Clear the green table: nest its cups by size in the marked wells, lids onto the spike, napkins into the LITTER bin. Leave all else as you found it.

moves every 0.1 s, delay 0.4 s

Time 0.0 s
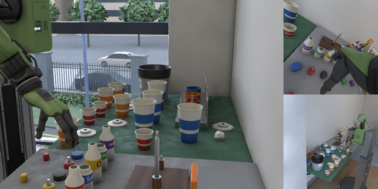C514 R443580462500600500592500461096t515488623i521606624m504606625r487607622e388473440

hold
R500497500e500497500
R500490500e500491500
R500482500e499483500
R500475500e496479500
R500471500e494478499
R499471500e495478499
R499475500e499478500
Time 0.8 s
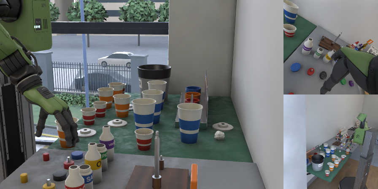C514 R443578462500600500592500461096t515488623i521606624m504606625r487607622e388472440

R499481499e505477501
R500490499e506485501
hold
hold
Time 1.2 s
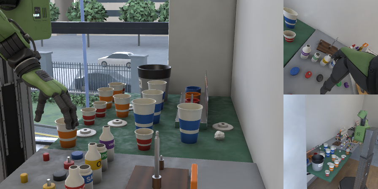C514 R443567462501600499592498461096t515488623i521606624m504606625r487607622e387462440

hold
hold
hold
hold
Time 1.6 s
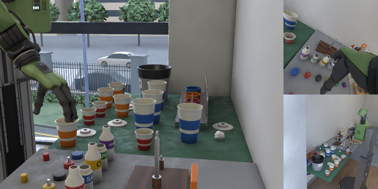C514 R443563461500600500592500461096t515488623i521606624m504606625r487607622e388456440

Ri501500500m501500500r500484501
Ri502500500r500456492
Ri502500500m502500500r502438465
Rr503453448
Rr502479458
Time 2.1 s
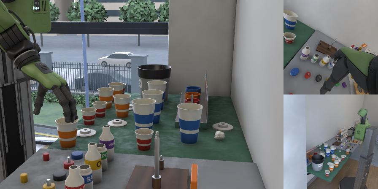C514 R443563462500600500592500461096t515488623i521606624m504606625r487607622e388456440

hold
Rr500499493
Rr500500496
R499496501500499498500
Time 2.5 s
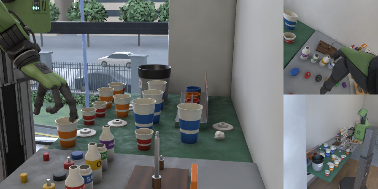C514 R443563461500600500592500461096t515488623i523605624m506606625r488549601e388456440

R498492503500499495500
R497488504500499491500
R498487504499499488500
R501487504498499486500
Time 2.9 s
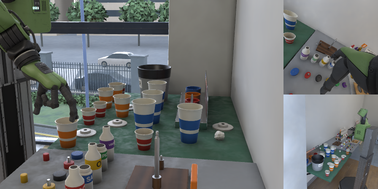C514 R443563461500600500592500461096t515488623i523606624m506606625r490539568e388456440

R505489504497500485500
R509491504495501484500
R512493503494503485500
R515494503494504486500
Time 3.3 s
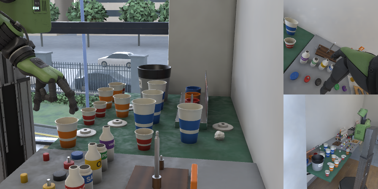C514 R443559463511599500592489463096t515488623i523606624m506606625r490540567e368466439

R519495503494505488500
R523495505494506490500
R526494508494507493500
R529493512495506496500
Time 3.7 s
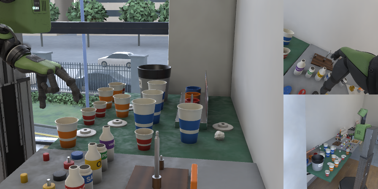C514 R447554464533594493587467463096t515488623i523606624m506606625r490540567e343498449

R532491516496504498500
R535487519498502502500
R537483521500500505500
R535482522502497507500
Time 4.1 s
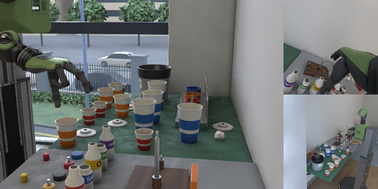C514 R456552465545588482577452459096t515488623i523606624m506606625r490540567e342535473

R530484520502496507500
R518489513502496504500
hold
R500500501
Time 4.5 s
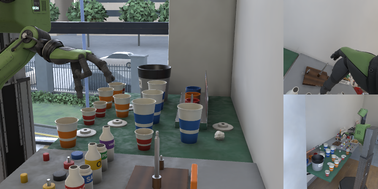C514 R470546472543587477576451457096t515488623i523606624m506606625r490540567e370558501

hold
hold
hold
hold
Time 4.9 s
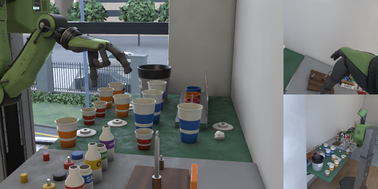C514 R478542478538591481581458460096t515488623i523606624m506606625r490540567e389560509

hold
hold
hold
hold
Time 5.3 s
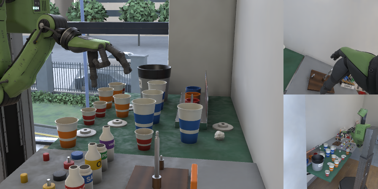C514 R478542478538591481581458460096t515488623i523606624m506606625r490540567e389560510

B498500506
B495500519
R500500501 B491500535
R500499502 B488499550
B485499562
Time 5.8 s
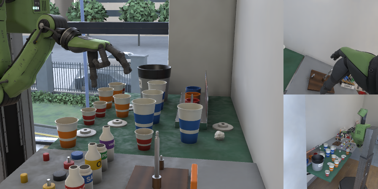C514 R478542478538591481581457460096t515488623i523606624m506606625r490540567e389560510

R501499501 B483499569
B481499572
R500500501 B481499573
B482499570
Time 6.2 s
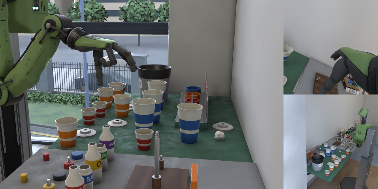C514 R483542489540591485585458467096t515488623i523606624m506606625r490540567e391560512

B485499562
B487499551
R500500499 B490499538
R500500499 B494500522
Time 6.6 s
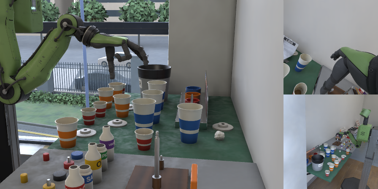C514 R490542514542591494589458486096t515488623i523606624m506606625r490540567e396560518

B498500509
R500501499 B500500507
B501500515
R500500500 B501500527
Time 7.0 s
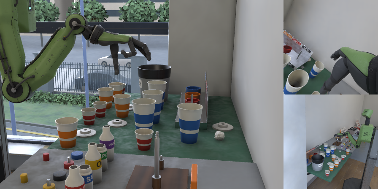C514 R491542534542591500591458500096t515488623i523606624m506606625r490540567e398560523

B500500538
R501500502 B500500547
B500500556
B501500563
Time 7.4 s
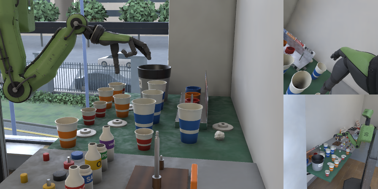C514 R492542537542591501590458503096t515488623i523606624m506606625r490540567e399560523

R500500501 B501500569
B501500574
B500500578
B500500581
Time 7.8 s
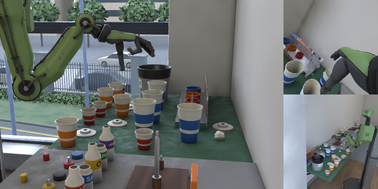C514 R495542555542591507589457515096t515488623i523606624m506606625r490540567e405560529

B501500583
B501500584
B501500582
R500500501 B501500581
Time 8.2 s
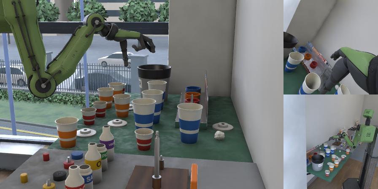C514 R497542579540591515585458531096t515488623i523606624m506606625r490540567e413560539

B501500578
R499500500500500500500 B500500573
B500500567
B501500560
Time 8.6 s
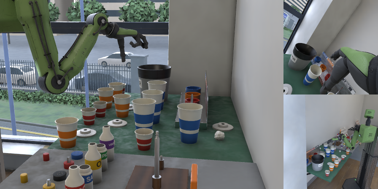C514 R490542614534591525574458552096t515488623i523606624m506606625r490540567e420560551

R500499500 B501500552
B500500543
R500500500 B500500533
B500500524
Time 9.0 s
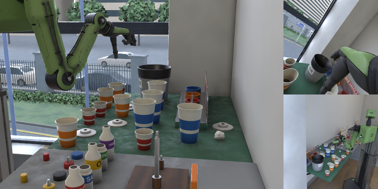C514 R478542640528591532561458567096t515488623i523606624m506606625r490540567e423560564

R500500499 B500500514
R501500499
hold
hold
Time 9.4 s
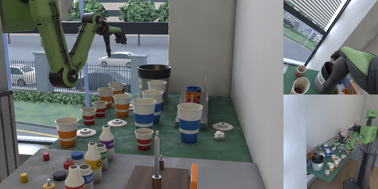C514 R468542655524591535551458575096t515488623i523606624m506606625r490540567e424560572

hold
hold
R500501500
R500506500e500506500
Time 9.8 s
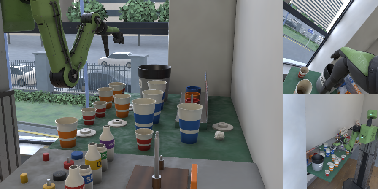C514 R466542657523591536550458576096t515488623i523606624m506606625r490540567e424560573

R500513500e500513500
R500515500e501516501
R500510500e501511501
hold
hold
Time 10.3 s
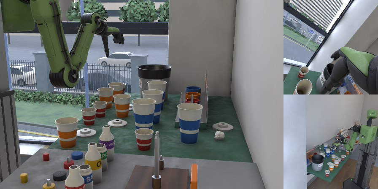C514 R466543657523591536550458576096t515488623i523606624m506606625r490540567e424561573

hold
R500500500
hold
R502504496498500499500t500505501i500495501m500495500
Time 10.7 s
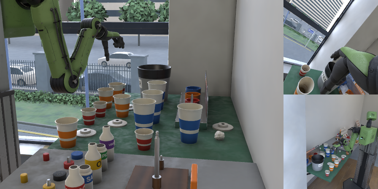C514 R466547657523591535550458576096t515488623i523606624m506606625r490540567e424565573

R504510488495501499500
R507517478492501498500t500504501m500495500
R509523470489501497500t500506501i500497500m500499500r500500499
R511527465487501497500t500501500i501500500m500499500
R511528462486502497500
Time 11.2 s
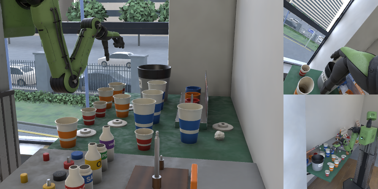C514 R466548656524591535550458576096t515489623i523604625m506605625r490540567e424565572

R510528461486501497500
R510527459485501497500
R509525458485501497500
R509524457485500497500
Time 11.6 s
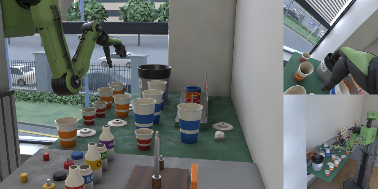C514 R470557645528594521550468581090t515496625i523599625m506601625r490540566e429564559

R507522458486500497500
R505519461487500498500
R503517469490499498500
R501515479493497499500
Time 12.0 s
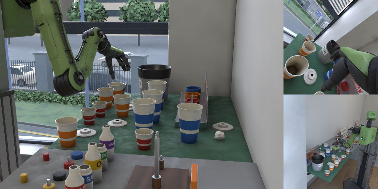C514 R474568627532595500550483585092t515494624i524601625m506601625r490540566e436559541

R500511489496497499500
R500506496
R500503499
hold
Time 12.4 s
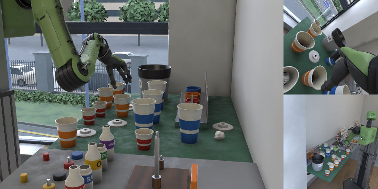C514 R477577610535592484548497587092t515494624i524601625m506601625r490540566e442549525

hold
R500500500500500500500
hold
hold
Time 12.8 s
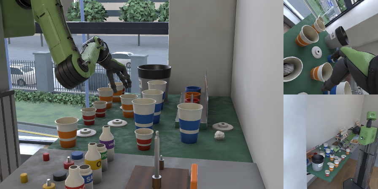C514 R477580607536591482546500589092t515494624i524601625m506601625r490540566e443547521

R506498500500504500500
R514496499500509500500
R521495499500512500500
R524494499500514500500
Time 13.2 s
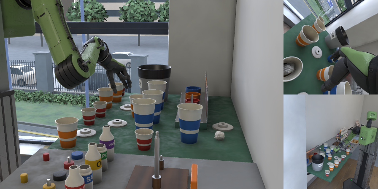C514 R477580607536591482546500589092t515494624i524601625m506601625r490540566e443547521

R523495498500514500500
R521497498500512500500
R516504499
R510511499
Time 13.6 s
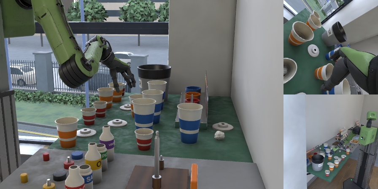C514 R482579606534591478555500583092t515494624i524601625m506601625r490540566e446547524

R504519499500495500500
R501524499500491500500
R500523499500490500500
R499518500500492500500
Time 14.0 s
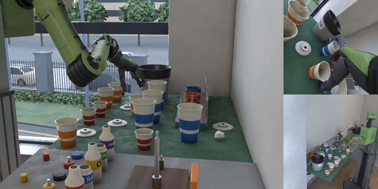C514 R490578606530591473568500574092t515494624i524601625m506601625r490540566e451547528

R499510500
hold
R500500500
R500500500
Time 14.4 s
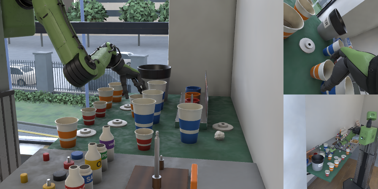C514 R492587605532591475561500580092t515494624i524601625m506601625r490540566e448546525

Rt500505500i500495500m500496500
Rt500513500i500488500m500488500
Rt500513500i500488500m500488500
Rt500512500i500488500m500488500
Rt500501500i500495500m501500500
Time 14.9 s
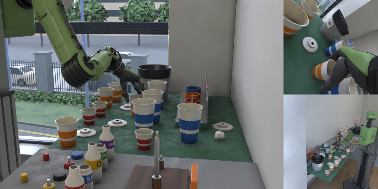C514 R492590605533591477558500582092t515494624i524600625m506601625r490540566e448546524

Ri500495500m500501500
Rt500505500i499500500m500499500
Rr500501498
R500498500i500501500
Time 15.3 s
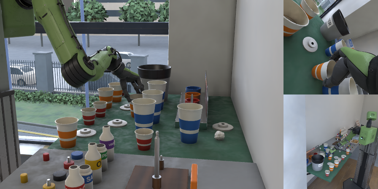C514 R492590605533591477558500582067t515506624i524586625m506589625r490540566e447546524

R500490501500503500500m500497500r500501498
R502480503500507500500i500499500
R508468507500512499500r500500499
R515460511500515498500
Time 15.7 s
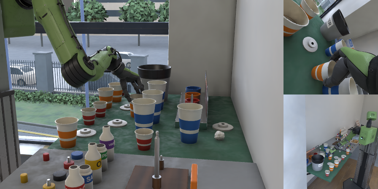C514 R492590605533591477558500582065t515507624i523585625m506590625r490540565e447546524

R526458512499516498500
R535461512498516497500
R544468510496514497500
R549476508496511498500
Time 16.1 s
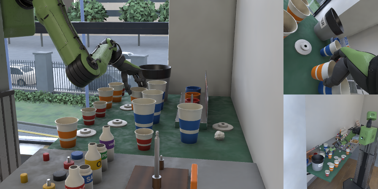C514 R494580607531591473567499574065t516508624i524585625m506590626r490541563e450547528

R552484509497508498500
R554490511498506499500
R553496516
R551502521501499500500
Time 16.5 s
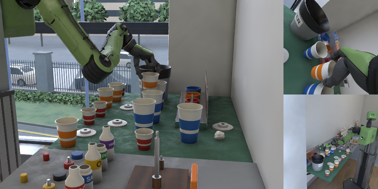C514 R509565612527589463581499558064t516508624i523585625m506590626r490541563e460548545

R547505526503497500500
R544507531503495501500
R541508535503493501500
R539509537503492501500
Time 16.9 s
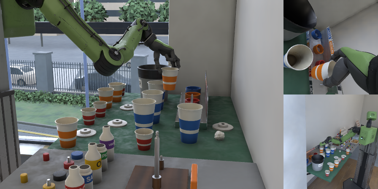C514 R530562618524588460586500552064t516508624i523585625m506589626r490541563e468543560

R535509535503492500500
R529509530502492500500
R519512520501493500500
R510515510
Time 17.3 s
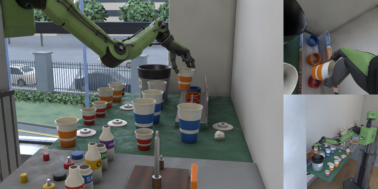C514 R549565631524590465582501558064t516508624i523585625m506589626r490541563e472539576

R504512504501498499500
hold
hold
hold
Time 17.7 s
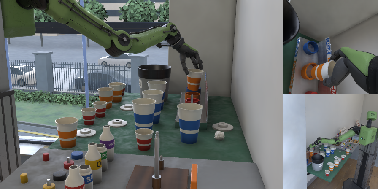C514 R559569642526591469576501565064t516508624i523585625m506589626r490541563e475530591

R500501500501502501500
R500501500502504502500
R500501500503505502500t499503500i500499500m500497499
R500501500504505502500
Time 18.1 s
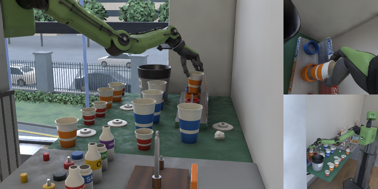C514 R560571642527591470575500566064t516508624i523585625m506589626r490541563e475530592

R501501500504506502500
R501501500504506502500
R500501500503506502500
R500500500503505502500
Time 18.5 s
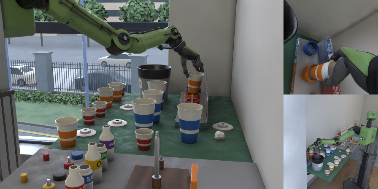C514 R560572642523593471579500562063t515508624i523584625m506589625r490541563e475529592

R500500500503506502500
R500501500503506502500
R500502500503505502500
R501504501503504502500
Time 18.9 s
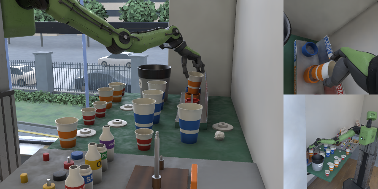C514 R560572642517595475584499555063t515508624i523584625m506588625r490541563e476528593

R500511501
R500518500
R499522499500498500500
R500521500t500503500i500499500
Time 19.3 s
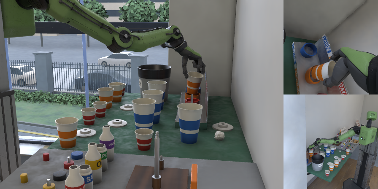C514 R560573643513597478588500548063t515508624i523584625m506588625r490541563e476527594

R500513500500498500500i500498500m500499501r500500499
R500504500t500503500
Rm500498500
Ri500499500
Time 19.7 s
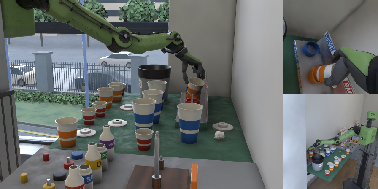C514 R560580643512597479587500548060t515511624i523584625m506587625r490541563e476527595

hold
R500499500t500501500m500500501
Rt500499500i500501500m500501500
R500498500t500497500i500503500m500503500
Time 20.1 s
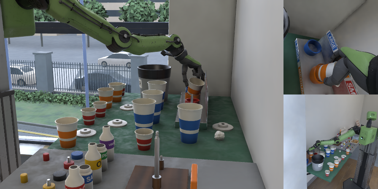C514 R560582643512597479587500549058t515512624i523582625m506586625r490541562e476527595

R500497500t500496500i500505500m500504500
R500497500500501500500t500494500i500506500m500505500
R500495500t500487500i500513500m500512500r500500502
R500487500500501500500t500488500m500508500r500500503
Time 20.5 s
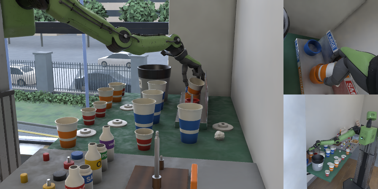C514 R560582643512597479587500549059t515511624i523582625m506587625r490541562e476527595

R500481500500502500500m500504500
R500485500r500500502
Ri500501500
hold
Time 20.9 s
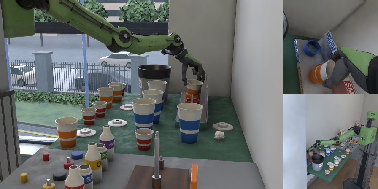C514 R560580643512597479587500549079t515501625i523593626m506597626r490541563e476527595

hold
R493496500499498499500t500498500i500503500m500502500
R485492500498496497500
R475488499497494496500
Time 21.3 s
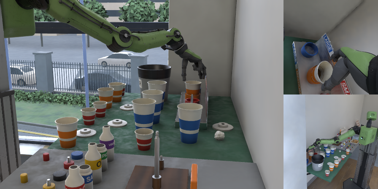C514 R560576643511597479588500547087t515496624i524598626m506598626r490541565e476527595

R466487498496493496500
R456487497495490495500
R450488495495488495500
R446490494495487496500
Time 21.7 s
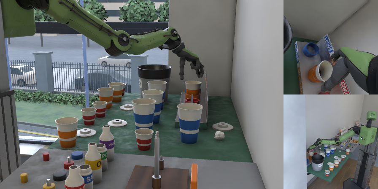C514 R556574643515596477586498550092t515494624i524601625m506600626r490541566e475530592

R443493494495487497500
R442497494495486498500
R441499495496485498500
R442501496497484499500
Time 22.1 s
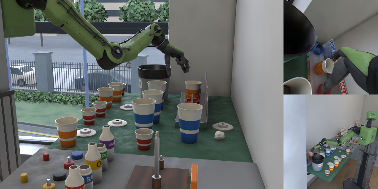C514 R538568640526593474578496563092t515494624i524601626m506600626r490541566e468542580

R442503496498484500500
R442505498498484500500
R442507499499483501500
R443509502499483502500
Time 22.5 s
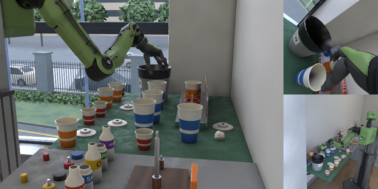C514 R515566638536590476563496578092t515494624i524601626m506600626r490541566e459551569

R443511503500482502500
R443512505500482502500
R444513506500482502500
R447514507499482502500
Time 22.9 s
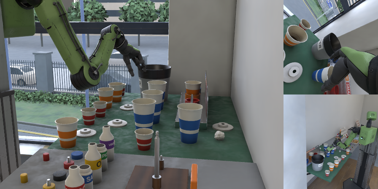C514 R491568636541590483542498591092t515494624i524601626m506600626r490541566e446559562

R453516506499484502500
R466517504499489502500
R479517502500494501500
R491512502500497501500
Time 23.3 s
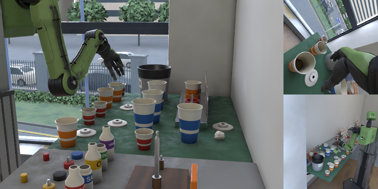C514 R468573638542591494517499598092t515494624i524601626m506600626r490541566e426565560

R497505501
hold
hold
R500510501
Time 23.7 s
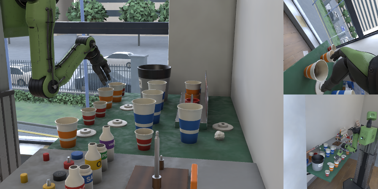C514 R456580639541591499503500600092t515494624i524601626m506600626r490541566e408566559

R500521501
R500524500
R500520500
R500511500
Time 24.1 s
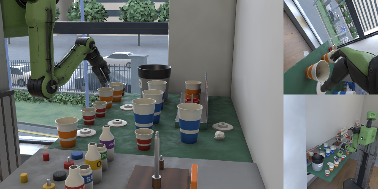C514 R455580640541591499503500600092t515494624i524601626m506600626r490541566e407566559

R499504500
hold
hold
Rt500505500i500496500m500496500
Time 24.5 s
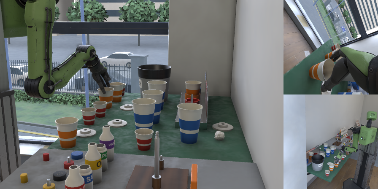C514 R456589640541591499503500600092t515494624i524601626m506600626r490541566e405566556

Rt500513500i500488500m500489500
Rm500489500
Rt500511500i500490500m500488500
Rt500501500i500501500m500500499
Rt500501500m500501499r500500499
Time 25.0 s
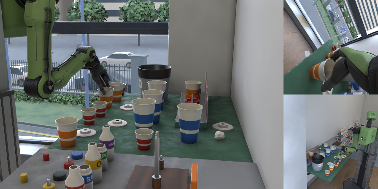C514 R455590640541591499503500600092t515494624i524601626m506600626r490541566e404566556

R500498500r500500498
R501489500t500504500i500499500m500498500
R504479501500501500500i500498500r500500498
R513468504500504500500
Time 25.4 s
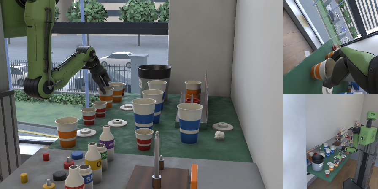C514 R455590640540591499503500600070t515505624i524589626m506589626r490541566e404566556

R524462507500507500500m500497500
R534462509500511500500
R541464510500513500500i500499500
R545466509500514499500
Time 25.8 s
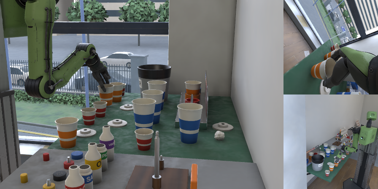C514 R456586640541591499503500600070t515506624i524590626m506591625r490541564e406566557

R547469508499514499500
R548471506499515499500
R550473504499515498500
R551475502499515498500
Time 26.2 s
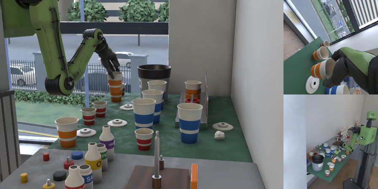C514 R469570643540592493517500599069t515506624i524590626m506590625r490541563e424566568

R552477501499515498500
R553481499499515499500
R554485498499514499500
R556490498499513499500
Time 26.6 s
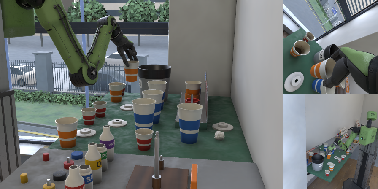C514 R488558646538591484538501593068t515506624i524589626m506590625r490541563e444559578

R557494497500512500500
R556499497500511500500
R556502497501510500500
R556506496501509500500
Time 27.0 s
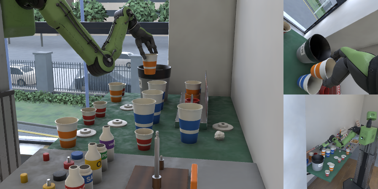C514 R510550646535590474557502582068t515506624i524589626m506590625r490541563e460548584

R555508495502507499500
R551510495502506499500
R544511495502504499500
R530514496502502499500
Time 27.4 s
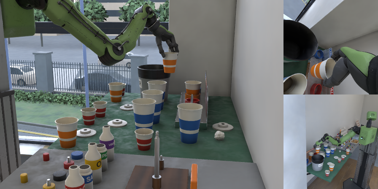C514 R534549645529590468570503571068t515506624i524589626m506589625r490541563e470538588

R517516498
R507512500
hold
hold
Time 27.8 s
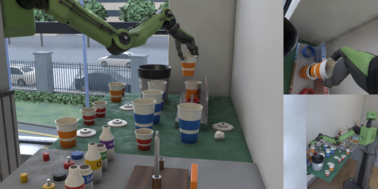C514 R553552643525591468576502565068t515507624i524589626m506589625r490541563e477528592

Rt500503500i500499500m500498500
hold
hold
R498508499i500498500m500497500
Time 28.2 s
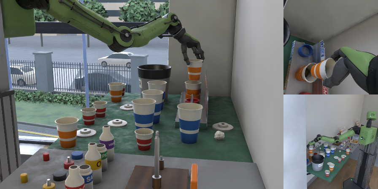C514 R560557642526591469577500564068t515507624i524589626m506589625r490541563e477526593

R497517498499499500500
R498525498499498500500
R499528499
R499530500500498500500
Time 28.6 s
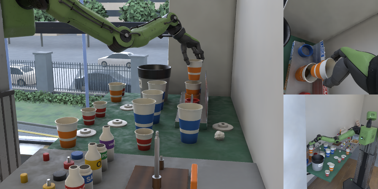C514 R560557642526591469577500564067t515507624i524589626m506589625r490541563e477527592

R500529501500498500500
R500523501500498500500
R499517500500498500500
R499509500
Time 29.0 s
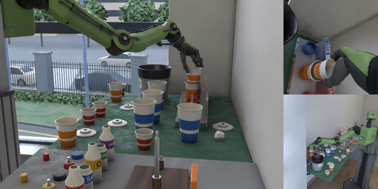C514 R559568642527591469576500566066t515507624i524588626m506589625r490541563e476530591

hold
R500500500
hold
Ri500499500m500499500
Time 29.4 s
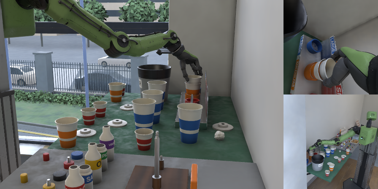C514 R559577642528591469574501568066t515507624i524588626m506588625r490541563e474532591

R500499500t500501500i500499500
R500498500t500499500i500501500m500501500
Rt500497500i500503500m500502500
R501498500t500496500i500504500m500504500
R500497500t500495500i500505500m500505500
R500495500500501500500t500488500i500511500m500511500r500500502
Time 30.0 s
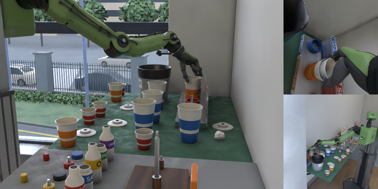C514 R559577642528591469574501568066t515507624i524588625m506588625r490541563e474532591

R499489500t500489500i500508500
R498482501i500505500r500500502
R491479505500499499500i500501500r500500502
R481480510500497499500
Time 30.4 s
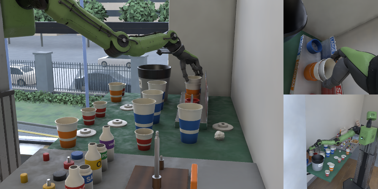C514 R559576642528591469574501568076t515502624i524593626m506593625r490541563e474531591

R468482516499493499500
R460483519499491498500
R454485519499489498500
R452487519500488498500
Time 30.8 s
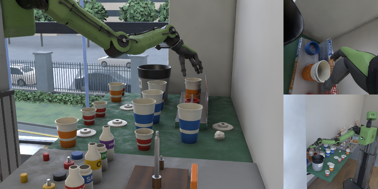C514 R557569643529591469574500568094t515492624i524601626m506601625r490541566e474532591

R451489518500488498500
R450491517501488499500
R449494516501487499500
R449496515501487499500
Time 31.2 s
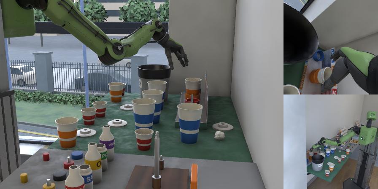C514 R540562651535590473564499577094t515492624i524601626m506601625r490541566e469539589

R448498515501486500500
R448500514501486500500
R448503514501486501500
R449506512501486501500
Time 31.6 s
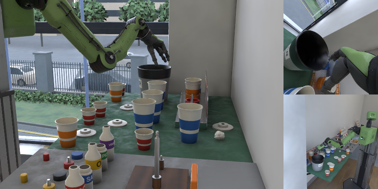C514 R520558657542589481548496588094t515492624i524601626m506601625r490541566e460547587

R449511511500486502500
R450515510499486502500
R451519510498485503500
R454523509498486503500
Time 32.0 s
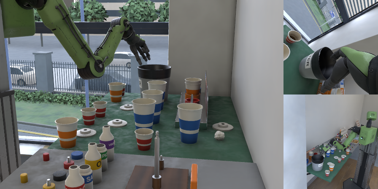C514 R501558662545589490532494595094t515492624i524601626m506601625r490541566e448554588

R459528508497487502500
R466531506497489502500
R478531504498493502500
R489526502499497501500
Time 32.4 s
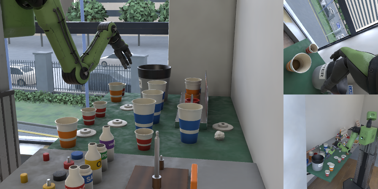C514 R478565667543590499509497600094t515492624i524601626m506601625r490541566e432560589

R496516500
hold
hold
hold
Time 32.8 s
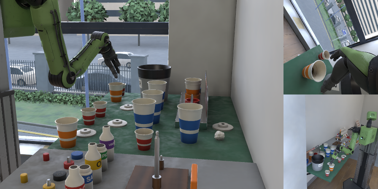C514 R466578669541591502496500600094t515492624i524601626m506601625r490541566e418563588

hold
hold
R500499501
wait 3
R500511500t500501500i500499500m500499500
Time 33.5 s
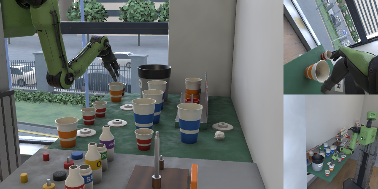C514 R465580669541591502496500600094t515492624i524601626m506601625r490541566e417564587

R500522499
R499525499
R499520500
R500512500
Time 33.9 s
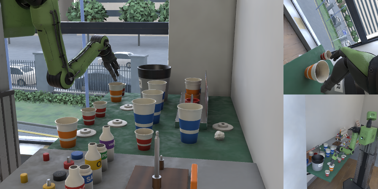C514 R465580669541591502495500600094t515492624i524601626m506601625r490541566e417564587

hold
hold
hold
Rt500509500i500492500m500491500
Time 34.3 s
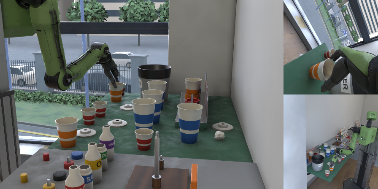C514 R465590669541591502496500600092t515493624i524600626m506601625r490541566e415565584

Rt500513500i500489500m500488500
Rt500512500i500490499m500488500
Rt500511500i500490500m500489500
Rt500502500i500501500m500499500r500500499
Ri500503500m500501500r500500498
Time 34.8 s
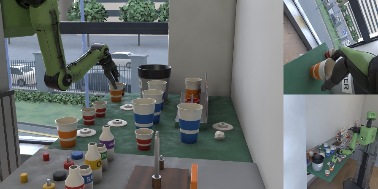C514 R465590669541591502496500600082t515498625i524595626m506596625r490541566e415565584

R500494500r500500497
R500484500t500504500i500499500m500498500
R503473498500501501500m500497500
R507463494500504501500r500500499
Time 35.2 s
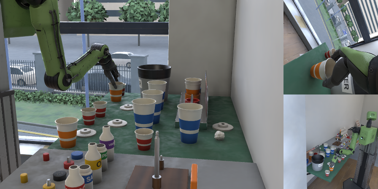C514 R465590669541591502496500600070t515504624i524589626m506589625r490541566e415565584

R513456490500506501500m500497500
R519455486500509500500
R524455484500511500500
R528458483499513500500
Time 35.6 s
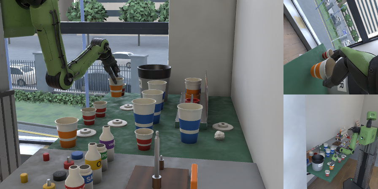C514 R466582668540591501497500600069t516506624i524590626m506590625r490541563e416564585

R531460483499514500500
R535462483499515499500
R538466484499516499500
R542469484499517498500
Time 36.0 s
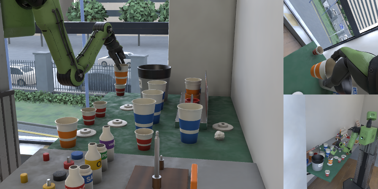C514 R474563662540592496510500599068t516506624i524589626m506589626r490541562e427562588

R545474486499517498500
R548479487499516499500
R551486489499516499500
R553491490499515499500
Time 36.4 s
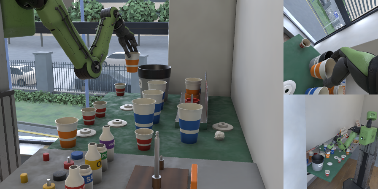C514 R489548655538591486532501595068t516506624i524589626m506589626r490541562e444555591

R554497492500514499500
R554502493500512499500
R553506493500511499500
R553509493501510499500
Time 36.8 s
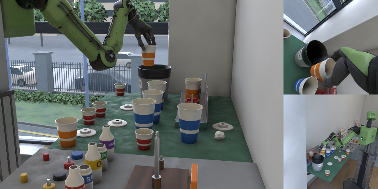C514 R509541650535591476554502584068t516506624i524589626m506589626r490541562e460546592

R553511493501509499500
R552513492501508500500
R548515492501506500500
R543515492501505499500
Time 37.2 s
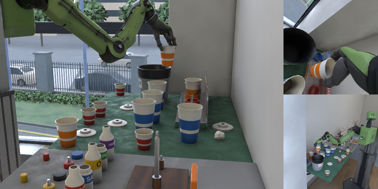C514 R531541647530590470568502573068t516506624i524589626m506589626r490541562e470537591

R532516493501503499500
R519518496501501499500
R508516499
hold
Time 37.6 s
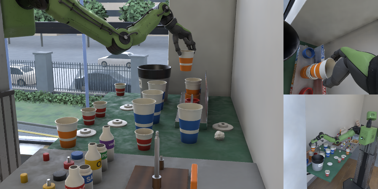C514 R552547644526591468576502565068t516506624i524589626m506589626r490541562e476529592

R500502501
hold
hold
hold
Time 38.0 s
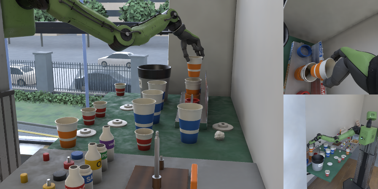C514 R560553642526591468577500563068t516507624i524589626m506589626r490541562e478525593

R498508499
R498516499499499500500
R498524499499498500500
R499528499
R499530500500498500500
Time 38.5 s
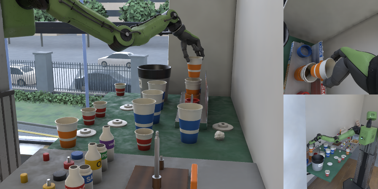C514 R560553642526591469577500564067t516507624i524589626m506589626r490541562e478526593

R500528500500498500500
R500524500500498500500
R500517500
R499509501
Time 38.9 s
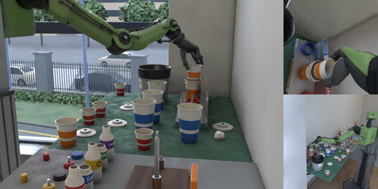C514 R559564642527591468576501565067t516507624i524589626m506589626r490541562e476529591

hold
hold
R500500500
Rt499502500i500499500
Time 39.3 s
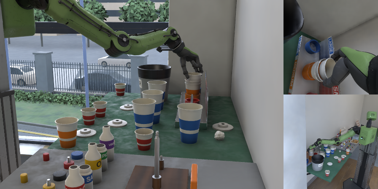C514 R560573642527591469574501567067t516507624i524589626m506589626r490541562e475531591

R501499500t500501500m500499500
Rt500499500i500501500m500501500
R500498500t500497500i500503500m500502500
R500498500t500496500i500504500m500504500
R500497500t500495500i500505500m500505500
R500495500t500488500i500508501m500511500r500500502
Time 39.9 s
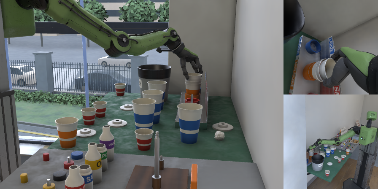C514 R560573642527591469574501567067t515507624i524589626m506589626r490541562e475531591

R499488500500501500500i500508500m500509500
R497482502r500500503
R490481509502501501500
R482484516504502502500i500503499
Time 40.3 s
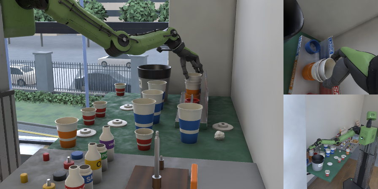C514 R560573642527591469574501567074t515503624i524592626m506592626r490541562e475531591

R472486524506502503500
R466487530507501503500
R461490533508500504500
R460492533509500505500
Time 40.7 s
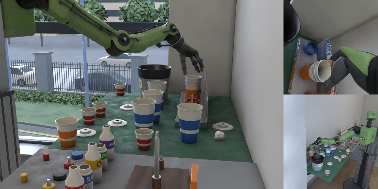C514 R558566643527591469575500566092t515492624i523597627m506601626r490541565e475530591

R460493534509500505500
R460494534510500505500
R459495533510499505500
R459496532510499506500
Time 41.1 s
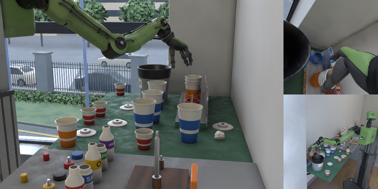C514 R544561655522595478576497565093t515492624i523598627m506602626r490541566e470534595

R458497532510499506500
R458499532511499506500
R456502530511499507500
R456504528511500508500
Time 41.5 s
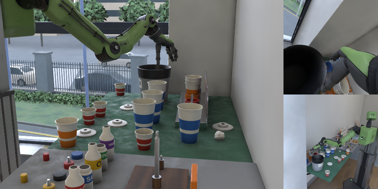C514 R527559669515599492576494564093t515492624i523598627m506602626r490541566e463539600

R455507526511500509500
R455510524510500509500
R455516521510501510500
R456521519509502511500
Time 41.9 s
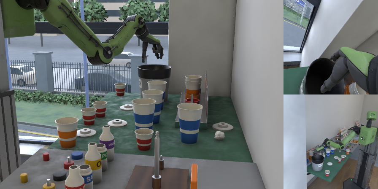C514 R509558682506600508576491564093t515492624i523598627m506602626r490541566e454543605

R458528516508502511500
R462533514506502510500
R468539511504502509500
R476540508503501507500
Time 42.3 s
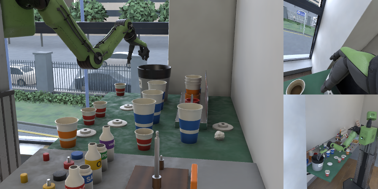C514 R490562692493597522578491562093t515492624i523598627m506602626r490541566e443548607

R485536504502501504500
R492528502
R498516500
R500506500500500500500
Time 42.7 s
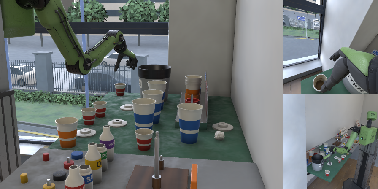C514 R474576698480593531581498559093t515492624i523598627m506602626r490541566e431554606

hold
hold
R500509500t500505500i500502498m500497499
R501519501t500506500i500495498m500496499
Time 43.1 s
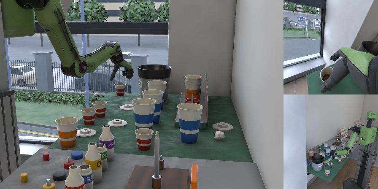C514 R470587700476591533581500559093t515492624i523598627m506602626r490541566e428555604

R500524500m500495500
R500520500t500504500i500497498m500494500
R500512499t500506501i500505500
Rt500515501i500499501m500492500r500500498
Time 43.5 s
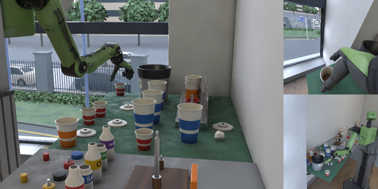C514 R470589700476591533581500558091t515493624i523597627m506601625r490541566e428556604

Rt500501500i500498500m500499500r500499500
R500500500
hold
Rt500502499i500498499m500495500r500500501
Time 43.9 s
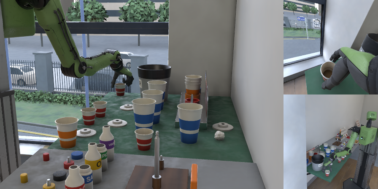C514 R470597700477591533581500558079t515500625i523594625m506594625r490541566e427556603

Rt500510500i500489500m500488500
Rt500511500i500488500m500488500
Rt500512500i501487500m500488500
Rt500498500i501500500m500495500
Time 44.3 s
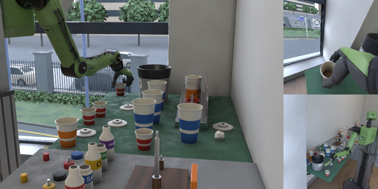C514 R470597700477591533581500558075t515502625i523592625m506592625r490540566e427556603

Rt500499500i500499500m500501500
R500498500t500502500m500501500r500501499
R500490500t500504500m500499500r500501498
R500479498500501500500m500499500r500500497
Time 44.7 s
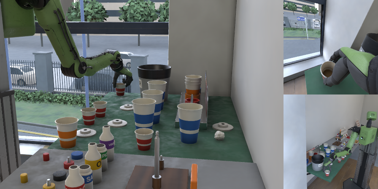C514 R470597700477591533581500558055t515511625i524582625m506580625r490540566e427556603

R502467492500502501500i500497500m500498500r500500498
R504459484501504501500r500500498
R506457475501506501500
R508458468501508501500
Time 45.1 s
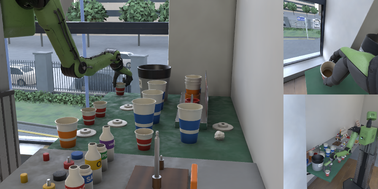C514 R470596700477591533581500558056t515510625i524582625m506579625r490541565e427556603

R511460464500509501500
R513464461499511501500
R517468459499513501500
R519471458499515501500
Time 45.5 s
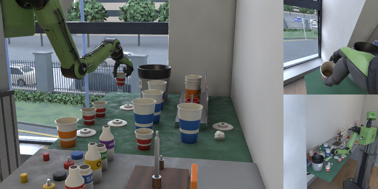C514 R471580694477591535584500554055t515510625i524581625m506578625r490541563e428557600

R523474457499516501500
R526478458498517500500
R530483459498518500500
R533487461498519500500
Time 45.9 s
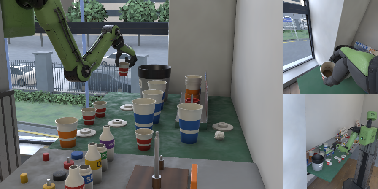C514 R477564678482590539592501540054t515510625i524581625m506578625r490541562e434559592

R536491464498520499500
R538495466498519499500
R540499468498519499500t501503500
R542502469498519498500
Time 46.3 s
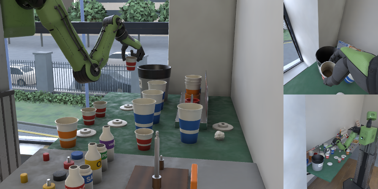C514 R488555660492591540599502517054t515510625i524581625m506578625r490541562e446557582

R544506470499519498500
R544509470499518498500
R545512471499517498500
R545514471500517499500
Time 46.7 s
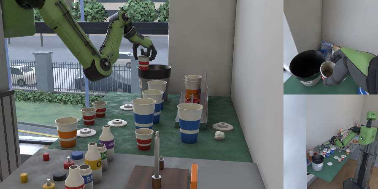C514 R502553648502592539600501492054t515511625i524581625m506578625r490541562e458552573

R543517472500516499500
R543519472500515499500
R542521471501515499500
R540523471502514499500t499503500i500498500m500498500
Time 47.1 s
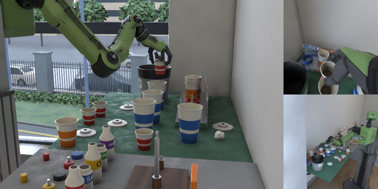C514 R523556634516592535593498463054t515511625i524581625m506578625r490541562e466546565

R535524473502512500500
R530524476501510501500
R520524484
R510521491501501500500
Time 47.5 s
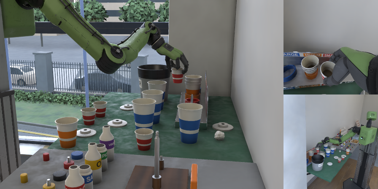C514 R542565623524592531582498443053t515511625i524581625m506578625r490541562e471541561

R503513496
hold
hold
hold
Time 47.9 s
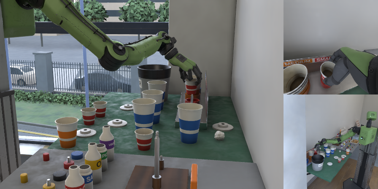C514 R555575614527592529573500432053t514511625i524580626m506578626r490541562e473539562

R500501500498498501500
R500503500496496501500
R500505501496495501500
R501508501497495501500
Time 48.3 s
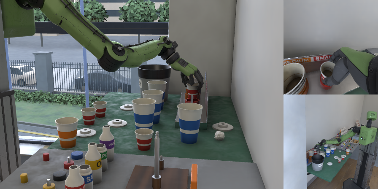C514 R555578613528591530574500432052t514512625i524580626m506577626r490541562e472540561

R501513501498495501500
R500518500499495500500t501503500
R500520500500495500500
R500519499500495500500
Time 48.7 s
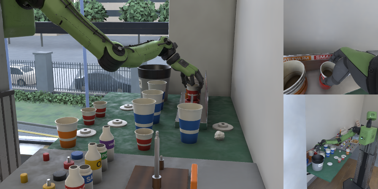C514 R555580613525593528577498436052t514512625i524580626m506577626r490541562e472540561

R500512500
R499505500
hold
hold
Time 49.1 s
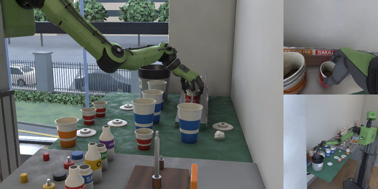C514 R556585613522594527581498441052t515512625i524580626m506577626r490541562e471541562

R500498500t500502500
R500498501t500501500i500499500m500499500
R500498501t500499500i500501500m500501500
R500498501t500498500i500503500m500503500
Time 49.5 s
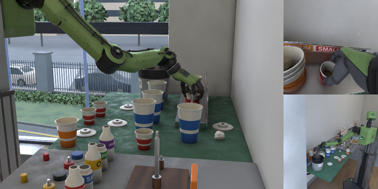C514 R556590613521593528583498444052t515512625i524580626m506577626r490541562e470542561

R500497500500501500500t500496500i500504500m500504500
R500494500500502500500t500495500i500505500m500505500
R499487500500503500500t500489500i500511500m500514500r500500502
R498481501500504499500t500492500r500500503
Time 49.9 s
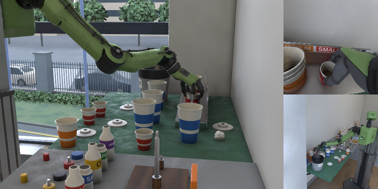C514 R556589613521593528583498444054t515511625i524581626m506578626r490541562e470542562

R493482501500499497500
R486488502499493495500
R477492501498488494500r500500501
R470494500499485493500
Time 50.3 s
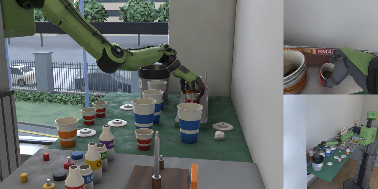C514 R556585613522593528581498441072t515503625i524590626m506589626r490541563e471541562

R465495498499483492500
R461496497499482493500
R458496497499481495500
R456497498500481496500
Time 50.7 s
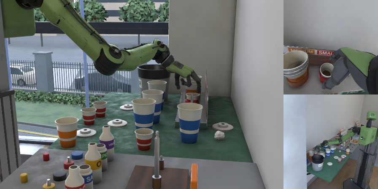C514 R549580613526592529587491451079t515500625i524594626m506594626r490541566e469542554

R454497498500481498500
R453497498500480500500
R453498500500480501500
R454499501500481503500
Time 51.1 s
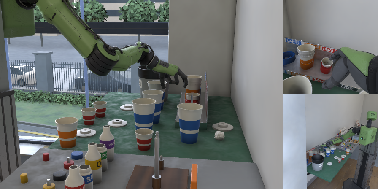C514 R532578612527590535595482475079t515500625i524594626m506594626r490541566e466538535

R455501501500481505500
R456502501499481506500
R458503501499481507500
R459503501499482507500
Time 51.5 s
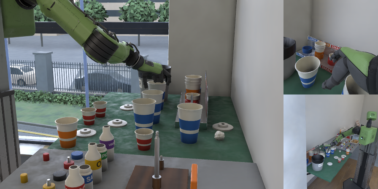C514 R513576611516590541598481503079t515500625i524594626m506594626r490541566e467526520

R461505501499482508500
R462506500499482508500
R463508499500482508500
R463509497501482507500
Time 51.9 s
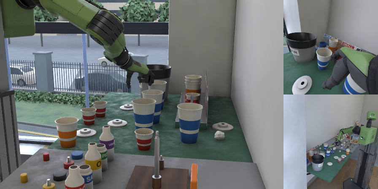C514 R494577612497591542595489529079t515500625i524594626m506594626r490541566e472512515

R463510495502482507500
R462510492503482507500
R463510490505484506500
R465510489507487506500
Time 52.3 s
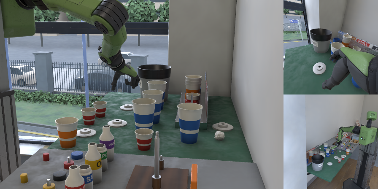C514 R477580612477589538585499553079t515500625i524594626m506594626r490541566e476503515

R473508490507494504500
R482507493505501502500
R491507496502506501500
R496506499500507500500
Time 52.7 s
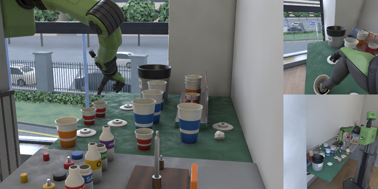C514 R460584608460584536569502572079t515500625i524594626m506594626r490541566e472504512

R500504501500505500500
hold
R500500500
hold
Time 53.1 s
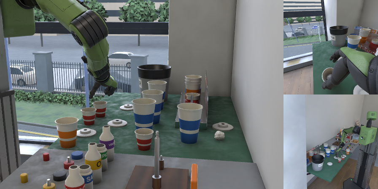C514 R454587605459581542571500570079t515500625i524594626m506594626r490541566e461512504

hold
hold
R500504499500505500500t500502500i500499500m500499500
R500509498500510500500t500507501i499497501m500496500r500500499
R499514498500513500500t500502500i500499500m500499500r500499500
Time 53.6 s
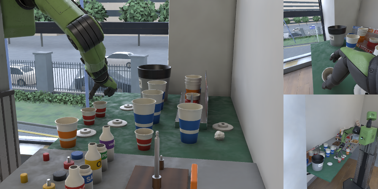C514 R454587606460581543573500568079t515500625i524594626m506594626r490541566e458515503

R498518499500513500500t500499500
R498521500500511500500r500500501
R498519501500509500500
R499512501
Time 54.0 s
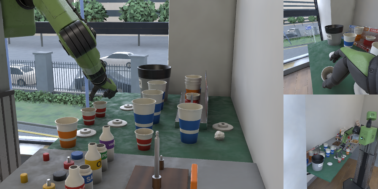C514 R454590605464581546579500561073t515504625i524592626m506592626r490541565e452519501

R500504500
hold
hold
hold
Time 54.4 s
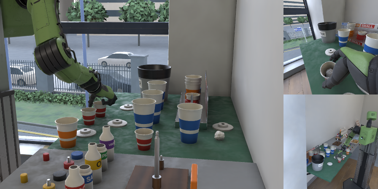C514 R453598605471581552587500549076t515502625i524592626m506592626r490540566e434531501

hold
Rt500506500i500492500m500492500
Rt500510500i500489500m500488500
Ri500489500m500488500
Rt500509500i500489500m500489500
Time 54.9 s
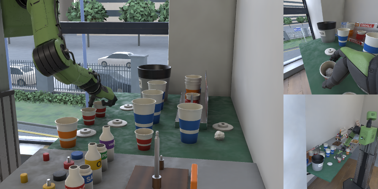C514 R454598605471581552587500549076t515501625i524592626m506593626r490540566e432532501

Rt500509500i500495500m500494500
Rt500498500i499500500m500499500
Rt501500499i499500499m500500499r500500498
Rr500500497
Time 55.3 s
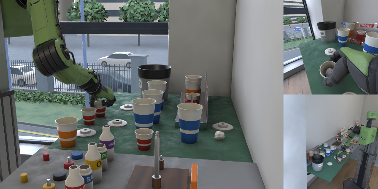C514 R454598605471581552587500549056t515510625i524582626m506580626r490540566e432532501

R500495501500499500500t501502500i500498500m500498500
R502487503500496500500t500503500i500497500m500497500r500500498
R506480509499496498500
R511476518499499496500
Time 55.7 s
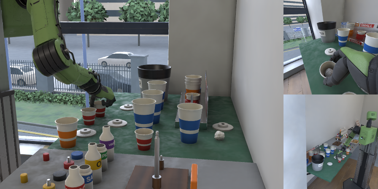C514 R454598605471581552587500549055t515510624i523580625m506578625r490540565e432532501

R517473526499503493500t500503500
R522470531499506491500
R526468533500507490500
R529467533501507490500
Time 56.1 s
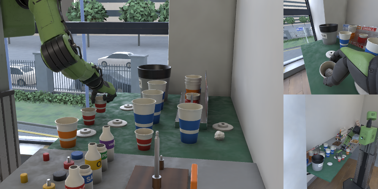C514 R455592607471582550585498552053t515510624i523579625m506577626r490540563e439529501

R531468532501506489500
R531468532501505489500
R532468531501505489500
R532468531500505490500
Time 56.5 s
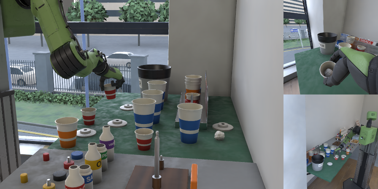C514 R465580620486585551588488545052t515510624i523579625m506576626r490540563e443536509

R534469531499504490500
R535470531498503490500
R537472531497503490500
R538474532496502490500t499504500i500498500m500498499
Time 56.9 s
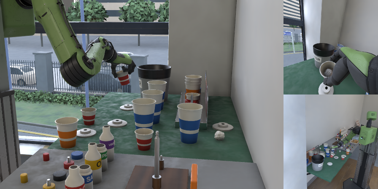C514 R479566633503585552589474538052t515510624i523578625m506576625r490540563e447545523

R539478533495500491500
R540483534493499491500
R540489535492498492500
R541496536491496492500
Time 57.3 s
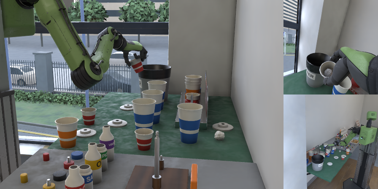C514 R494555646517585549586463535052t515510624i523578625m506576625r490540563e451553544

R537503532490494491500
R531508525490493490500
R521509517491492489500
R511505509492491487500
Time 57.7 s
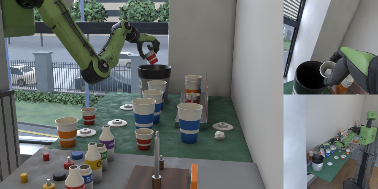C514 R511549661526588541580457541051t514511624i524578625m506576625r490540563e455553567

R503502504491489485500
R499501503489487481500t501503500m500498500
R497501504488486479500
R497500505488486477500
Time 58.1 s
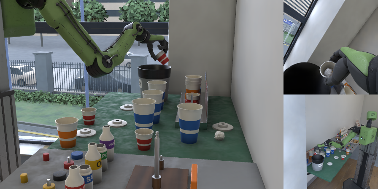C514 R522552671535588531568453556051t514511624i524578625m506576625r490540563e458550581

R496501505488486476500
R494502505488486475500
R493502505488487475500
R493503505489488474500
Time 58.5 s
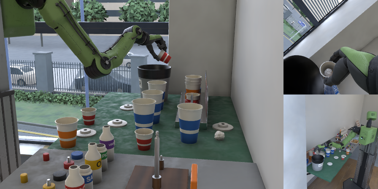C514 R523552672553580526542448574050t515511624i524578625m506576625r490540563e456552581

R493504504489489474500
R492505503489490474500
R491504504490491473500
R490506503490492472500
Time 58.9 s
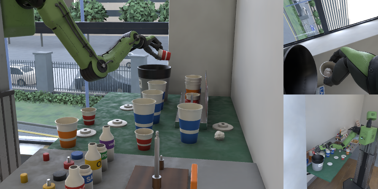C514 R521551674575561526507453588050t515511624i523578625m506576625r490540563e452554579

R491506503490494473500
R492507503489495474500
R493506504489497477500
R494505503490498483500
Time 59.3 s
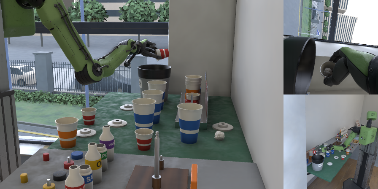C514 R518552676589533531479469593050t515511624i523578625m506576625r490540563e447557577

R496503502493499489500
R498501501496500495500
hold
R500500500500500500500
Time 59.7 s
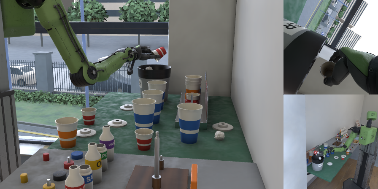C514 R515554678594505534467493594050t515511624i523578625m506576625r490540563e443559576

hold
hold
hold
R505498494503501507500
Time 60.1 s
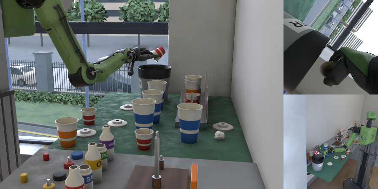C514 R515554678594500534466501594050t515511624i523578625m506575625r490540563e441560577

R511496487506502514500
R517494481508504520500
R521494477510506524500
R523494474512508526500
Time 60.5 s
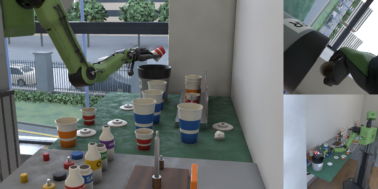C514 R515554678594501534466500594050t515511624i523578625m506575625r490540563e441560577

R523494473513510527500
R522494474514511527500
R522496474514512526500
R522497474514514525500
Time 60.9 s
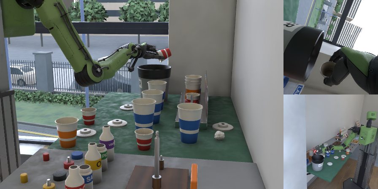C514 R522553669592526529476479595050t515511624i523578625m506575625r490540563e448557571

R521498474514515524500
R520498474515516523500
R519498474516517522500
R518499474516518521500
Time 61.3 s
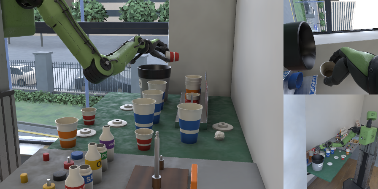C514 R531552658581554523504457590050t515511624i523578625m506575625r490540563e458551562

R517500474516519520500
R516501474516520518500
R514502474516521517500
R512504475516521516500
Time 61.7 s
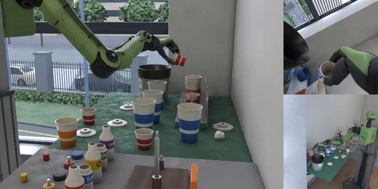C514 R539553647564574520540446574050t515512624i523577625m506575625r490540563e466545554

R511505476516522516500
R510506476516523515500
R509507477516524514500
R509509478516524512500
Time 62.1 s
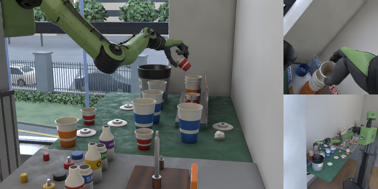C514 R544554636548585522572447545050t515512624i523577625m506575625r490540563e471539549

R509510479516524511500
R508511481516525510500
R508512482516525510500
R507513483516525509500
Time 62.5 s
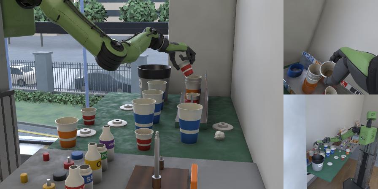C514 R548558626538588528591459506050t515512624i523577625m506575625r490540563e472536545

R507514484516525508500
R507514486515524507500
R507515488513522506500
R505516491510515504500
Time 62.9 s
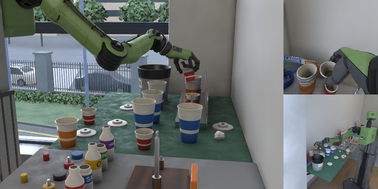C514 R551563619536586536591477466050t515512624i523577625m506575625r490540563e473536546

R503516495506508502500
R502510497503503501500
hold
hold
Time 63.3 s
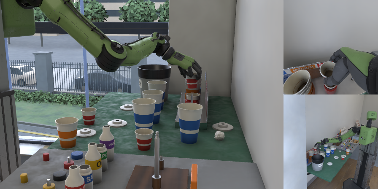C514 R555569613540582541576496435050t515512624i523577625m506575625r490540563e472538550

hold
R500505500499500501500
R500512500499499502500
R500519500499497502500
R501522499499495501500
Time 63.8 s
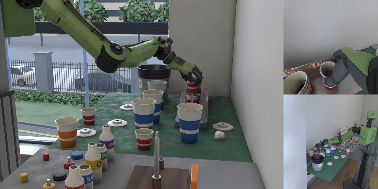C514 R555573612541581543573500431050t515512624i523577625m506575625r490540563e471539551

R501521499500494500500
R500516500500495500500
R499509500
hold
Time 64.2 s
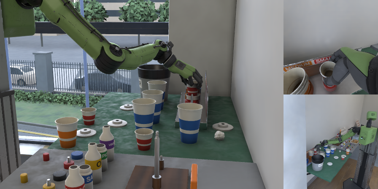C514 R555578612537582543575501433050t515512624i523577625m506575625r490540563e470540552

hold
R500500500
Rt500502500
Rt500501500i500499500m500499500
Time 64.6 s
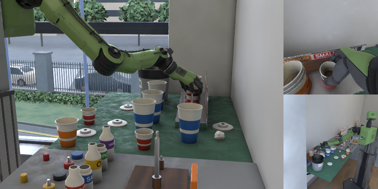C514 R555584612535582545578501438050t515512624i523577625m506575625r490540563e469541551

R500499500t500499500i500501500m500501500
R500498500t500498500i500503500m500502500
R500498500500501500500t500496500i500504500m500504500
R500497500t500495500i500505500m500505500
R500495500500501500500t500489500i500512500m500515500r500500501
R499488500500503499500t500491500i500512500m500514500r500500502
R497482500499504500500t500495500m500511500r500500503
R488482500496501500500
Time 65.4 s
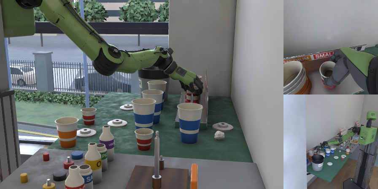C514 R556584612535582544578501437054t515509624i524580625m506578625r490540563e469541551

R478484501493496500500
R468486500490491500500
R461487500488489500500
R455490500487487501500
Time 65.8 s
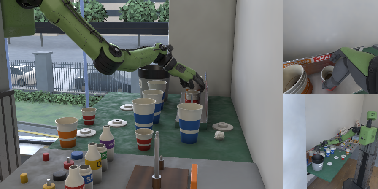C514 R555579612537582543575500434078t515500625i524593625m507593625r490540565e470540551

R452492500488486501500
R449495500489486502500
R448497499489486503500
R447500498490486504500
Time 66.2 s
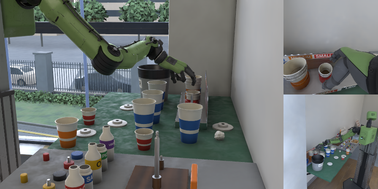C514 R543573611533587535582492443079t515500625i524593625m507594625r490540566e469540545

R447503498491487505500
R447507496492487506500
R449509494492488507500
R450512492493489508500
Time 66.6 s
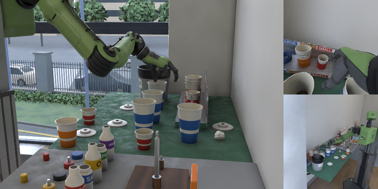C514 R522570610525593526591486462079t515500625i524593625m507594625r490540566e465540536

R453513491493490508500
R459513491494491508500
R468512492495493507500
R482508495
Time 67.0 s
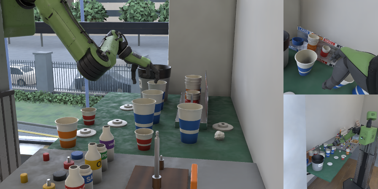C514 R500572607514597518598489481079t515500625i524593625m507594625r490540566e458543531

R493503499499499502500
hold
hold
hold
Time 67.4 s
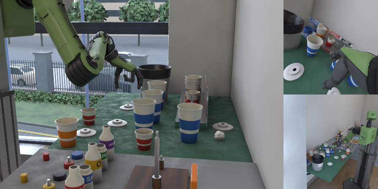C514 R483577603502599510600499495079t515500625i524593625m507594625r490540566e449546526

R500496500e500497500
R500489500e500490500
R500481500e501482500
R500474500e502478501
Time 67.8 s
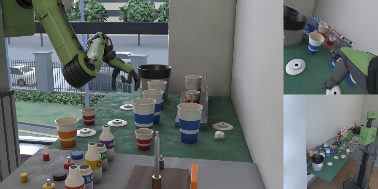C514 R481578602500600509600500496079t515500625i524593625m507594625r490540566e448547526

R500471500e502477502
R500474500e502477501
R501475499e501477500
R501477499e501477500
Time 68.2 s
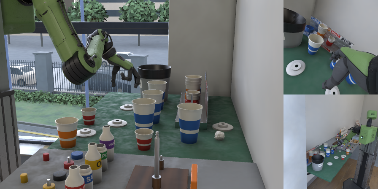C514 R481574602500600509600500496079t515500625i524593625m507594625r490540566e448543527

R500477500e500477500
R500478500e500477500
R500481500e499477498
R500488499e499483498
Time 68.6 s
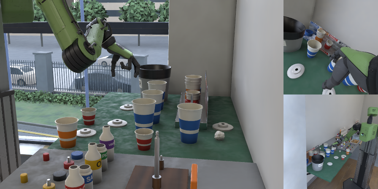C514 R481562603501600509600500495079t515500625i524593625m507594625r490540566e448533527

R500496499
hold
hold
R500499501
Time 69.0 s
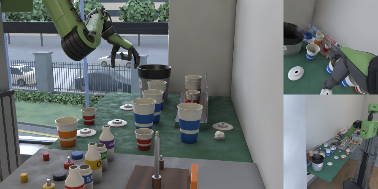C514 R481553603500600509600500496079t515500625i524593625m507594625r490540566e448523527

hold
B502500504
B510500514
B522501531
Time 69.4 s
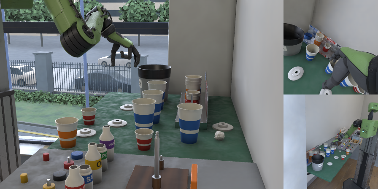C514 R481552602500600509600500495079t515500625i524593625m507594625r490540566e448521526

B534501547
R502501506 B542502560
R501501506 B548503567
B551503572
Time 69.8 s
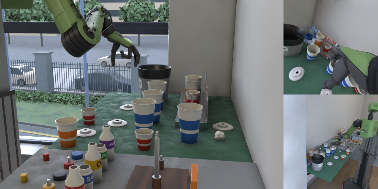C514 R481552603500600510600500496079t515500625i524593625m507594625r490540566e449521529

B549503568
B544503562
B537502552
B527501536
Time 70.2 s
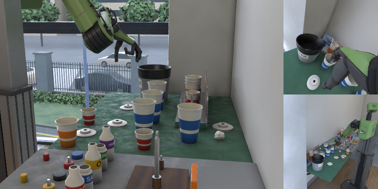C514 R482552639498600509599500513079t515500625i524593625m507594625r490540566e462522558

R499499497 B515501520
B508501505
R500499495 B512500496
B524500491
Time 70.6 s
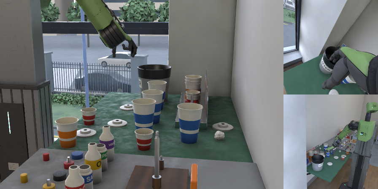C514 R475552677497600508595501531079t515500625i524593625m507594625r490540566e471522594

R501501503 B537500488
B549500485
B558499482
B564499480
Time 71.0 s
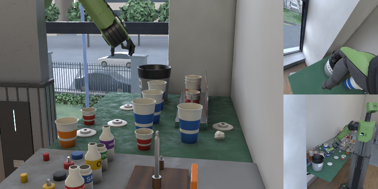C514 R473552684496600509594500534079t515500625i524593625m507594625r490540566e472522602

B565499479
B564499480
R500500500 B561499481
B555499484
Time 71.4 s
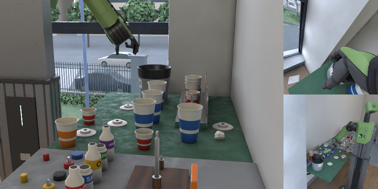C514 R479552700497600509595500531079t515500625i524593625m507594625r490540566e474521617

B546500487
B534500490
B521500493
hold
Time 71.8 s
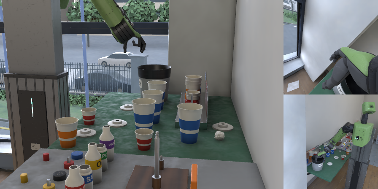C514 R488552721497600509597500525079t515500625i524593625m507594625r490540566e479521638

B501500496
B499500490
B500500481
B500500473
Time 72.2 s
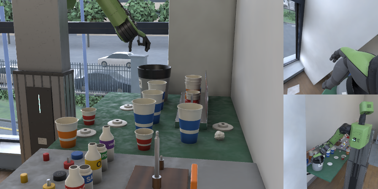C514 R494553733498600509598500522079t515500625i524593625m507594625r490540566e482521650

B500500465
B501500457
R500499498 B501500450
B500500443
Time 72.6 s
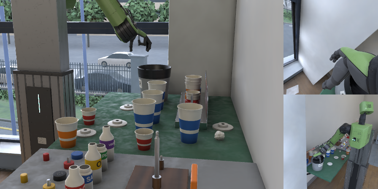C514 R496552729498600509598500519079t515500625i524593625m507594625r490540566e481521647

B500500437
R500500499500500500500 B501500432
B501500428
B500500423
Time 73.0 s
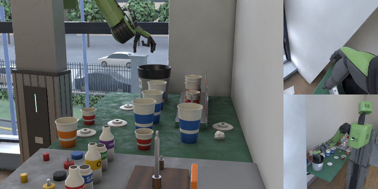C514 R502552716499600509600500507079t515500625i524593625m507594625r490540566e478521637

B500500419
B500500417
B501500415
B501500414
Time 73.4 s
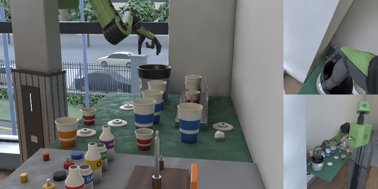C514 R508552693501600509599500487079t515500625i524593625m507594625r490540566e469521620

B501500413
B500500414
B500500415
B500500417
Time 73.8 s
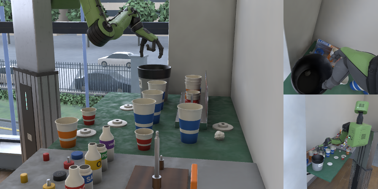C514 R510552664503600509593500464079t515500625i524593625m507594625r490540566e455521603

B501500420
B501500424
B501500428
B500500433
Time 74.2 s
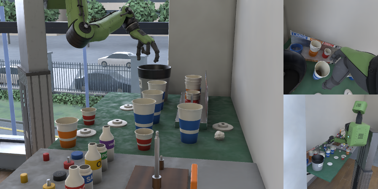C514 R504552635505600508581500442079t515500625i524593625m507594625r490540566e435521589

B500500440
B500500446
B501500452
R501500501 B500500459
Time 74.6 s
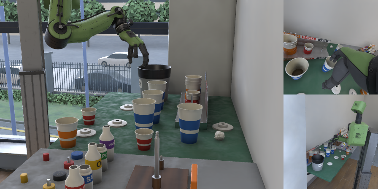C514 R493552610507600506566500425079t515500625i524593625m507594625r490540566e416521581

B500500466
B500500475
B501500482
R501499501 B500500491
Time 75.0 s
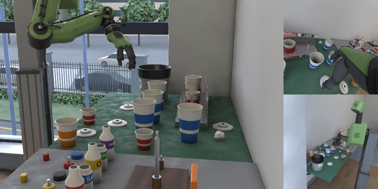C514 R482552594508600505553500415079t515500625i524593625m507594625r490540566e400521578

hold
hold
hold
hold
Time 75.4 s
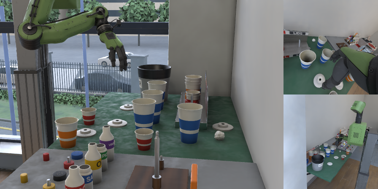C514 R475552587508600504546500411079t515500625i524593625m507594625r490540566e393521578

R507504492498499502500t500491500i500509500m500508500
R515508484496499504500t501488499i500512500m500512500
R522512475495498505500
R526515470495498506500
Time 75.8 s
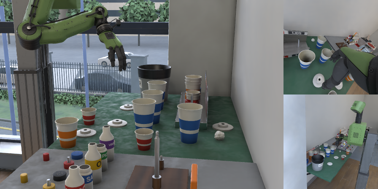C514 R475552587508600504546500411079t515500625i524593625m507594625r490540566e393521578

R529516465494497507500t500499500
R529516463494496508500
R529515461495496508500
R528515461496496507500
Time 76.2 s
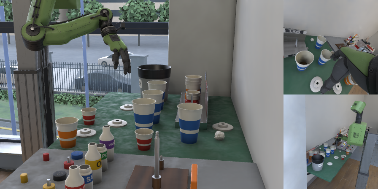C514 R480555581504600500547498412096t515489623i524605625m507605626r490540566e397522578

R525515464497496507500
R521514469498496506500
R514513478498495504500
R507512487499495502500
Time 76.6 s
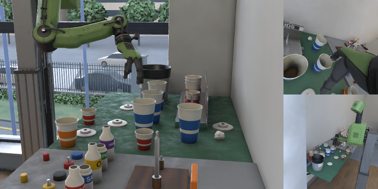C514 R492562566492599493552498414096t515488623i524604625m507606626r490540566e409524579

R502508494499496501500
R501503498
hold
R500500500
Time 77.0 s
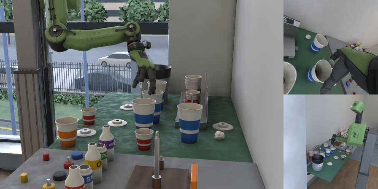C514 R501569553484598489557500418096t515488623i524604625m507606626r490540566e420523580

hold
hold
hold
hold
R500511500500496500500
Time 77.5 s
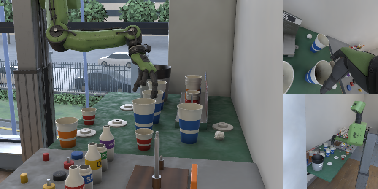C514 R502571552483598487560500420096t515488623i524604625m507606626r490540566e420523580

R500521500500493500500
R499523500500492500500
R500517500500493500500
R500509501
hold
R500500500
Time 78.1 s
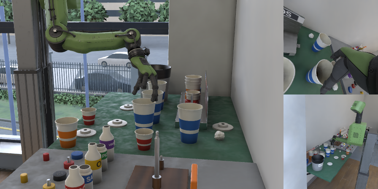C514 R502575551484598487564500423096t515488623i524604625m507606626r490540566e419524581

hold
hold
hold
Rt500510502i500492501m500492500
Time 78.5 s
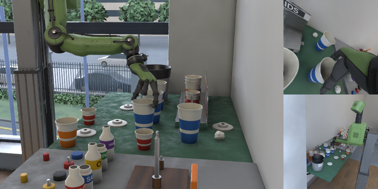C514 R502580551485598486569500427096t515488623i524604625m507606625r490540566e418525582

Rt500513501i500488500m500489499
Rt500514501m500489500
Rt500499501i500506498m500488500
Rt501500500i500506500m500501500r500500499
Rr500500498
R500496501500501500500t500505501i500497501m500502500
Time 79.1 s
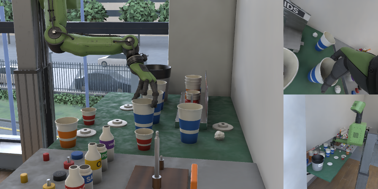C514 R502580551485598486568500427088t515493623i524596626m507597625r490540566e418525581

R501488502500503500500t500503500r500500498
R506479505499502499500i500498500
R514474509499497499500
R522470515498491499500m500498500
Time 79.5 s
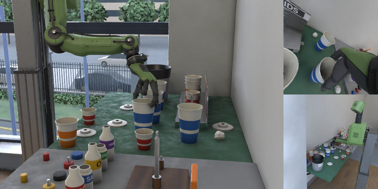C514 R502580551485598486568500427089t516495625i524602625m507596625r490540564e418525581

R530468521498487499500t499502500i500499500m500497500
R535468526498485499500
R536470529499484499500r500500499
R536472532499483499500t500503501i500499500
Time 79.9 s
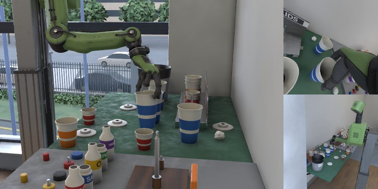C514 R505571554486598485569498428086t516497625i524599626m507596625r490540563e420524581

R534475535499482499500
R531478539499482499500
R529481543500483500500
R525483546501483501500
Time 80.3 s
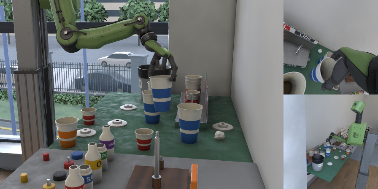C514 R520558565492598480583496445085t515497624i524598626m507595625r490540563e429525586

R521486549501483501500
R516488552502483502500
R511490554502484503500
R507492555503484503500
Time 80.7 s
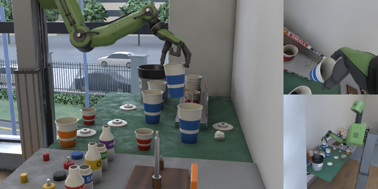C514 R533549581497597477595495468084t515497625i524597626m507595625r490540562e440527596

R504494555503484504500
R502496555503484504500
R501497556504484504500
R501499556504484504500
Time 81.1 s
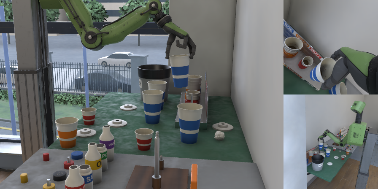C514 R539544603499598479600499492083t515498625i524597626m507595625r490540562e448528609

R503501556504483504500
R507504555503483503500
R513506553503484502500
R520509550502484501500
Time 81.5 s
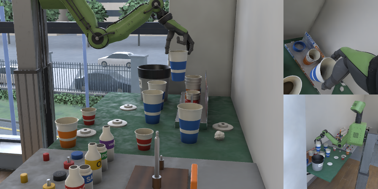C514 R539542626498599483599504515083t515498625i524597626m507595625r490540562e452528624

R526511547501485499500t501501500
R530514544500487497500
R532517540499488495500
R532519535498490493500t500502500
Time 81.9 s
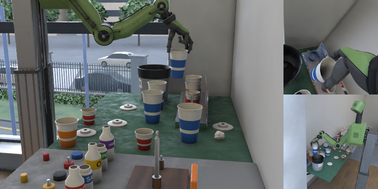C514 R542544645497599486593507536083t515498625i524597626m507595625r490540562e457525639

R531521529498492493500t499502500
R524523521498494494500
R514523511m500498500
R506518504500500497500
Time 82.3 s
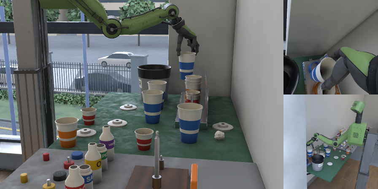C514 R556551666504599485583505556083t516498625i524597626m507594625r490540562e464517648

hold
hold
R500500500500500500500
hold
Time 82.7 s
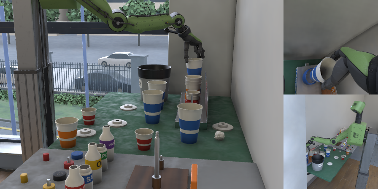C514 R565560673512598483579501561083t515498625i524597626m507594625r490540562e470510650

R500500500
R500500499500501501500
R500502499501502503500
R501504500501503505500
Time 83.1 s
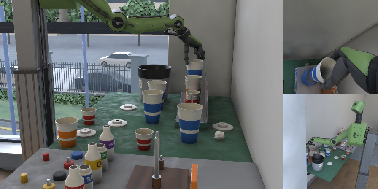C514 R565561673513598484579500561083t515498625i524597626m507594625r490540562e470510650

R501507500501502505500
R500512500500502503500
R500518500
R499521500500501500500
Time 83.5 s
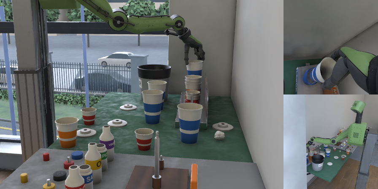C514 R565562673510598484580502560083t515498625i524597626m507594625r490540562e471509650

R500519500500502500500
R500513500
R500506500
hold
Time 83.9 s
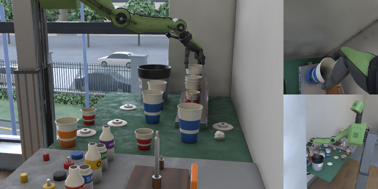C514 R565568673505599484582505558083t515498625i524597626m507594625r490540562e474505649

hold
R500499501t500501500
R500498501m500499500
Rt500499500i500501500m500501500
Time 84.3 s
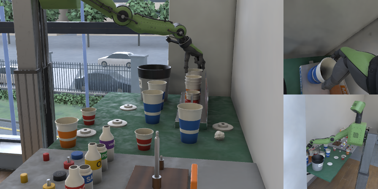C514 R565572673505599484582505556082t515498625i524597626m507594625r490540562e476503649

R500498500t500498500i500503500m500503500
R500497500t500496500i500504500m500504500
R500495500500499500500t500495500i500504500m500505500
R500490501t500493499i500504499m500510500r500500502
R499484500t500494499i500503499r500500503
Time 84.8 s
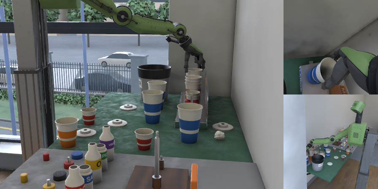C514 R565572673505599484582505556083t515498625i524598626m507594625r490540562e476503649

R497482496501501500500
R494484492502503501500i500502499r500500502
R488488484503506501500
R481491477504510501500
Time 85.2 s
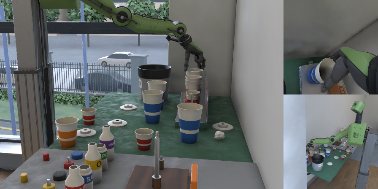C514 R565569673505599484582505557095t515492624i524602626m507601625r490540562e475504649

R472496471505512501500
R466498469505514501500
R462501467505514501500
R461503468504514501500
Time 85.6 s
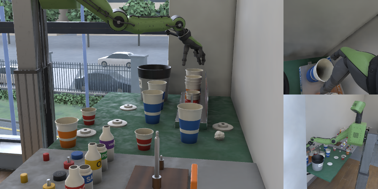C514 R562563670504599487584504554096t515488623i524603625m507607625r490540566e470511648

R460506468503514500500
R460507468503514500500
R459509468502514500500
R460509470502513500500
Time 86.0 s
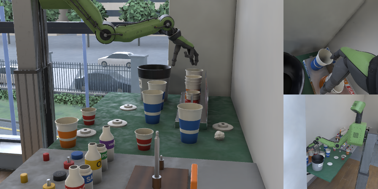C514 R549562658501600493593501537096t515488623i523602626m507607625r490540566e455525644

R462510473501512500500
R467510476501510500500
R477513483501507501500
R486514490500505501500
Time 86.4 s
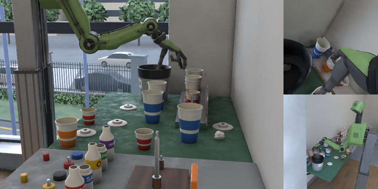C514 R532564645501600498599500517096t515488623i523602626m507607625r490540566e438535638

R495510495
R499504498
R500501500500500500500
hold
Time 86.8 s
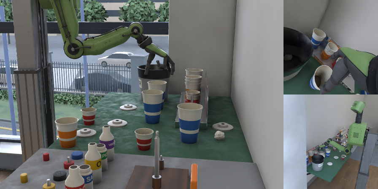C514 R518569635500600500600500502096t515488623i523602626m507607625r490540566e423539632

hold
hold
hold
hold
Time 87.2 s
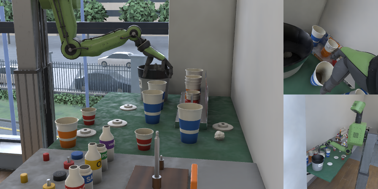C514 R517571634500600500600500501096t515488623i523602626m507607625r490540566e421540630

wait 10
R500501500t500502501i500502500m500497500
R500509500t500500501i500503499m500499500
R500517500i500503499
R500519500
R500516500
R500510500
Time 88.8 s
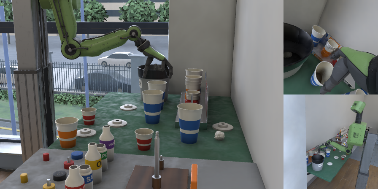C514 R517572634500600500600500501096t515489623i523603625m507605625r490540566e421540631

hold
hold
hold
Rt500510501i500492501m500492500
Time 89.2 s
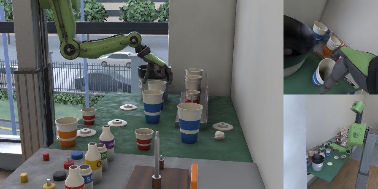C514 R517579634500600500600500501096t515488623i524606624m507605625r490540566e420540631

Rt500514501i500488501m500488500
Rt500514501i500487500m500488500
Rt500502501i500501500m500499500
Rt500500501i500501501r500500499
Rt500498500i500500501r500500498
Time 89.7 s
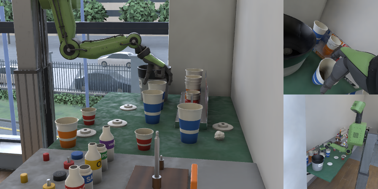C514 R517579634500600500600500501093t515492624i523600626m507601625r490540566e420540630

R500494500t500501500i500496500m500498500
R500483500t500503500r500500498
R505471503500499500500
R511462509500497500500
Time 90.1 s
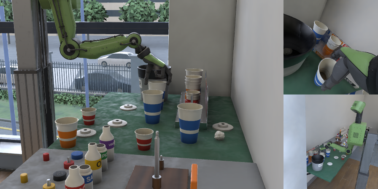C514 R517579634500600500600500501088t515495625i524598626m507597625r490540565e420540630

R518458514500494500500t500502500m500498500
R524457518500493500500
R528458521500492500500t500502500i500498500
R530459523501492500500
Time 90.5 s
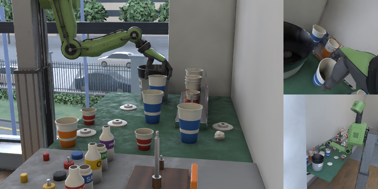C514 R517573634500600500600500501085t515496625i524596625m506596625r490540563e422540631

R531462525501492500500t500503500i500498500
R533464526501491500500
R536468527500491500500t500504501i500497501m500498500
R538471529500491500500
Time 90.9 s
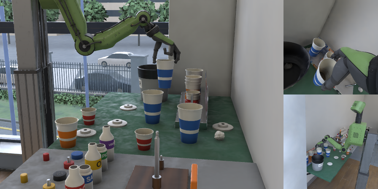C514 R528553643500600500599500512084t515496624i524595625m506595625r490540563e436536636

R539476531500492500500
R540482533500492500500
R539490533500493499500
R536497531500494499500
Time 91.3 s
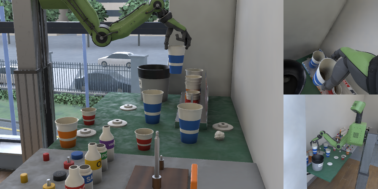C514 R542539653500600501597500524083t515497624i524595625m506594625r490540563e454526642

R527506524500496499500
R517512516500497499500
R508513507
R502507502
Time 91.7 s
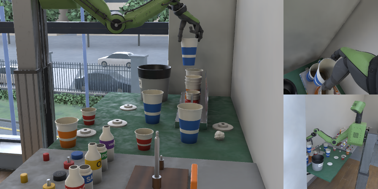C514 R559533667499600500594500535082t515497625i524594626m506594625r490540563e469512648

R500502500
hold
hold
R500502501502503500500
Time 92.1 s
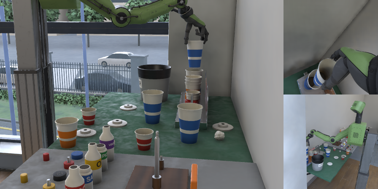C514 R565536673500600500592500539081t515497625i524594626m506593625r490540563e474505650

R500503501504506500500
R500505500505508500500
R500509500505507500500
R499520500503505500500
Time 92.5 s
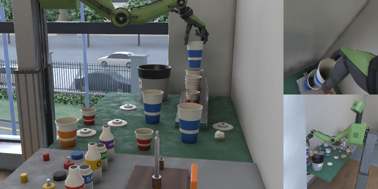C514 R565537673500600500592500538081t515498625i524594626m506593625r490540563e474505650

R500530500
R500537500500502500500
R500540500
R500539500500502500500
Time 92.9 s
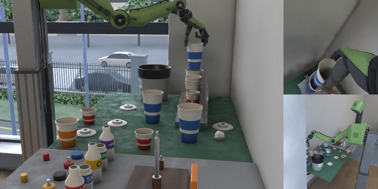C514 R565540673500600507596497529081t515498625i524594626m506593625r490540563e473507650

R500537500
R500531500500501500500
R500523500500501500500
R500512500
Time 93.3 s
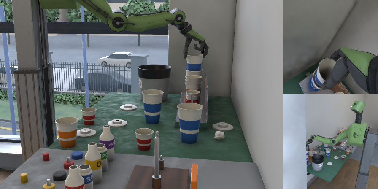C514 R565555673500600508596498526081t515498625i524594626m506593625r490540563e471510649

hold
hold
hold
Rt500501500i500499500
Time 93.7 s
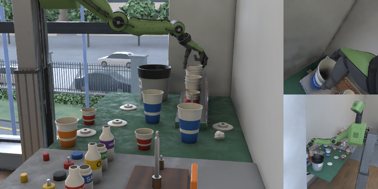C514 R565567673500600508597498525081t515498625i524594626m506593625r490540563e471510648

Rt500499500i500501500
R500499499t500498500i500502500m500502500
R500498499t500497500i500503500m500503500
R500497500t500497500i500504500m500505500
R500495500t500494499i500507500m500511500r500500501
R500488500t500494499i500508499m500510500r500500502
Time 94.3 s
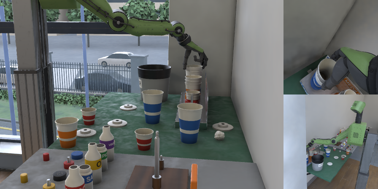C514 R565568673500600508597498525082t515497625i524594626m506593625r490540563e471510648

R499482497
R495481487501503500500r500500502
R490486474502507501500
R483492462502511502500t500499500
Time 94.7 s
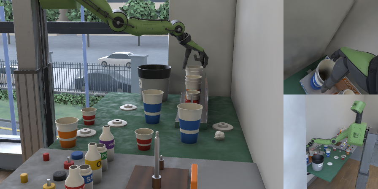C514 R565566673500600508597498525095t515491624i524602625m507602626r490540563e471510648

R479496454502514503500i500502499
R474500451502515503500
R472502451501515502500
R470504452500514502500i500503499
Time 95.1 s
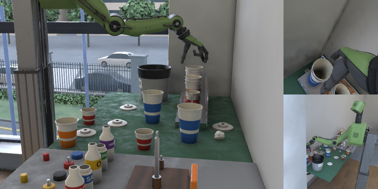C514 R562559666500600509598498518096t515489623i524604625m507606625r490540566e467514646

R469504452499514501500
R469506453499514501500
R468507453498514501500
R468507453498514501500
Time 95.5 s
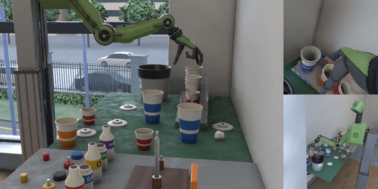C514 R552559646499599512600501496096t515488623i524602625m507606625r490540566e457524637

R468507454498514501500
R468507454497514501500
R468507454497514501500
R468508454496514501500
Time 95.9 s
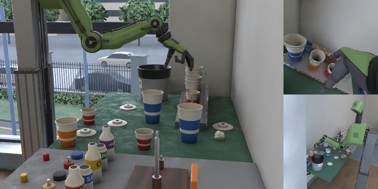C514 R538561626501599510597502476096t515488623i524604625m507606625r490540566e445532626

R468509454496513501500
R469509457496513501500
R471509461497512501500
R478512471497508501500
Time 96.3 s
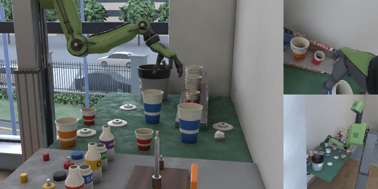C514 R525564607502600506590501457096t515488623i524604625m507606625r490540566e432535612

R487513482498504501500
R494509491
hold
hold
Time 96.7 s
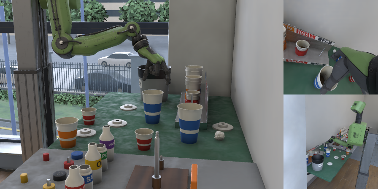C514 R513568589501600501581500441096t515488623i524604625m506606625r490540566e420534598

hold
R500508500500498500500
R501517500500497500500
R500520501500497500500
R500516501500497500500
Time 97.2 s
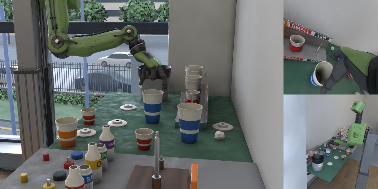C514 R510572586500600500580500440096t515488623i524604625m507606625r490540566e416533595

R500509500
R500503500
hold
hold
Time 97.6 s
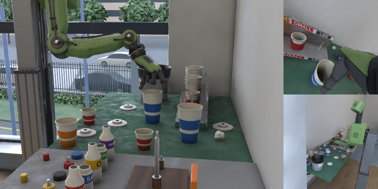C514 R510577586500600500582500442096t515488623i524604625m507606625r490540566e416533596

Rt500510502i500492501m500492500
Rt500513502i500488501m500488500
Rt500514501m500488500
Rt500498500i500506498m500488500
Rt501500502i500505500m500502500
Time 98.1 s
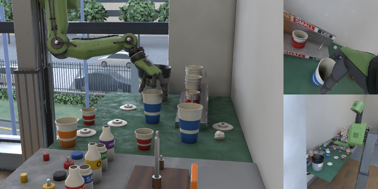C514 R510579586500600500582500443096t515488623i524604625m507606625r490540566e415534597

Rr500500498
R500494500500501500500t500504501i500498501m500503500
R500484502500502500500m500499500r500500498
R503473508500501500500r500500498
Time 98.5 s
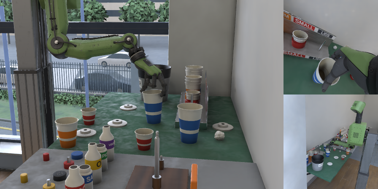C514 R510579586500600500582500443086t514495623i524598626m506594625r490540566e415534597

R509464516500498500500t500503499i500496499m500495500r500500502
R516460524500494500500t500508499i500492499m500495500
R520459531500491499500t500508499i500492499m500495500
R523461534501489499500t500503500i500497500m500495500
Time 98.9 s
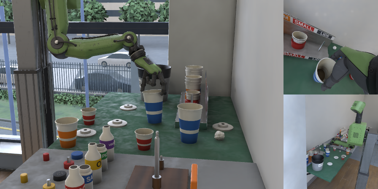C514 R510576586500600500582500442087t515497625i524600626m506596625r490540564e416533596

R522468531501490500500t500502500i500495500
R513483519t500503500i500498500m500499500
R504495507500498500500t500502500m500499500
Rt500502500m500498500
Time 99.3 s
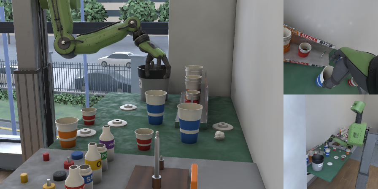C514 R515563593501600500585499447075t515502625i524593626m506591625r490540565e424534601

Rt500499500i500498500m500499500
R500501500500500500500i500498500m500501500
Rm500501500
hold
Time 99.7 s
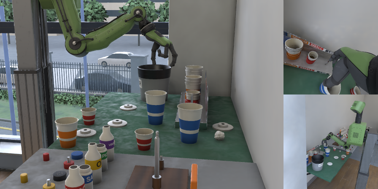C514 R522552604501600501590499456067t515507625i524589626m506588625r490540566e432534607

hold
R496506491500503500500t500491500i500509500m500509500
R493514482500506500500t500483499i500514500m500517500
R489522472500510501500t500484499i500513500m500517500
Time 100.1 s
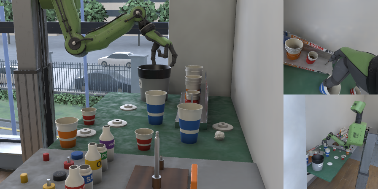C514 R522552604501600501590499457066t515506625i524587626m506587625r490540566e432534607

R487526466500512501500i500507499
R486526465499512500500i500505499
R487526469499510500500
R490524478500507500500
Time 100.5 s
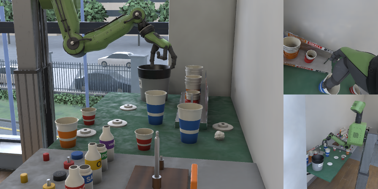C514 R520555600501600500588499453084t515497625i524596626m506596626r490540566e429534604

R494520487
R498511494
R499504498
hold
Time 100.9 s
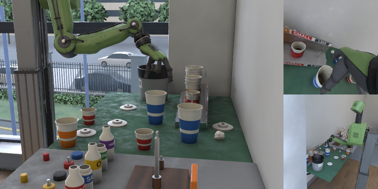C514 R515566586500600500579500439096t515488623i524605624m506606626r490540566e422532596

hold
hold
hold
R500508500500498501500
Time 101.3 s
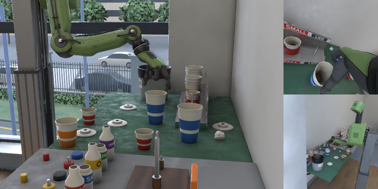C514 R514571583501600500578500437096t515488623i524606624m506606626r490540566e420532595

R500517501500497501500
R500520501500496500500
R500516501
R499509501500498500500
hold
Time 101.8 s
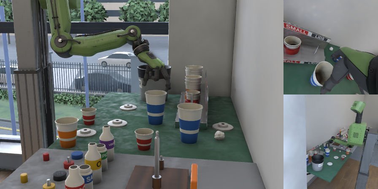C514 R514573583500600500578500438096t515488623i524606624m506606626r490540566e420532595

R500500500
hold
hold
hold
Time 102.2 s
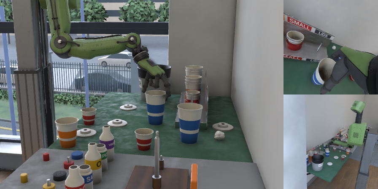C514 R513579583500600500581500441096t515488623i524606624m506606626r490540566e419533596

Rt500512501i500489501m500492500
Rt500516501i500485501m500488500
Rt500514501i500487501m500489500
Rt500499500i500502500m500489500
Rt500504501i499497501m500501500
Rm500504500r500500498
R501495501500501500500t500507501m500504500
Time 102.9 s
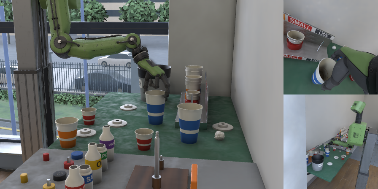C514 R513579583500600500581500441084t515498624i524596625m506597626r490540566e419533596

R501485502500502500500t500505501i500498500m500501500r500500498
R505475508500500500500
R510469517499496500500
R516467527499492500500
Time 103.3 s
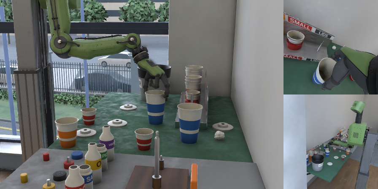C514 R513579583500600500581500441084t515498624i524596625m506597626r490540565e419533596

R521466533500489500500
R524466537500487500500
R526467539500485500500
R526469540500485500500t501502500i500496501m500499500r500501499
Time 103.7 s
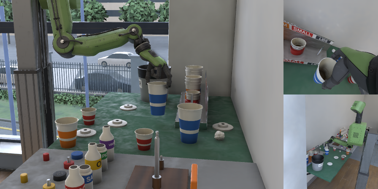C514 R516569588500600499582500443083t515500625i524597625m506597626r490540563e422533597

R526471541501485500500
R526472542501485501500
R526473542501484501500
R526474542501484500500
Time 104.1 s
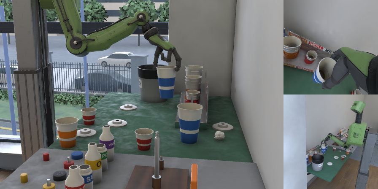C514 R526555603500600499592499460082t515500625i524597625m506597626r490540563e433533606

R527476543501484500500
R527478544501485500500
R527480545501485500500
R528482546501485499500
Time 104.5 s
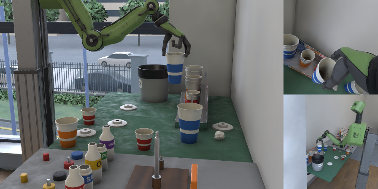C514 R537543620499600500598501482082t515499625i524595626m506597626r490541563e447530619

R528485547501485499500
R527488548500485499500
R526492549500485499500
R524496548500486499500
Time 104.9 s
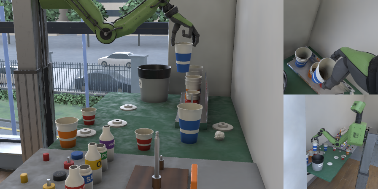C514 R548534639499600501600501505082t515499625i524595626m506597626r490541563e460523632

R521499546500488499500
R516504537500490499500
R509510525500494499500
R504511513500497500500
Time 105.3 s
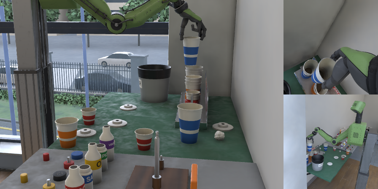C514 R559530659499600501596500526081t515499625i524595626m506597626r490541563e470512643

R501506505500499500500
hold
hold
hold
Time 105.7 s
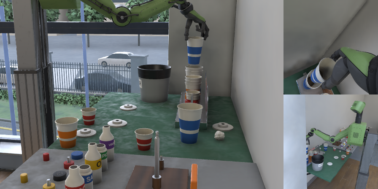C514 R565532672500600500592500538081t515500625i524595626m506597626r490541563e475504650

hold
hold
R499501499
hold
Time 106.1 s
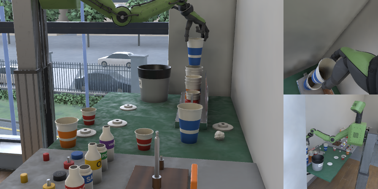C514 R565533673500600500592500539081t515500625i524595626m506597626r490541563e475504650

hold
hold
R500506500499499500500
R500514500498498501500
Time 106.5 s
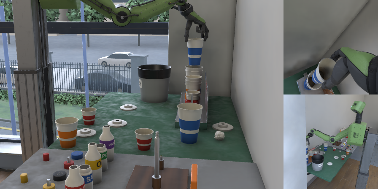C514 R565533673500600500592500539081t515500625i524595626m506597626r490541563e475504650

R499525500
R500531500
R500537500500501500500
R500537500
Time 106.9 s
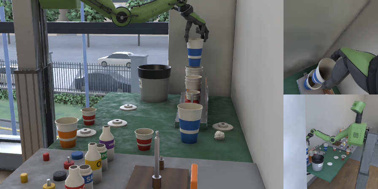C514 R565535673500600499592501539081t515500625i524595626m506597626r490541563e475504650

R499538500500502500500t499503500i500499500
R500535500
R500528500
R500521500500501499500
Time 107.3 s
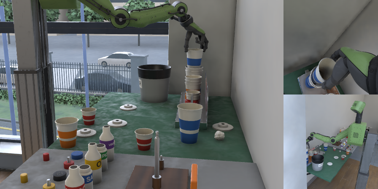C514 R565548673499600498592502540081t515500625i524595626m506597626r490541563e473506649

R500512500
Rt501502500i500497500
hold
hold
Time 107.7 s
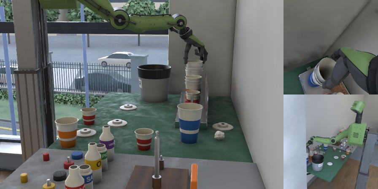C514 R565562673499600498592502538081t514501624i524596626m506597626r490541563e473507648

hold
R500499500
R500498500t500501500i500499500
R500498500t500499500i500501500m500501500
R500498500t500498500i500502500m500502500
R500497500t500496500i500504500m500504500
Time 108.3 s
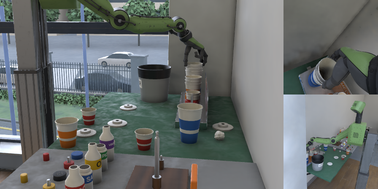C514 R565564673499600498593501537080t515500624i524595625m506597626r490541563e473508648

R500495500t500496500i500504500m500505500
R500489500t500490499i500506500m500507500r500499501
R500483498i499505500m500506500r500499502
R500482488501504500500i499505499r500499503
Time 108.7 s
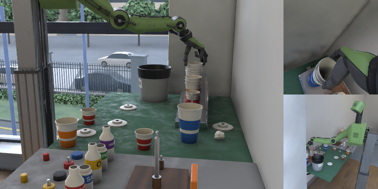C514 R565563673499600498593501537083t515499624i524596625m506597626r490541563e473508648

R500487475502509500500
R499492461503513499500
R498496452503516499500
R497499448503518499500
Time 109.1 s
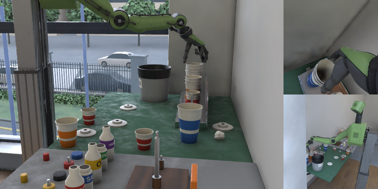C514 R565559672499600498593501538096t515489623i524604625m506605626r490540563e472508648

R497501447503518500500
R497503446502518500500
R496504446502518500500
R495506445502518500500
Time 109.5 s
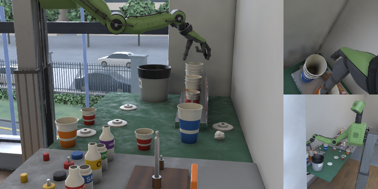C514 R565555661501600501597499524096t515488623i523606624m506606626r490540566e469513642

R494507445501517501500
R494507446501517501500
R493506446501517500500
R492507447501517500500
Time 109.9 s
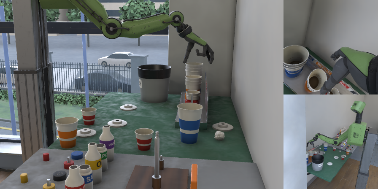C514 R564556636502600506600498495096t515488623i523606624m506606626r490540566e466518631

R490508446501517500500
R489507447501517499500
R488507447501517499500
R488506447501517499500
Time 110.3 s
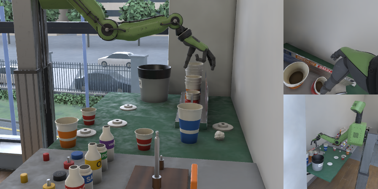C514 R562558616503600507596499473096t515488623i523606624m506606626r490540566e464519619

R487506447501517499500
R486506448501517499500
R486505448501517498500
R485505447501517497500
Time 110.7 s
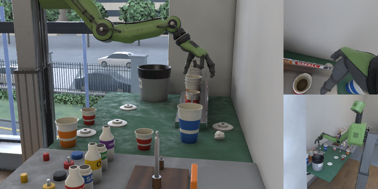C514 R558562592506600508585499447096t515488623i523606624m506606626r490540566e460519608

R484505447501518497500
R484504448501518497500
R484504449502517497500
R484506452502516498500
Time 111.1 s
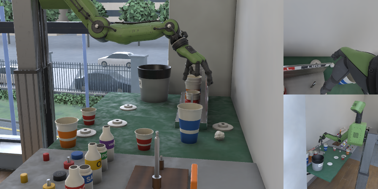C514 R553564570510599508569499427096t515488623i523606624m506606626r490540566e458517598

R484507457502515498500
R487508468501511498500
R491510480501506499500
R495506491
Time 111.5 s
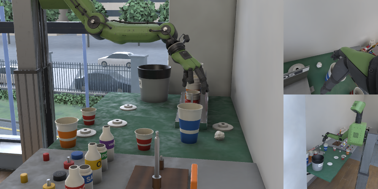C514 R547566548516599507548499412096t515488623i523606624m506606626r490540566e456513590

R498502497
hold
hold
R499508501500499500500i500499500
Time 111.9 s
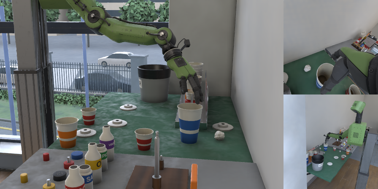C514 R542570534519598507533500406096t515488623i523606624m506606626r490540566e458508586

R499516501500497500500
R500519501500496500500
R501516500500496499500
R500512501500497500500
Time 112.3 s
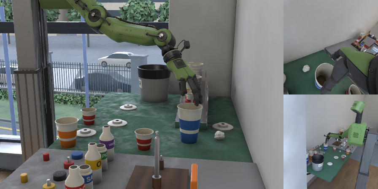C514 R542571533519598507533500406096t515488623i523606624m506606626r490540566e459507585

R499508501500498500500
hold
R499501500500499500500
hold
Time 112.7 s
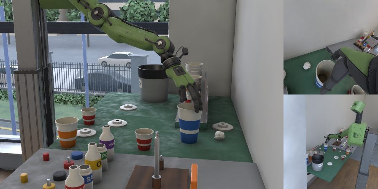C514 R542578533519598508537500407096t515488623i523605624m506606626r490540566e462505587

hold
Rt500504501i500493501m500496499
Rt500511501i500484501m500488499
Rm500489500
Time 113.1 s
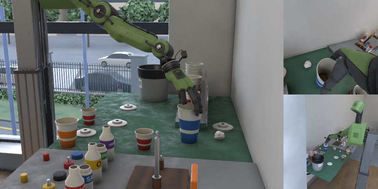C514 R541580534519598508539500408096t515488623i523605624m506606626r490540566e464503587

Rt500513500i500495500m500487500
Rt501504501i500500501m500500501
Rt501501501i500498501m500503500r500500499
R500499500r500501498
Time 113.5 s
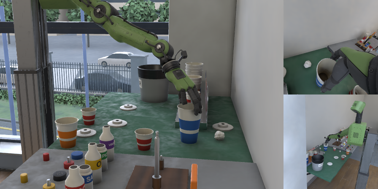C514 R541580534519598508540500408087t514494624i523595625m506598625r490540566e464503587

R500495500500501500500t500503500i500494500m500499499
R500490501500503500500
R501482505500503500500
R504473511500502500500
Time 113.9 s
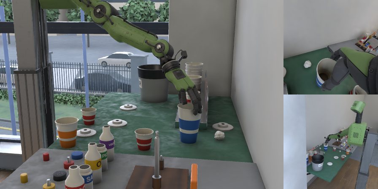C514 R541580534519598508540500408085t515496624i524595625m506596626r490540565e464503587

R509467523500499502500t500504501i500498500r500500499
R513465533500496503500
R515465540500493503500
R515467542501492503500
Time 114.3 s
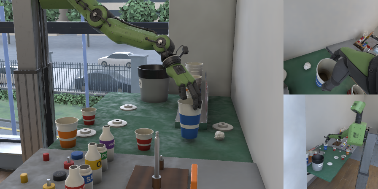C514 R542574535519598507536500407083t515496624i524593625m506594625r490541564e460507586

R515469544501490502500
R514470545501489502500
R512473546501488502500
R513473548501487502500
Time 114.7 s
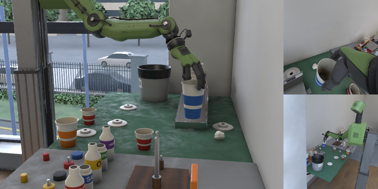C514 R546560548515599508542501409082t515497624i524594625m506594625r490541563e457511588

R512475549501487501500
R512476549501486501500
R511478549501486501500
R511479550501485500500t501502501i499497501
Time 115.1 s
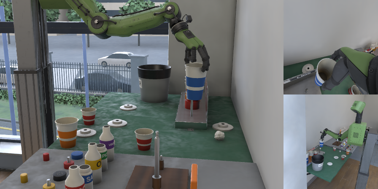C514 R551548567511599511556503417082t515497624i524594625m506594625r490541563e459513594

R511482552501485499500
R511483553502485499500
R511486553502485499500
R511487553501484498500
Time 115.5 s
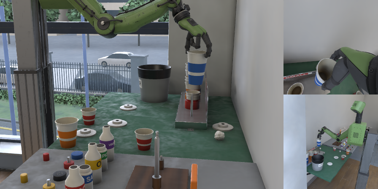C514 R555538587507599514572505430082t515497624i524593625m506594625r490541563e464514602

R510489554501484498500
R509491555502485498500
R509493555502485498500
R508494555501485498500
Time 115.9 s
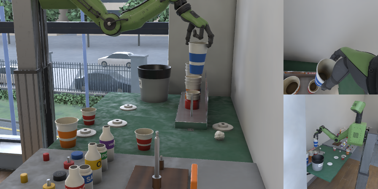C514 R559531609505598517585505448082t515497625i523593625m506594625r490541563e468513613

R507495555501484498500
R506496555501484498500t499503500
R505497555501485498500
R503499555501485499500
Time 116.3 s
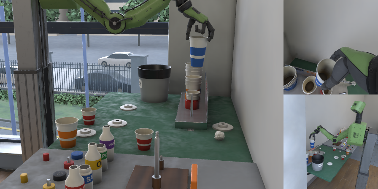C514 R563527632504598520595503469082t515497625i523593626m506594625r490541563e471512626

R502500552500485499500
R501502546500487499500
R500507533500491500500
R499511520500494500500
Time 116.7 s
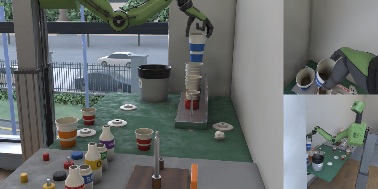C514 R565526654501598521600501491081t515497625i523593626m506594625r490541563e473509638

R499508509
hold
hold
hold
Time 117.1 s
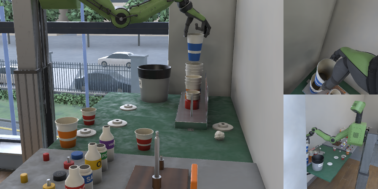C514 R565528671498598521600500508081t514498624i523593626m506594625r490541563e474506648

R500505500499498499500
R501512499498497499500
R501523498498498499500
R501531499
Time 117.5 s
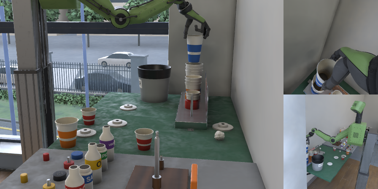C514 R565529672498598521600500509081t514498624i523593626m506594625r490541563e474506649

R500537500500501500500
R500537500
R499538499500501500500
R500536500500501500500
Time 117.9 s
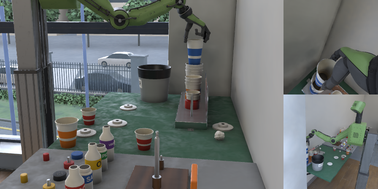C514 R566534672499598518599499512081t514498625i523593626m506594625r490541563e473507649

R500531500
R500522499500501500500
R500512499
hold
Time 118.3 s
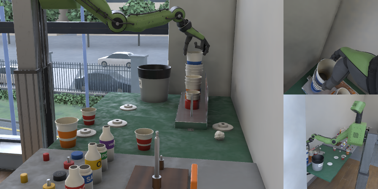C514 R565552672499598518599499510081t514498625i523593626m506594625r490541563e470511648

R500500500
hold
Rt501502500i500498500
Rt500501500i500499500
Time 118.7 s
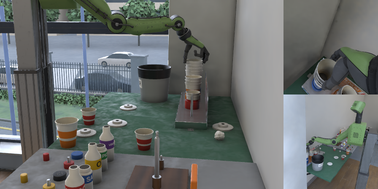C514 R565560672499598518600499509081t514498625i523593626m506594625r490541563e470511647

R500499500t500499500i500501500m500501500
R500498500t500498500i500502500m500503500
R500497500t500496500i500504500m500504500
R500497500t500496500i500505500m500505500
R500496500t500493499i500508500m500510500r500500501
R500489500r500499502
R499482497501501500500i500505499m500505500r500499503
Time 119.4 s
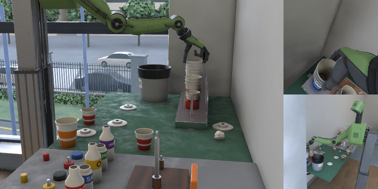C514 R565560672499598518600499509085t514496624i523594625m506596625r490541563e470511647

R498484485501505500500i500503499
R496492470502509500500t501499500
R493498457503514501500
R491501450503517501500
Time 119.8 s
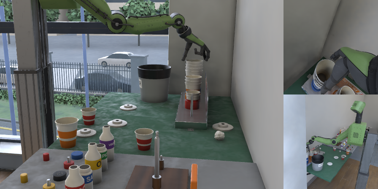C514 R566556672499598518600499509096t514489623i524603625m507606625r490540564e470511647

R488504446503518501500
R486506446503518501500
R484508447502518501500
R483509447502518501500
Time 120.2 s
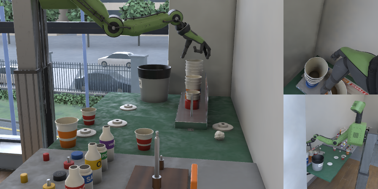C514 R564553658502598522600500493096t515488623i524606624m507606625r490540566e467516643

R481511447502518502500
R480511448501518502500
R479512448501517501500
R479512449500517500500
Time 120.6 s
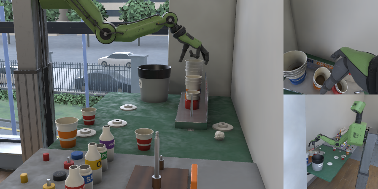C514 R558555636507597524595502468096t515488623i524606624m507606625r490540566e460523631

R478512450500517500500
R477512450500517500500
R477513450500517500500
R477513450500517500500
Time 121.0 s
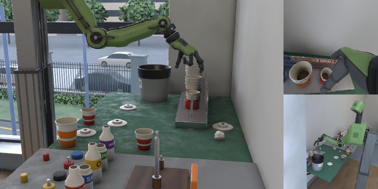C514 R550560615511596524583504444096t515488623i524606624m507606625r490540566e452527619

R476512451499517500500
R475512451499516499500
R475512451499516499500
R475512451499517499500
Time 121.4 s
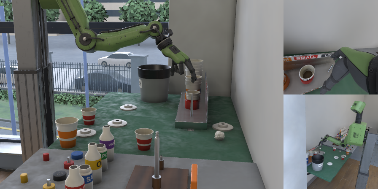C514 R541566594517596521567504426096t515488623i524606624m507606625r490540566e443529607

R475511451499517498500
R475511451499516497500
R475511451499516497500
R475510451499517497500
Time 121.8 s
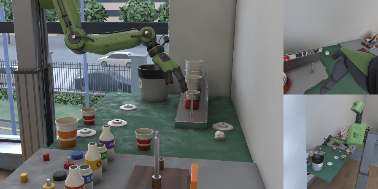C514 R532570576522596516550503413096t515488623i524606624m507606625r490540566e435529595

R474510452499517497500
R473511453499517496500
R472511453499517496500
R472511454500517496500
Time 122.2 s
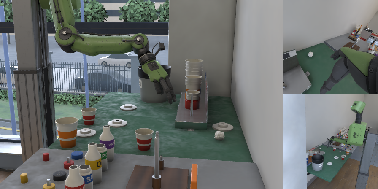C514 R521576552529595508524500403096t515488623i524606624m507606625r490540566e428525585

R472511457500516496500
R474512462500514496500
R481512473500508497500
R488512484
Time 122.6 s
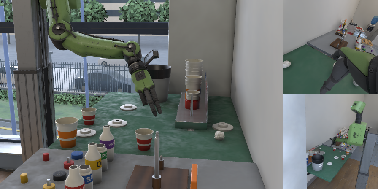C514 R510581532536593499500499400096t515488623i524606624m507606625r490540566e423521578

R494507493
hold
R500499500
hold
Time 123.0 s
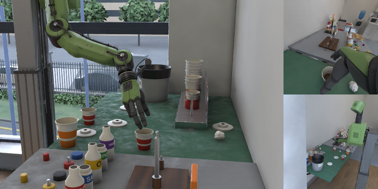C514 R502586518540592494484500401096t515488623i524606624m507606625r490540566e422519575

R500500500t500506501i500496501m500495500
R500504500500498499500t500513501i500488501m500487500
R500509500500496499500i500488501
R499512500500495500500t500507502i500498501m500498501
R500511500500495500500t500497501i500499500m500497501
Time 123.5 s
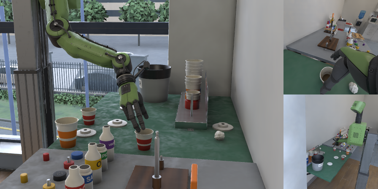C514 R501588517540592493484500401096t515488623i524606624m507606625r490540566e422519575

R500511501500495500500t500497499i500498499m500498500
R500512501500495500500i500499499
R500512500500496500500t499501499i500499500
R500511499500496500500t499504500i500499500
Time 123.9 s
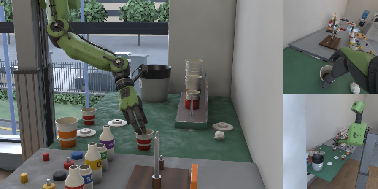C514 R501591517541591495489500401080t515500625i524595626m507595625r490540566e422519575

R500506499t500509501i500494500m500495500r500500499
Rt500502500i500499500m499500500r501500500
Rt500506500i500497500m500497500r500500499
Rt500498499i500502500m500502500r500500501
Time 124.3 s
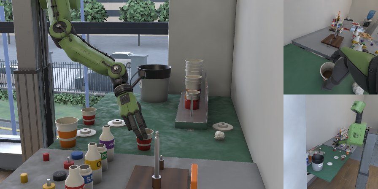C514 R501596517541591499496500400081t515498624i524594626m506593625r490540566e424520577

hold
Rm500502500
Rt500508500i500491500m500491500
Rt500513500i500489500m500488500
Rt500513500i500489500m500488500
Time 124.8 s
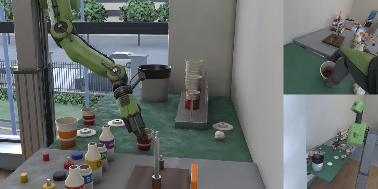C514 R501597517541591499498500400073t515503625i524591626m506591625r490540566e426520577

Rt500511500i500490500m500490500
Rt501500500i500499500m500501500r500500499
Ri500501500r500500498
R500496501500501500500r500500497
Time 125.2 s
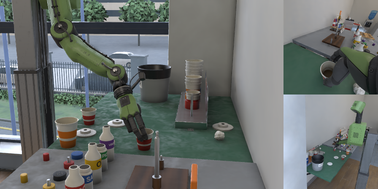C514 R501597517541591499498500400057t515511624i524583626m506583625r490540566e426520577

R501489503500503500500t500503500i500497500m500499500
R506484510500501500500r500501498
R513484520500497500500
R519486531500493500500t500503500
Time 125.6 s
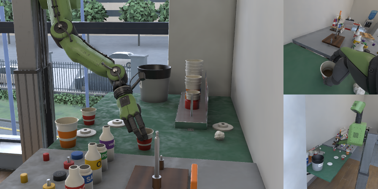C514 R501597517541591499497500400056t516511624i524583626m506581625r490540565e426520577

R525486540500489500500m500499500
R526485545500488501500
R527485546500487501500
R527485547500487500500
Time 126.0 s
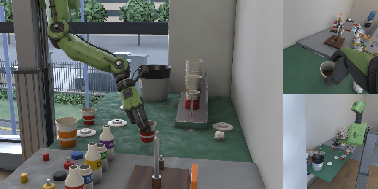C514 R504591522541591499498500400054t515512624i524582626m506580625r490541563e422520576

R527485547501487500500
R526485547501488500500
R526484548501488500500
R525484548500487500500
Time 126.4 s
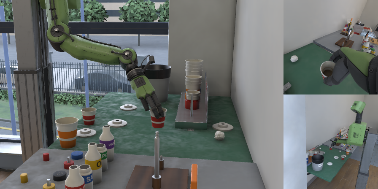C514 R515585541539592506516500401054t515512624i524582626m506580625r490541562e421523580

R525484547500487499500
R525484547500487499500
R526484547500487499500
R526485548500487500500
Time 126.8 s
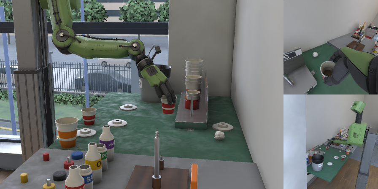C514 R525578561538592514533500406053t515512624i524582626m506580625r490541562e424527587

R527486548500487500500
R528487548500486499500
R529490547500486499500
R528493545500487500500
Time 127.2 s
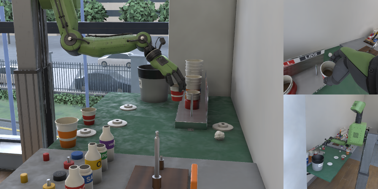C514 R534572578536591520549500413053t515512624i524582626m506579625r490541562e430530596

R527497542500488500500
R523503534500490500500
R515509522500494500500
R508510511500497500500
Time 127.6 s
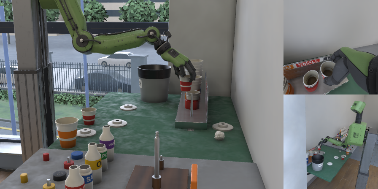C514 R547566600531591527567499425053t515513624i524582626m506579625r490541562e440531607

R502506504500499500500t501503500m500499500
hold
hold
hold
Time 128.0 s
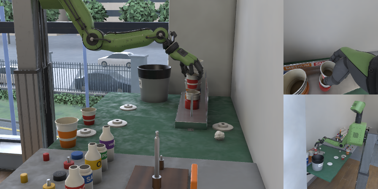C514 R555567612527591530575500434053t515513624i524582626m506579625r490541562e448529616

R500505500499498499500
R501510500498497498500
R500520500498497499500
R500526500
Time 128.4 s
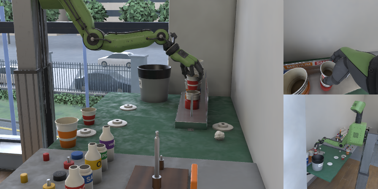C514 R555569613527591531576500435052t516513624i524582626m506579626r490541562e449529617

R500526500500499500500i499497500
R500519500
R500511500
hold
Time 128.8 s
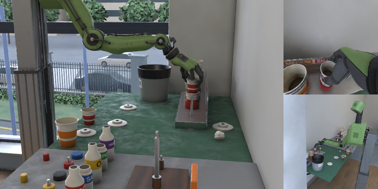C514 R555575613527592529578497438052t516513624i524582626m506579626r490541562e449529617

hold
hold
R499499500t500501500i500499500
R499498500t500499500i500501500
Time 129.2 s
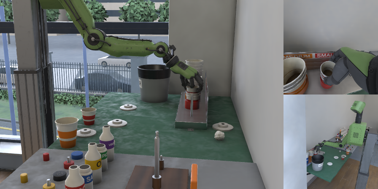C514 R555582613527592530578497438052t516513624i523581626m506579625r490541562e449529618

R500498500t500498500i500502500m500502500
R500498500t500497500i500503500m500503500
R500497500t500496500i500504500m500505500
R500495500t500492500i500507500m500510500r500500501
R499489499t500490500i500510500m500512500r500499502
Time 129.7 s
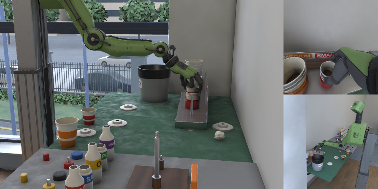C514 R555581613527592530578497438052t516513624i523581626m506579625r490541562e449529618

R497485498499500500500r500499503
R487488491498500499500
R476495484496500497500t499498500
R464502478494500497500
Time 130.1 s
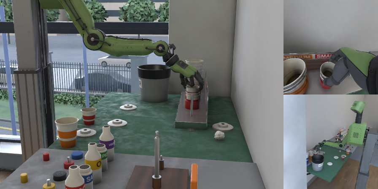C514 R555580613527592530578497438063t516508625i523586626m506585626r490541563e449529618

R458505476493499497500
R454508476493499497500
R453509477494498497500
R452510477494498499500
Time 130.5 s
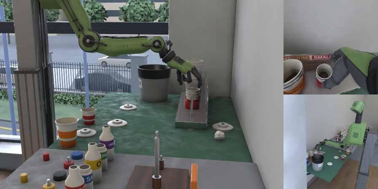C514 R550576609529592526578493438079t515500624i523594626m506593625r490540565e442532615

R453510477494498500500
R454511477495497500500
R453512477496497500500
R453512477496497501500
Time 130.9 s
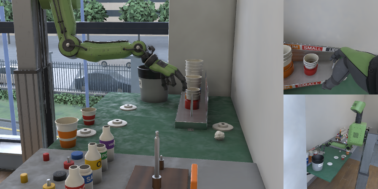C514 R532578598533593518579484440079t515500625i523594626m506594625r490540566e422536605

R454512476496496502500
R455512475496495503500
R455511475497495503500
R455510474497495504500
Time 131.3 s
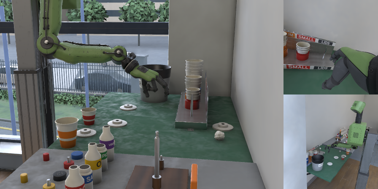C514 R512583588532594512581479445079t515500625i523594626m506594625r490540566e403533594

R454510474498494505500
R455509474498493506500
R455509474498493506500
R454508474499493507500
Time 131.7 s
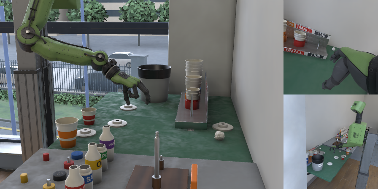C514 R493588578529595509585479451079t515500625i523594626m506594625r490540566e388523581

R454508475499493508500
R455508475499493508500
R457508476499495508500
R462508479500497507500
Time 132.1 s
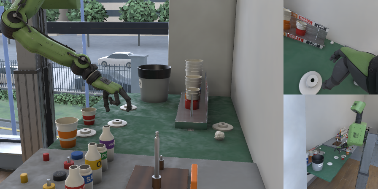C514 R473592566520598508591485460079t515500625i523594626m506594625r490540566e380508569

R470508483500500506500
R482508490499503503500
R493508497499506502500
R498505500
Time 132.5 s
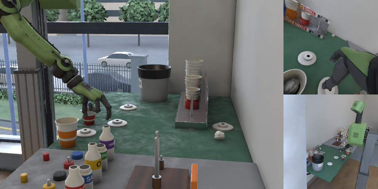C514 R454595555508599509595495469079t515500625i523594626m506594625r490540566e377496561

R500501500500502500500
R501500500
hold
hold
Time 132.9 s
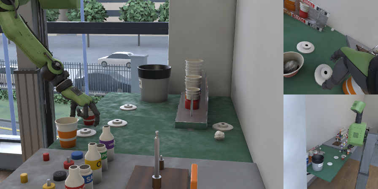C514 R446599551503600508594500466079t515500625i523594626m506594625r490540566e376494561

hold
R500501501500501500500t500508500i500494500m500492500
R500503502500502500500t500511500i500490500m500488500
R500504501500503500500t500511500i500490500
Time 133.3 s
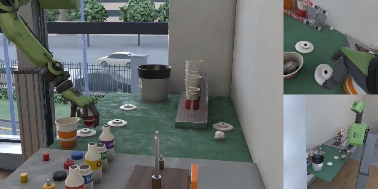C514 R446599550503600508593500464079t515500625i523594626m506594625r490540566e376495562

R500504500500503500500t500503500i500498500
R500504500500503500500t500503500i500497500
R500504501500503500500i500500499m500498500
R500504500500503500500t501511499i500495499m500494499r500500499
R500504500500503500500t500500499i501500500m500499500r500500501
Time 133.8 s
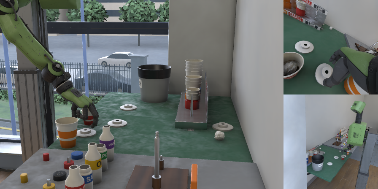C514 R446600551503600508592500462060t515509625i523585626m506583626r490540566e375497563

R500505500500503500500t500499500i500499500m500502500
R500505500500503500500r500500501
R500505500500503500500i500499500
R500505501500503500500
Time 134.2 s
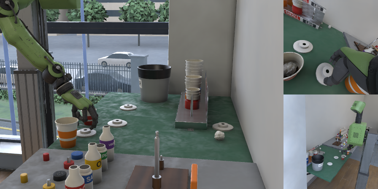C514 R446602551504600508591500458053t515514624i523583625m506580625r490540565e375499564

R500506501500503500500
R500506500500503500500
R500504500
hold
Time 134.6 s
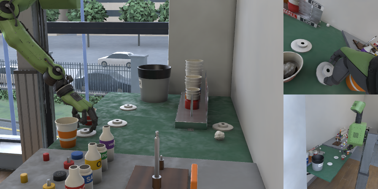C514 R446604551504600508589500454054t515513624i523582625m506581625r490540566e374501566

hold
hold
Rt500504500i500496500m500496500
Rt500512500i500488500m500488500
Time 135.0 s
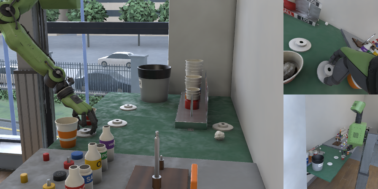C514 R446606551505600508587500451054t515512624i524581625m506581625r490540566e374504568

Rt500512500i500488500
Rt500507500i500489500m500489500
Rt500500499i500502500m500503500r500500499
Rt501505498i499501499m500503499r500500497
R500499500t501507498i499502499
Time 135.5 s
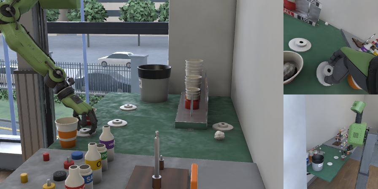C514 R446607551505600508587500451041t515518625i524574626m506574625r490540566e374504569

R500493500500497500500t500509499i499495499m500496499r500500497
R502487501500495500500t500506499i500493499m500494499r500500497
R512486507499497500500
R523487515499502500500i500495499r500500497
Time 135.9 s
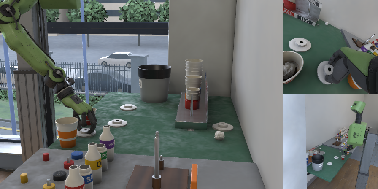C514 R446607551505600508587500451037t515521624i524573625m506573624r490540564e374504569

R536487521498506498500t501508499m500497500r500501497
R544486524497509498500m500498500
R549486524497510498500i499497500r500501497
R551485522498509498500
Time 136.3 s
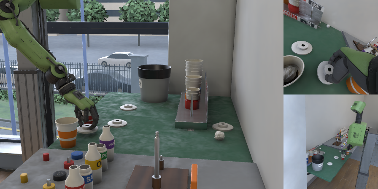C514 R449602553504600507589499454035t515521624i524571625m506571624r490540561e375501566

R552485520498508498500
R552484519499507498500t500507499i499495499m500496499r500501499
R552483519500506499500
R552482518500504500500
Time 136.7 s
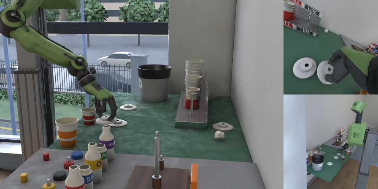C514 R467596562508600503582495443035t515522624i524572625m506572625r490541557e379509571

R552480516500503500500
R551479514501502500500
R551479513501501501500
R552478512
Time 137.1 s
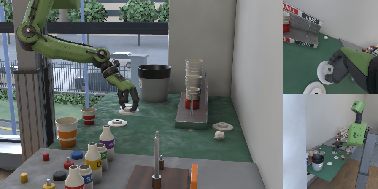C514 R489590570510600501576493435035t515522624i524571625m506571625r490542556e391523581

R552478510502500501500
R552478508502499501500
R553480507502498501500
R553483506502497501500
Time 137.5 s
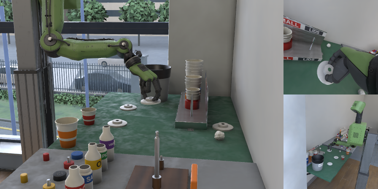C514 R511581577509600502575495434035t515522624i524571625m506571625r490542556e411531590

R551489505502496501500
R546495505501495501500
R531504504501496500500
R517509503500497500500
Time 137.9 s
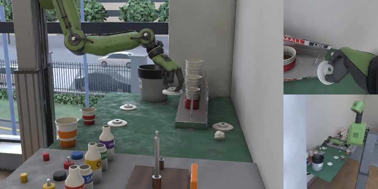C514 R533572580507600505576498435035t515522624i524571625m506571625r490542556e434530598

R506509501500498500500
R502504500
R500501500500500499500
R500500500
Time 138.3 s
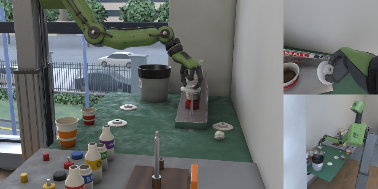C514 R549572583505600507580500439035t515522624i524571625m506571625r490542556e453523603

hold
hold
R500506499
R500513499500499500500
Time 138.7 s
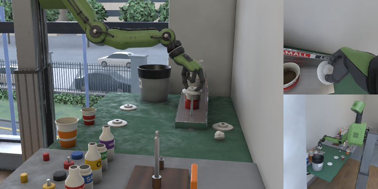C514 R551574583505600507581500441035t515522624i524571625m506571625r490542556e455522604

R500516500
R500517500500498500500
R500523500500498500500
R500530500500497500500
R500532500500497500500
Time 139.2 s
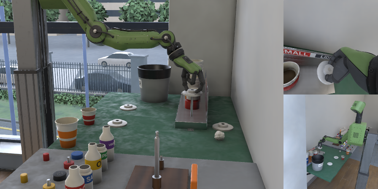C514 R551576583505600507581500441035t515522624i524571625m506571625r490542556e455522605

R500531500500497500500
R500524500500498500500
R500515500
R500507499
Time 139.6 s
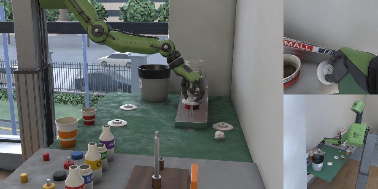C514 R551586583505600507582500443035t515522624i524571625m506571625r490542556e457521606

hold
hold
hold
R499499500t500504500i500498500m500498500
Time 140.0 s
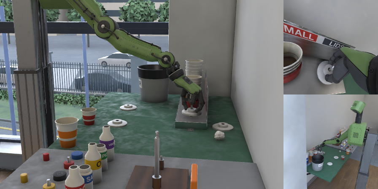C514 R551596583504600507584500446035t515522624i523571625m506571625r490542556e463516607

R499498500t500501500i500499500m500499500
Rt500499500i500502500m500502500
R500498500t500497500i500503500m500503500
R500497500t500496500i500504500m500504500
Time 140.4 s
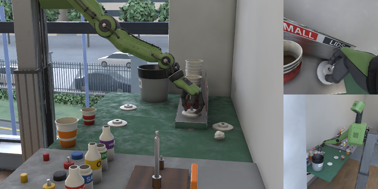C514 R551597582505600508584500446035t515522624i523571625m506571625r490542556e464515607

R500495500t500493500i500508500m500508500r500499502
R500491500r500499505
R500486500500501500500r500499506
R500478500500502500500r500499506
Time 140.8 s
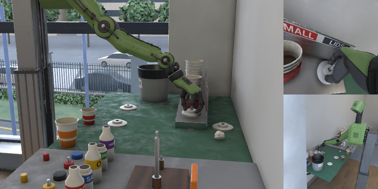C514 R550596582504600507584500446039t515520624i524573625m506573625r490542556e463516607

R499473500500503500500r500499505
R495477495499503499500
R488487490498503499500r500500502
R476497485498504499500
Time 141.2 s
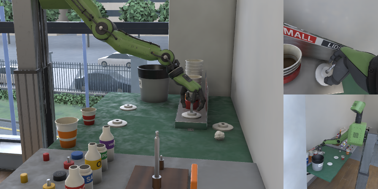C514 R551593582504600507584500445052t515513624i524581625m506581625r490541560e460519607

R465504483497504498500
R456509488
R451511494498502499500
R449511500
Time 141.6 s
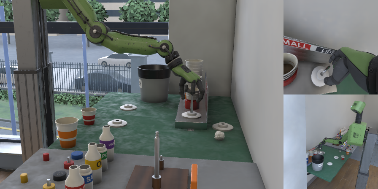C514 R548584580506600506581499442053t515513624i524581625m506581625r490540565e454523604

R450511503
R449511504
R449510504
R449509504
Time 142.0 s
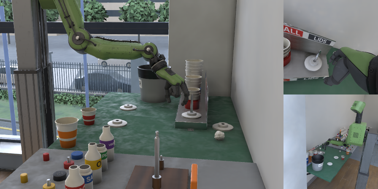C514 R531586575508600502579495438053t515513624i524581625m506581625r490540566e435530598

R449508504
R449509504502499501500
R450509504502499501500
R453509505503499501500
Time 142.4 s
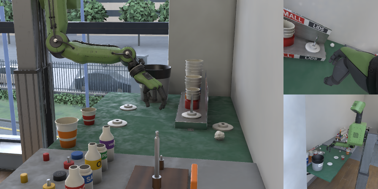C514 R510591575508600501578494438053t515513624i524581625m506581625r490540566e413532593

R458510505503499502500
R469512505502498502500
R480513504
R491509502501499501500
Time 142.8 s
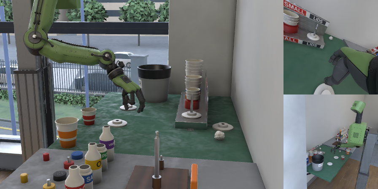C514 R488594577508600503579496439053t515513624i524581625m506581625r490540566e393528587

R497504501
hold
hold
R501508501500499500500
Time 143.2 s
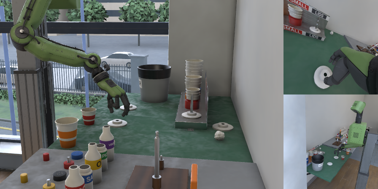C514 R474598578505600507580500441053t515513624i524581625m506581625r490540566e383523585

R501516501500498500500
R501517501500498500500
R500514501500498500500
R500508500
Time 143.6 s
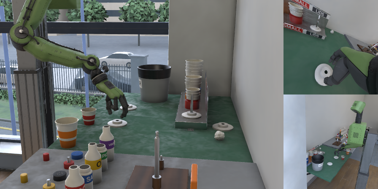C514 R474599578505600507580500441053t515513624i524581625m506581625r490540566e382523585

hold
hold
hold
hold
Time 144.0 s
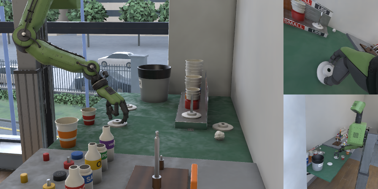C514 R474606579505600507582500443053t515513624i524581625m506581625r490540566e384526589

Rt500509500i500492500m500492500
Rt500512500i500488500m500488500
Rt500512500i500488500m500488500
Rt501500500i500501500m500502500
Rt501503499i499501499m500503500r500500499
Rt501506498i499500499m500502499r500500497
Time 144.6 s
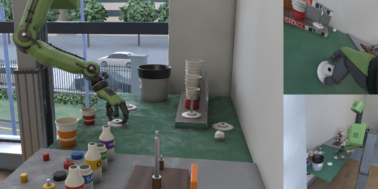C514 R474606579505600507582500443050t515514624i524579626m506579625r490540566e384526589

R500496501t500509498i500494499m500495499
R501488501500501500500r500500497
R508480502500503500500t500506499r500500497
R518477504499504500500
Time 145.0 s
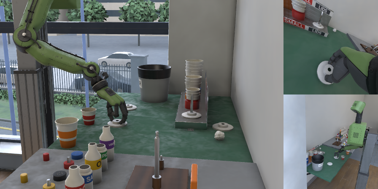C514 R474606578505600507582500443038t515521625i524574626m506574625r490540566e384526589

R530476506499504500500t501507499r500500497
R540476507499504500500
R545476507499503500500r500501497
R547477506499502500500
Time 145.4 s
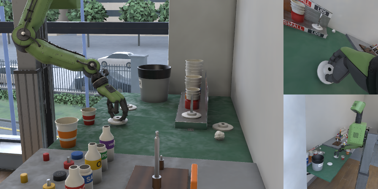C514 R475602579505600507581500442035t515523624i524572625m506572625r490540562e384525587

R547477505500502499500
R547477504500502499500i499495499r500501498
R547477503
R548476503
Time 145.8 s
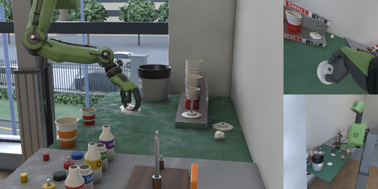C514 R490592581505600505578499437035t515522624i524572625m506572625r490541558e395530590

R548476501
R547478500500499500500
R548480499
R549483498501498500500
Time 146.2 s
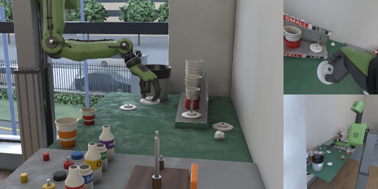C514 R510583583506600505576499435035t515522624i524572625m506572625r490542556e413533595

R547488497501498500500
R543494497501497500500
R533501497500497500500
R520508497500497500500
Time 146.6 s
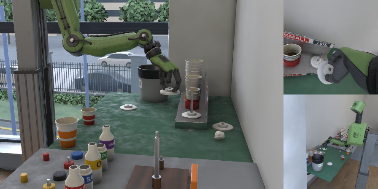C514 R530573584506600506577499436035t515522624i524572625m506572625r490542556e434531600

R508510498
R502506499
R501502500500500499500
R500501500t502508499r500501500
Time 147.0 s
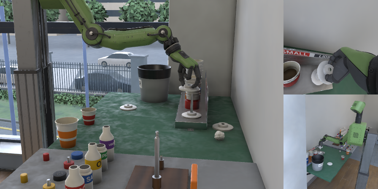C514 R548571583505600507579500439035t515522624i524572625m506572625r490542556e452523604

hold
hold
hold
R499504500
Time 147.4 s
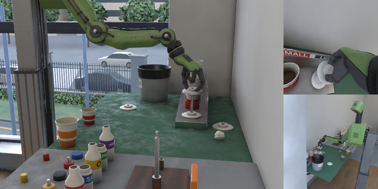C514 R551574583505600507580500440035t515522624i524572625m506572625r490542556e455522604

R499509500500499500500
R499513501
R499515501500498500500
R500520500
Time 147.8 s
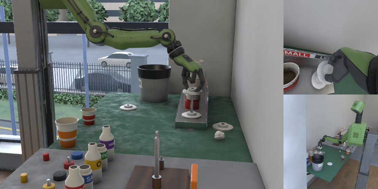C514 R551574583505600507580500440035t516522624i524572625m506571625r490543556e455522604

R500525500500498500500
R500530500500497500500
R500531500500497500500
R500524500
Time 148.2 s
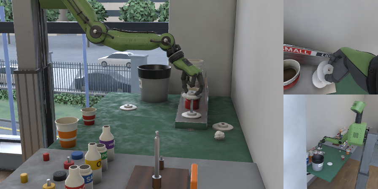C514 R550579583505600507581500442035t516522624i524572625m506571625r490543556e455522605

R500516500500499500500
R500508500
hold
hold
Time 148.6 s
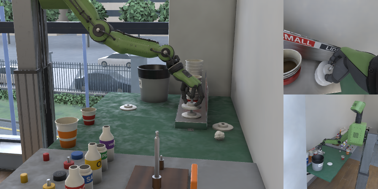C514 R550589583504600507583500444035t516522624i524572625m506571625r490543556e459520606

hold
R500498499t500506499i499497500m500498500
Rt500502500i500499500m500499500
R500498499t500499500i500501500m500501500
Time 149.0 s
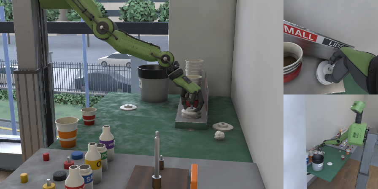C514 R550595583504600508584500445035t516522624i524572625m506571625r490543556e461518607

R500498500t500498500i500502500m500502500
R500497500t500497500i500503500m500504500
R500495500t500496500i500504500m500504500
R499489500500501500500t500493500i500506500m500506500r500498504
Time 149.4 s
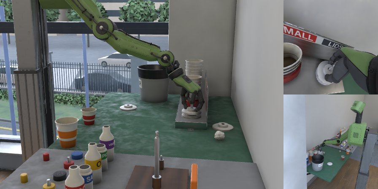C514 R550595583504600507584500445036t516521624i524573625m506572625r490543556e461518607

R499482501m500505500r500499505
R499475500500502499500r500499505
R499472498499502499500r500499506
R494476490497501496500m500501500
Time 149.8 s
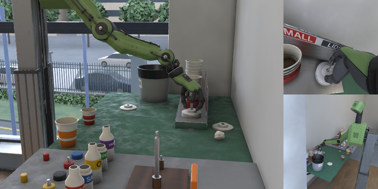C514 R550593582504600507584500445044t516518624i524577625m506576625r490543556e460518607

R486482481494500492500r500499504
R474484475492498489500t499500500
R465483475490496487500
R458483476489493487500
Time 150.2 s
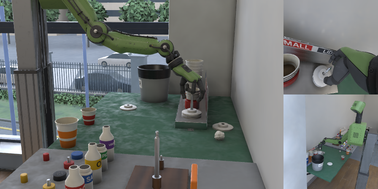C514 R550582582506600506582498443052t516513624i524580625m506580625r490541563e455522605

R454483475489492488500
R453483475491491489500
R455483476492490491500
R462484479494490494500
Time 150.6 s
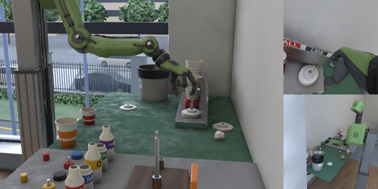C514 R541576572520598496582481446053t515513624i524580625m506581625r490540566e438528597

R470487483496491497500
R483493491498494499500
R494498497499498500500
hold
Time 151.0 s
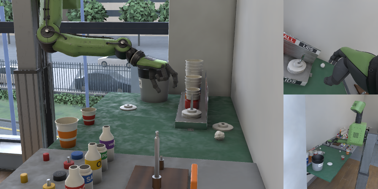C514 R523568561536592486584461461053t515513624i524580625m506581625r490540566e411524579

hold
R500499500
R500494500e500495500
R500487500e500487500
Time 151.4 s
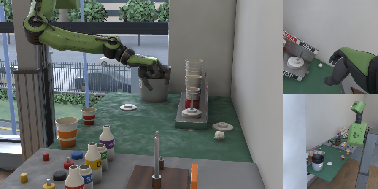C514 R515565557540591486585458470053t515513624i524580625m506581625r490540566e402515570

R500481500e500481501
R500480501e500480501
R500485501e500484501
R500493500
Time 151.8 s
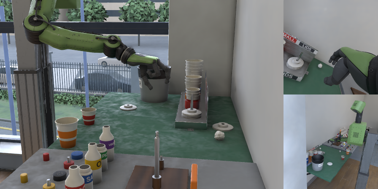C514 R515563557540591486585458470053t515513624i524580625m506581625r490540566e402515569

hold
hold
hold
hold
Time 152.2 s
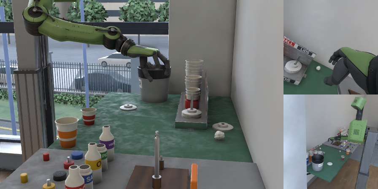C514 R515556557540591486586458470053t515513624i524580625m506581625r490540566e402507570

B500500495
B500500480
B500500462
R498500499 B500500450
B500500451
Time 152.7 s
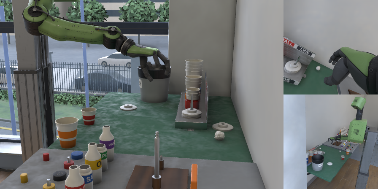C514 R515556557540591486585458470053t515513624i524580625m506581625r490540566e402507570

R499499499 B500500463
B500500482
R503500502
hold
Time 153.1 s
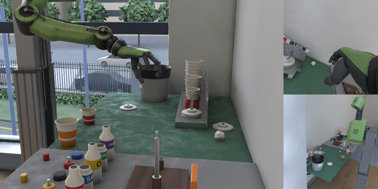C514 R504556546538591482582458462053t515513624i524580625m506581625r490540566e393507569

hold
hold
hold
R490504497503501500500t500496500i500504500m500504500
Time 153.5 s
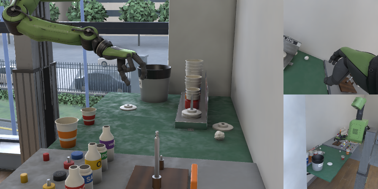C514 R494556538537591480579458457053t515513624i524580625m506581625r490540566e385506569

R479510494505502501500t500487500i500513500m500512500
R468515490508502501500t500481500i500519500m500519500
R461517488511503501500m500515500
R456519487512503502500
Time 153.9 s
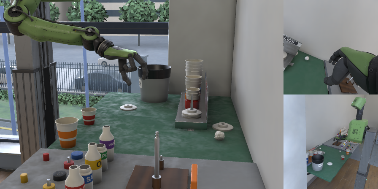C514 R495556538537591480580458457053t515513624i524580625m506581625r490540566e386507569

R454520486513503503500
R454519487513503503500
R454518486514504503500
R453517487514504503500
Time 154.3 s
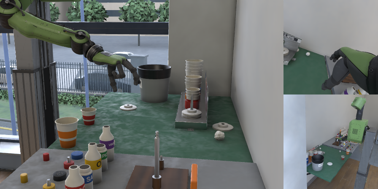C514 R483561535536593489579464450088t515495625i524599626m507598625r490540566e379499564

R452515487514504503500
R452514488514505503500
R453513489513506503500
R459511491511506502500
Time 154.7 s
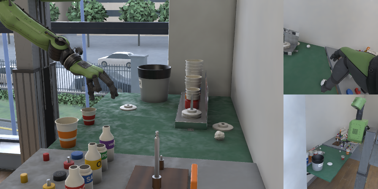C514 R464570530532595505577477440092t515493624i524600625m507600625r490540566e372488559

R468509494509506501500
R482508497505507501500
R493508500502506501500
R500505501500504500500
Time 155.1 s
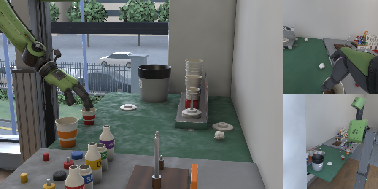C514 R444576525529593522573493432092t515493624i524600625m507600625r490540566e368481557

hold
R500500500
hold
hold
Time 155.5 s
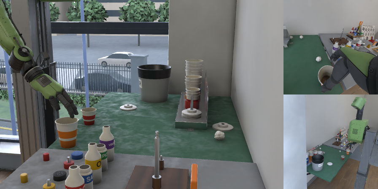C514 R435579523530591527567500426092t515493624i524600625m507600625r490540566e366482558

hold
R500506501500505500500
R500512501500509500500
R500516501500512500500
R499518501500512500500
R500517501500511500500
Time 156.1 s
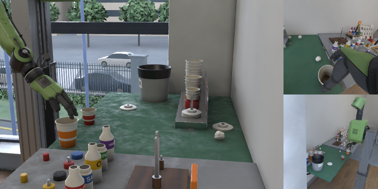C514 R435580523531591527565500424092t515493624i524600625m507600625r490540566e366482559

R500514501500508500500
R500508500
R500503500
R500500500500501501500
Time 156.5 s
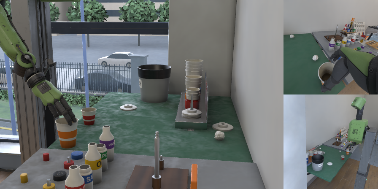C514 R435586524535591522553500415092t515493624i524600625m507600625r490540566e365490563

hold
R500500500500500500500
hold
hold
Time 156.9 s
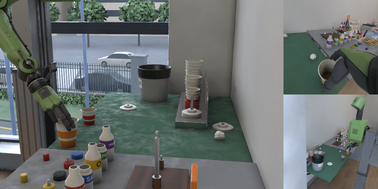C514 R435590524536591519547500412092t515493624i524600625m507600625r490540566e365494566

Rt500504500i500496500m500496500
Rt500512500i500488500m500488500
Rt500512500i500489500m500488500
Rt500511500i500489500m500488500
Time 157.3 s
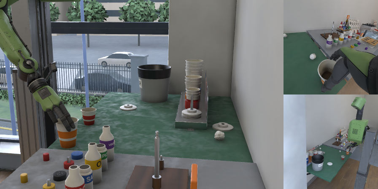C514 R435590524536591519546500411092t515493624i524600625m507600625r490540566e365494566

Rt501500500i500501500m500501500
Rt501500500i500501500m500503500r500500499
R500498500r500500498
R500494500500497500500t500504500i500496500m500498500r500500497
R502489502500494500500i500496500
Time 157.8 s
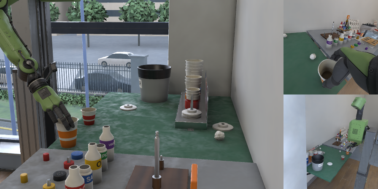C514 R435590524536591519546500411071t515503624i524590625m506588625r490540566e365494566

R510488508500494500500
R520488517500496500500
R529490527499498500500
R535490534
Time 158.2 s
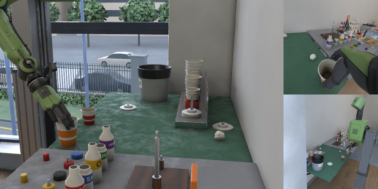C514 R435589523536591520548500412073t515503624i524591625m507590625r490540564e365493566

R537490538498500499500
R536490539
R536490539498500499500
R536490539498500498500t501504500i499497500m500498500
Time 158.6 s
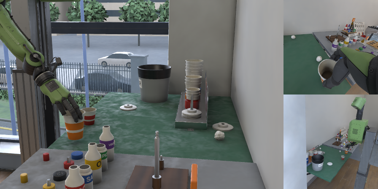C514 R442585530535591521553500415070t515504624i524590625m506588625r490540563e365490564

R537489538
R537489538499499499500
R537488538499498499500
R537488537499497499500
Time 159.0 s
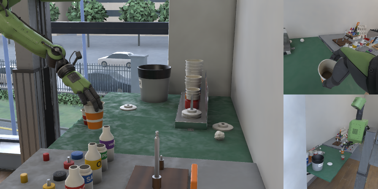C514 R457580546536592518553497415070t515504624i524590625m506588625r490540563e366497569

R538487537500497499500
R538487536500497500500
R538485536500496500500
R538485536501495500500
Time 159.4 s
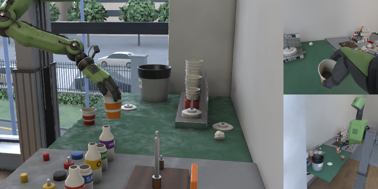C514 R473576562537591517554494416068t516505624i523589625m506587625r490540563e371511580

R538484536501494500500
R538484536501493500500t499502500i500497500
R538483535501492501500
R538483535501492501500
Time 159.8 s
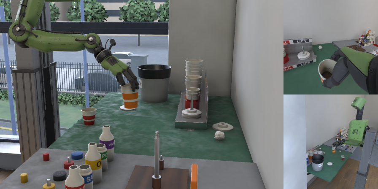C514 R487571575537591518557493418068t516505624i523589625m506587625r490540563e382522593

R539482535502492501500
R539482535502491501500
R539483534501490501500
R539483534501490500500
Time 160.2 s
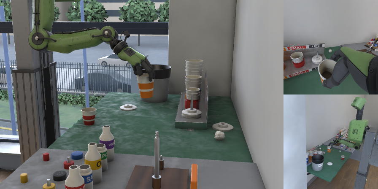C514 R504563592534591522565494424068t515505624i523589625m506587625r490540563e398529606

R540484534502490501500
R540485533502490501500
R541486533501490501500
R541488534501489501500
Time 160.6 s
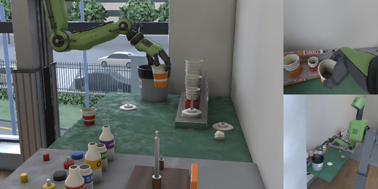C514 R520556606530591528574497433068t515505624i524588625m506587625r490540563e416530618

R542491534501489501500
R541494534500490500500
R537497533500491500500
R531500530500492500500
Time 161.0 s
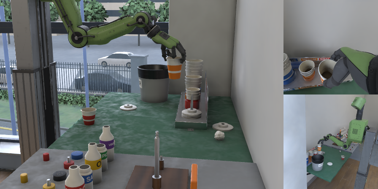C514 R535550619524591533582499443067t515505624i524588625m506587625r490540563e434525627

R522506521500495500500t501505501i500497501m500498500
R512510512
R505508505500499499500
hold
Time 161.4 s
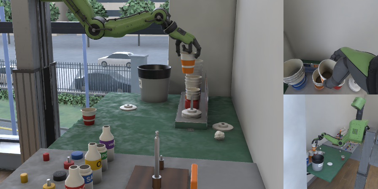C514 R554547635517591537591500458067t515505624i524588625m506587625r490540563e450516633

hold
hold
R499508499501502500500
R498516499
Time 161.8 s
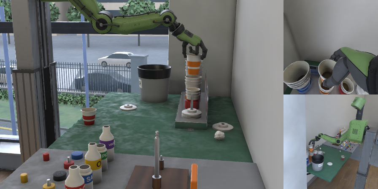C514 R560550642515591538593500462066t515506625i524588626m506586626r490540563e456511635

R498524499501502500500
R499528499
R500531499500502499500
R500529500
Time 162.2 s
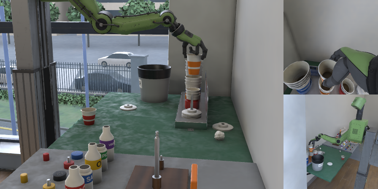C514 R560551642516591538592500462066t515506625i524588626m506586626r490540563e456511635

R500524500500501500500
R500518499
R500510499
hold
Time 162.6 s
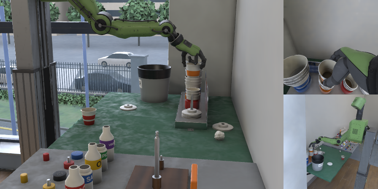C514 R560562641517591538591500459066t515506625i524588626m506586626r490540563e455512634

hold
hold
R500499500t500502500
Rt500501500i500499500m500499500
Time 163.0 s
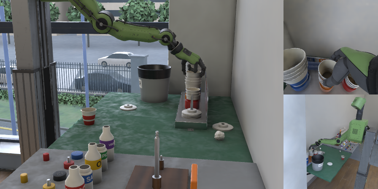C514 R560570641518591538591500459065t515507625i524588626m507586625r490540563e457511633

R500498500t500499500i500501500m500501500
R500497500t500498500i500503500m500503500
R500497500t500497500i500504500m500504500
R500496500t500496500i500504500m500505500
R499490500t500488500i500508501m500513500r500500502
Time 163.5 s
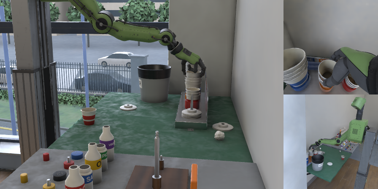C514 R560570641517591538591500459066t515506625i524588626m506586625r490540563e457511633

R498483498i500507500
R491485492500501499500i500506499r500500503
R481492484500503497500
R468499477499506496500
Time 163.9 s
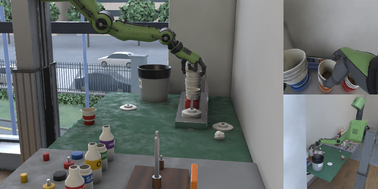C514 R560569641518591538591500459073t515503625i524592626m507590626r490540563e456511633

R458502474499507495500
R453505475499508495500
R451508477500508495500
R452510478499507495500
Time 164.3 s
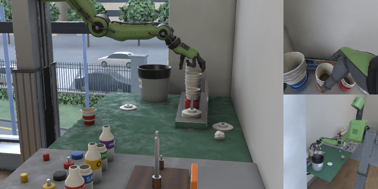C514 R556563638520591537590498457092t515493624i524597627m507601626r490540566e450516633

R452511478499507496500
R451511477500507497500
R452511478500507497500
R452512478500506498500
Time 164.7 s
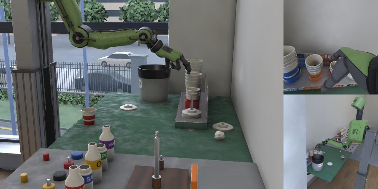C514 R538565627530589534584491447092t515492624i524597627m507601626r490540566e429527631

R452512477500506498500
R452511477500505498500
R453511477501504499500
R452511476501504500500
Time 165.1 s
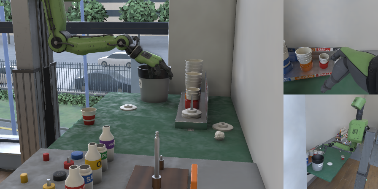C514 R518569617539587530578486439092t515492624i524597627m507601626r490540566e406532627

R452510476502503500500
R452509476502503500500
R452509476503502500500
R452509476504501500500
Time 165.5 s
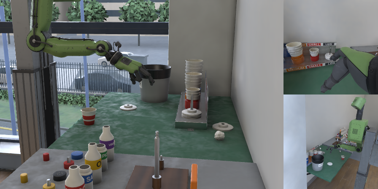C514 R498574607543586528573485433092t515492624i524597627m507601626r490540566e386530619

R453510476505500501500
R453510475505499501500
R454510476506498501500
R456511477506498502500
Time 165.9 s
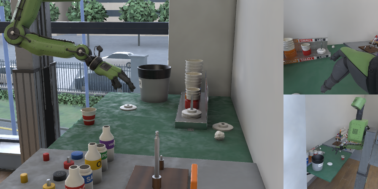C514 R477578597544585529570487430092t515492624i524597627m507601626r490540566e367522606

R460512479506499502500
R471513484505500501500
R482513490503501500500
R492508496
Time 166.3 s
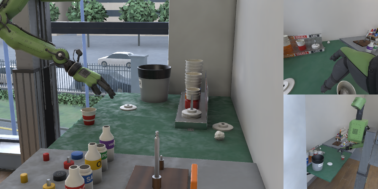C514 R460581588543583535571492430092t515492624i524597627m507601626r490540566e355508590

R497503499500501501500
hold
hold
R501512501500503500500t500504500i500503499m500496500
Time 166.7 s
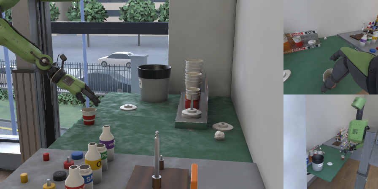C514 R445587580541581542572499430092t515492624i524597627m507601626r490540566e352501584

R501523502500505500500i500496499
R500526502500506500500t500504500m500495500
R500521501500504500500t500504500m500495500
R500513501500502500500t500504500i500501499
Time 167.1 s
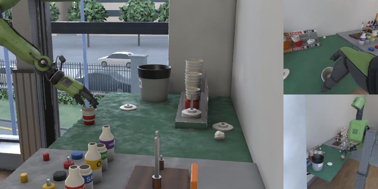C514 R444588580541581542571500430092t515492624i524597627m507601626r490540566e352501584

Rm500499500
Rt500512501i500496500m500494500r500500498
Rt500502500i500499500m500498500r500499500
Rt500501500i500499500m500498500r500500501
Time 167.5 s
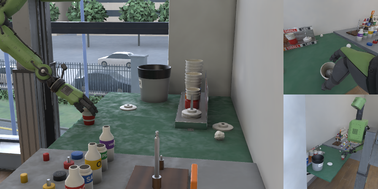C514 R444597580544581539566500425081t515498625i523593626m507596625r490540566e355509592

Rt500505499i500492500m500492500r500500501
Rt500509500i500490500m500488500
Rt500509500i500491500m500488500
Rt500510500i500490500m500495500
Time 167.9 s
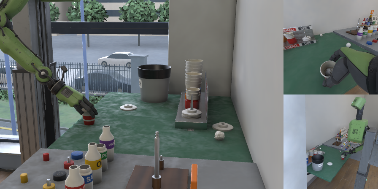C514 R444598580545581538566500424070t515506625i523591626m506590625r490540565e355510593

Rt500497500i500502500m500498500
Rt500500499i500501499m500499499r500500499
Rr500500498
R501498500t500502500i500499500m500498500r500500497
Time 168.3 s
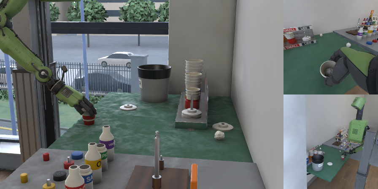C514 R444598580545581538566500424056t515511625i524583626m506580626r490540566e355510593

R502491499500499500500t500503500i500498500m500497500
R504483500500498500500
R512478504500498500500r500501499
R523477509t500503500
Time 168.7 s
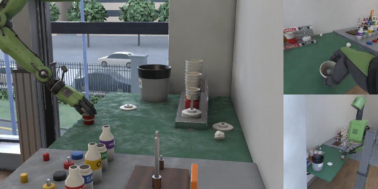C514 R444598580545581538566500424055t515511624i524583625m506579625r490540565e355510593

R533475514499501500500
R540473516498503500500
R542472517498503499500
R542472517499504499500
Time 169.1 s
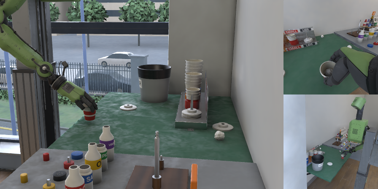C514 R446592581544581540567500426053t515512624i524582625m506578625r490540563e354507590

R542472517499504499500
R543471516499503499500
R543471516499503499500
R542472515500503499500
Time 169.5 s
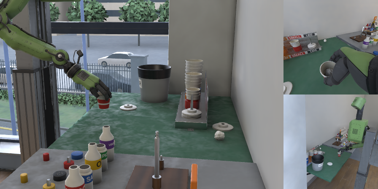C514 R462581587545582536565498424053t515512624i524582625m506577625r490541562e358511592

R542471515500502500500
R542471515500501500500
R542471515501501500500
R542471514
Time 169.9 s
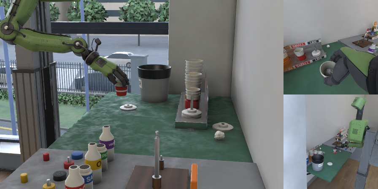C514 R477571593548581533561496421053t515512624i524582625m506577625r490541562e368520600

R541471513502500501500
R538473511502499501500
R532477509
R523483507501499500500
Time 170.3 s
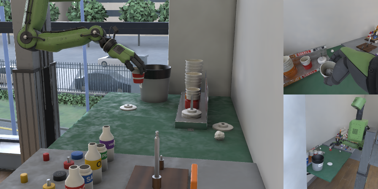C514 R495559599549581532559496419052t515512624i524582625m506577625r490541562e385528609

R512491504
R504497502t500503500i500498500m500498500
R500499500500500500500
hold
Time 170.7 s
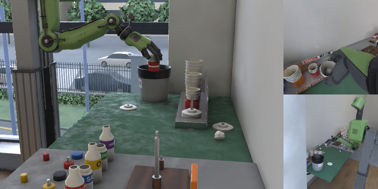C514 R513546605548581534559499419052t515512624i524582625m506577625r490541562e404531615

R500500500
hold
B500500507
B500500519
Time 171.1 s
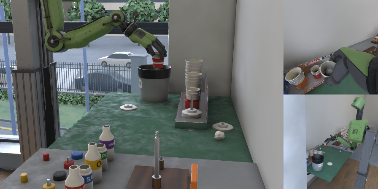C514 R516544606547581535560500420052t515513624i524581625m506577625r490541562e409531616

R500500501 B500500533
B500500546
R501500502 B500500557
B500500566
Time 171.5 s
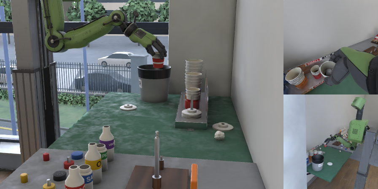C514 R516544606547581535560500420051t515513624i524581625m506577625r490541562e409531616

B500500572
Rm500497499 B500500577
B500500578
B499500577
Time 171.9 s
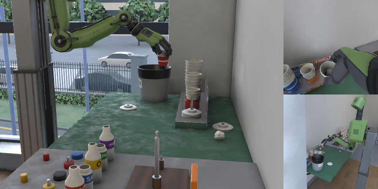C514 R524544623542581541570500428051t515513624i524581625m506577625r490541562e416531619

R500500501500500500500 B499500574
B500500568
B500500559
B500500548
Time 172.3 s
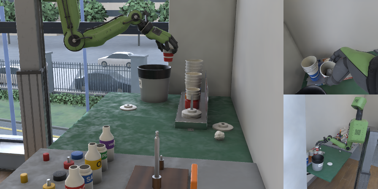C514 R531544653533581549584500445051t515513625i524581625m506576625r490541562e427531626

R500500499 B500500536
B500500523
hold
R500500499 B491500498
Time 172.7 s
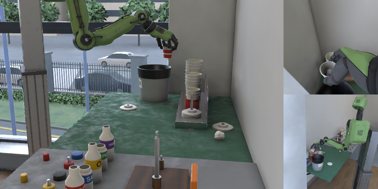C514 R532544682522581555593500463051t515513625i524581625m506576625r490541562e435531634

B476500488
B460501481
B450501476
R494496497 B446501476
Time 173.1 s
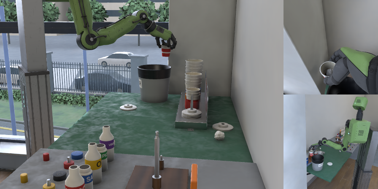C514 R531544692518581556595500470051t515513625i524581625m506576625r490541562e438531637

B450501479
B461501482
B477500490
hold
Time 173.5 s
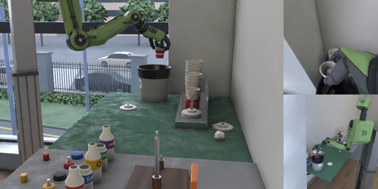C514 R520544679520581555594500465051t515513625i524581625m506576625r490541562e423531629

hold
hold
hold
R498499499500500500500
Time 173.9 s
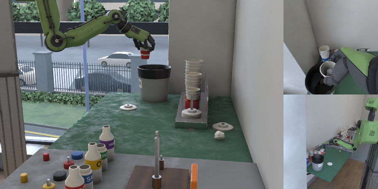C514 R503543665524581554592499461050t515513625i524581625m506576625r490541562e406531620

hold
hold
hold
hold
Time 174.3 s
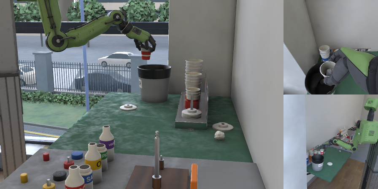C514 R504544666523581554592500461050t515513625i524581625m506576625r490541562e406531620

hold
R504502499496496497500
R511505499491492494500
R516508498486487491500
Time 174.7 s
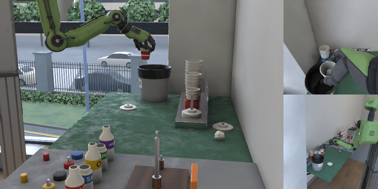C514 R504544666523581554592500461050t515513625i524581625m506576625r490541562e406531620

R517509497482485489500
R515508495480484487500
R512506494480484485500
R510507495480484484500
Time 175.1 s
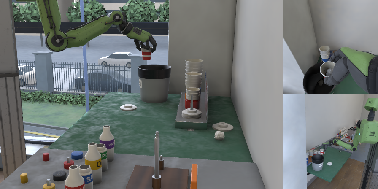C514 R506545665524583550594494466050t515513625i524581625m506576625r490541562e407531620

R507509496480484485500
R505509499479485485500
R503507501479485485500
R501503504479486485500
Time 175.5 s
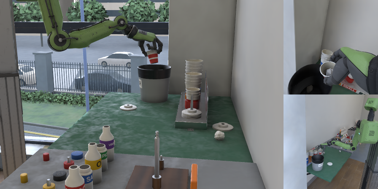C514 R513548663530590533595470493050t515513625i524581625m506576625r490541562e409530619

R500501505479487484500
R499500506478487484500
R498501507478488484500
R497501507477489483500
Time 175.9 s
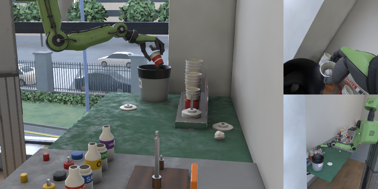C514 R516552661545588514584452525050t515513625i524580625m506576625r490541562e407531618

R497502507477491483500
R496502508477492483500
R495503508477493483500
R494504508477494482500
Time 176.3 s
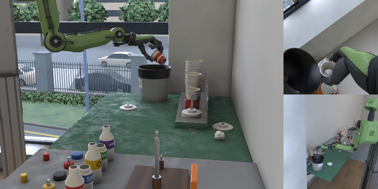C514 R516552663564577498565448555050t515513625i524580625m506576625r490541562e403531621

R494505508477495482500
R494506508476497482500
R494506508476498482500
R494507507476499484500
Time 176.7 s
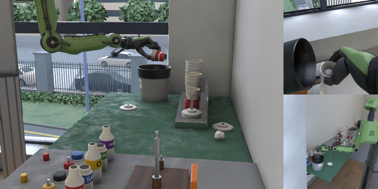C514 R516552665580558486547454576050t515513624i524580625m506576625r490541562e399532625

R495506507477500486500
R497505506480500490500
R499503505484500494500
R500502503491500497500
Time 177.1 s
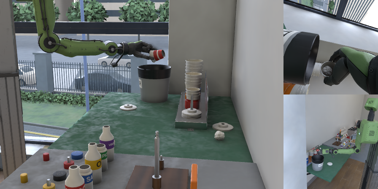C514 R513553668594525475531475592050t515513625i524580625m506576625r490541562e395532630

hold
hold
hold
hold
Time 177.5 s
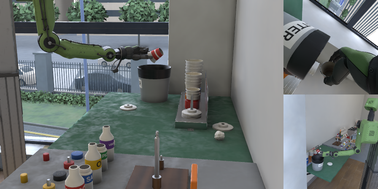C514 R512554671596502472528498596050t515513624i524580625m506576625r490541562e394532634

R505499494506500503500
R510499488512500507500
R516498481519500511500
R519498477523501514500
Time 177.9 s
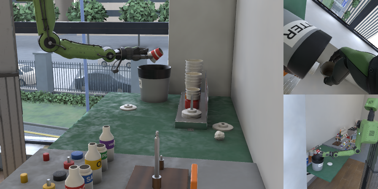C514 R512554671596500472528500596050t515513624i524580625m506576625r490541562e394532634

R521497474525502515500
R521498474526504515500
R521498474527505515500
R521499474526507516500
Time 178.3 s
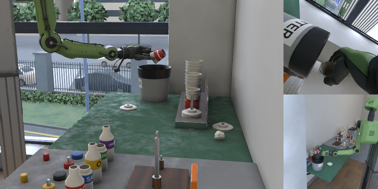C514 R516554667595513473529488595050t515513624i524580625m506576625r490541562e397532629

R521500473526508515500
R520500473526509514500
R520500473526511514500
R520500473525512514500
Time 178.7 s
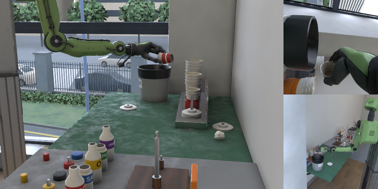C514 R524555656588543479539462584050t515513624i524580625m506576625r490541562e406531619

R520500473524513514500
R519501473524514513500
R518501474524515512500
R517501474523516512500
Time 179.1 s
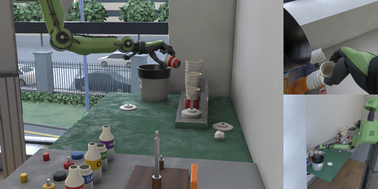C514 R531556647576564488556446563050t515513624i524580625m506576625r490541562e415528610

R517501475523517511500
R516503476523518511500
R516504478522519511500
R515505479521520510500
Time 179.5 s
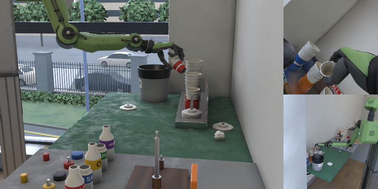C514 R539557635558581502578443526050t515513624i524580625m506576625r490541562e423524605

R514505480521520509500
R513506480521521509500
R512506481520522508500
R512507482520522508500
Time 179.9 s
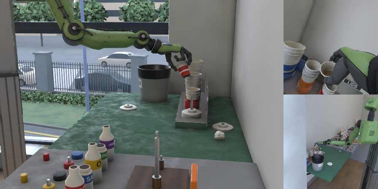C514 R545559626547587516588455486050t515513624i524580625m506576625r490541562e430520604

R510507484518521507500
R509506486516519506500
R506508489511513504500
R503510493506508502500
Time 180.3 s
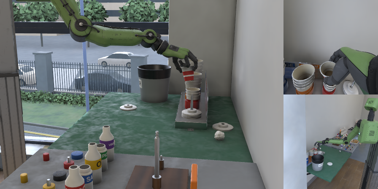C514 R550561619542586528585473454050t515513624i524580625m506576625r490541562e437516605

R501508496503503501500
R501503498
R500501499500500500500
hold
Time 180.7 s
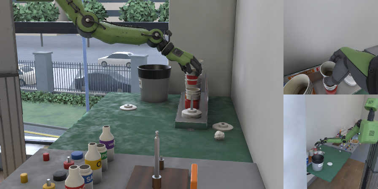C514 R555564613544582537568497426050t515513624i524580625m506576625r490541562e444513607

hold
R499501500498498499500
R499503500496495498500
R499509500496495498500
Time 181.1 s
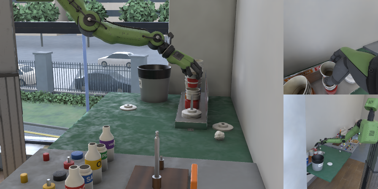C514 R555567612544581538565500424050t515513624i524580625m506576625r490541562e445512608

R500515500498496499500
R500520500499497499500
R501522500
R500518499500499500500
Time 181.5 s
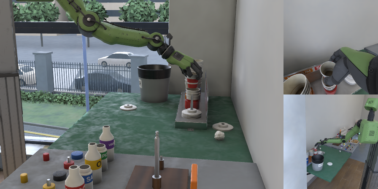C514 R555567612544581538568497427050t515513624i524580625m506576625r490541562e445512608

R500512500
R499506500
R500502500
hold
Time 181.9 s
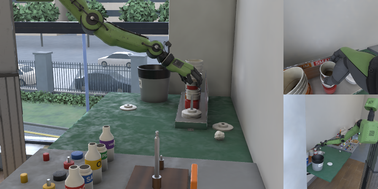C514 R555576612544581538571495430050t515513624i524580625m506576625r490541562e448510611

hold
hold
R500499501i500499500m500499500
Rt500501500
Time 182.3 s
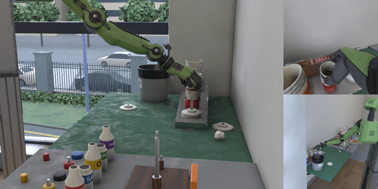C514 R555579612543582538572495430050t515513624i524580625m506576625r490541562e450508613

R499498501t500499500i500501500m500501500
R499498500t500497500i500503500m500502500
R500497500t500496500i500504500m500504500
R500495500t500495500i500505500m500506500
R500491500t500488500i500512500m500515500r500500502
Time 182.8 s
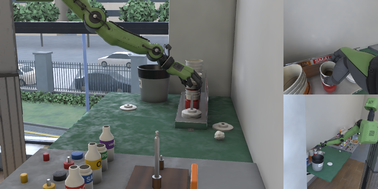C514 R555578612543582538572495430050t515513625i524580625m506576625r490541562e450508613

R499488499t500491500i500510500m500514500r500499503
R494488496497499500500i500506500
R487492490494497500500
R478499483490493499500r500500501
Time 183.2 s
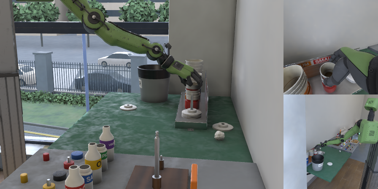C514 R555577612543582538571495430058t515509625i524584625m506580625r490541562e449510612

R472504478487491499500
R469507474485489499500
R468509472484489500500
R467511470484488500500
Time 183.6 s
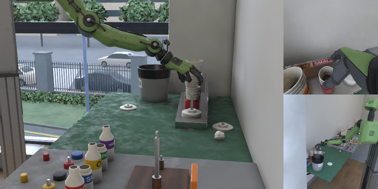C514 R552573610543583535573492432079t515500625i524594625m507594625r490540565e443513607

R467512468484488501500
R467512466485489501500
R467512463485489502500
R466512461485489502500
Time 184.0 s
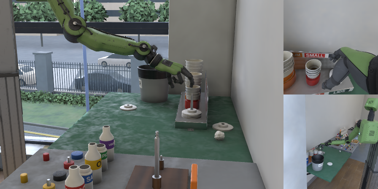C514 R542575600540588525580479444079t515500624i524594625m507594625r490540566e430517595

R466512460485488503500
R465511460485488503500
R465510459485489504500
R464508459486489505500
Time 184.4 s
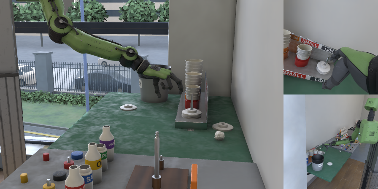C514 R526581583535593508589469467079t515500624i524594625m507594625r490540566e419515583

R463507459486489505500
R463507460486488506500
R463506461486488506500
R462506462486488507500
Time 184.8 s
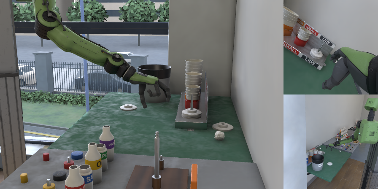C514 R511585566531595493594468490079t515500624i524594625m507594625r490540566e411510572

R462505462486488507500
R462505462486489507500
R463505462486489507500
R466506465487491507500
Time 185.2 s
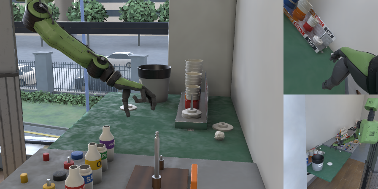C514 R496588548526594479596476512079t515500624i524594625m507594625r490540566e404503563

R472507470488494506500
R482508480492499504500
R491509490496502502500
R497506496499503501500
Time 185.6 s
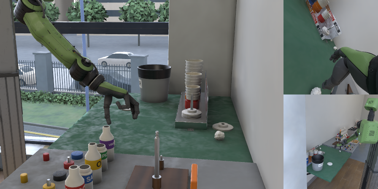C514 R480590531522591464594490532079t515500625i524594625m507594625r490540566e400497558

R499503499
R500501500500501500500
hold
hold
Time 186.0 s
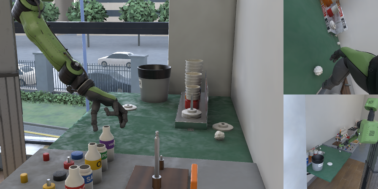C514 R472594521518587454593500536079t515500624i524594625m507594625r490540566e399497558

hold
hold
hold
hold
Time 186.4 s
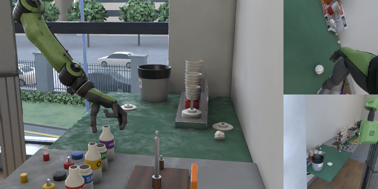C514 R471594521517587453594500535079t515500624i524594625m507594625r490540566e399498559

R500499501
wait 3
R499504499500502500500t500508500i500492500m500491500
R499508499500505500500t500502500i500499500m500499500
R500511500500506500500t501511501i500495501m500494500r500500499
R501510500499506500500t500504500i500496500m500495500r500500501
R501511500500506500500t500503500i500497500m500495500
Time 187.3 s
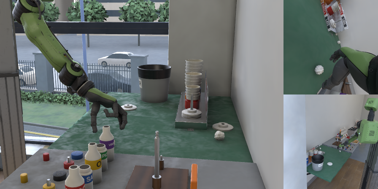C514 R471594521517587453594500535079t515500624i524594625m507594625r490540566e399498559

R500511500500506500500t500500499i500498499m500495500r500500501
R500512500500505500500t500502500i500496500
R500512501500505500500t500503500i500496500m500498500
R501511501500505500500t500510499i500495500m500495499r500500498
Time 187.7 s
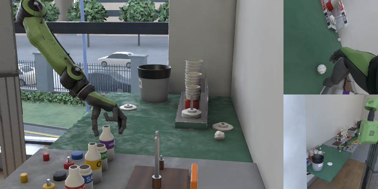C514 R471598521514587452596500528064t515509625i524588626m506587625r490540565e400502562

R501510501500504500500t500501500i500499500m499500500r500500499
R501506500t500499500m500501500
R500502500500501500500r500500501
hold
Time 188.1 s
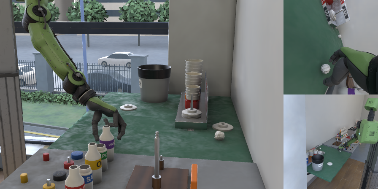C514 R471603521510587451598500520058t515510625i524583626m506582625r490540567e404507567

hold
hold
hold
Rt500509500i500492500m500492500
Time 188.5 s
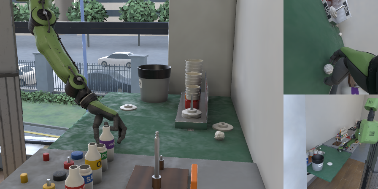C514 R471606521508587451599500516055t515512625i524582626m506582625r490540565e407509570

Rt500512500i500488500m500488500
Rt500512500i500488500m500488500
Rt500511500i500487500m500488500
Rt500510500i500494500m500495500
Rt500500499i500498500m500499500
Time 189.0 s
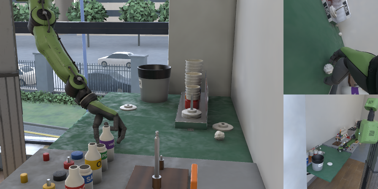C514 R471606521508587451599500516048t515515625i524578626m506578625r490540566e407509570

Rt501504498i499498499m500500499r500500499
Rm500499499r500500497
R500497501500499500500t501506499i500495499m500497499
R500490501500496500500i500495499r500500497
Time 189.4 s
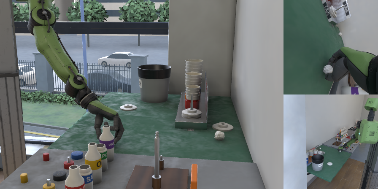C514 R471606521508587451599500516028t515524625i524567626m506568626r490540566e407509570

R503484506500493500500r500501498
R507482515499491501500r500501498
R511483528499490502500
R515484540499490502500
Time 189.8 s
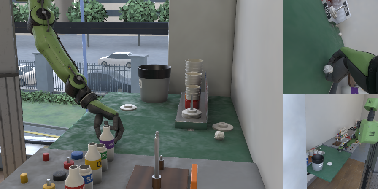C514 R471605521508587451599500517028t515525624i524567626m506567625r490540563e406509569

R517486548499491501500
R517487550499492501500
R516487550499492500500
R515486550499493500500
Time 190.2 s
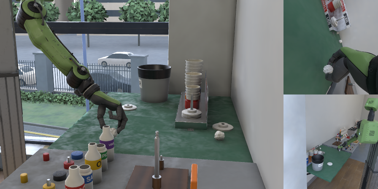C514 R474599527513586451596502528027t515525624i524566626m506567625r490541561e400503563

R515485550498494500500
R515485551498494499500
R514485550499494499500
R514484549499495498500
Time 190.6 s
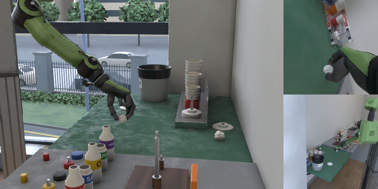C514 R481593547518586452592503539027t515525624i524566626m506567625r490541561e397501561

R514484549499495498500
R513484550500495498500
R512483550500495498500
R512482550500494498500
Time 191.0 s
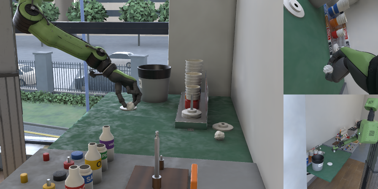C514 R488586571523584451588504548027t515525624i524566626m506567625r490541561e396505564

R512482549500494498500
R512482549500494499500
R511482549500494499500
R510482550501493499500
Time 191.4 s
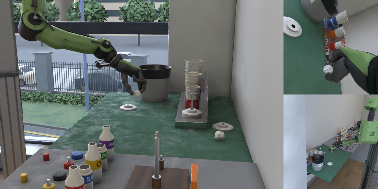C514 R494579592529583452584502554027t515525624i524566626m506567625r490541561e397512572

R509482550501493499500
R509482550501493499500
R510482550501493500500
R510483550501493500500
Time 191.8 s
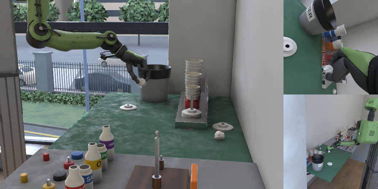C514 R499571612535582455579500561027t515525624i524566626m506567625r490541561e399521585

R510484551502492501500
R510486551502492501500
R511488552502491501500
R511491552502491502500
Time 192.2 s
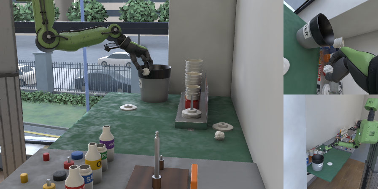C514 R504563633540582460572499569027t515525624i524566626m506567625r490541561e402528601

R511495551501491503500
R512499550501491503500
R511504544501492503500
R508509533501494502500
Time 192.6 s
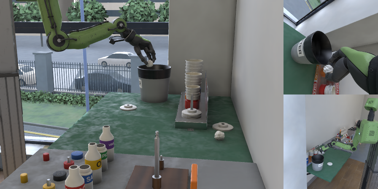C514 R508558655543584467563498577027t515525624i524566626m506567625r490541561e408531620

R504517520501497502500
R501527509
R499531503
R499531501
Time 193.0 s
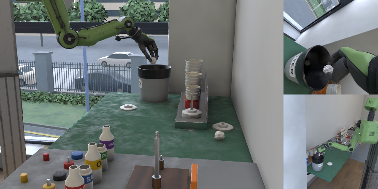C514 R513558674543586473554500584027t515525624i524566626m506567625r490541561e415529637

R499522500
R499511500
hold
hold
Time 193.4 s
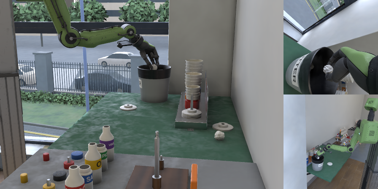C514 R514569678542587474553500585027t515525624i524566626m506567625r490541561e416528640

hold
R500499500500500500500t501503500i499498500m500499500
R501499499t500501500i500499500m500499500
R501498499t500498500i500502500m500502500
R500498500t500497500i500503500m500503500
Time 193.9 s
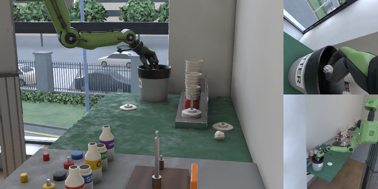C514 R513573678542587474553500585027t515525624i524566626m506567625r490541561e416528640

R500497500t500496500i500504500m500505500
R500495500t500493500i500510500m500508500r500500501
R500487500t500485500i500516499m500515500r500499503
R500479500t500488500i500514499m500513500r500499504
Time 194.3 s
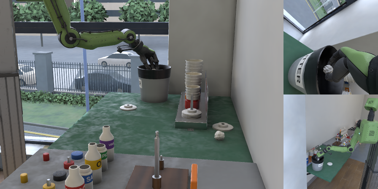C514 R514573677542587473553500585029t515524625i524567626m506567625r490541561e416528640

R500472498500501500500m500509500
R502468493501503500500r500500502
R506466482502508501500
R509466471504512502500
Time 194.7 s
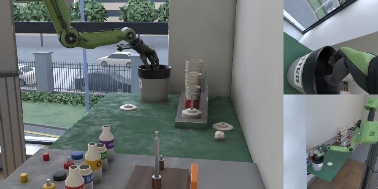C514 R514570677542587474553500585047t515516625i524578626m506577625r490541562e416528640

R511467464504516503500
R513468461504518503500
R513469460504518503500
R512470460503518503500
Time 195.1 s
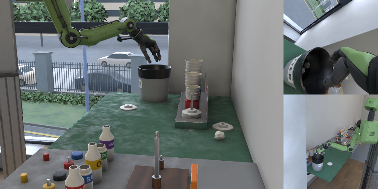C514 R514559675541587474555499583063t515508625i524586625m507585625r490540565e417528639

R512472461502518503500
R512473461502518502500
R511473460502518502500
R510473460502519502500
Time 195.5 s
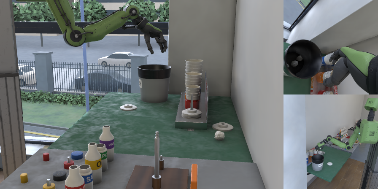C514 R519544658530591470575497566063t515508625i524586625m507586625r490540566e425526629

R509475461501519501500
R509475461501518501500
R509475461501518500500
R508475461501518500500
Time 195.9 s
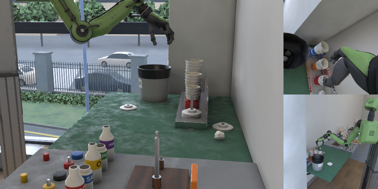C514 R523533642518593467590498544063t515508625i524586625m507586625r490540566e435521619

R507476461501519500500
R507476462501519500500
R507476462501518500500
R506475461501518500500
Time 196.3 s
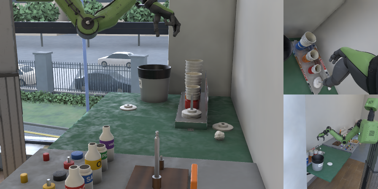C514 R527522626508594466598498518063t515508625i524586625m507586625r490540566e443514610

R506475461501518501500
R505476462502518501500
R504480467502515500500
R503484473501512500500
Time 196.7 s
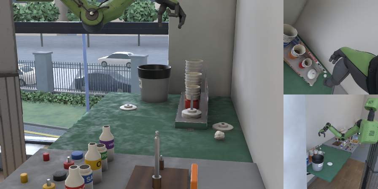C514 R530512610499594467600498491063t515508625i524586625m507586625r490540566e450506602

R501490484501507500500
R500496494
hold
hold
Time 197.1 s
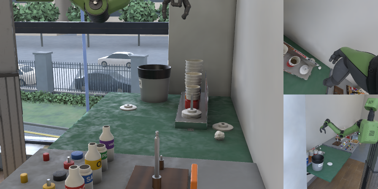C514 R532502595490595471594500467063t515508625i524586625m507586625r490540566e456496597

hold
hold
hold
R500500499
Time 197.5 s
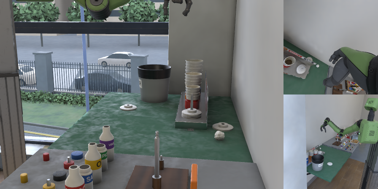C514 R533500591488595473592500460063t515508625i524586625m507586625r490540566e457494595

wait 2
R500500500500500500500
hold
B500500497
R499500501 B500500490
B500500478
R499500499 B500500465
B500500454
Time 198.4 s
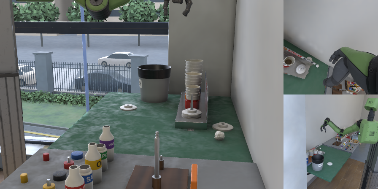C514 R533500591488595472592500461063t515508625i524586625m507586625r490540566e457494595

B500500445
R500500499 B500500437
B500500430
R499499500 B500500425
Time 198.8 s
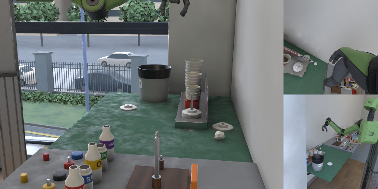C514 R528500582486595473590500455063t515508625i524586625m507586625r490540566e453494590

B500500421
R499500499500500500500 B499500420
R499500500 B499500419
B499500420
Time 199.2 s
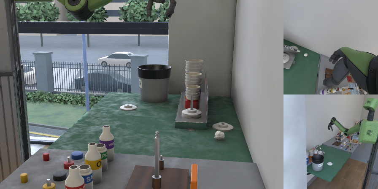C514 R515500557482595475582500442063t515508625i524586625m507586625r490540566e439494574

B500500424
B500500430
B500500437
B499500445
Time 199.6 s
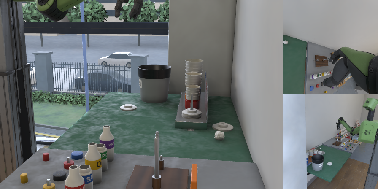C514 R483500521476595481564500423063t515508625i524586625m507586625r490540566e417494559

B499500455
R500499501 B500500465
R501499501 B500500476
B500500488
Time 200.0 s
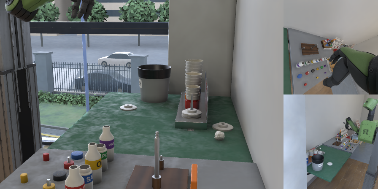C514 R451500499473595486547500411063t515508625i524586625m507586625r490540566e395494549

R502501501 B505500504
R501500501 B517500522
R503501501 B532501541
R507502499 B545502558
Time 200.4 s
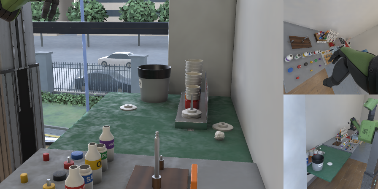C514 R433500490472595489537500407063t515508625i524586625m507586625r490540566e383493546

R510503499500499501500 B553503567
B556504569
B552503565
B543503553
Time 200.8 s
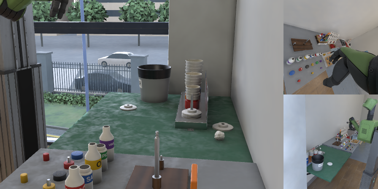C514 R445499491473596488541500409063t515508625i524586625m507586625r490540566e394494545

B530502537
R494498500 B515501519
B503501507
R494498499500501499500 B499501511
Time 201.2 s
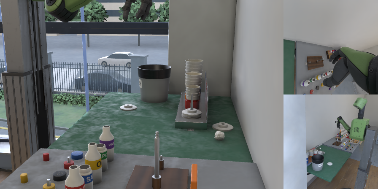C514 R500501502475595483558500419063t515508625i524586625m507586625r490540566e436494546

B499501524
R502500502500500500500 B500501537
B500501548
R504501502 B501501557
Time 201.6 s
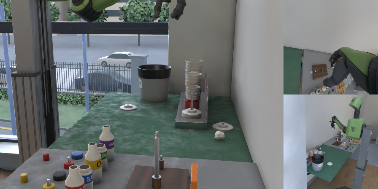C514 R518501510476595481564500423063t515508625i524586625m507586625r490540566e452494548

R500499501 B500501565
B500501571
R499499501 B500501576
B500501579
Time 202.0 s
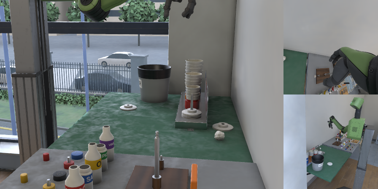C514 R527500519478595479569500428063t515508625i524586625m507586625r490540566e461494554

B500501581
B499501581
B499501579
B499501575
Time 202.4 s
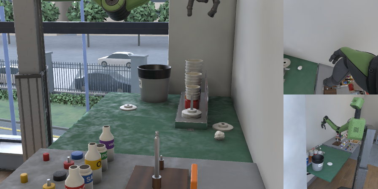C514 R553500551484595475584500445063t515508625i524586625m507586625r490540566e479494569

B500501570
B500501562
B500501554
B500501544
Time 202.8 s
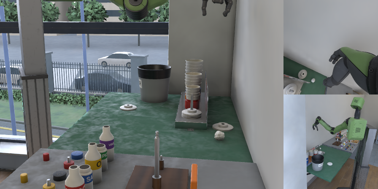C514 R572500591490595472594500466063t515508625i524586625m507586625r490540566e496494590

R499499499 B499501533
B499501521
B499501510
R500500498
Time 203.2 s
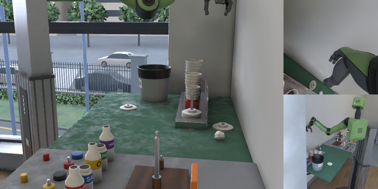C514 R580500625495595470599500484063t515508625i524586625m507586625r490540566e505494610

hold
R500500500
hold
hold
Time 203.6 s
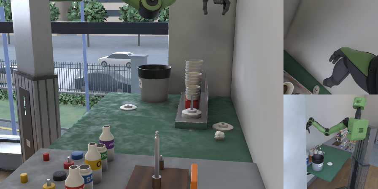C514 R581500637497595470600500491063t515508625i524586625m507586625r490540566e508494617

R500500500 B500500500
R500504500e500504500
R500509500e500509500
R500514500e500514500
R500518500e500518500
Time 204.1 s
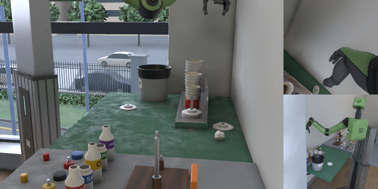C514 R581500637497595470600500491063t515508625i524586625m507586625r490540566e508494617

R500523500e499522499
R500527500e498524499
R500524500e499523499
R499522500e500522500
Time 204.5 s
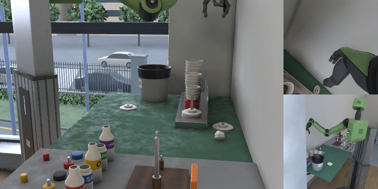C514 R581504637497595470600500491063t515508625i524586625m507586625r490540566e508497617

R499521500e500522500
R499522500e500522500
R500521500e500521500
R500520500e500521500
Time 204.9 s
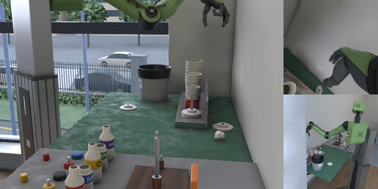C514 R581514637497595470600500491063t515508625i524586625m507586625r490540566e507507617

R500521500e500521500
R500522500e500522500
R500523500e500522500
R500520500e500521500
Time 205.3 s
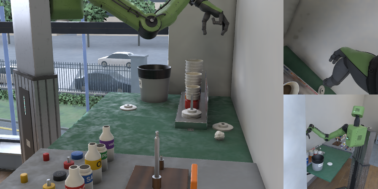C514 R581524637497595470600500491063t515508625i524586625m507586625r490540566e507516617

R500520500e500521500
R499520501e500521500
R499521500e500521500
R500520500e500521500
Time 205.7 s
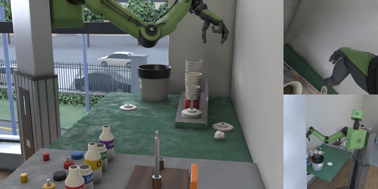C514 R581533636497595470600500491063t515508625i524586625m507586625r490540566e507525617

R500521500e500521500
R500520500e500521500
R500521500e500522500
R500521500e500522500
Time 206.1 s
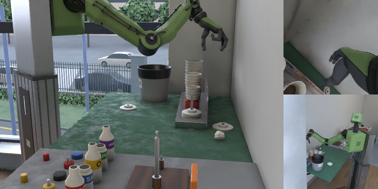C514 R581541637497595470600500491063t515508625i524586625m507586625r490540566e507534617

R500519500e501520500
R500515500e502518501
R499509500e501512501
R499504500
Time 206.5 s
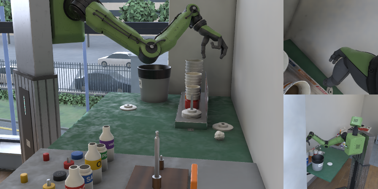C514 R581550637497595470600500491063t515508625i524586625m507586625r490540566e507543617

hold
R500501500
hold
hold
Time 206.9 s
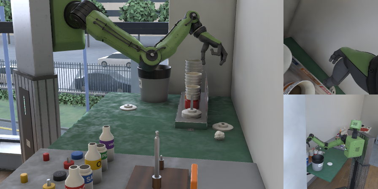C514 R581557637497595470600500491063t515508625i524586625m507586625r490540566e508550617

R501502493501504500500t500503500i500496500m500497500
R501504484501509500500t500504500i499497500m500498500
R502506475501513500500t501513499i499493500m500494499r500500498
R503508470501516500500t500502500i500498500m500499500r500500501
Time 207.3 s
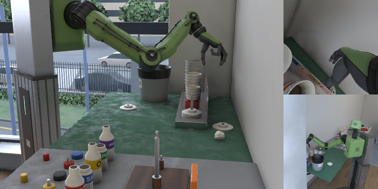C514 R581557636497595470600500491063t515508625i524586625m507586625r490540566e508550617

R503508467502518500500t500511499i500493500m500493499r500500499
R503508466502519500500t499496500i500501500m500500501r500500501
R503508466501519500500
R503509467501519500500
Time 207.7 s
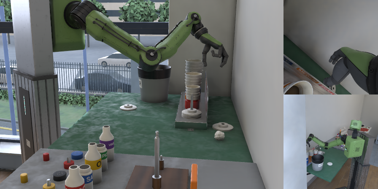C514 R581558631494596471598500480055t515513624i523582625m506583625r490540565e508549614

R503509467501519499500
R502510468501519499500
R501512468501519499500
R500514468501518499500
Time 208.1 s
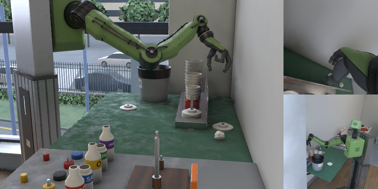C514 R583561619487596476590501457048t515517624i523579625m506579625r490540565e508547608

R498517468500518499500
R496520468500519498500
R495523469499519497500
R495525469499518497500
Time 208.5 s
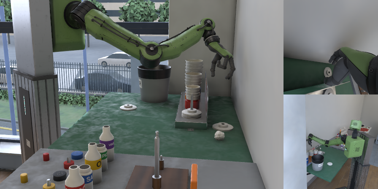C514 R584566604482597483573502432054t514513624i523581625m507581626r490540566e509544604

R495528469499518496500
R495529468499518495500
R496528469500518495500
R497527471501518494500
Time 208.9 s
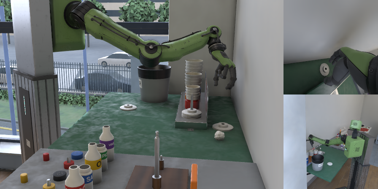C514 R583575591480597489552500414054t514513624i523581625m507581626r490540566e508542600

R497525474501516494500
R497523478502514495500
R498520485502510496500
R499517492502505497500
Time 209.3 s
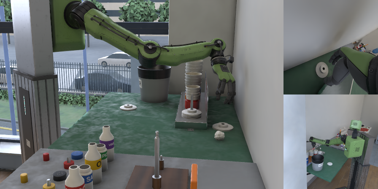C514 R581587577484598493527498404054t514512624i523581625m507581626r490540566e507542599

R499511497
R500504499
R500501500
hold
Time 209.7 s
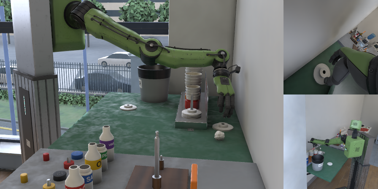C514 R580597568490599499507499400054t515512624i523581625m507581626r490540566e509540600

hold
hold
R499500500500501500500
R499501500500500500500
R500507501500498500500
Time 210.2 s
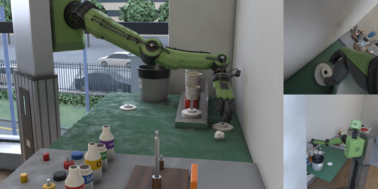C514 R580600567491600500506500400054t515512624i523581625m507581626r490540566e509540601

R500514501500497500500
R499517501500496500500
R499514501500496500500
R500508501
hold
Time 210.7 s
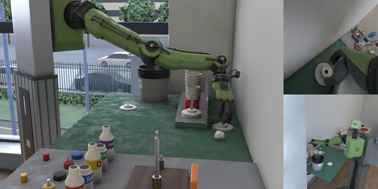C514 R580602568491600500507500400054t515512624i523581625m507581626r490540566e509541601

hold
Rt500505500i500496500m500495500
Rt500513500i500488500m500488500
Rm500488500
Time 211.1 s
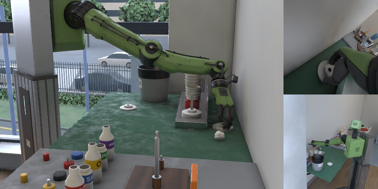C514 R580607568491600499511500401054t515512624i523581625m507581626r490540566e509542602

Rt500507500i500489500m500494499
Rt501496500i500496500m500499499
Rt501504499i500500499m500497499
Rt501510498i500500499m500495499r500500497
Rt501512498
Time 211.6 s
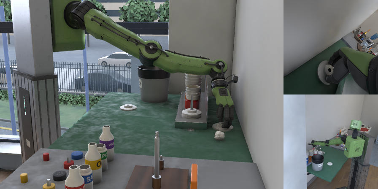C514 R580606568492600499511500401036t514521624i523572625m507572626r490540566e509542602

R500499500t500510499i500498500r500500497
R500493500499501500500t500508499m500495499r500500497
R501486501i499497500
R504482506498497500500m499494498r500500497
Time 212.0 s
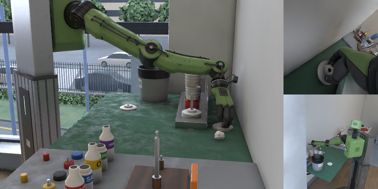C514 R580607568491600499511500401036t515520624i524570625m507570625r490540565e509542602

R507482512497491501500
R509479521497487501500r500501497
R510474530498485501500
R511470537500486501500
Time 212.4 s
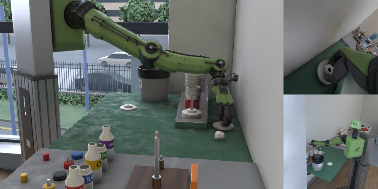C514 R580604568491600498510499401035t515521624i524571625m507571626r490540561e508542601

R510468539502487501500r500501498
R509466540503488500500
R508465539503488500500
R505465539502486500500
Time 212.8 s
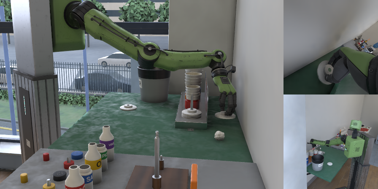C514 R584595576491599493527496404035t515521624i523571625m506571625r490541558e506545599

R502466540501484500500t499508498r500501500
R498469540501485500500
R496471538501486500500
R495478531501489500500
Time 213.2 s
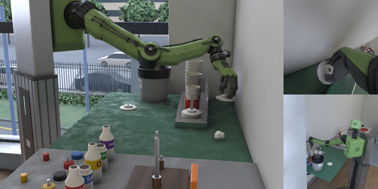C514 R587581592492600494544498410035t515521624i523571625m506571625r490542556e508544602

R495485523501492501500
R497491513500495501500
R499496506
hold
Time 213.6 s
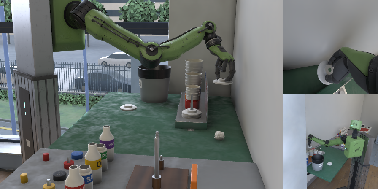C514 R587567608494600494562499422035t514521624i523571625m506571625r490543556e509544606

R500500500500500500500
hold
hold
R500497500
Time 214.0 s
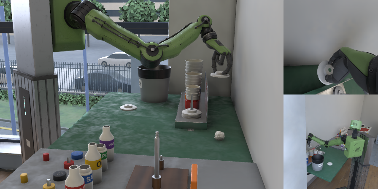C514 R585563615494600494569500427035t514521624i523571625m506571625r490543556e509545608

R500491500e500492500
R500483500e500483500
R500476501e500477500
R499475501e500476500
R500478501e500478500
R500485500e499483500
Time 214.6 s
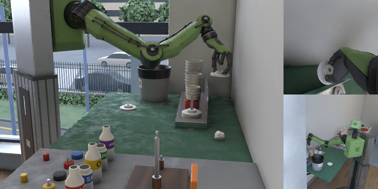C514 R585561615493600494569500427035t514521624i523571625m506571625r490543556e509544608

hold
hold
hold
Rt499508499m501494498
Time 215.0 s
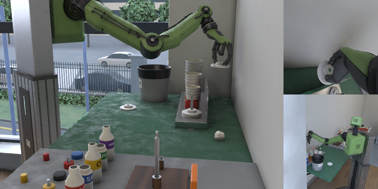C514 R585551615494600494569500427035t514521624i523571625m506571625r490543556e509534608

hold
B498500499
B489500492
B474500480
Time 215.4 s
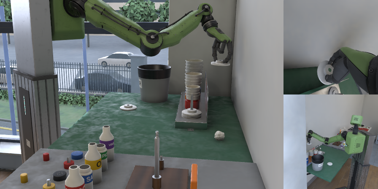C514 R585550615493600494569500427035t514521624i523571625m506571625r490543556e509532608

B459501469
R496497495 B450502462
B449502462
R500499501 B456501469
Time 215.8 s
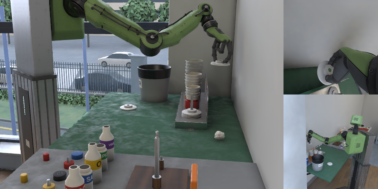C514 R585550613493600494568500427035t513521624i523570625m507571625r490543556e508532606

B471501480
B488500491
R503502504
hold
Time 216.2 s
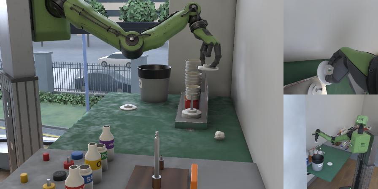C514 R563550581493600495560500420035t513521624i523570625m507571625r490543556e487532584

Rt501509499m499494498
hold
hold
hold
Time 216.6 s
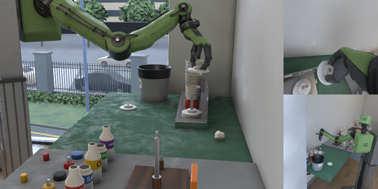C514 R555550572493600495557500418035t513521624i523570625m507571625r490543556e479532576

hold
R498508506500499500500
R494516512500498500500
R491526518500497500500
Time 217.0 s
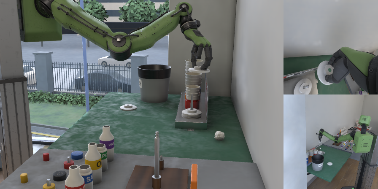C514 R555550572493600495558500418035t514521624i523570625m506570625r490543556e479532576

R490532520500496500500
R491535519500495500500
R493534516500495500500
R497529509500495500500
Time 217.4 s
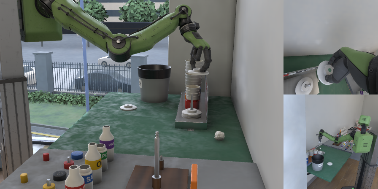C514 R555552574493600495558500419035t514521624i523570625m506570625r490543556e478534577

R500523504
R502513501500498500500
R501506501
hold
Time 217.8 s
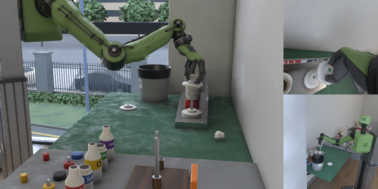C514 R551565581493600494563500422035t514521624i523570625m506570625r490543556e472543578

R500500501
hold
hold
hold
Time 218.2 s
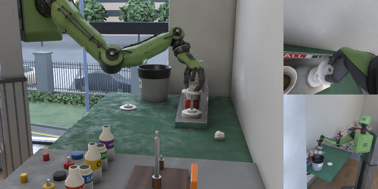C514 R551574582493600494567500425035t514521624i523570625m506570625r490543556e470545578

hold
hold
R500499501
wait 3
R501506501500499500500
R502512501500498500500
R501516501500497500500
R500518500500497500500
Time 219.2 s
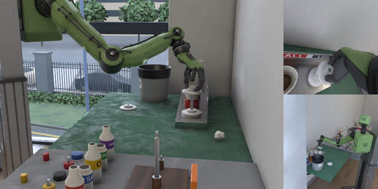C514 R551574583493600494567500425035t514521624i523570625m506570625r490543556e470545578

R500524500500496500500
R500530500500495500500
R499530500500494500500
R500524501500495499500
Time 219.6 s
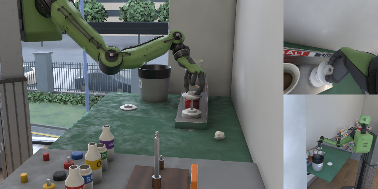C514 R551579583494600494569500428035t514521624i523570625m506570625r490543556e469546578

R500514501500497499500
R500505501500499500500
R500500500
hold
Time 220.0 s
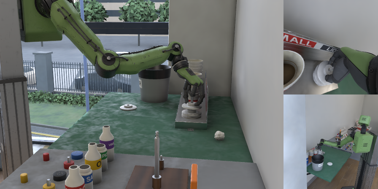C514 R551590583494600494574500433035t514521624i523570625m506570625r490543556e466550578

Rt501506499m500496499
R500498500t500502500i500499500m500498500
Rt500499500i500501500m500501500
R500497500t500498500i500502500m500502500
R500497500500501500500t500497500i500504500m500504500
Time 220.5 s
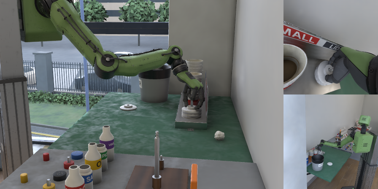C514 R551593583494600494575500434035t514521624i523570625m506570625r490543556e465551578

R500497500t500496500i500505500m500504500
R500495500500501500500t500493500i500508500m500508500r500498504
R500487500500503500500t501495500i500507500m500507500r500499505
R499476500500504500500r500499505
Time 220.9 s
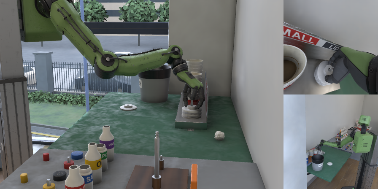C514 R551592583494600494575500434038t514519625i523571625m506572625r490543556e465550578

R495465500498503499500r500499505
R489460502496500498500r500499505
R480465508495495498500r500499504
R472475517495489498500
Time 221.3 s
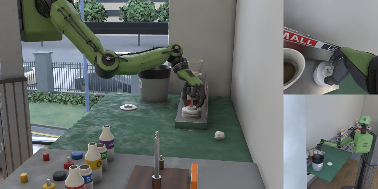C514 R551589583494600494573500432052t514513625i523579625m506580626r490542559e465550578

R466487526495484498500
R462497533497482499500
R460506537499481501500
R460512539501480502500
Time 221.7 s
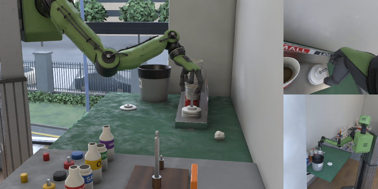C514 R547575584497599489574495432054t515512625i523581625m506581625r490541565e465548575

R460516539502480502500
R460517538503480502500
R460518537503480502500
R460518535504481503500
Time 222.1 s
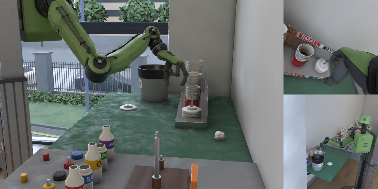C514 R532572596502599484588490453054t515512625i523581625m506581625r490540566e456553570

R460518534504481503500
R460519533504481503500
R460520532504481503500
R460521532504481503500
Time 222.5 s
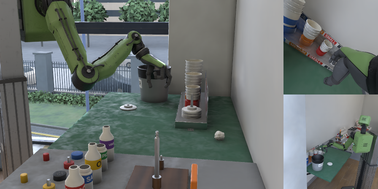C514 R515578611504599488598494480054t515512625i523581625m506581625r490540566e443562571

R462523530504482502500
R466525528504484502500
R476525520503489502500
R486523512502493501500
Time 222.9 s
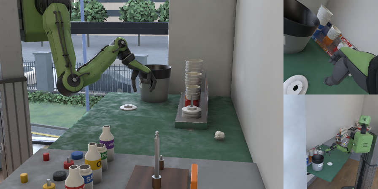C514 R498586624502600494600498507054t515512625i523581625m506581625r490540566e426569576

R494515505
R498506502
hold
hold
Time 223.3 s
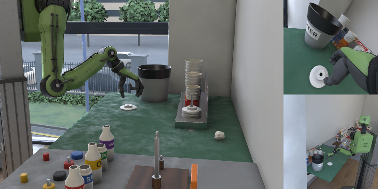C514 R485596635501600499596500529054t515512625i523581625m506581625r490540566e409572582

R500508499
R501516498
R500518499500499500500
R500514500
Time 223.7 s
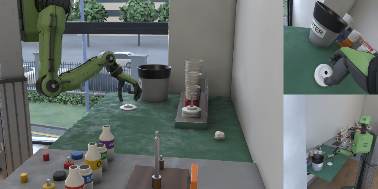C514 R483600636500600500595500532054t515512625i523581625m506581625r490540566e405573583

R500508500
hold
hold
hold
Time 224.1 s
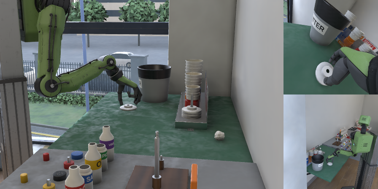C514 R483605636500600500595500532054t515512625i523581625m506581625r490540566e404572583

hold
Rt500508500i501492500m500491500
Rt500512500i501488500m500488500
Rt500512500i500488500m500488500
Rt500510500i500495500m500495500
Rt500501499i499499499m500499499
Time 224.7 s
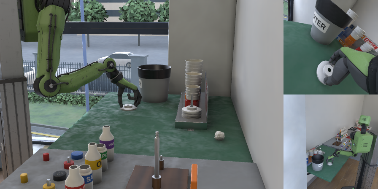C514 R483607636500600500594500533054t515512625i523581625m506581625r490540566e403572582

Rt501505498i499497499m500498498r500500499
Rt501508498i499495499m500496498r500500497
R500500500
R500495500t500507499i500496500m500497500r500500497
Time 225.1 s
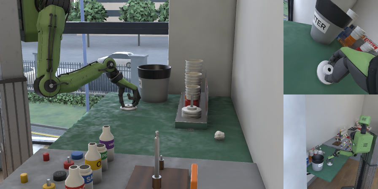C514 R483606636500600500594500533036t515521625i524571626m506571626r490540566e403572582

R501485500500501500500r500500497
R508477496500505500500
R517473491500510500500t500505499i500497499r500500497
R526472486500514500500r500501498
R532475483500517500500
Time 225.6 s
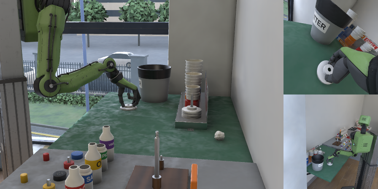C514 R483606636500600500594500533035t515521624i524571625m506570625r490540563e403572582

R534478481499518500500r500501499
R534480479499518500500
R534481478499518499500
R534483478499518499500
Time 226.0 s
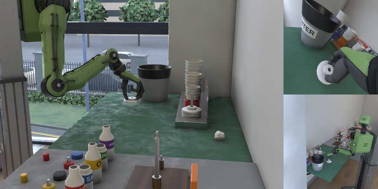C514 R489596633500600500598500521035t515520624i524571625m506570625r490541559e413572580

R534483477499518499500
R534483477499519499500
R534483476499519499500
R534483474499518499500
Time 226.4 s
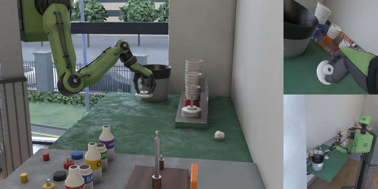C514 R504587625500600500600500494035t515520624i524571625m506570625r490542558e430568578

R534484473499518500500
R534485473499518500500
R534486471500518500500
R533487470500518499500
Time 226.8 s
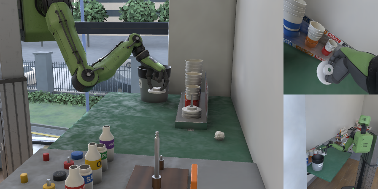C514 R516581617501600499596499471035t515520624i524571625m506570625r490542558e445563577

R531489468500518499500
R530491466501518500500t501507499m500497499
R527494466501517500500t501506499
R523498468501516500500t501507499i499497499
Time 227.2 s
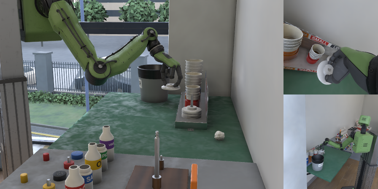C514 R531575606500600497585498447035t515520624i524571625m506570625r490542558e457556578

R517503474501512499500t501508499i499496499r500501499
R510508483501507499500r500501498
R504509491500503499500t501507499
R501506496t500505499i500497500m500498499
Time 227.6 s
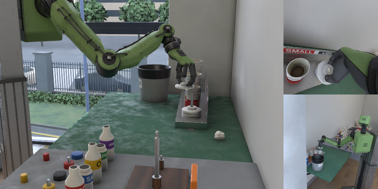C514 R545571591500600499565499424035t515520624i524571625m506570625r490542558e467548578

Rr500500501
hold
hold
R499506499
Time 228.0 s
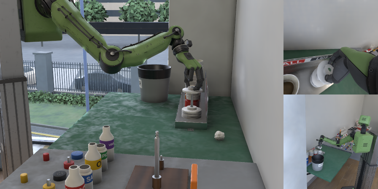C514 R551573583500600500555500417035t515521624i524571625m506570625r490543557e470545578

R498511499
R498514500500499501500
R500514501500498500500
R500519500500497500500
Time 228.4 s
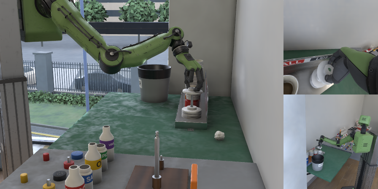C514 R551574583500600500555500417035t515520624i524571625m506570625r490543558e469545578

R500524500500496500500
R500523500500496500500
R500519500500496500500
R500511500
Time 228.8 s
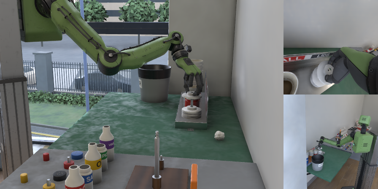C514 R550578583500600500556500417035t515520624i524571625m506570625r490543558e468547578

R500504501
hold
hold
R500499500t500504500i499498500
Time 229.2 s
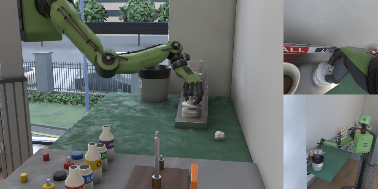C514 R550588582500600500561500421035t515520624i524571625m506570625r490543558e465550577

R500498500t500501500i500499500m500499500
R500497500t500499500i500501500m500501500
R500497500t500498500i500502500m500503500
R500497500500501500500t500497500i500504500m500504500
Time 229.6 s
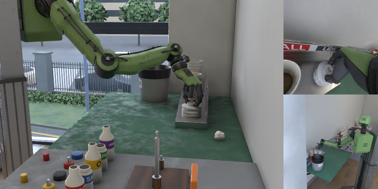C514 R550589583500600500561500421035t515520624i524571625m506570625r490543558e465550578

R500495500t500496500i500505500m500505500
R500488501500502500500t500493500i500510500m500509500r500499504
R499480500500504499500i500508500m500508500r500499505
R495475495499508498500r500499505
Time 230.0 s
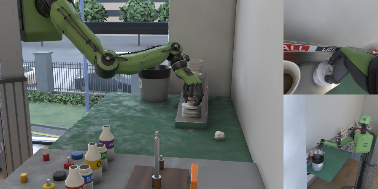C514 R550588582500600500561500421039t515518624i524572626m506572625r490543558e465550577

R492473488498510497500r500499504
R493476477497513495500r500499503
R497482468497515494500
R503488460497516493500
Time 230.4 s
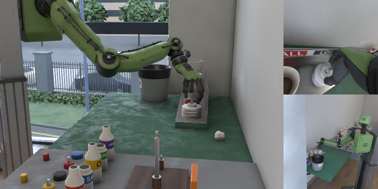C514 R550582582501600500558500418055t515512624i524582626m506581625r490542562e466548577

R510493455497515492500r500500501
R515499452498514491500
R517505453500513490500
R518513457502512488500
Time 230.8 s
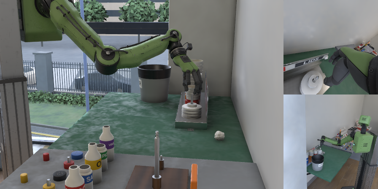C514 R548574574507600496543494410056t515511624i524583626m506582625r490541565e467545571

R518519462503511487500
R518523469505509485500
R518526475506507484500
R517528481507504485500
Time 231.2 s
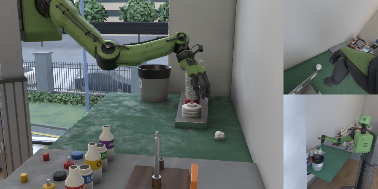C514 R556574552520598492520488403057t515511624i524583626m506582625r490541566e468539566

R515529485507502486500
R511527491505499490500
R506523496503497494500
R502514499501497497500
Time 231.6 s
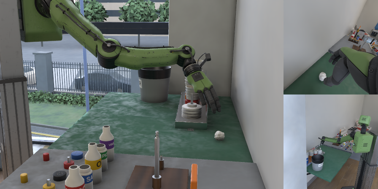C514 R564584540539592496506494400057t515511624i524583626m506582625r490541566e469538566

hold
hold
R500500501500500500500
R500500500
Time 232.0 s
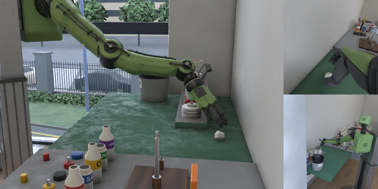C514 R569594536550587503507500400057t515511624i524583626m506582625r490541566e470538568

hold
R500501500
R500508501500497500500
R501517501500494500500
R501522501500492500500
R500521500500492500500
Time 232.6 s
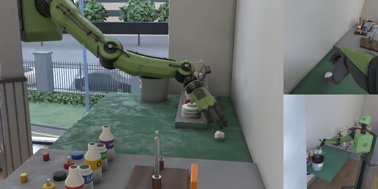C514 R569595536550587504507500400057t515511624i524583626m506582625r490541566e470539569

R499517500500494500500
R500511500500496500500
R500506500
R500502500500499500500
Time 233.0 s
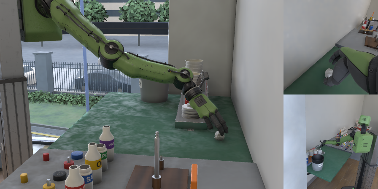C514 R569600537550587507515500401057t515511624i524583626m506582625r490541566e471539570

hold
hold
Rt500505500i500496500m500496500
Rt500512500i500488500m500488500
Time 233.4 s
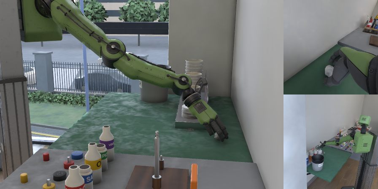C514 R569606537549587511521500402057t515511624i524583626m506582625r490541566e473539573

Rt500512500i500488500m500488500
Rt500511500i500487500m500488500
Rt500510500i500493500m500490500
Rt500505500i500493499m500498500
Rt500501499i499498499m500499499
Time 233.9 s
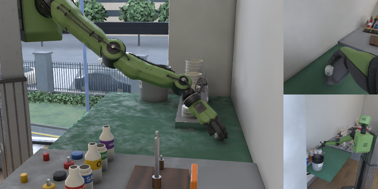C514 R569606537549587511521500402042t515518624i524575626m506575625r490541566e473539573

Rt500503498i499498499r500500498
R500499500t501506498i499496499m500496499r500500497
R500492501500503500500
R500482501500506500500r500500497
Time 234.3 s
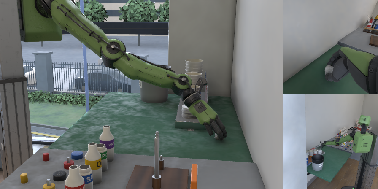C514 R569606536549587511521500402029t515524625i524566626m506568626r490541566e473539573

R503468505499507500500
R505457509498505500500
R507452515497502501500
R508452521496499502500
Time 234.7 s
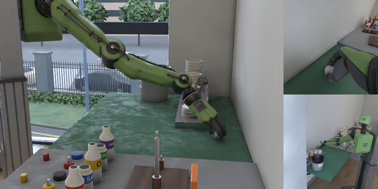C514 R569604537549587509519500402028t515524624i524566625m506567625r490541563e472539572

R507453527496496502500
R505457533496493502500
R502463539497491503500
R499468544497490503500
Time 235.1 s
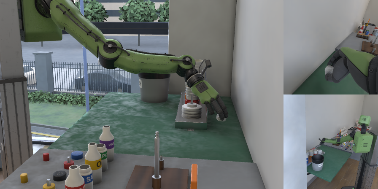C514 R571586541549587503513497401027t515524624i524565625m506566625r490541561e470538568

R495474548498489502500
R492479550498488502500
R489484551499487502500
R487488551499487502500
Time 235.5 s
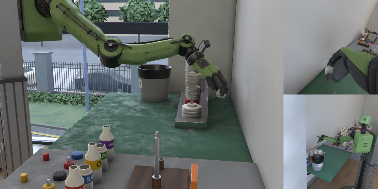C514 R572569555545589503523492403027t515524624i524565625m506566625r490541561e471537568

R485492551500487502500t500505500i500498500r500501499
R483493552501487501500
R481495552501486501500
R480496550501486501500
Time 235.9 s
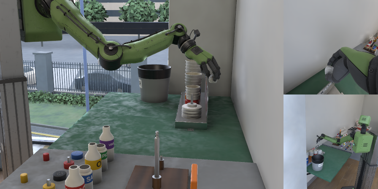C514 R568561576542590508540490409027t515524624i524565625m506566625r490541561e470540570

R478497550502486500500
R477497550502486500500
R476498549502485500500
R475498549502485500500
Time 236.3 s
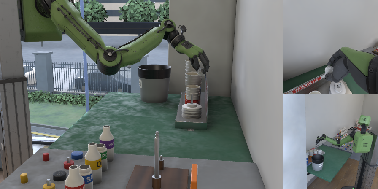C514 R560558597538591516557491418027t515524625i524565626m506566625r490542561e468546575

R474498549502484500500
R473498549503484500500
R473498548503484500500
R473499548503484500500
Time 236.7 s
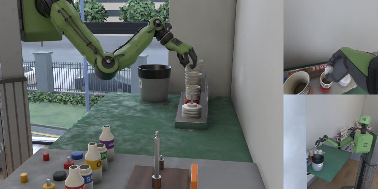C514 R550556618534590526573492432027t515524625i524565626m506566625r490542561e464552582

R474500548503483500500
R474500548503483500500
R473501549502483501500
R473503548502483501500
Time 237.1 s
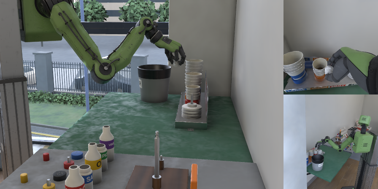C514 R538555638527589536586494450027t515524625i524565626m506566625r490542561e459559593

R474504547503484502500
R475506544503485502500
R479508537502488502500
R484512527501491502500
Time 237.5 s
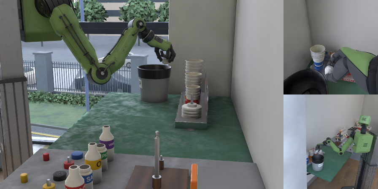C514 R526556657516588544596496472027t515524625i524565626m506566625r490542561e453565607

R491521515501495501500
R496530506
R499533501
R499528500
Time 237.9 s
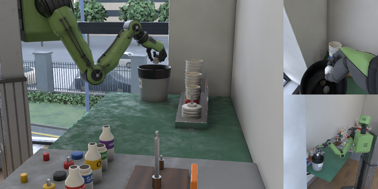C514 R517558674505587549600499491027t515524625i524565626m506566625r490542561e445567621

R499517500
R500506500
hold
hold
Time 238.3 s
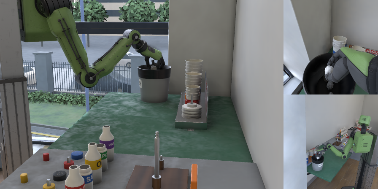C514 R515570677503587550600500494027t515524625i524565626m506566625r490542561e437570621

R500499500t500504499
R500498500t500501500i500499500m500499500
R500498500t500499500i500501500m500501500
R500498500t500498500i500502500m500502500
R500497500t500497500i500504500m500504500
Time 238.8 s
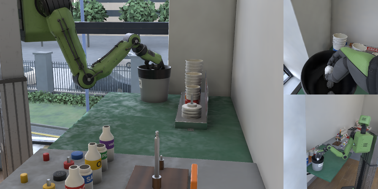C514 R515573677503587550600500494027t515524625i524565626m506566625r490542561e435571620

R500495500t500496500i500505500m500505500
R500489500t500490500i500513500m500512500r500499502
R500480500t500487500i500517500m500515500r500499504
R501469500m500512500r500499504
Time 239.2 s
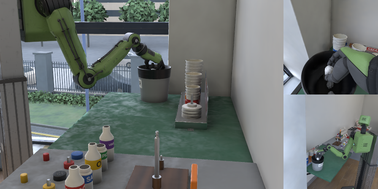C514 R515572677503587550600500494031t515522625i524567626m507568625r490542561e435571620

R502461501r500500503
R503458501500501501500r500500502
R504458500
R504464500500501500500
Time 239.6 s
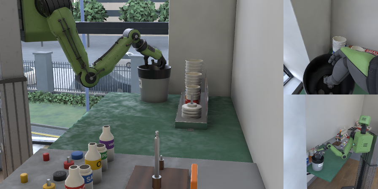C514 R515566676503587550600500494056t515511625i524582626m507582626r490540563e438570621

R503473500t500501500
R502485500
R501494500
hold
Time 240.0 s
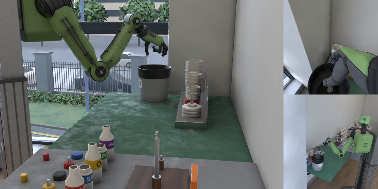C514 R516549677503587550600500493064t515507625i524586626m507585625r490540566e448564627

hold
hold
hold
hold
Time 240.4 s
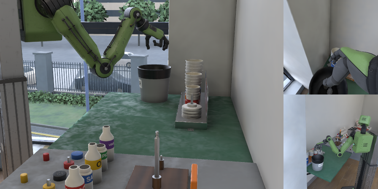C514 R517543677504587550600500492063t515508625i524586626m507585625r490540566e453561629

hold
hold
hold
hold
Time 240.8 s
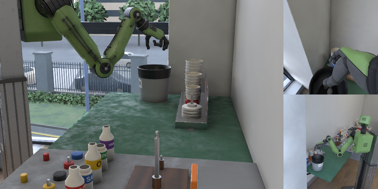C514 R517543677504587550600500492063t515508625i524586626m507585625r490540566e453561629

hold
hold
hold
hold
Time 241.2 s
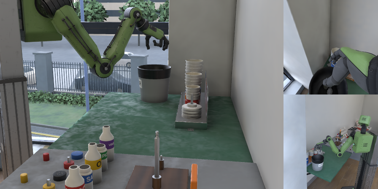C514 R517543677504587550600500492063t515508625i524586626m507585625r490540566e453561629

done
